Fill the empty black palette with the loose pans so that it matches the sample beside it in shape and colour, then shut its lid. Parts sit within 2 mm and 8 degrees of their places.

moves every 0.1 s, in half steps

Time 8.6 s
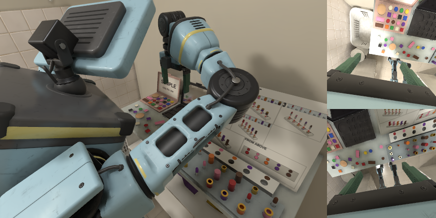C533 R506566393500600501560501420110e533544329 L440562477500600500561500421110e369523453

hold
B505498500
B517495500
B528492500
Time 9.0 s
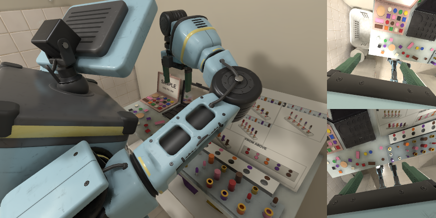C533 R509565394501600501560500420110e535544330 L443562478500600501561500421110e372523454

B531491500
B524493500
hold
hold
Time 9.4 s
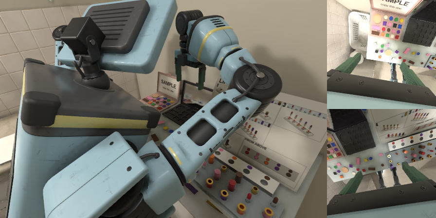C533 R520566398500600501560501420110e545544333 L453562482499600500561501421110e382523457

hold
hold
hold
hold
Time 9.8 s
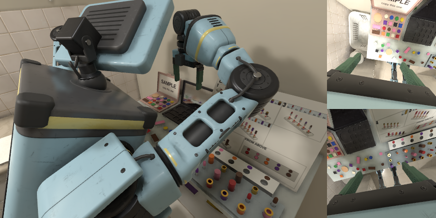C533 R518566398500600501560501420110e544544333 L452562481500600500561501421110e381523457

hold
hold
hold
hold
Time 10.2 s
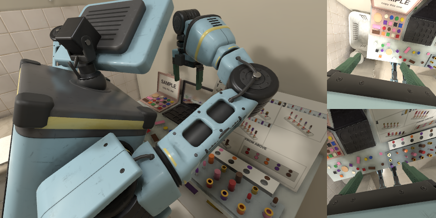C533 R518566398500600501560501420110e544544333 L452562481500600500561500421110e381523457

R508506481e512492477
R515510459e525486451
R523516434e533478424
R529522416e534468400
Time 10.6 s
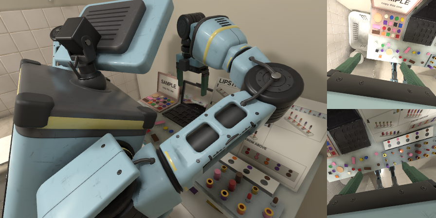C533 R522569387500600501560501420110e549542323 L452562481500600500561500421110e381523457

R533524405e531470386
R534524402e529494391
R534526402e525514399
R535526404e521524400
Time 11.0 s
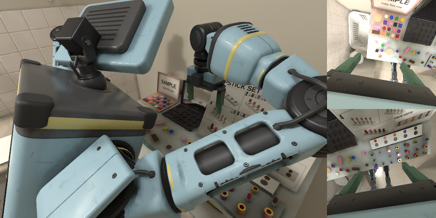C533 R529575366500600501560501420110e556539300 L452562481500600500561500421110e381523457

R535526404e514528403
R534526402497500500500e509532397
R535526401e500532396
R536526403
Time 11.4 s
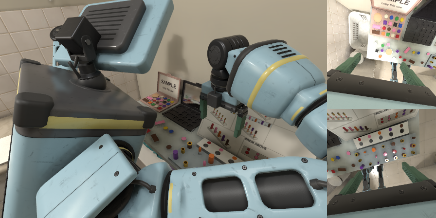C533 R537580345500600501560501420110e558546277 L452562481500600500561500421110e381523457

R534526402
R534526402
R534526402
R533526405
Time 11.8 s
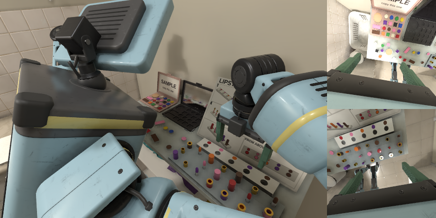C533 R544586324500600501560501420110e552555254 L452562481500600500561500421110e381523457

R530522413497500500500
R526518427
R517512452
R510508474
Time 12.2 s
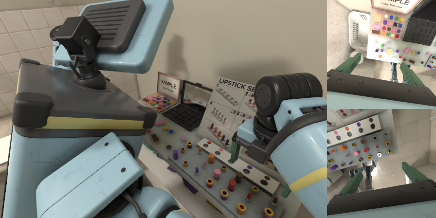C533 R549590310500600500560500420110e544560239 L452562481500600500561500421110e381523457

R504504489
hold
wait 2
L498500501
L494500502500498500500
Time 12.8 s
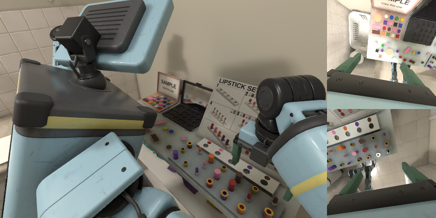C533 R549590310500600500560500420110e543560238 L452562481500600500561501421110e381523457

L488502505500496500500
L482502507500494500500
L476504509503492500500e482502494
L472506510503492500500e477500491
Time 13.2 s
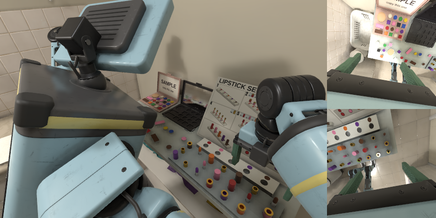C533 R549590310500600500560500420110e543561238 L447563483499600502565502424110e378524457

L468506511500490500500e474506493
L463508512500488500500e469510494
L459512513500488500500e465512492
L456514510500486500500e462516492
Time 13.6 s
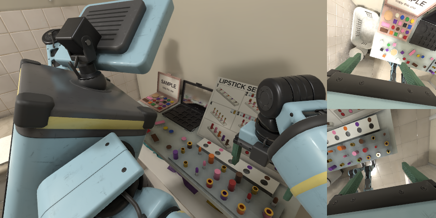C533 R549590310500600500560500420110e543561238 L439565485500600501571501430110e371526455

L454518510499484498500e461520493
L455524508499486498500e461524493
R500500500 L455528506497486500500e461526493
L458532503497486500500e464528494
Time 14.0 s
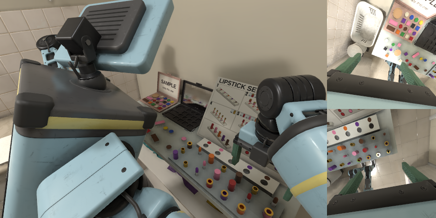C533 R549590310500600500560500420110e543561238 L429571487501600500579499438110e362531454

L462536501496486498500e465534495
L466540497493488498500e466540497
L472542494493490498500e470542499
L478546489493492498500e474544500
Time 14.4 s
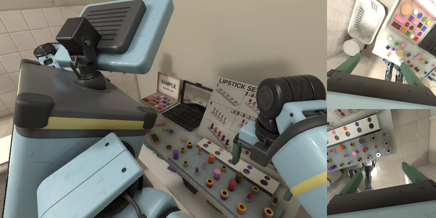C533 R549590310500600500560500420110e543561238 L423580486503600496584495445110e355540453

L487548485493494498500e478546502
L496550483493496498500e487546506
L503550479493498498500e491550508
L511548475493500498500e495552509
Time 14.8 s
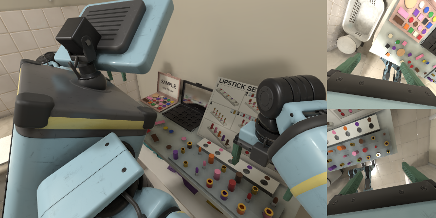C533 R549590310500600500560500420110e543561238 L423591482506599491585490448110e351550454

L518544475493502498500e503548513
L526542471494504499500e511546517
L530538467496506498500e514542517
L535534466496506498500e518540519
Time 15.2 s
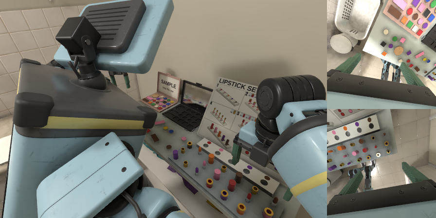C533 R549590310500600500560500420110e543560238 L428599475507599487583487445110e353560457

L536528468499508498500e522532518
L537526467500510500500e527528520
L539520465500512500500e528526521
L537516467503512500500
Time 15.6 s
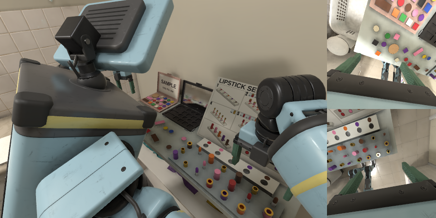C533 R549590310500600500560500420110e543560237 L437604468505599486578487439110e359567461

L536514468504512502500
L534510469504512502500e534516519
L531506472506510501500e526492515
L527504473506510501500e524484514
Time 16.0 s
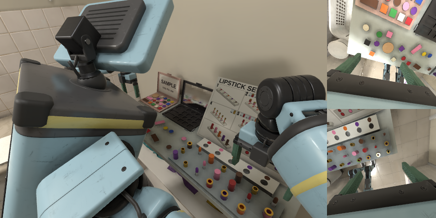C533 R549590310500600500560500420110e543560237 L444606462503599490573491432110e366569465

L524504475507510502500e526492512
L521502478507510502500e527496511
L518502480506508501500e520494509
L516502484506508501500e519492508
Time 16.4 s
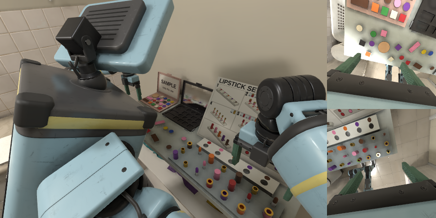C533 R549590310500600500560500420110e543561238 L448607457501600495568496427110e371568467

L513498487506508501500e521494506
L511498488506506501500e515494506
L508500491504504502500e512494505
L505500493504502502500e508494504
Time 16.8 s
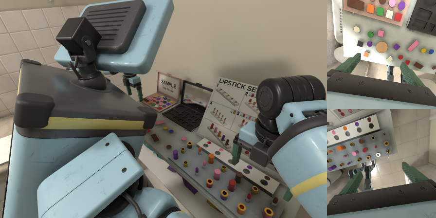C533 R549590310500600500560500420110e543561238 L450607455500600499565499424110e375566469

hold
L502500499
hold
L502500499500502500500
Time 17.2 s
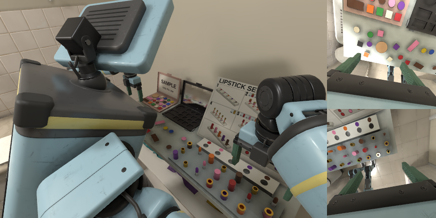C533 R549590310500600500560500420110e543561238 L451607454500600500565500424110e376566469

hold
hold
L500526500500492500500
L500556500500486500460
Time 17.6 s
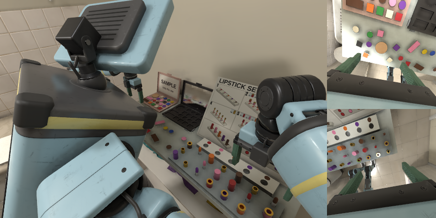C533 R549590310500600500560500420110e543561238 L451611454500600500567500426108e376567469

L500584500501480502460
L502600499501474502469
L500600497500474500500
L500590497502478499500
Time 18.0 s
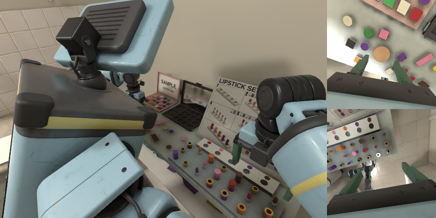C533 R549590310500600500560500420110e543561238 L451631454499600500579501439069e375572468

L500566500502486499500
L500540500
L500518500500498500500
hold
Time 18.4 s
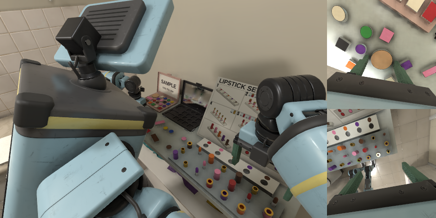C533 R549590310500600500560500420110e543561238 L451639454499600501582501443069e376575468

hold
L500496500
hold
hold
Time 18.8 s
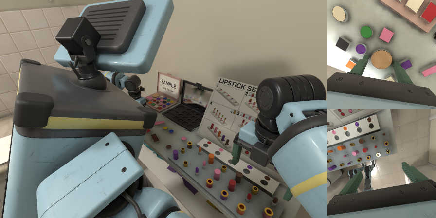C533 R549590310500600500560500420110e543561238 L451639454499600501582501443069e376575468

hold
L500500500500500500460
L500500500500500500460
L500500500500500500460
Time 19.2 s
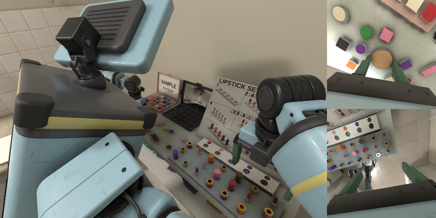C533 R549590310500600500560500420110e543561238 L451639454499600501582501443056e376575468

L500500500500500500490
L503488500500502500490
L510466502500502500490e508486504
L536458506500506500500
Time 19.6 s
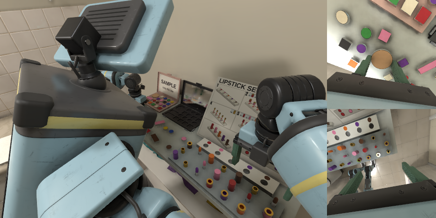C533 R549590310500600500560500420110e543560238 L453634454500600501581501442056e377574469

L573468513500508500500
L598484515500512500500
L606494519500512500500
L609500519500512500500e609504506
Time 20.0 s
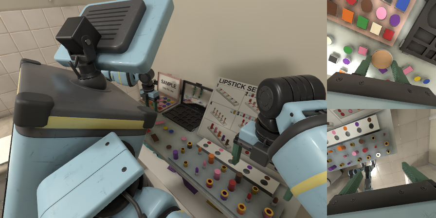C533 R549590310500600500560500420110e543560238 L474631458499600500576501435056e395575472

L609500519502512499500
L609500519502512499500
L609500519502512499500
L607502520502512499500
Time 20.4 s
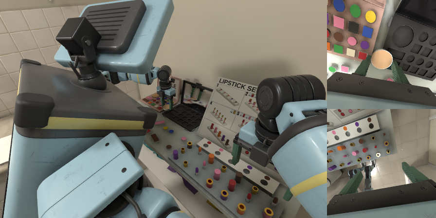C533 R549590310500600500560500420110e543561238 L497631462499600501570501428056e418576471

L605504520502512499500
L588512516502510499500e584500470
L560520513502508499500e558502476
L530518509e528504487
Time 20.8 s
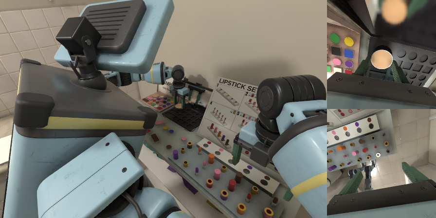C533 R549590310500600500560500420110e543560238 L514633465498600501565502424056e436577464

L511512504
hold
hold
hold
L498504501
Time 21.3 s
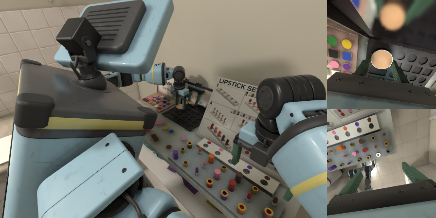C533 R549590310500600500560500420110e543561238 L514634465499600501565502424056e438577464

L498508501
L498512501
L498512501
L500510500
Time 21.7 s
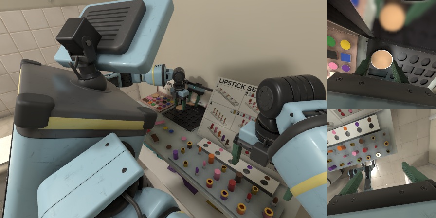C533 R549590310500600500560500420110e543561238 L514636466499600501565502424056e437578464

L500506500
hold
L500502500
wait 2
L500502500500500500514
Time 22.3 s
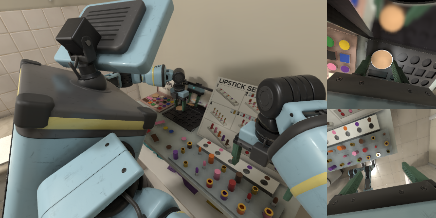C533 R549590310500600500560500420110e543561238 L514637466499600501565502424056e437579464

L500502500500500500508
hold
hold
hold
hold
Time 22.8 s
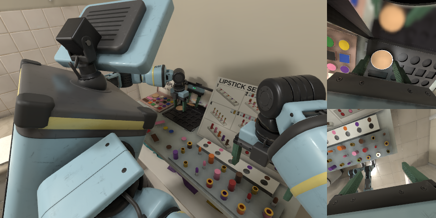C533 R549590310500600500560500420110e543561238 L514637466499600501565502424064e437579464

L499488498500496500500
L495470494500488500500
L484464484500478500505
L470472470500468500500
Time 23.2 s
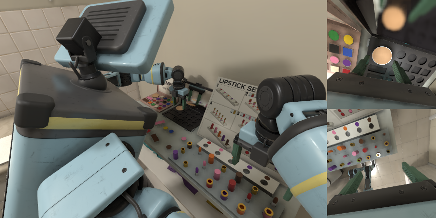C533 R549590310500600500560500420110e543561238 L513632464499600501571502430069e436577465

L463484461500462500500
L459492456500460500500
L459498456498462501500e468498511
L460500458498462501500e468494511
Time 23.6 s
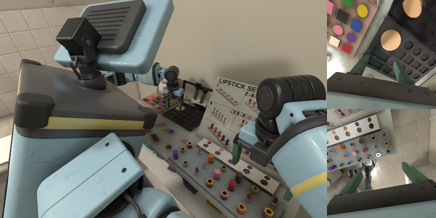C533 R549590310500600500560500420110e543561238 L504630455499600502588501453069e428577468

L460500458498460501500e469500510
L459500456498460501500
L457498457500460500500
L459500456500462500500
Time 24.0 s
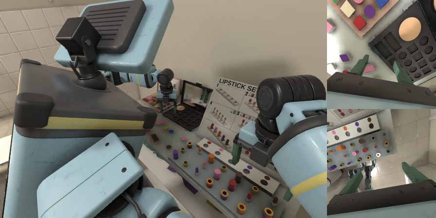C533 R549590310500600500560500420110e543561238 L495630445500600502598501481069e422577470

L460502458498462501500
L460506458498460501500
L461514459500460500500
L465526464500462500500
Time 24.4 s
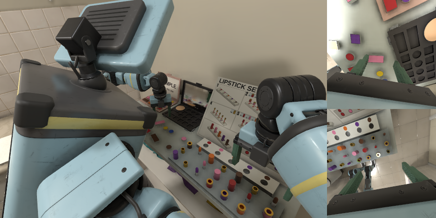C533 R549590310500600500560500420110e543561238 L486632436500600501599500511069e417580470

L475532476498468501500
L488534489498480501500
L497526497
hold
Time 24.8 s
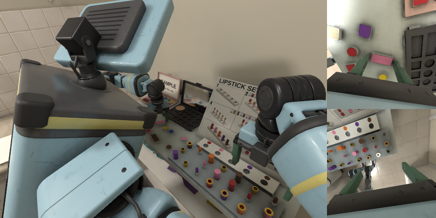C533 R549590310500600500560500420110e543561238 L483638433499600501596500527069e416583470

hold
hold
L500500500500500500460
L500500500500500500460
L500500500500500500460
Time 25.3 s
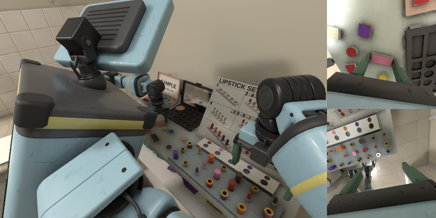C533 R549590310500600500560500420110e543561238 L483639433499600501596500527058e416584470

L500500500500500500460
L500500500500500500490
L500500500500500500490
L501492502500502500490e506486501
L501476502500508500500e504480502
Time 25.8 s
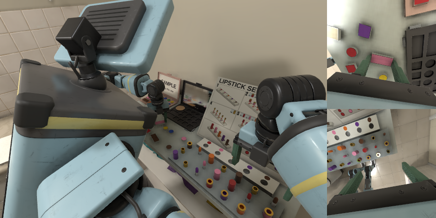C533 R549590310500600500560500420110e543561238 L483638433499600501597501526057e416582470

L506466508500518500500
L513470515500528500500
L521478522500534500500
L524486527500538500500
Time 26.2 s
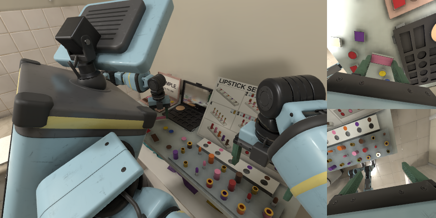C533 R549590310500600500560500420110e543560238 L486632436499600501600501507057e417579470

L527492530500538500500
L525496531500536500500
L525498531502536499500
L527498530502536499500
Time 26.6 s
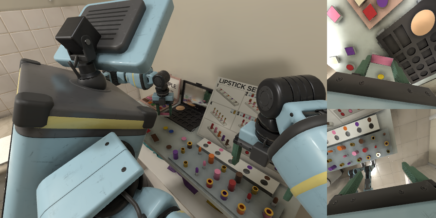C533 R549590310500600500560500420110e543560238 L491631443499600501598501479057e420578470

L527498530500536500500
L527500530500536500500
L527502530502538499500e516492497
L525502531502538499500e516490497
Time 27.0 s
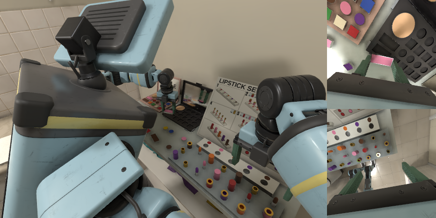C533 R549590310500600500560500420110e543560238 L497631449499600501588501453057e423577469

L524504529500536500500
L526506528500536500500
L523510525500534500500
L518516522500532500500
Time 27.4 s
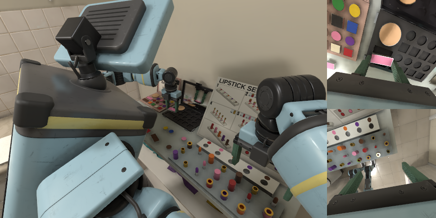C533 R549590310500600500560500420110e543561238 L503632455499600501572502431057e427577468

L511516514502524499500
L505510506
hold
hold
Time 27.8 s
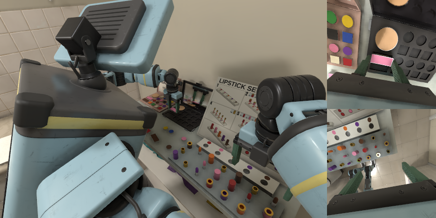C533 R549590310500600500560500420110e543561238 L504634457500600502565502424057e428578468

hold
L500506500
L500510500
L500512500
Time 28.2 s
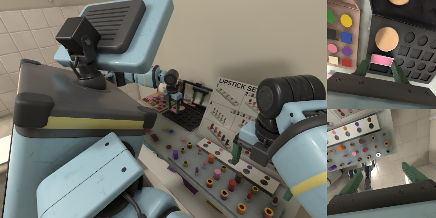C533 R549590310500600500560500420110e543561238 L504635457500600502565502424057e428579468

L500512500
L500510500
L500508500
hold
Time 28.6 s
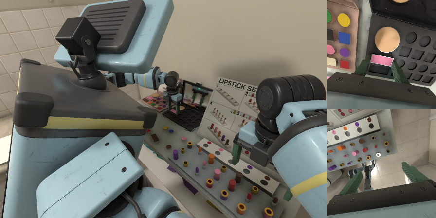C533 R549590310500600500560500420110e543561238 L504637457499600502565502424057e428580467

hold
L500502500498500501515
L500502500498500501508
hold
hold
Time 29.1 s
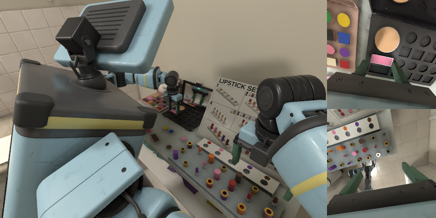C533 R549590310500600500560500420110e543561238 L504637457499600501565502424057e428580467

hold
hold
L499496498
L495478491502502499500
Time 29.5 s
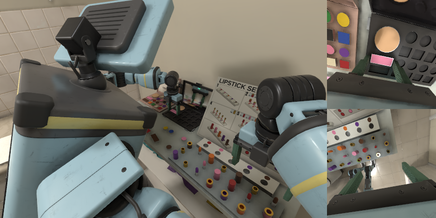C533 R549590310500600500560500420110e543561238 L504637457499600501565502424065e428580467

L489460478502506499504
L474462446500510500500e484478508
L459478415498512501500
L450490401498514501500
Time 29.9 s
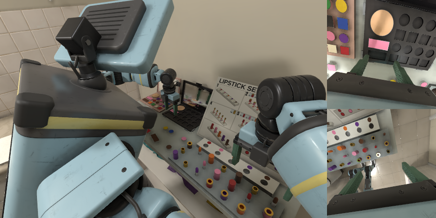C533 R549590310500600500560500420110e543561238 L499631446500600502559502420069e425576469

L447498398500514500500
L447500398500514500500
L448500395498516501500e510504497
L448502395498516501500e521504493
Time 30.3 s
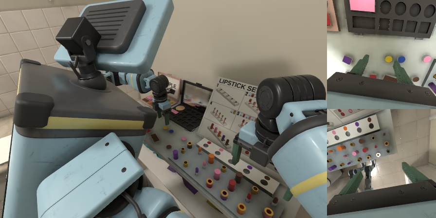C533 R549590310500600500560500420110e543561238 L487630424500600502550502414069e425578469

L450506399498514501500e530510489
L455520410498514501500
L462534425498512501500
L477538457498508501500
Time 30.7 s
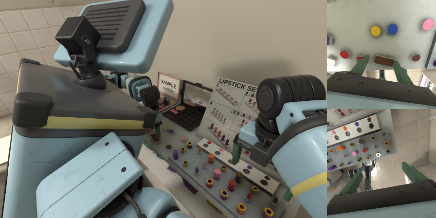C533 R549590310500600500560500420110e543560238 L478634405500600502541502409069e432582466

L493532485
L499518498
hold
L500500500
hold
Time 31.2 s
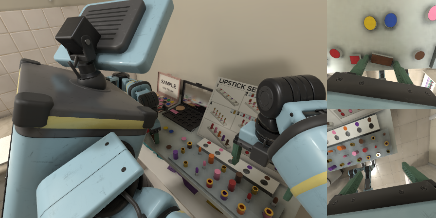C533 R549590310500600500560500420110e543560238 L477639403500600502540502408069e432585465

L500500500500500500460
L500500500500500500460
L500500500500500500460
L500500500500500500490
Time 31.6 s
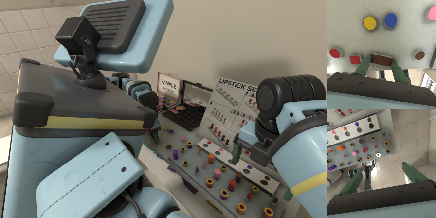C533 R549590310500600500560500420110e543560238 L477639403500600502540502408057e432585465

L501496502500500500490
L502478506500498500490
L507458518500494500500
L521460550500490500500
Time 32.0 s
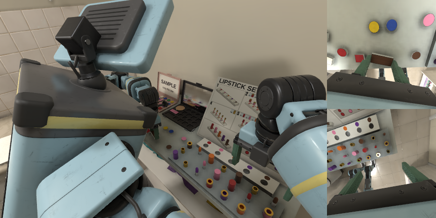C533 R549590310500600500560500420110e543560238 L478633406500600502542501409057e431582466

L536474582500486500500
L542488598500484500500e460478517
L544496604502484499500e469480513
L544500604502484499500
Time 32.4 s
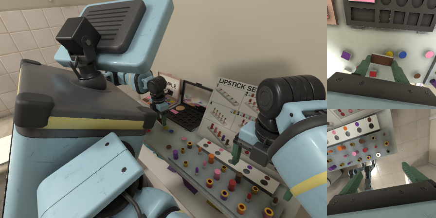C533 R549590310500600500560500420110e543561238 L487630427499600501553502415057e424577469

L544502601500484500500
L543504599500484500500
L541508593502484499500
L530516571502488499500
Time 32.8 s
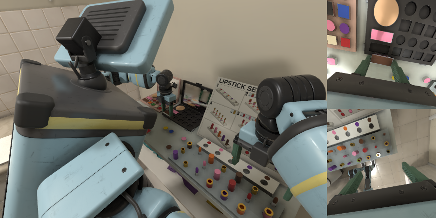C533 R549590310500600500560500420110e543561238 L496631448499600501563501422057e422577470

L519520542502492499500
L508516516
L502506506
hold
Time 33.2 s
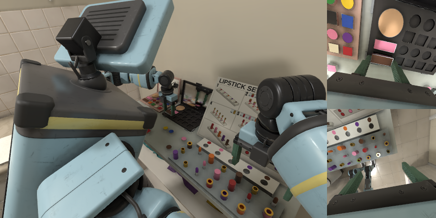C533 R549590310500600500560500420110e543561238 L497634451500600501564501423057e422579469

hold
L502504499
L502510499
L500514500
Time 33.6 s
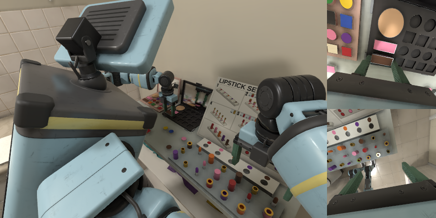C533 R549590310500600500560500420110e543561238 L497635451500600501564501423057e422579469

L500512500
L499510498e500496500
L499508498
hold
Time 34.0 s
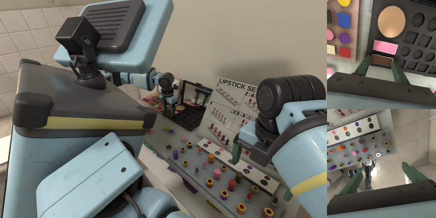C533 R549590310500600500560500420110e543560238 L497637451500600501564501423057e422579469

hold
L500500500
hold
L500500500500500500514
L500500500500500500508
hold
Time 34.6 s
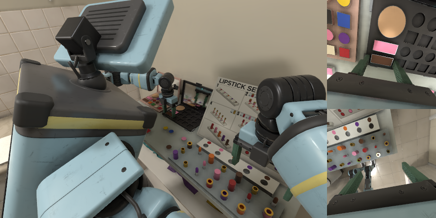C533 R549590310500600500560500420110e543560238 L497637451500600501564501423065e422579469

hold
L498498501
L490480503500506500500
L477460506500514500500
L446464516500524500500
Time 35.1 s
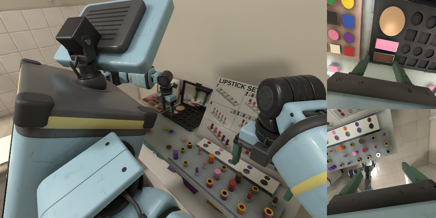C533 R549590310500600500560500420110e543560238 L495633452500600501560501420065e420577470

L414480524500534500472
L398492527500538500500
L396496528500540500500
L396500528498540501500
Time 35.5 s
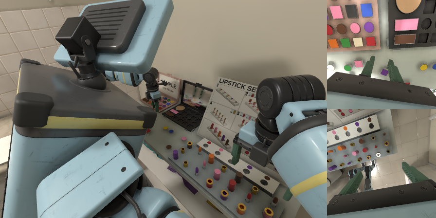C533 R549590310500600500560500420110e543560238 L474630458500600501537501407037e398575472

L396500528500538503500
L396500528501538502500
L399504529500538500500
L409520525498536501500
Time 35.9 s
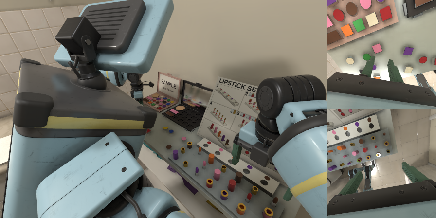C533 R549590310500600500560500420110e543560238 L452631464500600501508501400037e375572468

L426534520500532503500
L456536513500522500500
L485532504500510500500
L500518500
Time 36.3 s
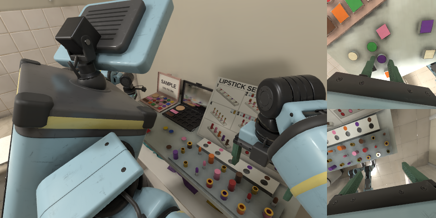C533 R549590310500600500560500420110e543560238 L441638466500600501491501400037e365571464

L500506500
L500500500
L500500500
L500500500500500500463
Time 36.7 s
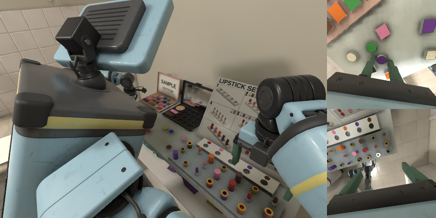C533 R549590310500600500560500420110e543560238 L441639466500600501491501400037e365571464

hold
hold
hold
L503496500
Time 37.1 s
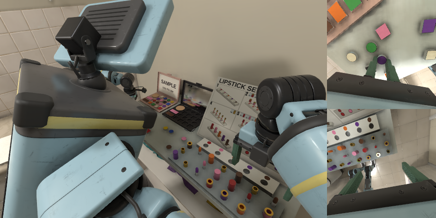C533 R549590310500600500560500420110e543560238 L441639466499600501491501400024e365571464

L506478498
L515460493
L545462479e541498518
L577474465e577504530
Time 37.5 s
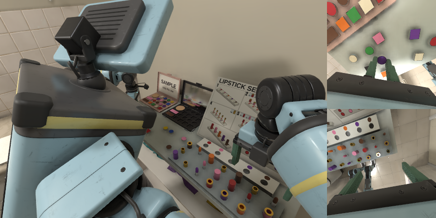C533 R549590310500600500560500420110e543560238 L448632463500600501491501400024e369571466

L593486459e596510532
L597496457e604514526
L598500456e606514519
L598502456e610512511
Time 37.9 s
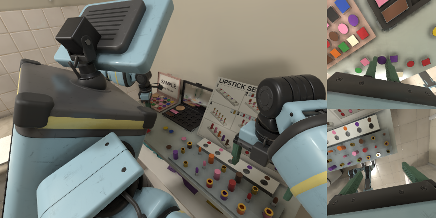C533 R549590310500600500560500420110e543560238 L470630454499600501491501400024e392573472

L597502454
L598500456
L598498456
L597500457
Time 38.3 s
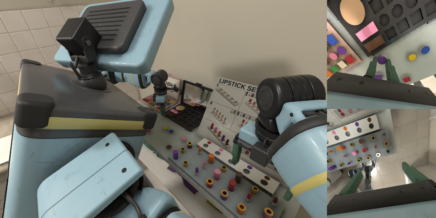C533 R549590310500600500560500420110e543561238 L491630444499600501491501400024e416576471

L597500457
L598500456e597498467
L598500456e596494460
L597502457
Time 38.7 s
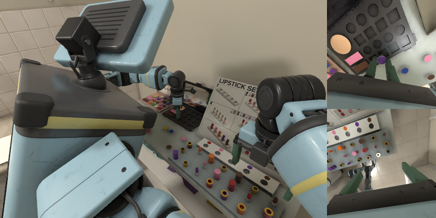C533 R549590310500600500560500420110e543560238 L512631435499600501491501400024e438576464

L594504457
L588506462
L565514472
L540520483
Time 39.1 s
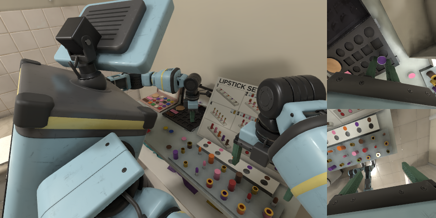C533 R549590309500600500560500420110e543561238 L529633427499600502491501400024e455577452

L516514492
L504506499
hold
hold
L498506501
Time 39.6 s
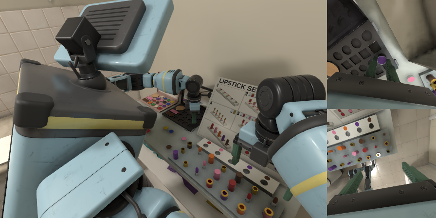C533 R549590310500600500560500420110e543561238 L530634427500600502491502400024e457579451

L497510500
L499512498
L500512500
L500510500
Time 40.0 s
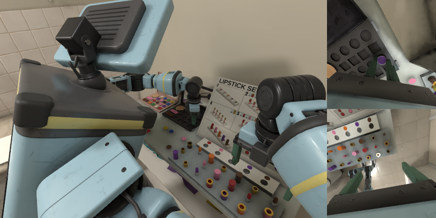C533 R549590310500600500560500420110e543561238 L530636427500600502491502400024e457580451

L500508500
hold
hold
hold
L500502500500500500515
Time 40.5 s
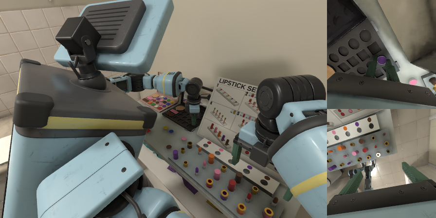C533 R549590310500600500560500420110e543561238 L530637427500600502491502400024e457580451

L500502500500500500508
hold
hold
L497488500
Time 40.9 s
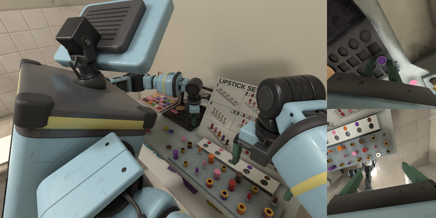C533 R549590310500600500560500420110e543561238 L530638427500600502491502400032e457580450

L492470499500498500500e495478509
L468462495500496497505
L436468491501494494500
L410482488499492493500
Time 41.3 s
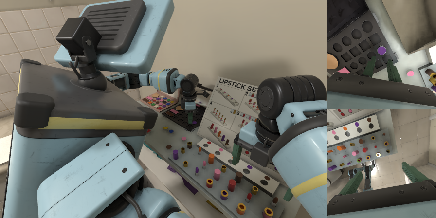C533 R549590309500600500560500420110e543561238 L523631426502600502494502400032e451577456

L402492485499492493500
L401500483498492494500
L401504483499492496500e424504537
L409514487499492496500e432504527
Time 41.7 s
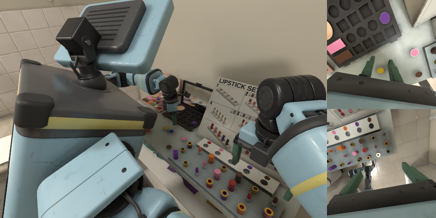C533 R549590310500600500560500420110e543561238 L501631422508600502500502400037e434578466

L426530489499492496500
L452538493499494496500
L479536497
L494524499
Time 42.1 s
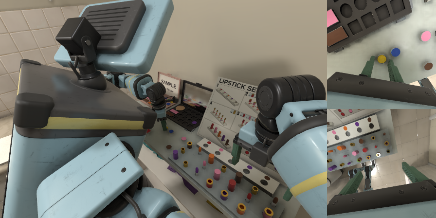C533 R549590310500600500560500420110e543561238 L490637421511599502505502400037e424582468

hold
hold
hold
L500500500500500500463
hold
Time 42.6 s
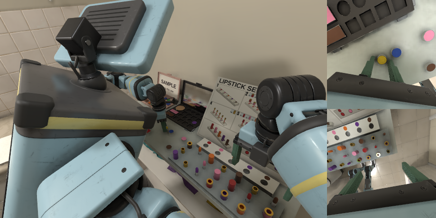C533 R549590310500600500560500420110e543561238 L490639421511599502504502400032e424583468

hold
hold
L503490500
L505470503500498500500
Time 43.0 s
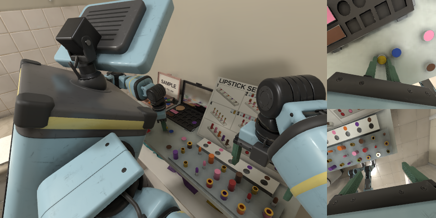C533 R549590310500600500560500420110e543561238 L490638421511599502504502400025e424582468

L524460514500494500500
L553464529500490500500
L574476540498488501500
L587490543500488500500e550490482
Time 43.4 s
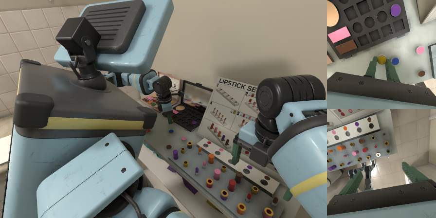C533 R549590310500600500560500420110e543561238 L500631426510599502511501401025e430579467

L594498539502488499500e561488476
L596500535502488499500
L597502529502488499500
L597502524502488499500
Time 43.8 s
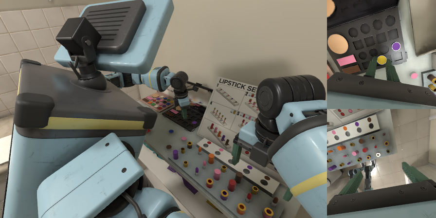C533 R549590310500600500560500420110e543561238 L521630434509600503520501402025e444578461

L596504519502488499500
L594508516502488499500
L577514512502490499500
L552518506502492499500
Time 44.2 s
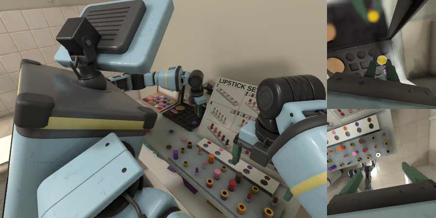C533 R549590310500600500560500420110e543561238 L540632437509600504528502404025e459578449

L528518503
L511510501
hold
L500500500
hold
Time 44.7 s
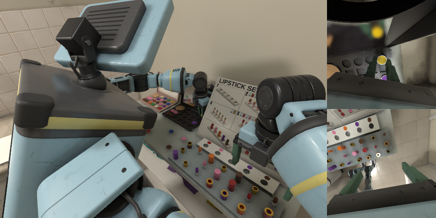C533 R549590310500600500560500420110e543561238 L544634438509599505530502405025e462579446

L500504500
L500508500
L500512500
L500512500
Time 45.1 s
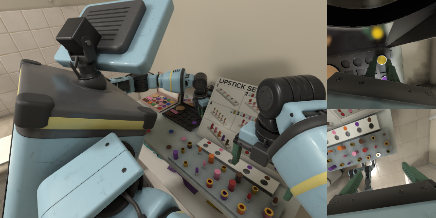C533 R549590310500600500560500420110e543561238 L544635438509599505530502405025e462580446

L500510500
L500506500
L500504500
hold
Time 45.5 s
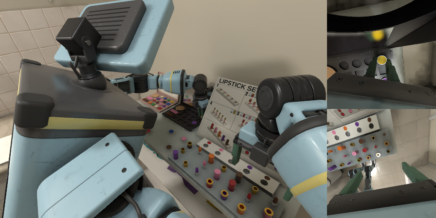C533 R549590310500600500560500420110e543561238 L544637438509599505530502405025e462580445

hold
hold
L500500500500498500514
L500500500500498500508
hold
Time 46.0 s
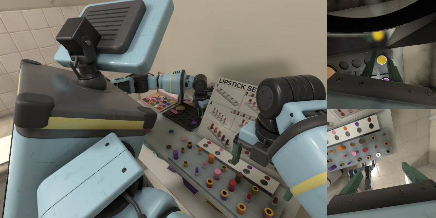C533 R549590310500600500560500420110e543561238 L544637438509599505531502405033e462580445

hold
L494490502e494488508
L485472504500498500500
L465464498498492501505
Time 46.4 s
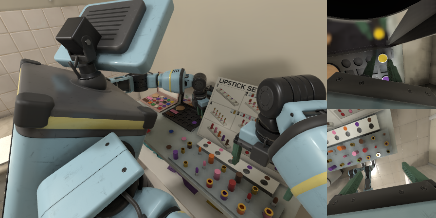C533 R549590310500600500560500420110e543561238 L542634438509599505531502405033e461578447

L435472484498484504500
L418482466497480505500
L414492449497480505500e449502539
L414498439497480505500e460502530
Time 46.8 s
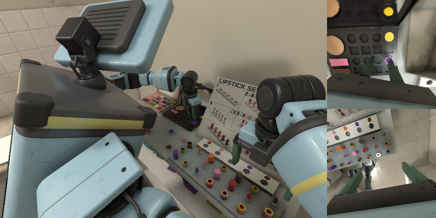C533 R549590310500600500560500420110e543561238 L526630432506600504543501410038e450578456

L415500438497480505500e465506524
L414502439495480507500e467510520
L410502442495480507500
L420514450497480505500
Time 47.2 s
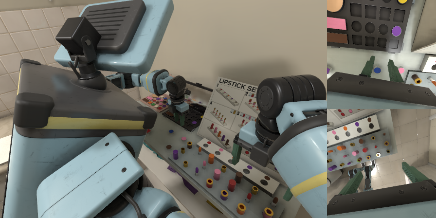C533 R549590310500600500560500420110e543561238 L508630419503600503556501417038e443580461

L433532459498482507500
L457538473497486505500
L480534488
L496522498
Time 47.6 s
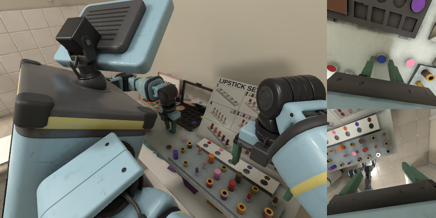C533 R549590310500600500560500420110e543561238 L498637413500600501564501423038e439585462

L500510500
hold
hold
L500500500500500500463
hold
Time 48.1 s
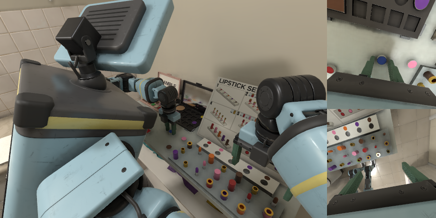C533 R549590310500600500560500420110e543561238 L498639413500600501564501423038e439585462

hold
hold
hold
hold
L501488502
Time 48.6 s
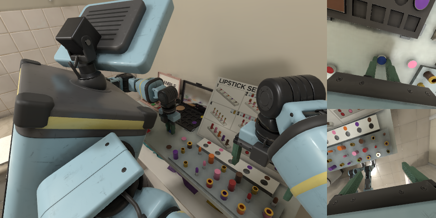C533 R549590310500600500560500420110e543561238 L498639413500600501564501423025e439586462

L505466506
L523458525
L549468553e513468500
L567482575
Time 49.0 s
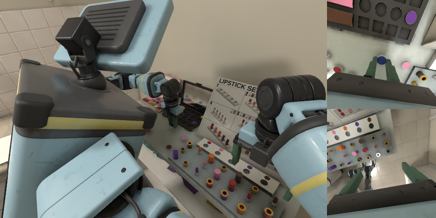C533 R549590309500600500560500420110e543561238 L503631418500600501564501423025e440581462

L573494582
L573500582
L573500582
L575502581
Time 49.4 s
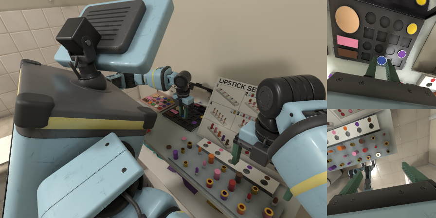C533 R549590310500600500560500420110e543561238 L519630436499600501564501423025e446579459

L573506580
L560512567e544490469
L540518545
L522518526
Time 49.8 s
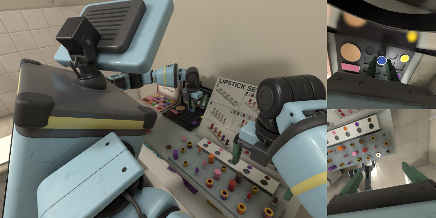C533 R549590310500600500560500420110e543560238 L531632450499600501564501423025e454577453

hold
hold
hold
L500508500
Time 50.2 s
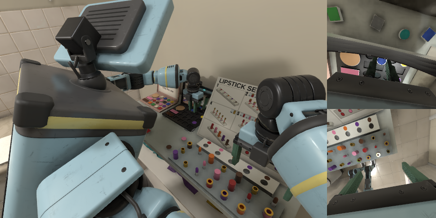C533 R549590310500600500560500420110e543560238 L532634452500600501564501423025e455578452

L500514500
L500514500
L500510500
L500508500
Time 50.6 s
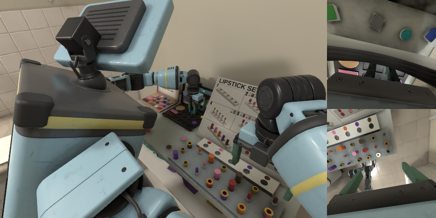C533 R549590310500600500560500420110e543560238 L532636452499600501564501423025e455579452

L500508500
hold
hold
L500502500500500500514
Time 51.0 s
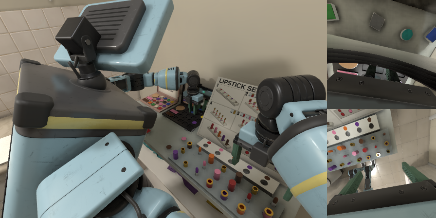C533 R549590310500600500560500420110e543560238 L532637452500600501564501423025e455580452

L500502500500500500508
hold
hold
L500496500
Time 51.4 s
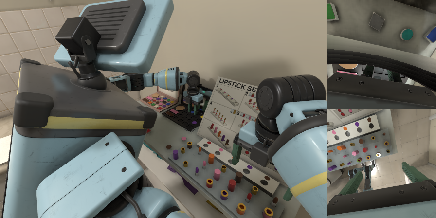C533 R549590310500600500560500420110e543560238 L532637452499600501564501423033e455580452

L494480502
L483464504
L452464511
L422476518
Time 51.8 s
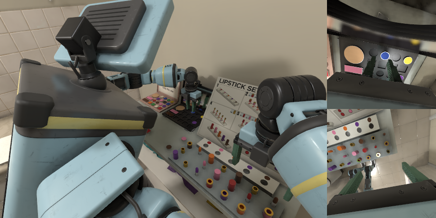C533 R549590309500600500560500420110e543560238 L527632453500600502564501423033e450578456

L403488523e408494558
L400496523
L400500523
L400502523500498503500
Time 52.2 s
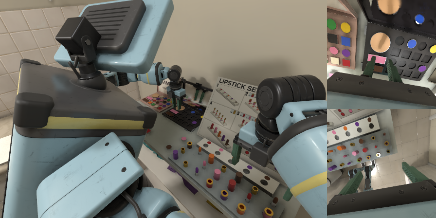C533 R549590310500600500560500420110e543561238 L506630458500600502564501423033e430577467

L400500523
L397500523
L397500523
L400500523e401486509
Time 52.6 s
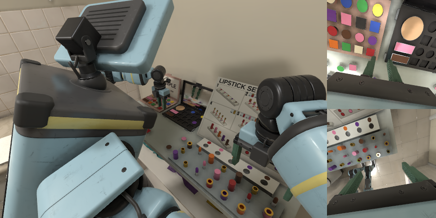C533 R549590310500600500560500420110e543561238 L484630463499600502565502424033e408577472

L403502523
L404506522
L417522519
L437536515
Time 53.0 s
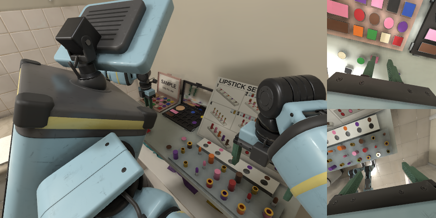C533 R549590310500600500560500420110e543561238 L464632467499600501565501424033e387575471

L468538508
L491530502
L500516500
L500504500
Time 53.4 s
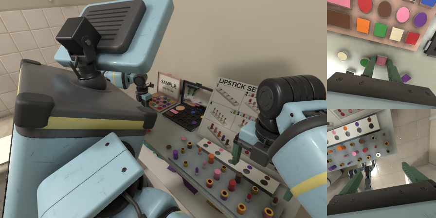C533 R549590310500600500560500420110e543561238 L460639468499600501565502424033e383576470

hold
hold
L500500500500500500468
hold
hold
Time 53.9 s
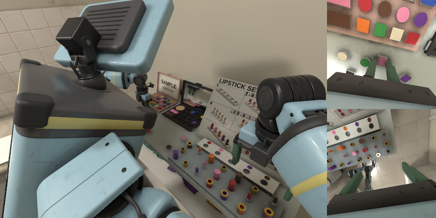C533 R549590310500600500560500420110e543561238 L460639468499600501565502424025e383576470

hold
L503488500
L506468498
L528460490
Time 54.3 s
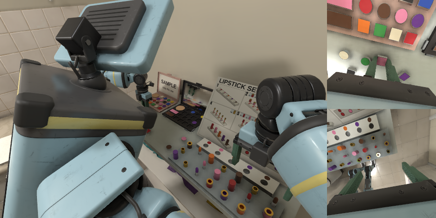C533 R549590310500600500560500420110e543561238 L460635468499600501565501424025e384576470

L560466479
L585480471e584500511
L597492470
L598498468
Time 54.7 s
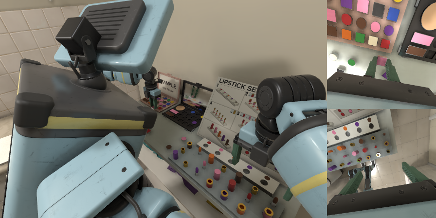C533 R549590310500600500560500420110e543560238 L477630463499600501565502424025e401576472

L597500467
L597500467
L597502467
L597500467e595498474
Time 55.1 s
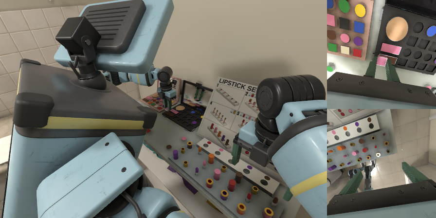C533 R549590310500600500560500420110e543561238 L498631455498600501565502424025e423578469

L598500468e597494467
L595502468
L593506468
L576510473500502497500
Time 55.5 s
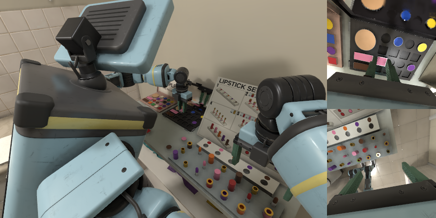C533 R549590310500600500560500420110e543561238 L519631448498600501565502424025e443578461

L551518484
L525518492
L509510498
hold
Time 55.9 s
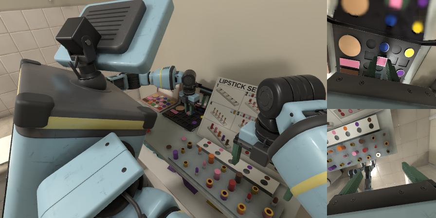C533 R549590310500600500560500420110e543561238 L526634446500600501564501423025e450579456

hold
hold
L500506500
L500512500
L500514500
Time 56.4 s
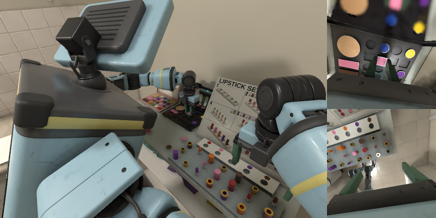C533 R549590310500600500560500420110e543561238 L526636446499600501564501423025e450580456

L500512500
L500510500
L500506500
L500504500
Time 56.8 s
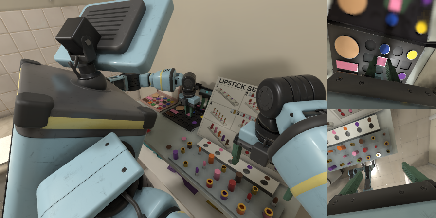C533 R549590310500600500560500420110e543561238 L526637446500600502564501423025e450581456

hold
hold
L500502500500498500515
L500502500500498500508
L500502500500500500500
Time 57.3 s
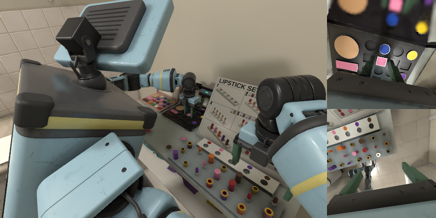C533 R549590310500600500560500420110e543561238 L526638446499600501565501424033e450581456

hold
hold
hold
L496488495
L494468489
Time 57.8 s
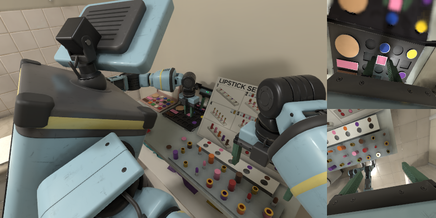C533 R549590310500600500560500420110e543561238 L526636445499600502565502424033e449581456

L483460467e490478510
L467470434e485486513
L454484413e483498511
L450494404e489506506
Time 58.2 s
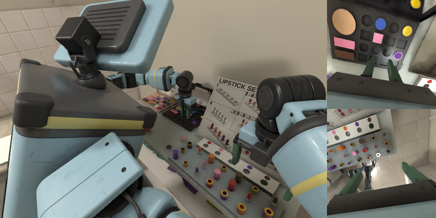C533 R549590310500600500560500420110e543560238 L518630431500600502565501424033e447578458

L448498403e496510501
L448500403e505508496
L448500403
L448500403
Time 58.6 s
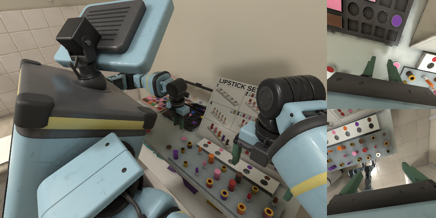C533 R549590310500600500560500420110e543561238 L507630410500600502565501424033e447580458

L448500403
L450502401498502501500
L455512410
L459530425
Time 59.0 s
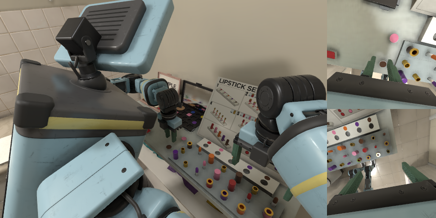C533 R549590310500600500560500420110e543561238 L497632390500600502564501423033e453584453

L471538449e516522479
L488534476
L499524496
L500512500
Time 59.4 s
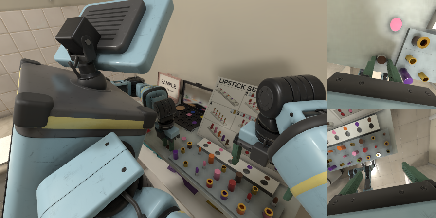C533 R549590310500600500560500420110e543560238 L494639385500600502564501423033e454588450

hold
hold
hold
L501500502500500500467
hold
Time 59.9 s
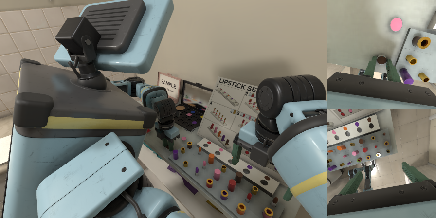C533 R549590310500600500560500420110e543561238 L494639385500600502564501423025e454588450

L500500500
hold
L501488502
L502468506
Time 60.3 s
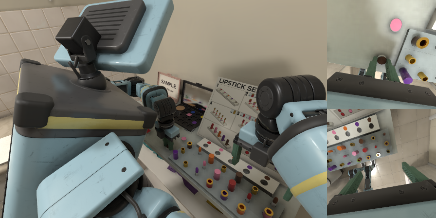C533 R549590310500600500560500420110e543561238 L494637385500600502564501423025e454588450

L513460528
L527466561
L539480585
L543492594
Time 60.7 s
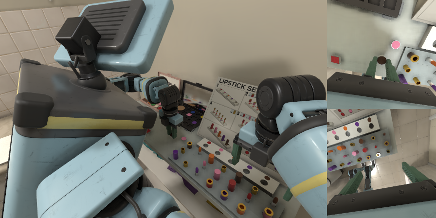C533 R549590310500600500560500420110e543560238 L501631399500600501564501423025e450583455

L542498595e471484524
L542500595e475484520
L543500597e483486514
L543500597
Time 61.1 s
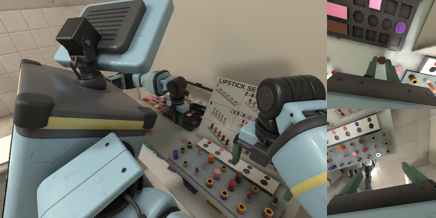C533 R549590310500600500560500420110e543561238 L510630420499600501564501423025e445580460

L542502595
L541506591
L535512574
L522520549
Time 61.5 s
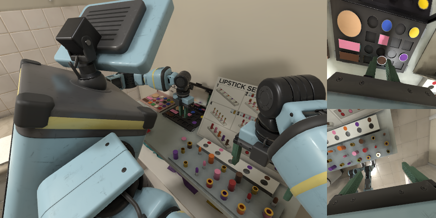C533 R549590310500600500560500420110e543561238 L518632438499600501564501423025e444579460

L510520525
L505510509
hold
hold
hold
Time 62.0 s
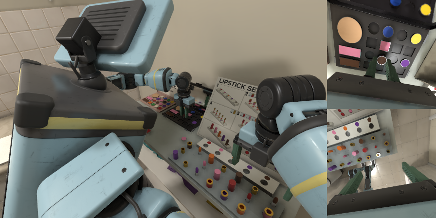C533 R549590310500600500560500420110e543561238 L519634440499600501564501423025e444580460

L500506500
L500510500
L500512500
L500512500
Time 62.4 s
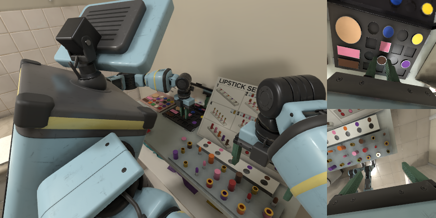C533 R549590310500600500560500420110e543561238 L519636440500600501564501423025e444581460

L500510500
L500508500
hold
hold
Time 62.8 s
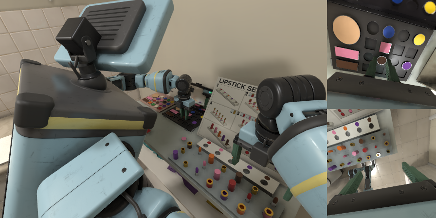C533 R549590310500600500560500420110e543561238 L519637440500600501564501423025e444582459

hold
L500502500500500500514
L500502500500500500508
hold
hold
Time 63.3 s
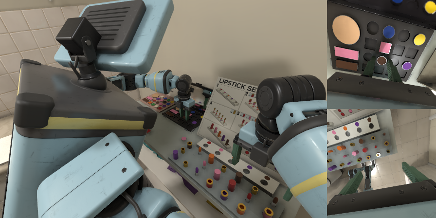C533 R549590310500600500560500420110e543561238 L519638440499600501564501423033e444582459

L496488498
L488468495e494478508
L466460484500500500505
L433470469500502500500
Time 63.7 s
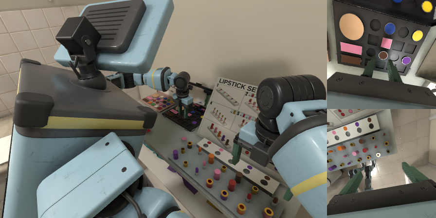C533 R549590310500600500560500420110e543560238 L515632438500600502564502423037e442579461

L409484461
L400494458500502500500
L399498456e439498524
L401500455500502503500
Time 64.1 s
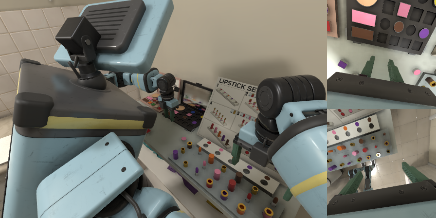C533 R549590310500600500560500420110e543561238 L495630429500600502563501422038e428579467

L401500455
L399502456498502501500
L406512458498504501500
L420528465
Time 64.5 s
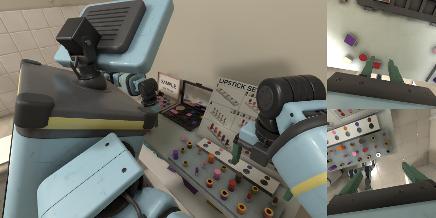C533 R549590310500600500560500420110e543561238 L474631420500600502561501421038e416581470

L446538475
L475536489e484512500
L495524497
L501510502
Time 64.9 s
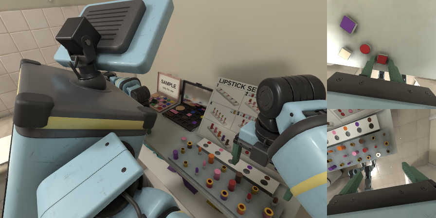C533 R549590310500600500560500420110e543561238 L466638417500600502561502421038e412584470

hold
hold
hold
L500500500500500500463
hold
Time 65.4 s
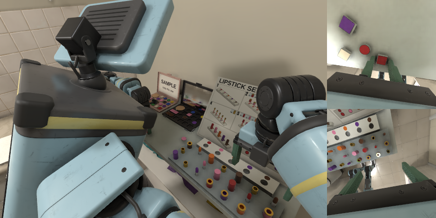C533 R549590310500600500560500420110e543561238 L467639417499600501561501421029e412584470

hold
hold
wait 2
L502490499
L506470501
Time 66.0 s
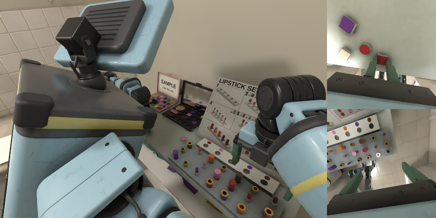C533 R549590310500600500560500420110e543561238 L467638417499600501561501421025e412584470

L528460503
L562466503
L586478504500498500500
L599490507
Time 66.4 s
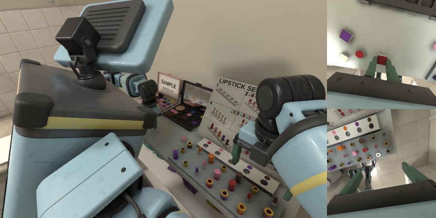C533 R549590310500600500560500420110e543561238 L478631417499600501561502421025e422581469

L602498507500498500500
L602500507502498499500e572494474
L602500507500498497500e570492471
L602502507500498497500e570492466
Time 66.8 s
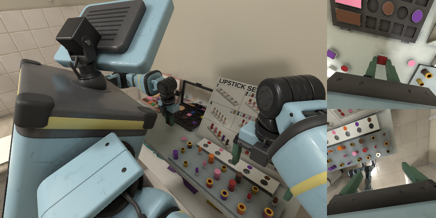C533 R549590310500600500560500420110e543561238 L500630419499600501563502422025e438580463

L599504507502498499500
L596506507502498499500
L579512505
L552518504500498497500
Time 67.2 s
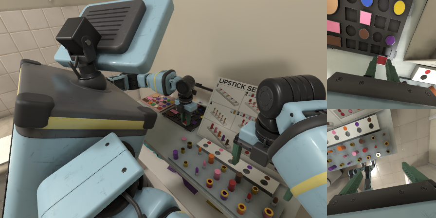C533 R549590310500600500560500420110e543561238 L520632420499600502564502423025e452580455

L527520504
hold
hold
hold
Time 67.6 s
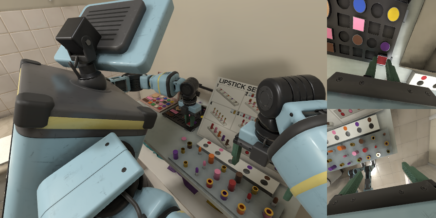C533 R549590310500600500560500420110e543561238 L523634421500600502564502423025e454581453

L502506499
L502512499
L500514500
L500510500
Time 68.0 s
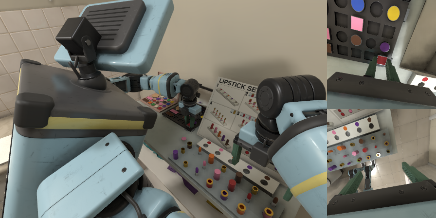C533 R549590310500600500560500420110e543561238 L523636420500600502564502423025e454582453

L500510500
L500508500
hold
L500502500
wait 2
L500502500500500500514
L500502500500500500508
hold
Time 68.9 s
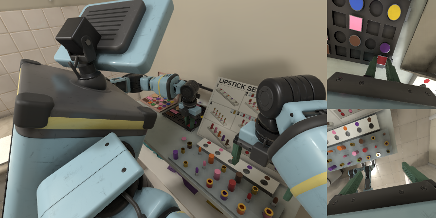C533 R549590310500600500560500420110e543561238 L523637420500600502564502423025e454583452

hold
hold
hold
L495488504
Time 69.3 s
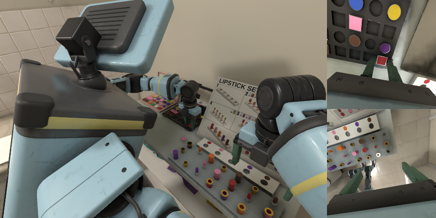C533 R549590310500600500560500420110e543561238 L523637420499600502564502423033e454583452

L489468509
L471462524500500500504
L443470547e443482544
L421484562e418488555
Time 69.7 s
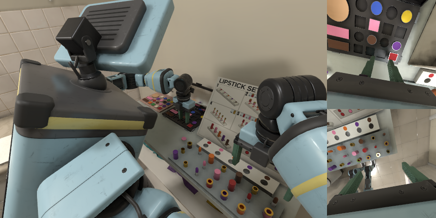C533 R549590310500600500560500420110e543561238 L514631428500600502564502423037e447580458

L415494567e410492551
L415500567
L415500567
L414500568
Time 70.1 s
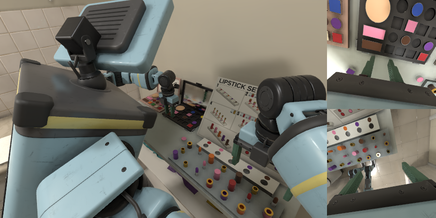C533 R549590310500600500560500420110e543560237 L496630442500600501564501423037e426579468

L415500570
L415500567e403490518
L415500567e401484512
L415500567e403484505
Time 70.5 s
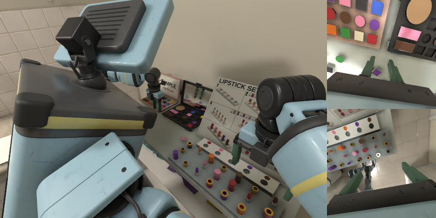C533 R549590310500600500560500420110e543561238 L477630457500600501564501423037e404577472

L414500568
L414500568
L417498569
L417500569
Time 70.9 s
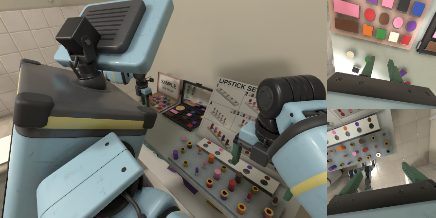C533 R549590310500600500560500420110e543561238 L458630472499600501564501423037e384574471

L415502567
L420512563
L434528555
L454536538
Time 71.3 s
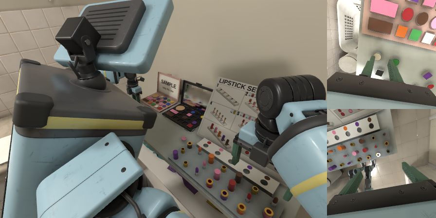C533 R549590310500600500560500420110e543561238 L442634484499600500564501423037e369572466

L478534518
L495524504
hold
L502502499
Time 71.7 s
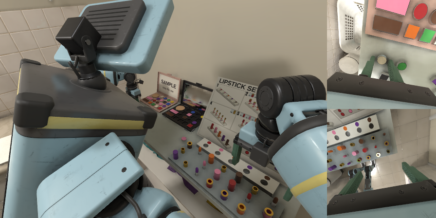C533 R549590310500600500560500420110e543561238 L441639485499600501564501423037e368572465

hold
hold
L500500500500500500463
hold
hold
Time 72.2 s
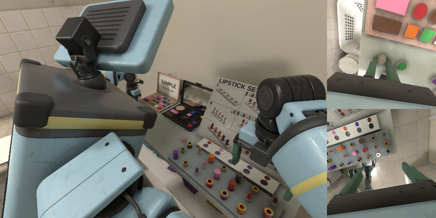C533 R549590310500600500560500420110e543561238 L441639485499600501564501423024e368572465

hold
L504488499
L510466497
L535458489
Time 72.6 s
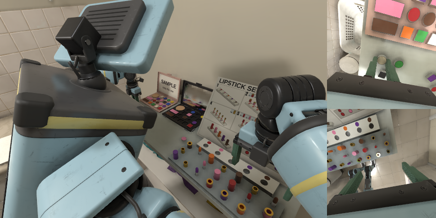C533 R549590310500600500560500420110e543561238 L443634485499600501564501424024e368572466

L569468477e556504521
L597482470e585504528
L607494466e596512525
L606500465e601518518
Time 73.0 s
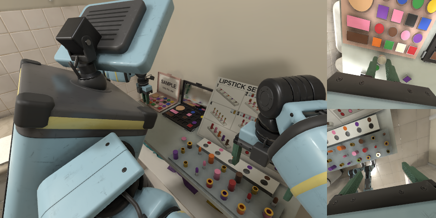C533 R549590310500600500560500420110e543561238 L464630478499600501564501423024e384574471

L606502465e600516511
L606500465e603508506
L606500465
L604500466
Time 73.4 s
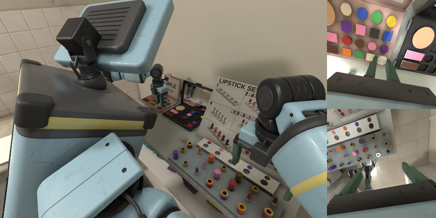C533 R549590310500600500560500420110e543561238 L487631471499600501564502423024e407576472

L605500468
L607502466
L606502465
L604502466
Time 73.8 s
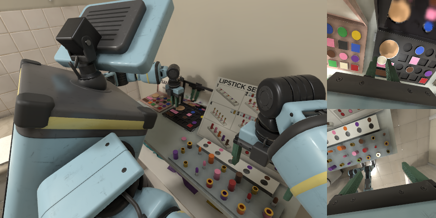C533 R549590310500600500560500420110e543561238 L510631464499600501564502424024e430578467

L603504467e601494453
L586510473
L560516482
L531518490
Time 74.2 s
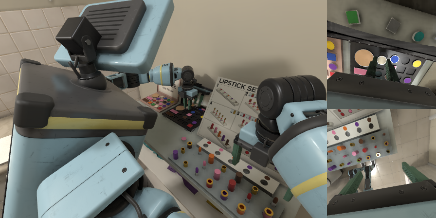C533 R549590310500600500560500420110e543561238 L526633458499600501564502423024e448578457

L510510497
hold
hold
hold
L500506503
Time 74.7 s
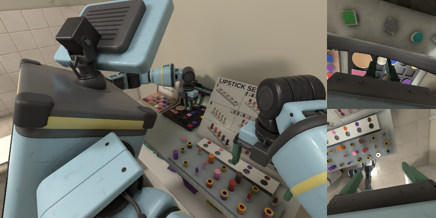C533 R549590310500600500560500420110e543561238 L527634458499600501564502423024e450578457

L500510503
L500512500
L500508500
hold
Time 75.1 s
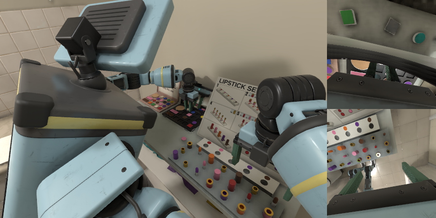C533 R549590310500600500560500420110e543561238 L527636458499600501564502423024e450579456

L500502500
hold
hold
L500500500500500500515
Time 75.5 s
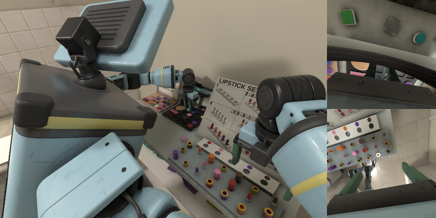C533 R549590310500600500560500420110e543561238 L527636458499600501564502423024e450580456

L500500500500500500506
hold
hold
L497496500
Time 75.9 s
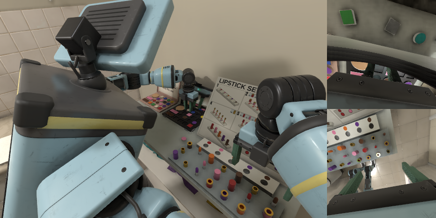C533 R549590310500600500560500420110e543561238 L527636458499600501564502423030e450580456

L492482499500502500500
L479468497500506500500
L450470489500512500500
L421482482500518500507
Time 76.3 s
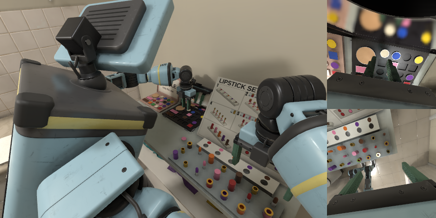C533 R549590310500600500560500420110e543561238 L521631457499600502561502420030e444578460

L405492479500520500500e415498544
L401496478498520501500e412496538
L400500476498522501500e410496532
L401500478498522501500
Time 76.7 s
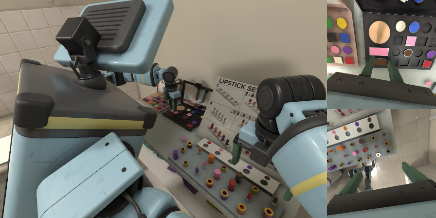C533 R549590310500600500560500420110e543561238 L500630453500600502548502412037e425577469

L400500479498522501500
L398500477498520501500
L400504476498520501500
L404508478498522501500
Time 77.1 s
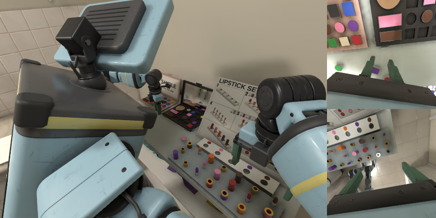C533 R549590310500600500560500420110e543561238 L479630448500600502533502406037e406577472

L418522482498520501500
L440536487498516501500
L468538493500510503500e473502499
L489528496
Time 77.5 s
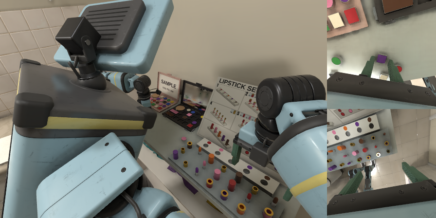C533 R549590310500600500560500420110e543561238 L465637445499600501522501402037e394578472

L499514498500500500500
L500506500
hold
hold
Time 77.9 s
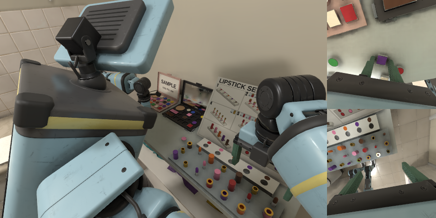C533 R549590310500600500560500420110e543561238 L465639445500600501522502402037e393578472

L500500500500500500463
hold
hold
hold
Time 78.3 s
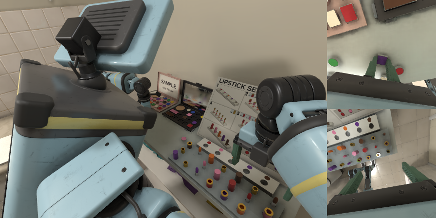C533 R549590310500600500560500420110e543561238 L465639445500600501522502402025e393578472

L500496500
L503480500500498500500
L513464503500494500500
L543464506500488500500
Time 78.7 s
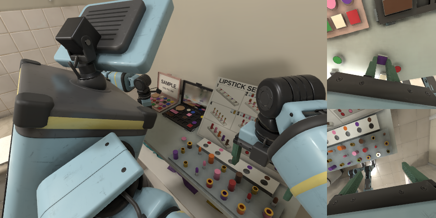C533 R549590310500600500560500420110e543561238 L467633445500600502525502403025e394577472

L573472510500482500500
L590484512500478500500
L597494514500476500500
L597500514500476500500
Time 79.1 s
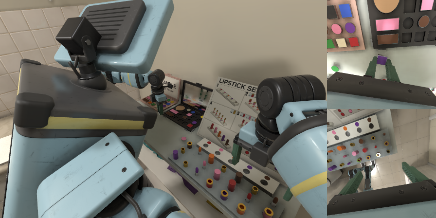C533 R549590310500600500560500420110e543561238 L487630448499600501541501409025e411578471

L597502514502478499500e585496484
L597502514502478499500
L597500514502476499500
L594506513502478499500
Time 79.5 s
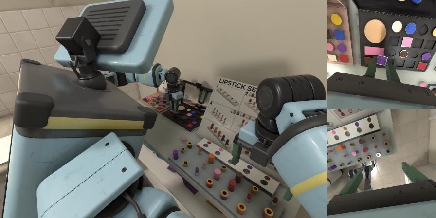C533 R549590310500600500560500420110e543561238 L508631451499600501556502417025e431578467

L585510513502480499500
L562516509502484499500
L536518506502490499500
L517514504
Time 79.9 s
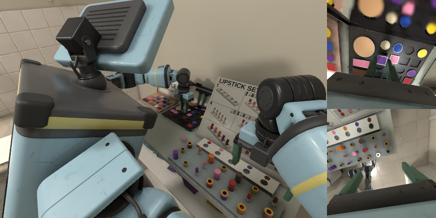C533 R549590310500600500560500420110e543561238 L520634452499600502564502423025e443579461

hold
hold
L498500501500498500500
hold
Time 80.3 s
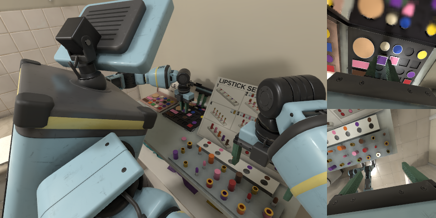C533 R549590310500600500560500420110e543561238 L520634453499600502565502424025e443580460

hold
L500506500500502500500
L500510500
L500512500
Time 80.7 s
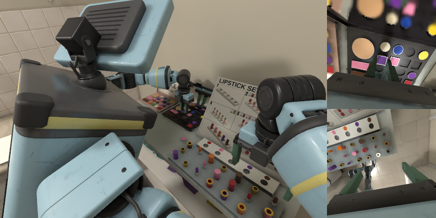C533 R549590310500600500560500420110e543561238 L520635453499600502564502423025e443580460

L500508500
hold
hold
L500500500500500500515
L500500500500500500505
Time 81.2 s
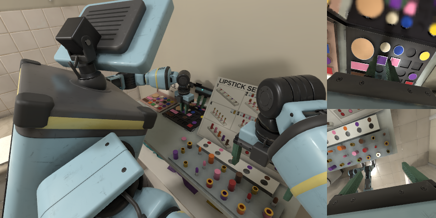C533 R549590310500600500560500420110e543561238 L520636453499600502564502423029e443581460

hold
hold
L499498498
L489482496
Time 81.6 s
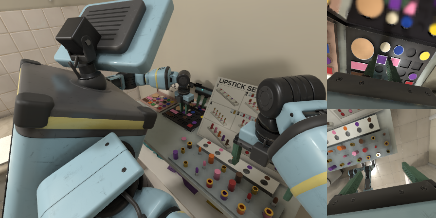C533 R549590310500600500560500420110e543561238 L520636453499600502564502423030e443581460

L473466489
L441468476e449484529
L411484464500500500507e426492535
L396494459e414502534
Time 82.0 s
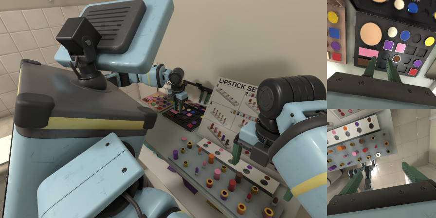C533 R549590310500600500560500420110e543561238 L508631448499600502564502423030e433578466

L394498456e415504529
L394500456e418502523
L395500457e422500518
L394502456e425500513
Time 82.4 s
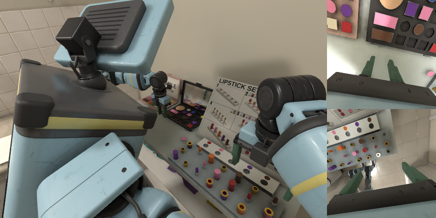C533 R549590310500600500560500420110e543561238 L485630438500600502564502423037e415579471

L395506457e422500509
L406518461498498501500e433504503
L424532467
L455538480
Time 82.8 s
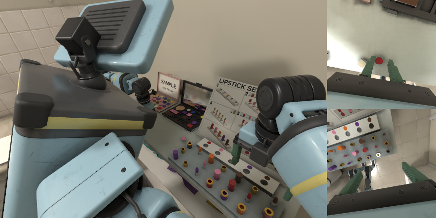C533 R549590310500600500560500420110e543561238 L465634430500600502565502424037e401580472

L484534493
L497520500
hold
hold
hold
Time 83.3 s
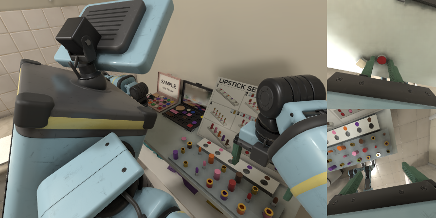C533 R549590310500600500560500420110e543561238 L463639429499600502565502424037e399582471

L500500500500500500463
hold
hold
hold
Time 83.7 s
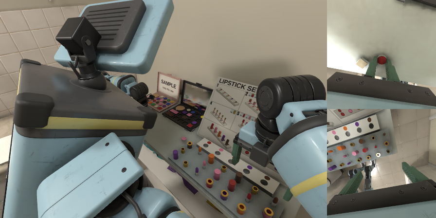C533 R549590310500600500560500420110e543561238 L463639429499600502565502424024e399582471

L504488502
L511466504
L535458510
L569468524
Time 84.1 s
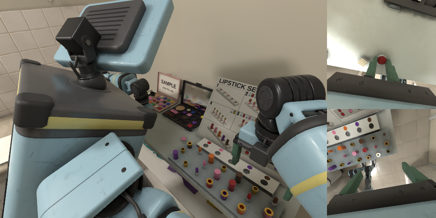C533 R549590310500600500560500420110e543561238 L466633430500600502565501424024e402580472

L595482533
L606494537e579494492
L606500537
L606500537
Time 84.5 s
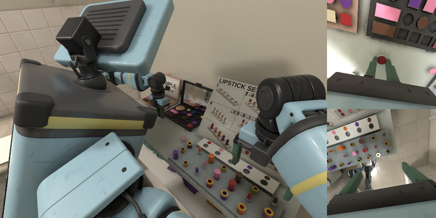C533 R549590310500600500560500420110e543560238 L488631438499600501565502424024e418579470

L605502536
L602506535
L585512531
L559520521e546500480
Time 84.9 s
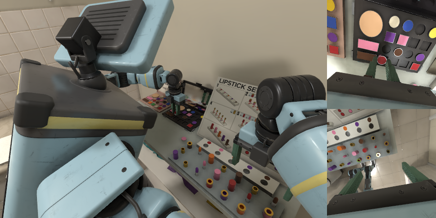C533 R549590310500600500560500420110e543561238 L509632445498600501565502424024e435580465

L531520513
L512510505
hold
hold
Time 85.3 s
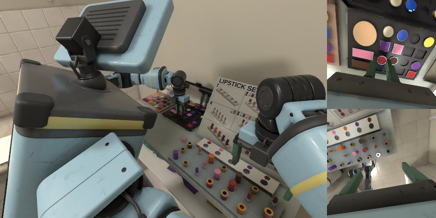C533 R549590310500600500560500420110e543561238 L513634447499600502564502424024e438580463

L498506501
L498512501
L498512501
L500508500
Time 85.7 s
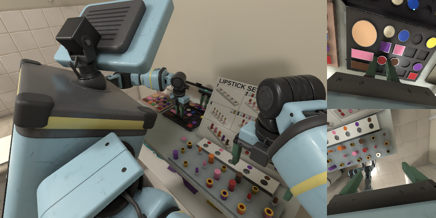C533 R549590310500600500560500420110e543561238 L513636447499600502565502424024e438581463

hold
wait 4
L500498500
hold
hold
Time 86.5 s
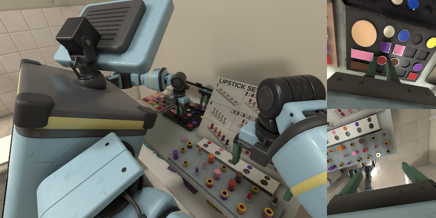C533 R549590310500600500560500420110e543561238 L513636447499600502564502424024e438581463

hold
L500500500500500500515
L500500500500500500505
hold
hold
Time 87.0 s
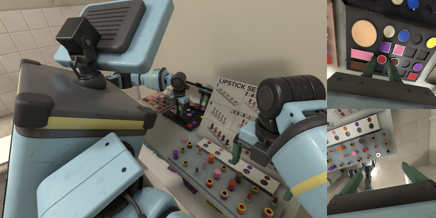C533 R549590310500600500560500420110e543561238 L513636447499600502564502424029e438581463

hold
hold
L494490502
L483474504500502500500
L457468507500504500500
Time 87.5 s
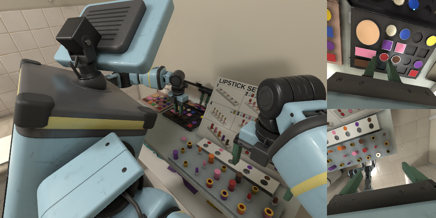C533 R549590310500600500560500420110e543561238 L510633447499600502564502423029e436580464

L422478509500506500500
L398488514500506500508
L389496516498506501500
L389500516498506501500e393490521
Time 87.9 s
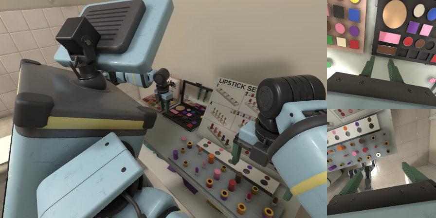C533 R549590310500600500560500420110e543561238 L488630450500600502560502420037e417579470

L389500513498506501500e388486515
L389500513498506501500e389486506
L388502515498506501500
L389500516500506500500
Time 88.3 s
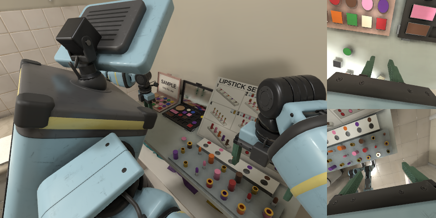C533 R549590310500600500560500420110e543561238 L464630453500600501556501417037e392576472

L392498516501506502500
L391500515500506503500
L391502515498508501500
L399510516500506500500
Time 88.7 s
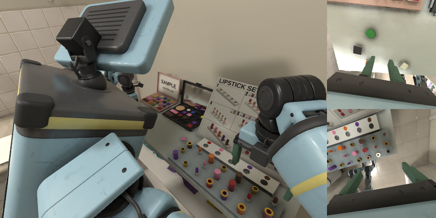C533 R549590310500600500560500420110e543561238 L440631457500600501552501415037e367571465

L412526513500506500500
L440536508
L473536504
L494526502
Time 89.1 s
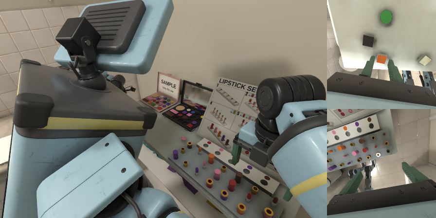C533 R549590310500600500560500420110e543561238 L430638458500600501550501413037e354568458

hold
L500502500
hold
hold
L500500500500500500463
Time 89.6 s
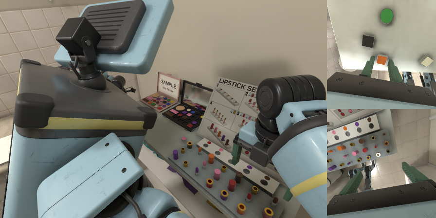C533 R549590310500600500560500420110e543561238 L430639458500600501550501414037e354568458

hold
hold
hold
L504488499
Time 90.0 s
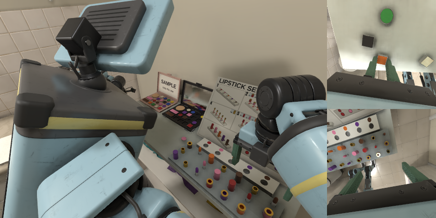C533 R549590310500600500560500420110e543561238 L430639458500600501550501414025e354568458

L512466498
L535458492500498500500
L571468483500494500500
L600484477500494500500
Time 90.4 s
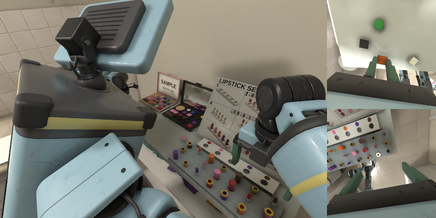C533 R549590309500600500560500420110e543561238 L438631456500600501552501415025e361570462

L610494477500494500500e620526549
L612498475500492500500e623520539
L609500475500492500500e625522526
L608502474500494500500e622520516
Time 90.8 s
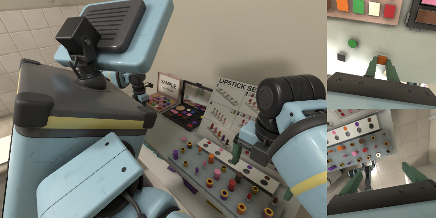C533 R549590310500600500560500420110e543560238 L462631451499600501557501418025e388575471

L609502475500494500500e617516507
L609500475502494499500e615512498
L611500474500492497500e615510488
L608502474500492497500e607508482
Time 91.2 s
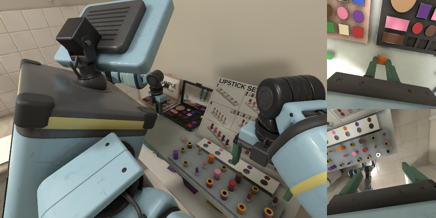C533 R549590310500600500560500420110e543561238 L486631446499600501561502421025e414578471

L605504476500494500500
L587510480500496500500
L561518486502496499500
L532518495
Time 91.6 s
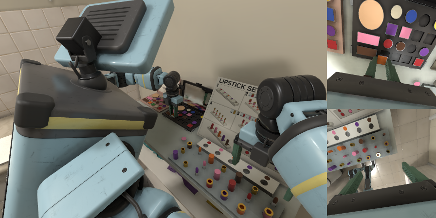C533 R549590310500600500560500420110e543561238 L505633441498600502564502423025e432580466

L512510498
hold
hold
hold
L500506500499498498500
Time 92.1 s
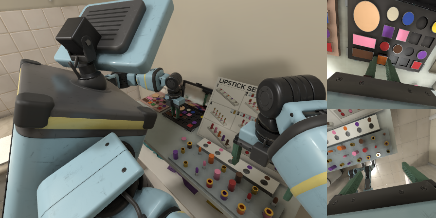C533 R549590310500600500560500420110e543561238 L506634441499600502564502423025e433581465

L500510500
L498510501
L498508501
L500506500
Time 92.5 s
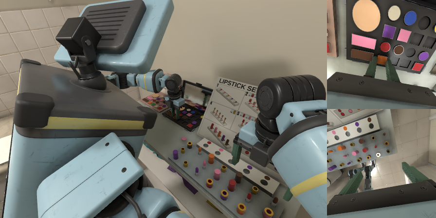C533 R549590310500600500560500420110e543561238 L506636441500600501565501424025e433582465

hold
hold
hold
L500498500
L500496500
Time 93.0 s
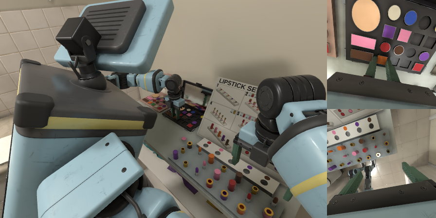C533 R549590310500600500560500420110e543561238 L506636441500600501565501424025e433582465

hold
hold
hold
L500500500500500500514
L500500500500500500505
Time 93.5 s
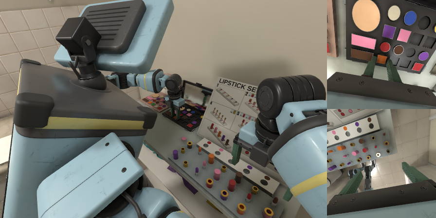C533 R549590310500600500560500420110e543561238 L506636441500600501565501424037e433582465

hold
hold
L497492503
L488474507
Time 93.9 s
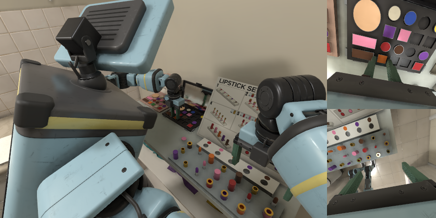C533 R549590310500600500560500420110e543561238 L505635441500600501565501424030e433582465

L467468520
L438478535
L417490547501500502507e414484527
L410496551
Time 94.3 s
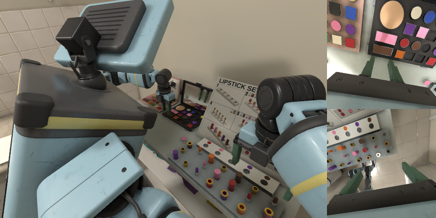C533 R549590310500600500560500420110e543561238 L491630449500600502565502424037e420579470

L411498550
L413500551498500501500
L411500552
L411500552
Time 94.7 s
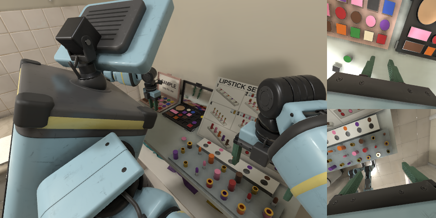C533 R549590310500600500560500420110e543561238 L472630460499600501565501424037e398577472

L410500551
L410504551
L420512548
L434528539500502500500
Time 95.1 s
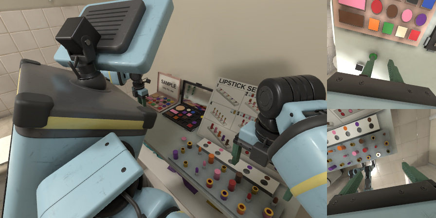C533 R549590310500600500560500420110e543561238 L454632471499600501565501424037e378574469

L456536526
L480534511
L497522503
L500510500
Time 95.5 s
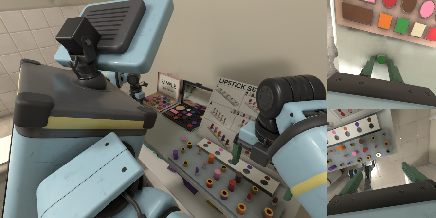C533 R549590310500600500560500420110e543561238 L450638473499600501564501423037e373575467

L500502500
hold
hold
L500500500500500500463
hold
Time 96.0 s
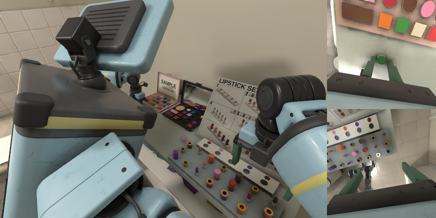C533 R549590310500600500560500420110e543561238 L449639473499600501564501423027e373575467

hold
hold
L503488500
L509468498
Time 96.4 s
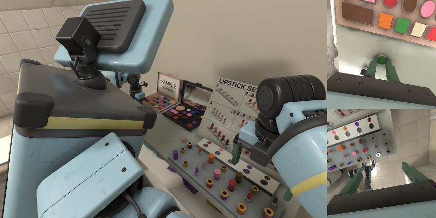C533 R549590310500600500560500420110e543561238 L450638473499600501564501423024e373574467

L531460490e526490510
L560468479
L586480473
L597492470
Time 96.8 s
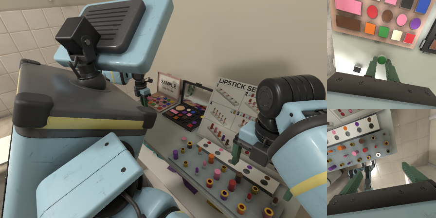C533 R549590310500600500560500420110e543560238 L461631469499600501564501423024e384574471

L598498468
L599502466e598510505
L599500466e602506499
L598500468e602506491
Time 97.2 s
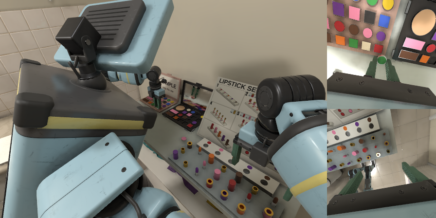C533 R549590310500600500560500420110e543561238 L483630462499600501564502423024e407577472

L598502468e601508484
L598500468e599504478
L597500467e596502472
L597500467e596500465
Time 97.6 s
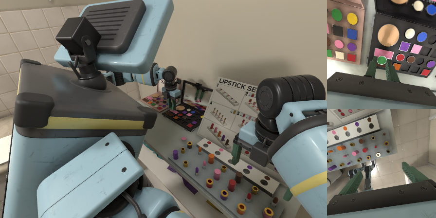C533 R549590310500600500560500420110e543561238 L504630455499600501564502423024e429578467

L597502467
L598500468
L597502470
L594504469
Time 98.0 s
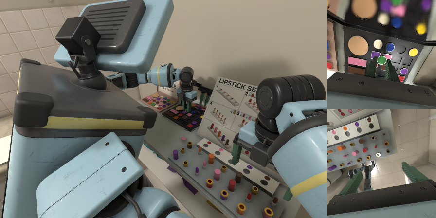C533 R549590310500600500560500420110e543560238 L526631448499600501564502423024e449578457

L578510475
L553516485
L528518493
hold
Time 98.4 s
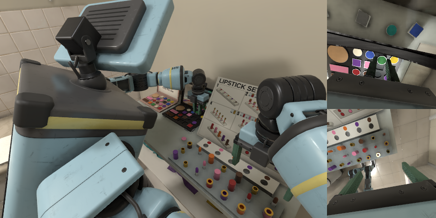C533 R549590310500600500560500420110e543560238 L538634444499600502564502423024e461579446

hold
hold
hold
L501506502
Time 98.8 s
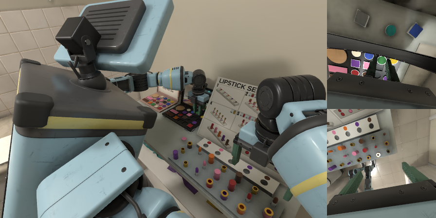C533 R549590310500600500560500420110e543560238 L538634444499600502564502423024e461579446

L500510503
L498512501
L500508500
hold
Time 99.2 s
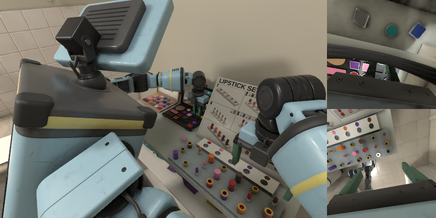C533 R549590310500600500560500420110e543560238 L538636445499600502564502423024e461580446

hold
hold
L500500500500500500514
L500500500500500500506
hold
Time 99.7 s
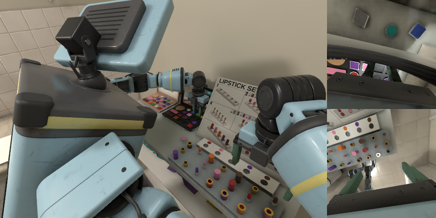C533 R549590310500600500560500420110e543560238 L538636445499600502564502423030e461580446

hold
L493490501
L483472504
L456466513500502500500e460480543
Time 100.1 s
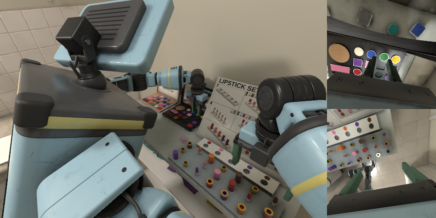C533 R549590310500600500560500420110e543560238 L535632445500600502564502423030e459579448

L424476521500504500500
L399490529500504500507
L390498531498504501500
L389500529498504501500
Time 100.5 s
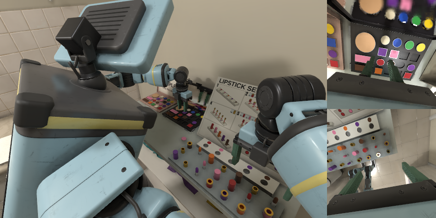C533 R549590310500600500560500420110e543561238 L514630451500600502562502421037e441578462

L391500528498506501500
L391500528498506501500e394494538
L389500529498504501500
L390500531500504503500
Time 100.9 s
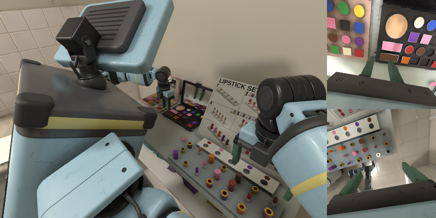C533 R549590310500600500560500420110e543561238 L491630457500600502559501419037e417578471

L390502531500506503500
L391500528498506501500
L391500528498504501500
L392500529500504500500
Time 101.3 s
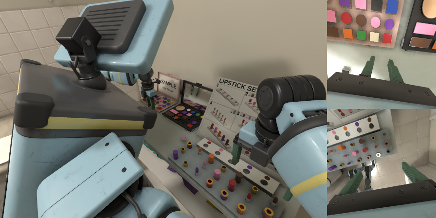C533 R549590310500600500560500420110e543561238 L467630463500600501555501417037e393576472

L392500529500506500500
L392500529
L392500529500504503500
L401510527500504503500
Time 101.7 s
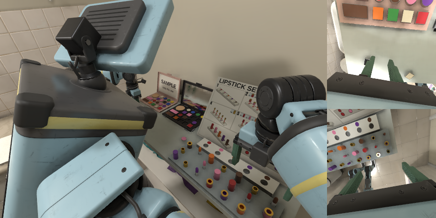C533 R549590310500600500560500420110e543561238 L443630470499600501552501415037e369572466

L415528523500504500500
L440538515500504500500
L472536507
L494526502
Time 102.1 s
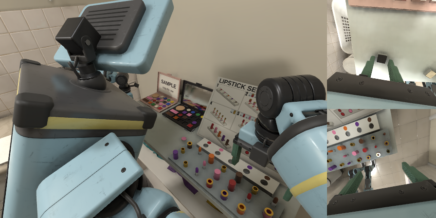C533 R549590310500600500560500420110e543561238 L433638472499600501550501414037e358569461

hold
L500502500
hold
hold
L500500500500500500463
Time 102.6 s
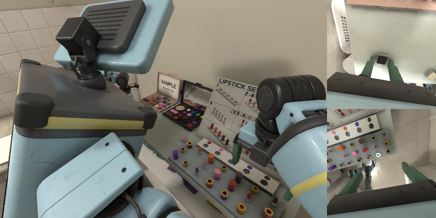C533 R549590310500600500560500420110e543561238 L433639472499600501551501414037e358569461

hold
L500500500
hold
hold
hold
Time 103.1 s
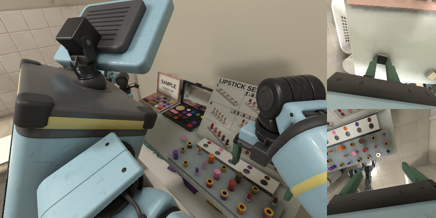C533 R549590310500600500560500420110e543561238 L433639472499600501550501414025e358569461

L504488499
L510466497
L535458486500498500500
L572468474500496500500
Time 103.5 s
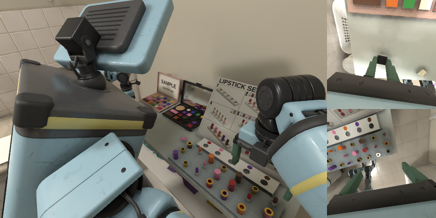C533 R549590310500600500560500420110e543561238 L438632470500600501551501414025e360569462

L597484467498494501500e591520542
L606494465e606516540
Re497498497 L607498464500496500500
L606500462502494499500
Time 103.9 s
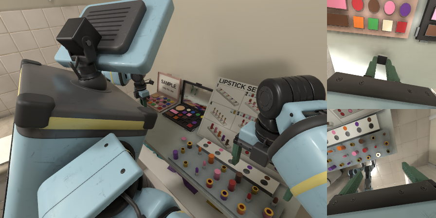C533 R549590310500600500560500420110e543560238 L462630463499600501555501416025e382574470

L606500462502494499500
L606502462500494500500
L609500462
L607500464499496498500
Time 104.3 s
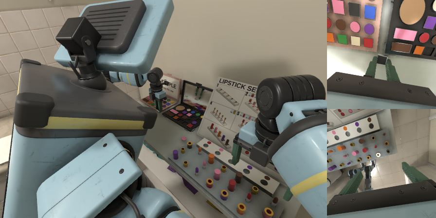C533 R549590310500600500560500420110e543560237 L485631455499600501558502418025e407577472

L606502462500494497500
L606502462502494499500
L607500464502496499500
L607500464502496499500e603496459
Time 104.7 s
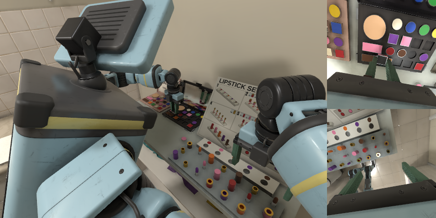C533 R549590310500600500560500420110e543560237 L508631447499600502561502421025e431580466

L606502465499494498500e603492452
L603504465499494498500
L587510470502496499500
L562516480
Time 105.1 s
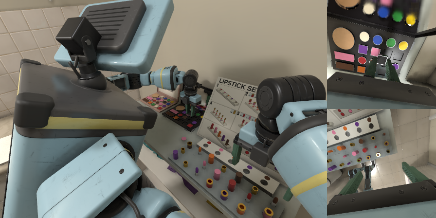C533 R549590310500600500560500420110e543560237 L529632439498600502564502423025e452579455

L534516490500498497500
L512510498
hold
hold
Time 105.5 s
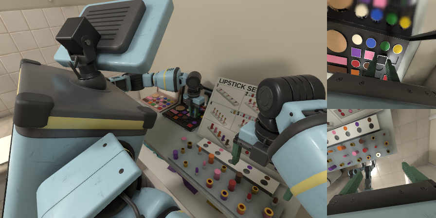C533 R549590310500600500560500420110e543560237 L531634439500600502565501424025e455580452

hold
L500506500
L500510500
L500512500
L500510500
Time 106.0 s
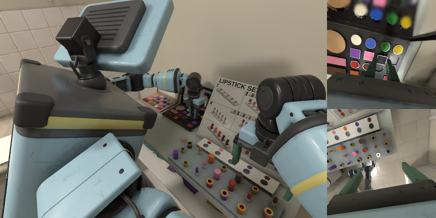C533 R549590310500600500560500420110e543560237 L531636439500600501564501424025e455581452

hold
hold
L500500500500502500515
L500500500500502500505
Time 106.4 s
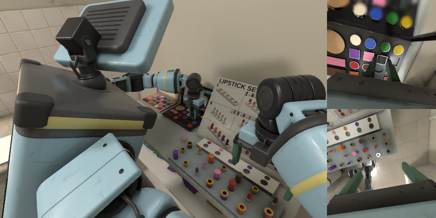C533 R549590310500600500560500420110e543560237 L531636439500600501564501423033e455581452

L499498498500500500500
L495482491500494500500
L488468479500488500500
L472470450500480500500
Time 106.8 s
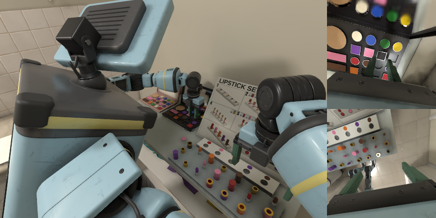C533 R549590310500600500560500420110e543560237 L530633436500600502567501426030e455580452

L459482422500472500507e488498510
L455492408501468502500e495502504
L455498405498468501500
L457502403498466501500
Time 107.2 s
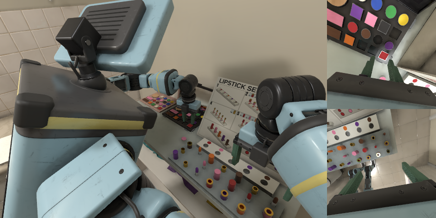C533 R549590310500600500560500420110e543560237 L521630418500600502582501443037e453581454

L461504405500466500500
L470518416500470500500
L479534434498474501500
L489538465498484501500
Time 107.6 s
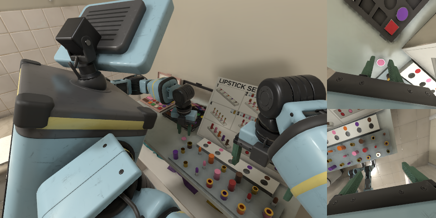C533 R549590309500600500560500420110e543560237 L514634400500600502593501463037e456586450

L495532488498494501500
L499516498500498500500e500500500
L500506500
hold
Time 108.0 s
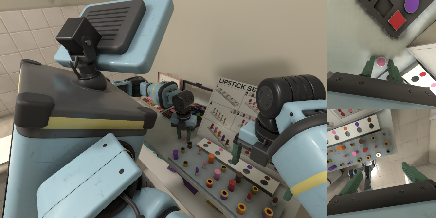C533 R549590310500600500560500420110e543560237 L514638399500600502594501466037e456587449

hold
L500498500
hold
hold
hold
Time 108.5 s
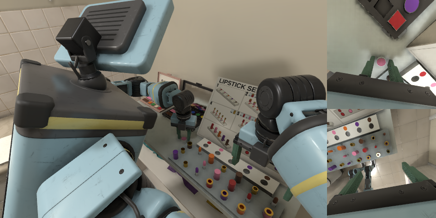C533 R549590310500600500560500420110e543560237 L514638399500600502594501466037e456587449

L500500500500500500463
hold
hold
hold
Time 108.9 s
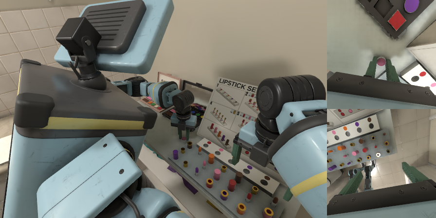C533 R549590310500600500560500420110e543560237 L514638399500600502594501466025e456587449

L501488504500502500500
L503468510500508500500
L513458531500516500500
L522468562500528500500
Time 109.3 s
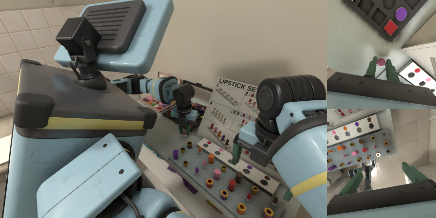C533 R549590309500600500560500420110e543560237 L516632403500600502590501457025e456584450

L529484585500534500500
L531494594500536500500
L532500595500538500500
L533504594500538500500
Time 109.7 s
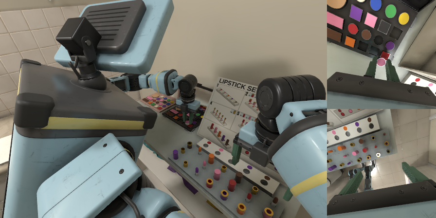C533 R549590310500600500560500420110e543560237 L522631424499600501575502434025e452581454

L526510579502532499500e495488507
L518518553502524499500
L509518529502514499500
L503510510
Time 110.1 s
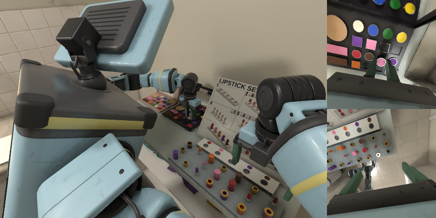C533 R549590310500600500560500420110e543560237 L525634434499600502565502424025e452580455

hold
hold
L500500500
L500504500
L500508500
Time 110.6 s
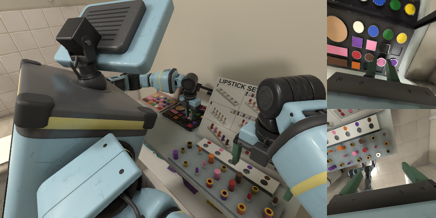C533 R549590310500600500560500420110e543560237 L526634434500600502565502424025e451580455

L500512500
L500510500
L500506500
hold
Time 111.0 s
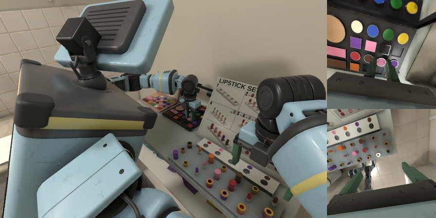C533 R549590310500600500560500420110e543560237 L526636434500600502565502424025e451582455

hold
L499500498500500500514
L499500498500500500505
L500498500
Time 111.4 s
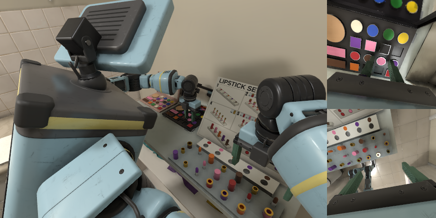C533 R549590310500600500560500420110e543560237 L525636434500600502565502424039e451582455

L493482501500504500500
L477468501500506500500
L447470502500510500500
L416482502498516501500
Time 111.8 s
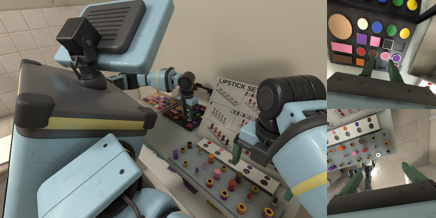C533 R549590310500600500560500420110e543560237 L520631434500600502561502421030e447580458

L399492503498518501507e419496546
L396498503498518501500e415496541
L398500501498518501500e413498536
L396502500498520501500e413496530
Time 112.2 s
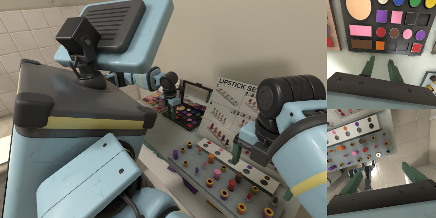C533 R549590310500600500560500420110e543560237 L498630435500600502550502413037e428579467

L396500503500520500500e409496525
L396500503500518500500e407496519
L396500503500518503500
L396500503500518503500
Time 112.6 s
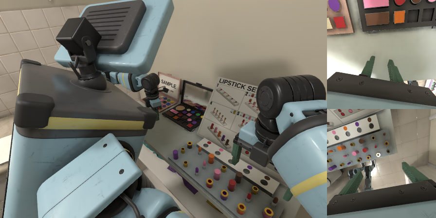C533 R549590310500600500560500420110e543560237 L475630435500600502537502407037e408578472

L396502503498518501500
L398508501498518501500
L413522501500518500500
L436534501501516502500
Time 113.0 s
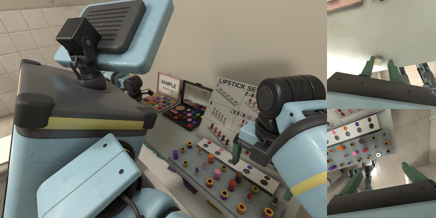C533 R549590310500600500560500420110e543560237 L454632435500600502524501403037e386577471

L464536501
L487528500
L499516498
hold
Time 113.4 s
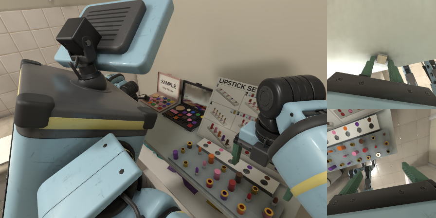C533 R549590310500600500560500420110e543560237 L450638435500600502520502402037e381578470

hold
hold
L501500502500502500463
hold
hold
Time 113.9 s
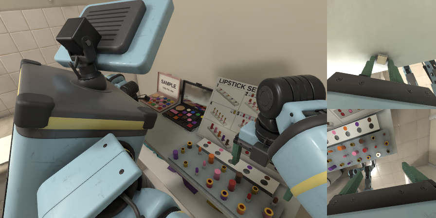C533 R549590310500600500560500420110e543560237 L450639435500600502519502402037e381578470

hold
hold
hold
hold
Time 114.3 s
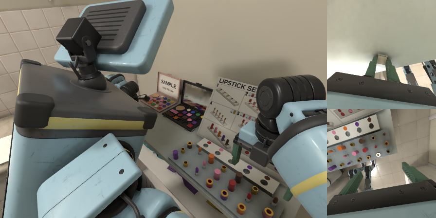C533 R549590310500600500560500420110e543560237 L450639435500600502519502402025e381578470

hold
L502488499500498500500
L504470499500496500500
L529462497500492500500
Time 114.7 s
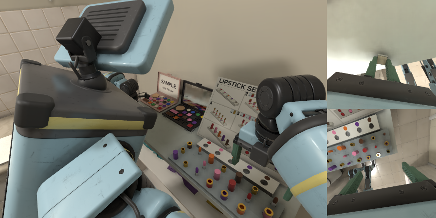C533 R549590310500600500560500420110e543560237 L451634435500600502521502402025e382577470

L562468493500486500500e571494514
L588478490498482501500
L598490487500480500500
L599500486500480500500
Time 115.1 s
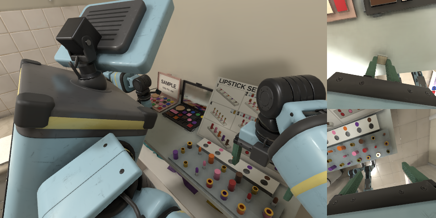C533 R549590310500600500560500420110e543560237 L470631433499600502534502406025e401578472

L599500488500480497500
L600500490500480497500
L601500487502480499500
L601500487500480500500
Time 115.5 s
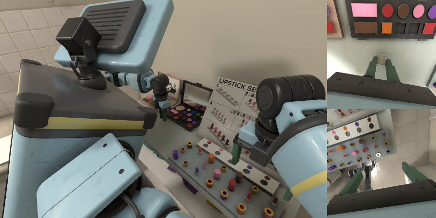C533 R549590310500600500560500420110e543560237 L492631430499600502548502412025e423580469

L601500487499480498500e587498470
L598502490500480497500
L593506491502480499500
L578512491502484499500
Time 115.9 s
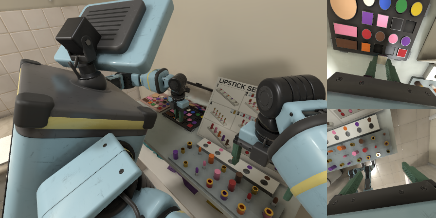C533 R549590310500600500560500420110e543560237 L512631428499600501561502421025e441580461

L552518494502488499500
L527518498
hold
hold
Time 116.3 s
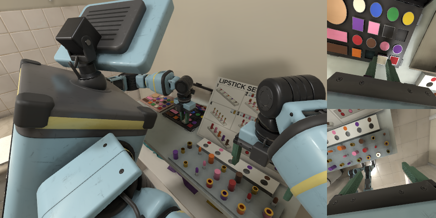C533 R549590310500600500560500420110e543560237 L518634427499600502564502423025e447582457

hold
hold
L500506500500498500500
L498512501
L498512501
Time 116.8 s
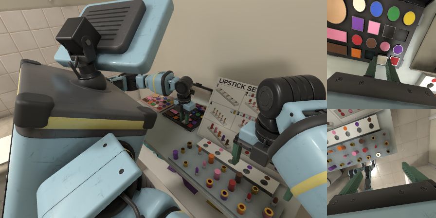C533 R549590310500600500560500420110e543560237 L517635427499600502565502424025e447582458

L500508500
L500506500
L500502500
hold
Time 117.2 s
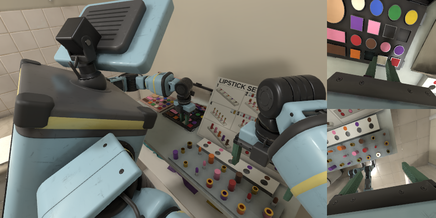C533 R549590310500600500560500420110e543560237 L517636427499600502564502424025e447583457

hold
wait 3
L500498500500500500515
L500498500500500500505
L500500500
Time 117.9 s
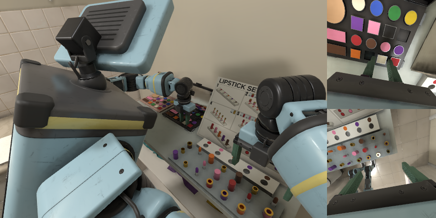C533 R549590310500600500560500420110e543560237 L517636427499600502564502424030e447583457

hold
L500488500
L498466501
L495440504e496468508
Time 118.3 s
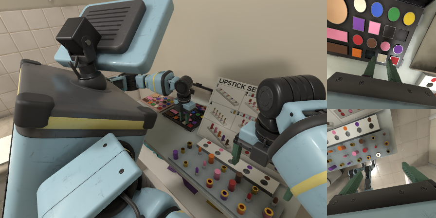C533 R549590310500600500560500420110e543560237 L517633427499600502564502424030e447582458

L491420508e498454510
L490420510500500500522
L492442506
L495466504
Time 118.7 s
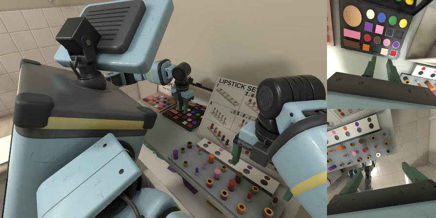C533 R549590310500600500560500420110e543560237 L515617429500600502565502424030e446573460

hold
hold
hold
hold
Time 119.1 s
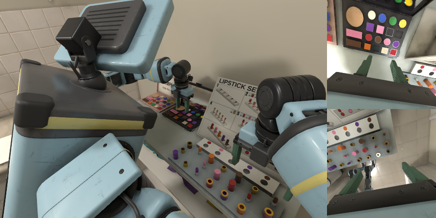C533 R549590310500600500560500420110e543560237 L515616429499600502565502424052e446573460

hold
hold
L500478500
L503452503
L509428511500500497500e506456498
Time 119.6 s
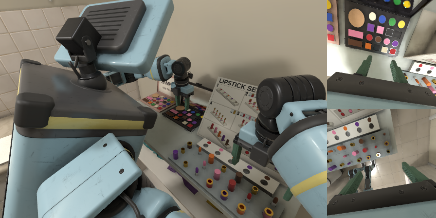C533 R549590310500600500560500420110e543560237 L515611430500600502565502424052e446570460

L517418520502500496500e505434496
L530426540503500497500e508436491
L547446560503500497500
L555474574503500497500
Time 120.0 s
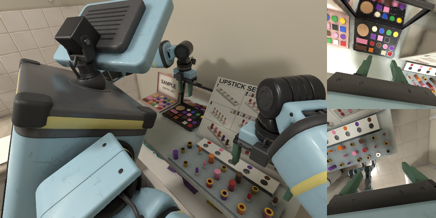C533 R549590309500600500560500420110e543560237 L522596438502600504565502424052e449559458

L560494580505500496500
L561502584505500496500
L560502583503500495500
L554504572
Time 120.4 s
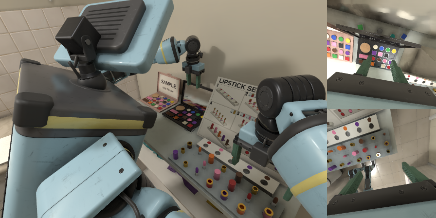C533 R549590310500600500560500420110e543560237 L534594455504600505565501424052e457557451

L548508562505500496500
L535514546
L519522526
L508520509
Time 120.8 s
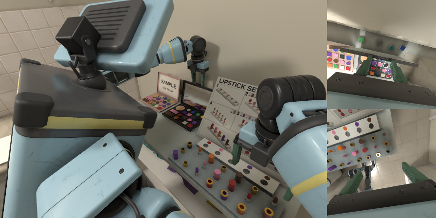C533 R549590309500600500560500420110e543560237 L542597465505600506565502424052e466557442

L503510503
hold
hold
L501502502500500500485
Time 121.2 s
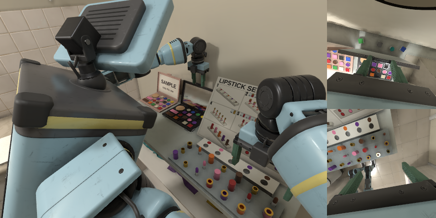C533 R549590310500600500560500420110e543560237 L542598465505600507565502424052e466557442

hold
hold
L500502500
L497500497
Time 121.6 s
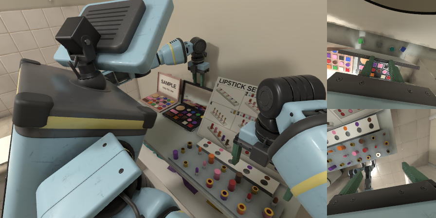C533 R549590310500600500560500420110e543560237 L542598465506600507565502424040e466557441

L482496484500500500496
L463494468e450500556
L448496455497502503500e442502558
L437502448e441508554
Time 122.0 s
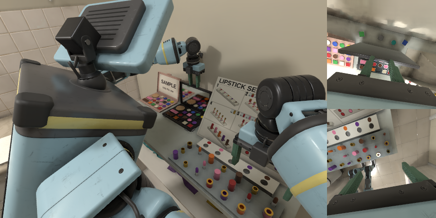C533 R549590310500600500560500420110e543560237 L534597458506600507564501424040e456558451

L429512442497500505500e441514548
L426524439
L426538439497500505500
L430550441497500505500
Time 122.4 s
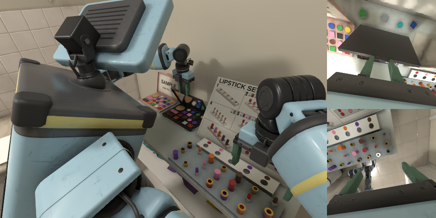C533 R549590310500600500560500420110e543560237 L518603445504600505565501424040e444562461

L437560448497500505500
L445568455e470532517
L454574463497500505500e476532512
L463574471
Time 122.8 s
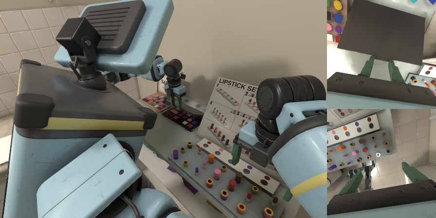C533 R549590309500600500560500420110e543560237 L507618436502600503565501424040e436570465

L475568479498500504500
L479566484
L487554490
L492544494500500503500
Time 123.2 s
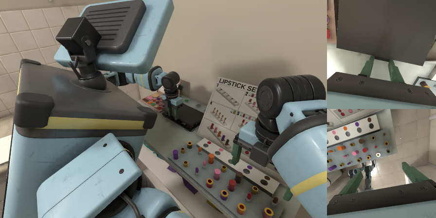C533 R549590310500600500560500420110e543560237 L503630433501600503564502424040e433577466

L497530497
L499522498498500501500
L499514498
L499510498
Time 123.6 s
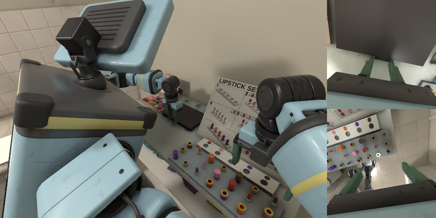C533 R549590310500600500560500420110e543560237 L502635432500600502564502424040e433580466

L500506500
L500506500
L500504500
L500504500
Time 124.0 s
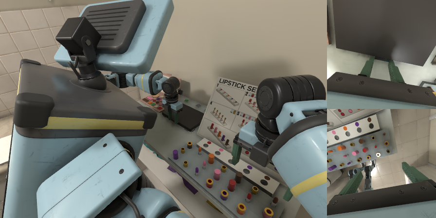C533 R549590310500600500560500420110e543560237 L502636432500600502564502424040e433580465

hold
L500502500
L500504500
hold
L500506500
hold
hold
L500500500
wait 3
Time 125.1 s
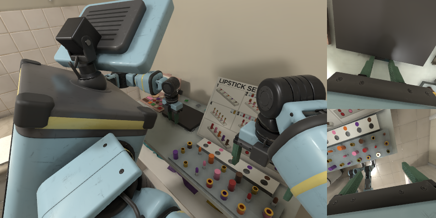C533 R549590310500600500560500420110e543560237 L502636432500600502564502424040e433580465

L500500500500500500514
L500500500500500500511
hold
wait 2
L497494497
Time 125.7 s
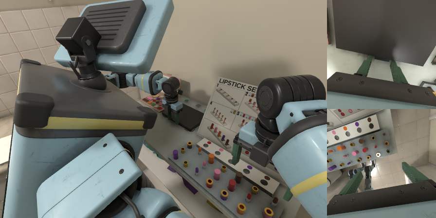C533 R549590310500600500560500420110e543560237 L502636432500600502564502424051e433580465

L493488495
L495478497
L504472502500502500500
L526478512503504495500
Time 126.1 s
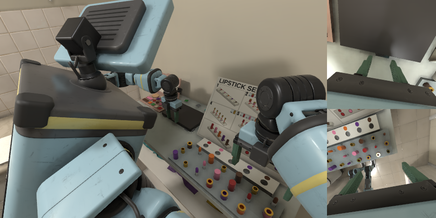C533 R549590310500600500560500420110e543560237 L502632432500600502564501423051e433579466

L552490522507508489484
L581496532510512481500
L603498540514514476500e537496482
L614498538517514473500e543494477
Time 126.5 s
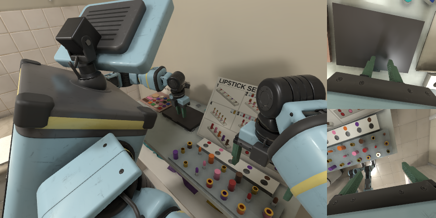C533 R549590310500600500560500420110e543560237 L518630438513599508558499418035e439578463

L616498534517516473500e550498472
L619500529516516472500e551502468
L620500526517516470500
L620498520517516470500
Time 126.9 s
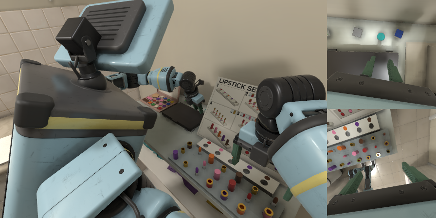C533 R549590310500600500560500420110e543560237 L544630445533593517548499412035e451578456

L616504516516516472500
L604518510514514473500
L583532507514512476500
L547536503510508484500e521520475
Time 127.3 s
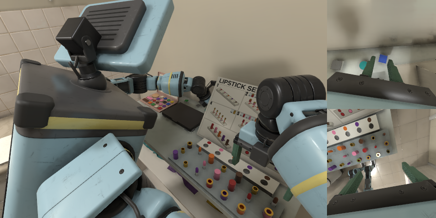C533 R549590310500600500560500420110e543560237 L566633448551583522538501407035e461583446

L516532500
L503518500
hold
hold
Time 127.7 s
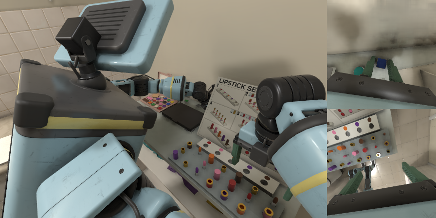C533 R549590310500600500560500420110e543560237 L568637448554581523536502407035e462584444

L499500498500500500465
hold
L500500500
hold
hold
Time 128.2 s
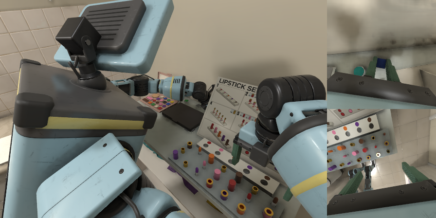C533 R549590310500600500560500420110e543560237 L568637448554581523536502407025e462584445

L497486500
L494462502
L468450503500496500500
L432454502500490500500
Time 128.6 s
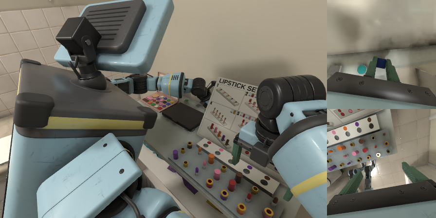C533 R549590310500600500560500420110e543560237 L565631448554581523538502407025e459581448

L404470493500488500500e428482564
L394486478500488500500e429490556
L397498460498488501500e442500540
L405502444498486501500e456504526
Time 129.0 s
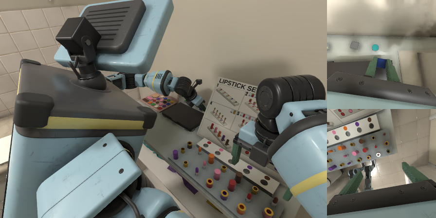C533 R549590310500600500560500420110e543560237 L543627443553580528546501411025e444579460

L408502436498486501500e473504514
L412502430501488502500e482506510
L412504430501488502500e490510503
L410502432498486501500e494512499
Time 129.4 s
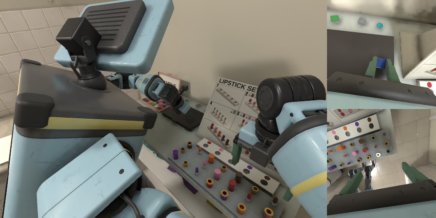C533 R549590310500600500560500420110e543560237 L524627429550580533554501416025e439581462

L407504437498486501500e497516497
L405510441500486503500e500520497
L417526452501488502500e502528493
L435548465500490500500e500538490
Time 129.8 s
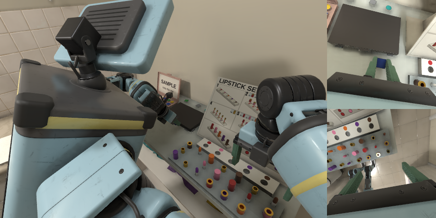C533 R549590310500600500560500420110e543560237 L505629417547580538562501421025e439585462

L461554481500492500500e498538491
L485542491e499526493
L497524497
hold
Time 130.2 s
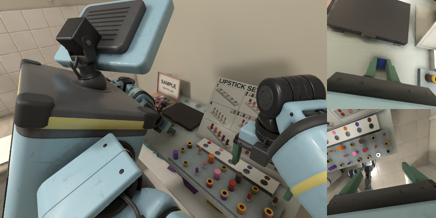C533 R549590310500600500560500420110e543560237 L500638414546580539565501424025e438591460

hold
L500504500498500501515
L500502500498500501508
hold
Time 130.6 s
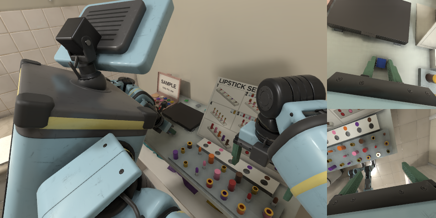C533 R549590310500600500560500420110e543560237 L500638414545580539565501424033e438591460

hold
L501496502500498500500
L502476506500494500500
L506458516502488499513
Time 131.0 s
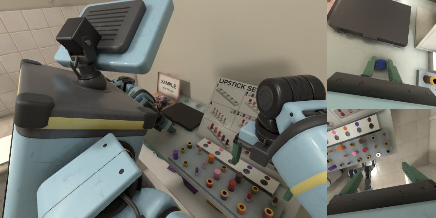C533 R549590310500600500560500420110e543560237 L500634415544580540567501426033e439590460

L516456544502478499500
L527468574503470500500e495474509
L535482590503466500500e492478509
L539494595504464499500e497486505
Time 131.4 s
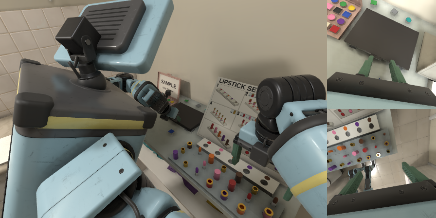C533 R549590310500600500560500420110e543560237 L506629431534579551582502443046e438586462

L541498593504464499500e503494500
L544500591503464497500e510494497
L547500588503466497500e519494492
L548500587503466497500e527496486
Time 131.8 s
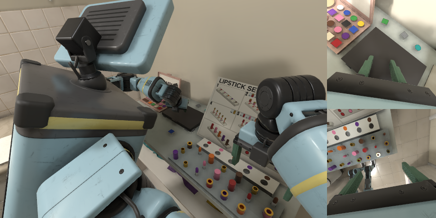C533 R549590310500600500560500420110e543560237 L516629451520578560594502467046e440584461

L551500585503464497500e538494479
L550500583504464499500
L547500586504466499500
L543502587503466497500
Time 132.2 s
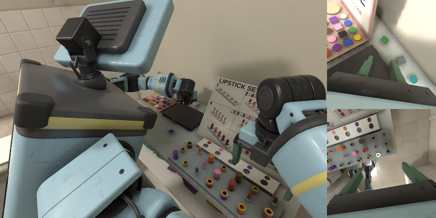C533 R549590310500600500560500420110e543560237 L526628470503576565600501494046e449583456

L531508588503466497500
L518512588504468499500
L500522582504470499500
L488532567503474497500
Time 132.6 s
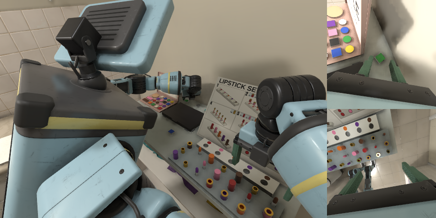C533 R549590310500600500560500420110e543560237 L528632488487575565598501518046e458583449

L488536539502484499500
L496528514502494499500
L501516502
hold
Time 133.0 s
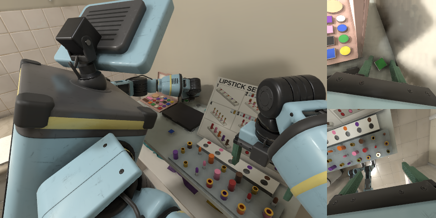C533 R549590310500600500560500420110e543560237 L527637491485575565597500523046e459586446

hold
hold
L500500500500500500460
L500500500500500500460
L500500500500500500460
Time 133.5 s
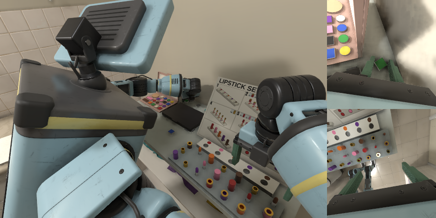C533 R549590310500600500560500420110e543560237 L527637491485575565597500523036e459586446

L502500499500500500490
L502496499500500500490e501490502
L500476497500502500490
L500456490500506500500
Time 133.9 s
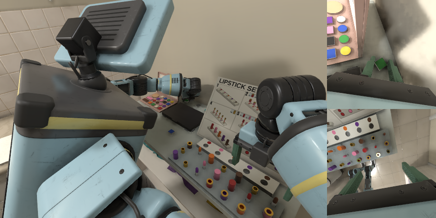C533 R549590310500600500560500420110e543560237 L527635491485574565597500522035e459584447

L497452461500514500500
L490460431500522500500
L475474417500526500500
L459488415500526503500e450502536
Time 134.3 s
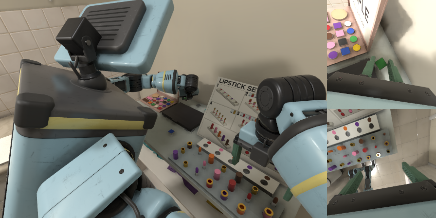C533 R549590310500600500560500420110e543560237 L525626478496574567600499507035e451582455

L441496419500526503500e445502537
L429500423498526501500e440504537
L419502430498528501500e435504535
L416502432498528501500
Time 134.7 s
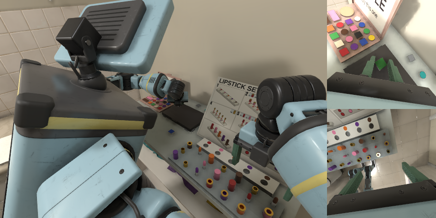C533 R549590310500600500560500420110e543560237 L510626461509574566599500486035e438583463

L416502432500528500500
L419500430500526500500e452488521
L423504426500526503500e470470517
L428512422500528503500e483472511
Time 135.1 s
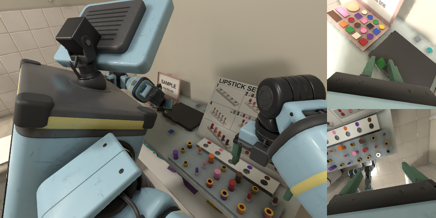C533 R549590310500600500560500420110e543560237 L493626446523574563594500466035e427581467

L443532433498526501500e487496506
L462552451498524501500
L480554472498516501500
L492540491
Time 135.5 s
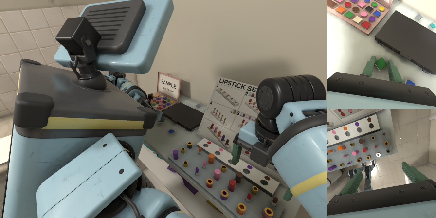C533 R549590310500600500560500420110e543560237 L484635435533575558587500451035e425583468

L499522498
hold
L500502500
hold
L500502500500500500515
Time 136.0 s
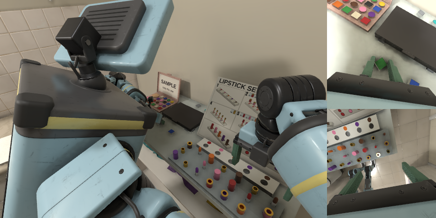C533 R549590310500600500560500420110e543560237 L484637435533575558587500450035e424585468

L500502500500500500508
hold
hold
hold
L502488499497502503500
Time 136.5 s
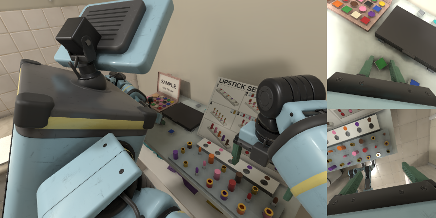C533 R549590310500600500560500420110e543560237 L484638435533575558587500450043e425585468

L502472499491506508509
L507466496483510514500e489462509
L519470495477514519500
L529478494474516522500
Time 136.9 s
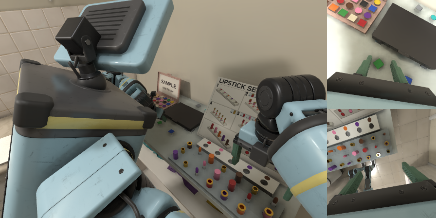C533 R549590310500600500560500420110e543560237 L486632434529584547583502444052e423578469

L535486495474516522500
L540494495474516522500
L540500495474516522500
L539502497474516522500
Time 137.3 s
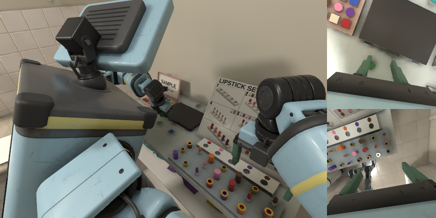C533 R549590310500600500560500420110e543560237 L494630433518595526575504434052e425575469

L537504495474516522500
L535512495474516522500
L531522493474516522500
L520526496481512515500
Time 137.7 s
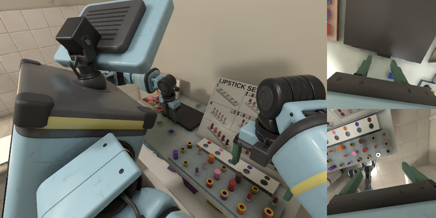C533 R549590310500600500560500420110e543560237 L501633432503600505566502425052e432577466

L507528499e509508495
L500520500498500501500
L498508501
hold
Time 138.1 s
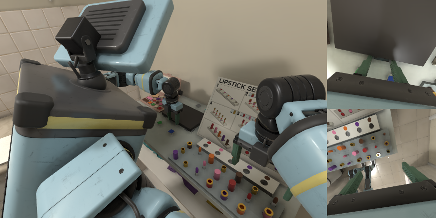C533 R549590310500600500560500420110e543560237 L502637432500600501564501423052e433578466

hold
L500500500500500500485
hold
hold
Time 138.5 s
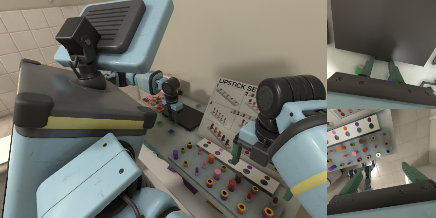C533 R549590310500600500560500420110e543560237 L502637432500600501564501424040e433578466

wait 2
L501488502502500499496
L503470503
L508446506
L515428511502500499500
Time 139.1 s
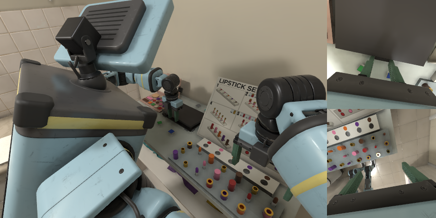C533 R549590310500600500560500420110e543560237 L503631433500600502564501424040e433576466

L525418521503500497500
L534414529505500496500e521452493
L547416539e525452490
L557422547502500496500e531460485
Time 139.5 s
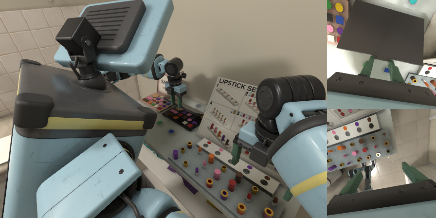C533 R549590310500600500560500420110e543560237 L509612438501600503564502423040e437566465

L566434555503500495500e539462478
L572446560505500496500
L578462563505500496500
L578476563505500496500
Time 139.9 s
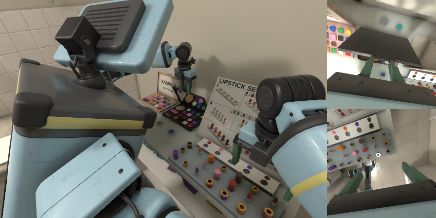C533 R549590310500600500560500420110e543560237 L524599451503600505564502423040e447559459

L572488560
L566498552505498496500
L553504542505500496500
L539508532
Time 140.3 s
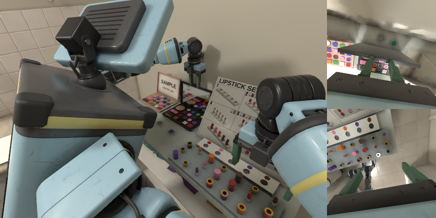C533 R549590310500600500560500420110e543560237 L537597462504600505564501423040e460557448

L529508523505500496500
L520508515
L511506507
hold
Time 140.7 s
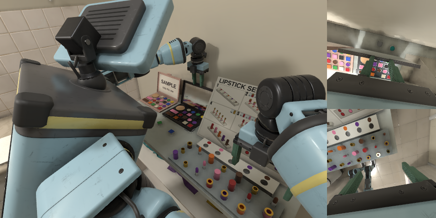C533 R549590310500600500560500420110e543560237 L541598465505600507564502423040e465557443

hold
L503504500502500499514
L503504500502500499510
hold
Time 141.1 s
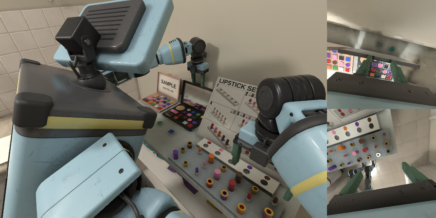C533 R549590310500600500560500420110e543560237 L542598465506600507564501423050e465557443

hold
L500502500
L495496497
L485490489
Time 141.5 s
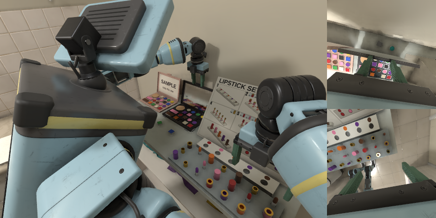C533 R549590310500600500560500420110e543560237 L541598464506600507564502423050e464557444

L470490476e462494542
L454498463
L441512453498500501500
L440518449
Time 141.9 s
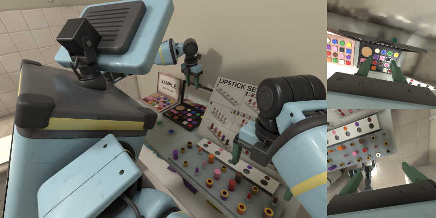C533 R549590310500600500560500420110e543560238 L531598456506600508564502423050e453558454

L461516468
L485506489
hold
hold
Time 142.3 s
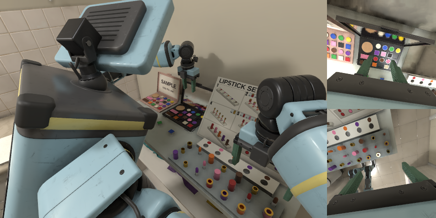C533 R549590310500600500560500420110e543560238 L527600453506600507564502423050e448559458

L490510485500514503500
L479522471500528503487
L475526466501536502500
L475526466501536502500e482512512
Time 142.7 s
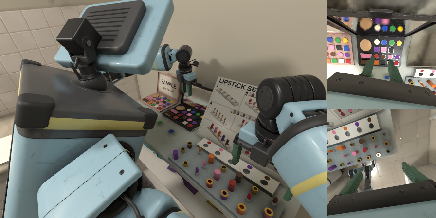C533 R549590310500600500560500420110e543560238 L523604447506600507547503412037e446562460

L474526465500536503500e485506510
L474528465500538503500
L474528465500538503500
L474528465500538503500
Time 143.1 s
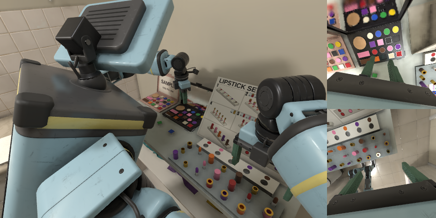C533 R549590310500600500560500420110e543560237 L518610440505600505520504402037e442564462

L474526465500536503500
L472526463500536503500
L474526465500538503500
L474528465500538503500
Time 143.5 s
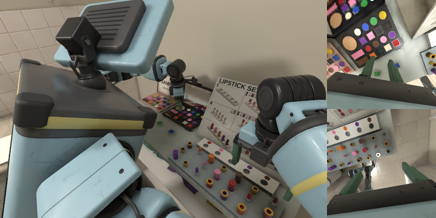C533 R549590310500600500560500420110e543560237 L512616432505600504492504400037e440568463

L474528465498536504500
L474526465500536503500
L474526465500538503500e493508504
L474528465500538503500e498504501
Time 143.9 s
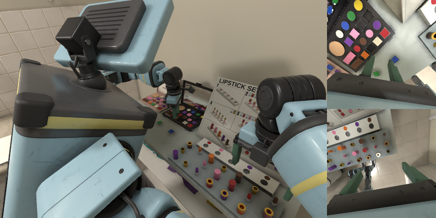C533 R549590310500600500560500420110e543560237 L506622424503600503464504407037e439571464

L474528465500536503500e500508500
L474530465500536503500
L476530468500538503500
L476534471500538503500
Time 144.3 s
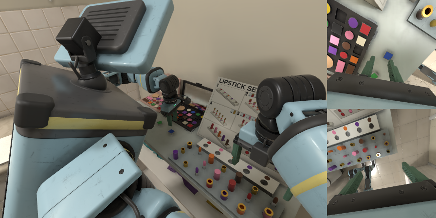C533 R549590310500600500560500420110e543560237 L501629417501600502439503421037e439573464

L480540475500536503500
L486542480500534503500
L493538488498524501500
L496530495500512500500
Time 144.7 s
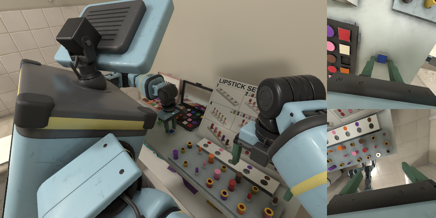C533 R549590310500600500560500420110e543560237 L498637414500600502424501435037e439578463

L498516501
L500506500
hold
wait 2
L500498500
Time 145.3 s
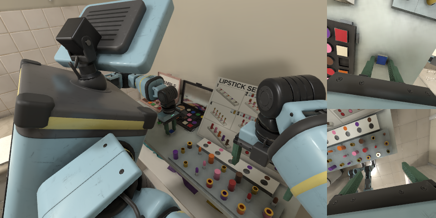C533 R549590310500600500560500420110e543560237 L498639414500600502423501436037e439579463

hold
hold
hold
L500500500500500500463
hold
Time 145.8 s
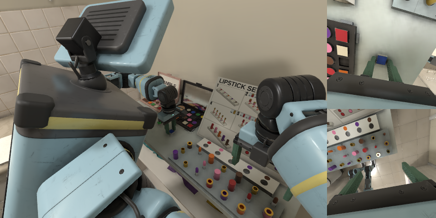C533 R549590310500600500560500420110e543560237 L498638414500600502424501436026e439579463

hold
hold
L501490502
L505470503
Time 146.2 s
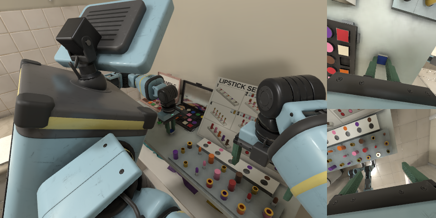C533 R549590310500600500560500420110e543560237 L498637414500600502423502436025e439578463

L523462512
L552468525
L573480536e534482482
L586490541e541486477
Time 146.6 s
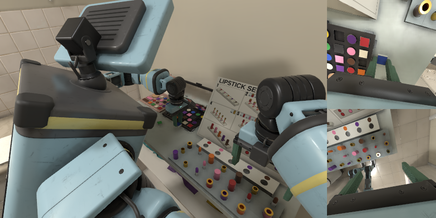C533 R549590310500600500560500420110e543560237 L510631420500600502424501436025e444575461

L588498544e544492472
L587500543
L586502541
L583508541
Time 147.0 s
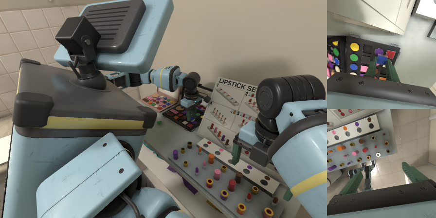C533 R549590310500600500560500420110e543560237 L529631429499600501424500436025e454574453

L566512533
L543518521
L523518512
hold
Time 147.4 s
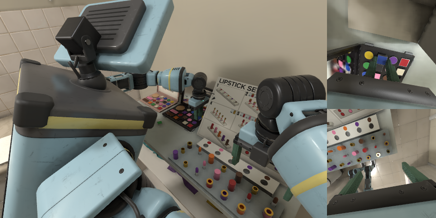C533 R549590310500600500560500420110e543560237 L537634433500600502424501436025e461575447

L501502502
hold
hold
L500506500
L500512500
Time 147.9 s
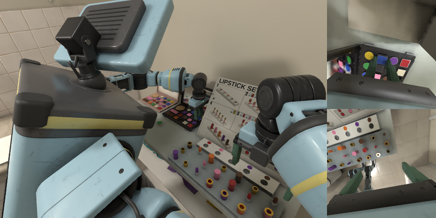C533 R549590310500600500560500420110e543560237 L537635433500600502424501436025e461576447

L500512500
L500508500
L500504500
hold
hold
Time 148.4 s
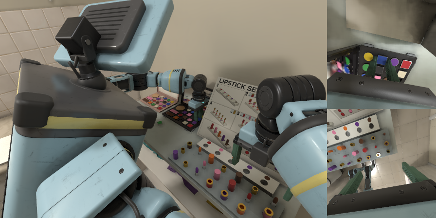C533 R549590310500600500560500420110e543560237 L537636433500600502424501436025e461577447

L500500500500500500515
L500500500500500500506
hold
hold
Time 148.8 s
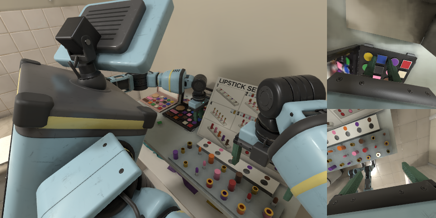C533 R549590310500600500560500420110e543560237 L537636433500600502424501436031e461577447

L496490501500496500500
L484474500500488500500
L467468501500478500500e473478530
L446478500500468500500
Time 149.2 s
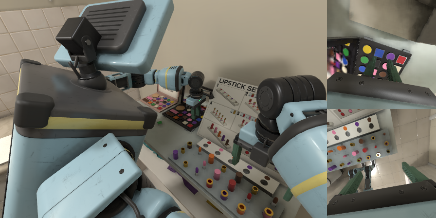C533 R549590310500600500560500420110e543560237 L532631433500600502432502427031e458574450

L433488501500462500506
L430494500498460501500
L429498499498462501500
L428500500498462501500
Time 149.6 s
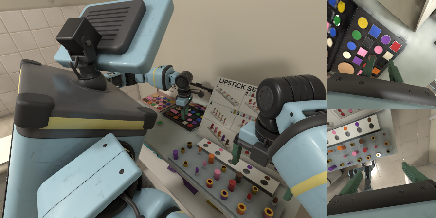C533 R549590310500600500560500420110e543560237 L517630433500600502456502410037e446574459

L428502500498460501500
L428502500500460500500
L429500502500462500500e442496527
L430500500498462501500
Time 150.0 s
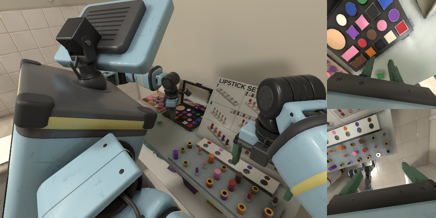C533 R549590310500600500560500420110e543560237 L501630433501600502484502401037e433574466

L430500500498462501500
L428504500498462501500
L433512501498462501500
L440526500500462500500
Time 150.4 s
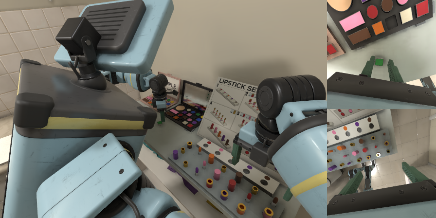C533 R549590310500600500560500420110e543560237 L486632433500600502513502401037e420575470

L456534500501468502500
L477536501500482503500
L496526501498494501500
hold
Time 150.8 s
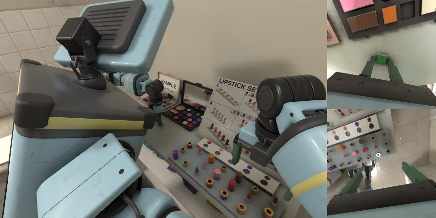C533 R549590310500600500560500420110e543560237 L482639433500600501525502403037e415579471

hold
hold
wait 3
L500500500500500500463
hold
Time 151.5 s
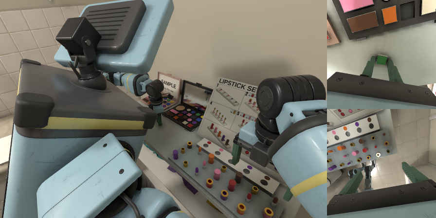C533 R549590310500600500560500420110e543560237 L482638433500600501525502403027e415579471

hold
hold
L502490499500498500500
L504472499500494500500e504480502
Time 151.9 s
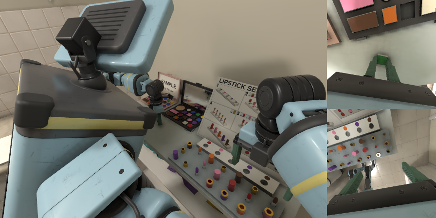C533 R549590310500600500560500420110e543560237 L482638433500600501525501403025e415579471

L524462501500486500500
L551466502500476500500
L574478501500470500500
L582492502500468500500
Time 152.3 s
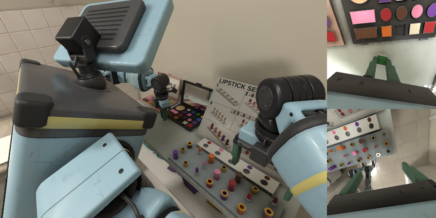C533 R549590310500600500560500420110e543560237 L492631434499600501540502409025e424575469

L584500501502468499500
L581506501502468499500
L567512502502474499500
L545518502500480500500
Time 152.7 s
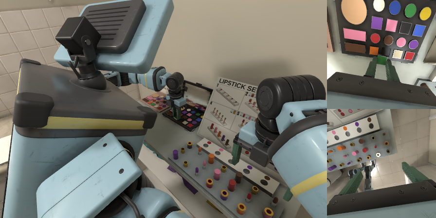C533 R549590310500600500560500420110e543560237 L509632434499600502560502420025e438577464

L523518502499488498500
L508510501
L501502502502500499500
hold
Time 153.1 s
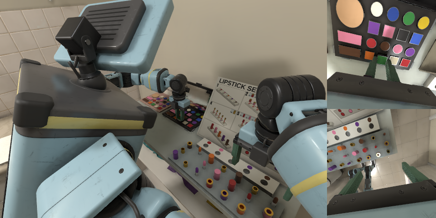C533 R549590310500600500560500420110e543560237 L512634434500600502564501423025e440578462

hold
L500506500
L500510500
L500512500
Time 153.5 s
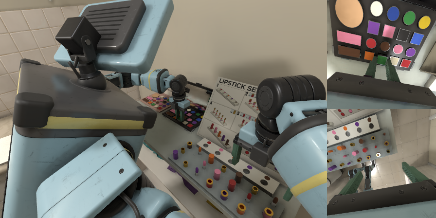C533 R549590310500600500560500420110e543560237 L512635434500600502564502423025e440579462

L500508500
Le503494500
hold
hold
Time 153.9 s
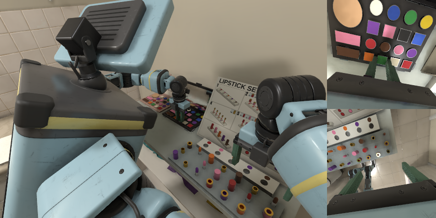C533 R549590310500600500560500420110e543560237 L512636434499600502564502423025e440578462

hold
L500502500500498500514
L500502500500498500505
L500500500500500500500
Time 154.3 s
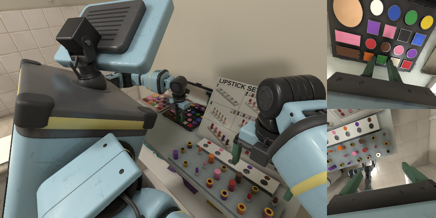C533 R549590310500600500560500420110e543560237 L512636434499600502565502424030e440578462

hold
L498496501
L497480505
L490460510
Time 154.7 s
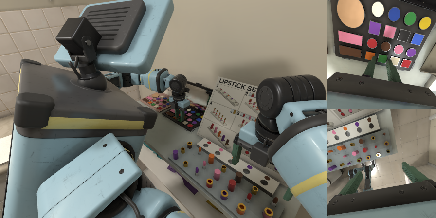C533 R549590310500600500560500420110e543560237 L511633435500600502564502424030e440578463

L474444529
L460436546500500500522
L452438555
L451446553
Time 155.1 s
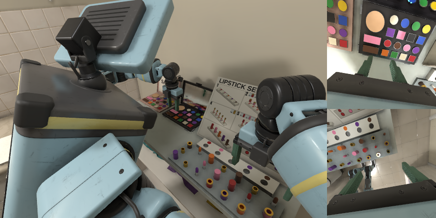C533 R549590310500600500560500420110e543560237 L502620445500600502565502424052e431572467

L462462542e456478516
L476476528e474482509
L489488515
hold
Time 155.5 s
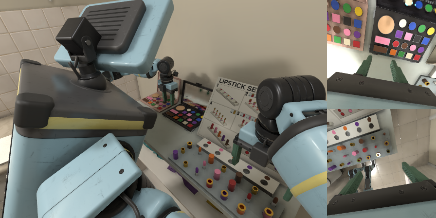C533 R549590310500600500560500420110e543560237 L498616450500600502565502424052e424568470

hold
hold
L500478500
L503452500
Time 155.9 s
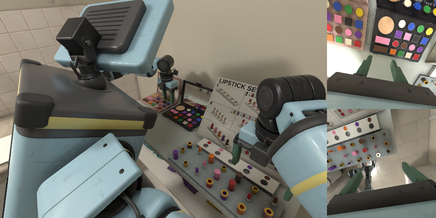C533 R549590310500600500560500420110e543560237 L498612450500600502565502424052e424568470

L514428504502500499500
L529418510502500496500
L554428518502500496500
L576450526503500497500e565464472
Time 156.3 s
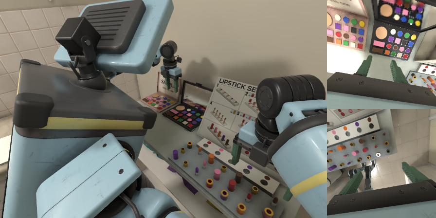C533 R549590310500600500560500420110e543560237 L506597453502600503565501424052e430561468

L591474532503500497500
L598492534505500496500
L598504534505500496500
L596504535
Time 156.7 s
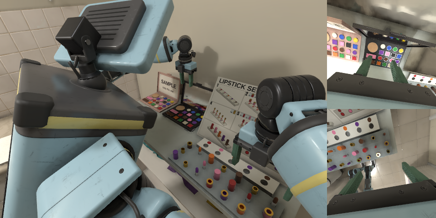C533 R549590310500600500560500420110e543560237 L527594460503600505565502424052e447557458

L584506529505500496500
L570508525
L556510521503500495500
L537518514
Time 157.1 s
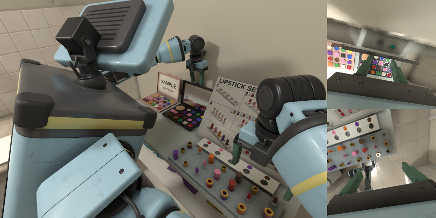C533 R549590310500600500560500420110e543560237 L541596465506600506565501424052e463556445

L516522507
L507514505
hold
hold
L500502500500500500485
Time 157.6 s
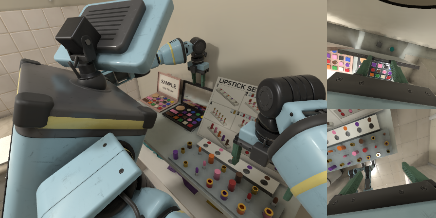C533 R549590310500600500560500420110e543560237 L542598465506600507565501424052e465557442

hold
hold
hold
hold
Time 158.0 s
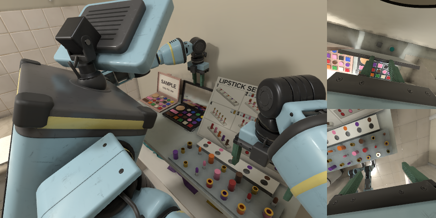C533 R549590310500600500560500420110e543560237 L542598465506600507565501424040e465557442

L488498489500500500496
L471494474e460498546
L454494460497500503500e448498553
L441498450
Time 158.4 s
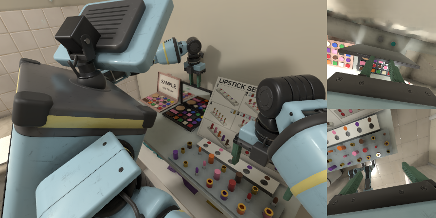C533 R549591310500600500560500420110e543560237 L535597459506600507565501424040e458557450

L432508442497502505500
L428520440
L426532439497500505500
L429546439497500505500e453524531
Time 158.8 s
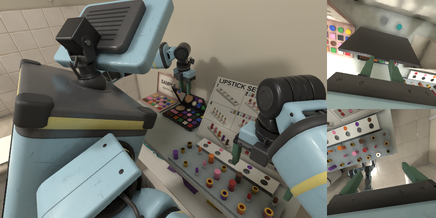C533 R549590310500600500560500420110e543560237 L519602446504600506565502424040e445561460

L434558445497500505507e456526526
L442566452495500504506
L451572460
L461574468498500504500
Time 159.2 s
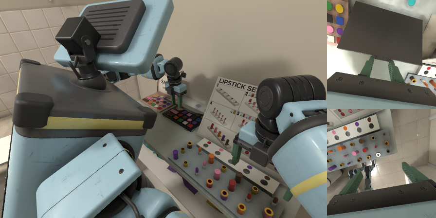C533 R549590310500600500560500420110e543560237 L507616436502600504564501424040e436568465

L470572476498500504500
L478568482498500504500
L484560487498500504500
L491548492e497516500
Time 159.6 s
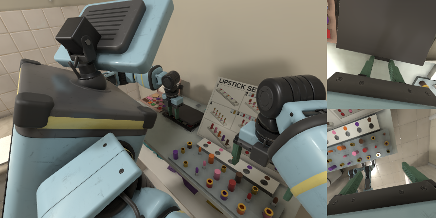C533 R549590310500600500560500420110e543560237 L503630433500600502564501424040e434576466

L495534497
L497522497
L499516498
L499512498
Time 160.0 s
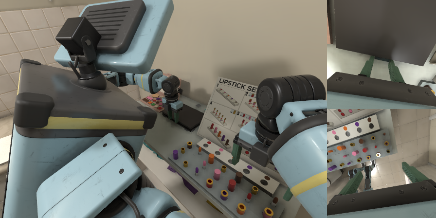C533 R549590310500600500560500420110e543560237 L503635432500600502564502424040e433578466

L500508500498500501500
L500506500
L500506500
hold
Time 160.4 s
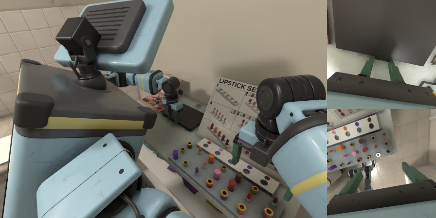C533 R549590310500600500560500420110e543560237 L502636432500600502564501424040e433578466

L500502500
L500502500
L500504500
hold
L500504500
hold
hold
L500500500
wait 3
L500500500500500500514
L500500500500500500512
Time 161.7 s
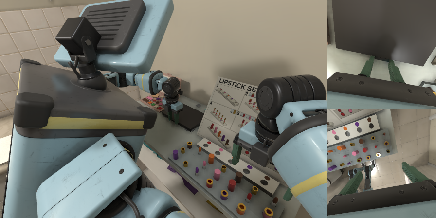C533 R549590310500600500560500420110e543560237 L502636432500600502564501424042e433579466

hold
hold
L500494500
L499478498
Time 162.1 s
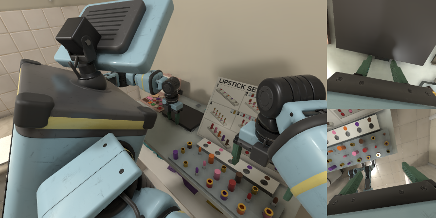C533 R549590310500600500560500420110e543560237 L502635432500600502564501424052e433579466

L493456495
L484434487
L475422479
L468424474
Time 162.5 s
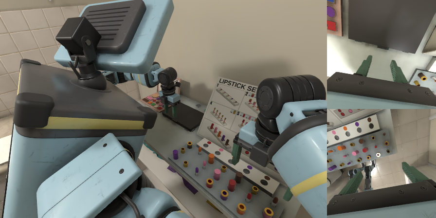C533 R549590310500600500560500420110e543560237 L498621429500600502565501424052e432573467

L467438473e489466506
L475460479
L485480489
hold
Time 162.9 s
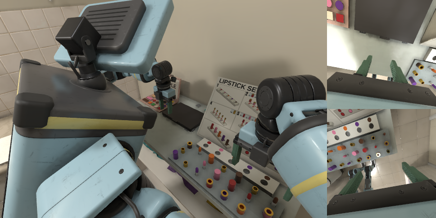C533 R549590310500600500560500420110e543560237 L494613425500600502565501424052e430568468

L500498500
hold
hold
hold
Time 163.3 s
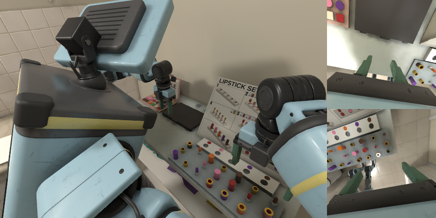C533 R549590310500600500560500420110e543560237 L494613425500600502565501424052e430568468

hold
hold
hold
hold
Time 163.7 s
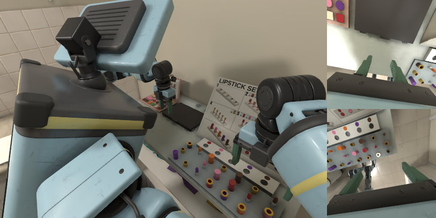C533 R549590310500600500560500420110e543560237 L494613425500600502565501424052e430568468

done
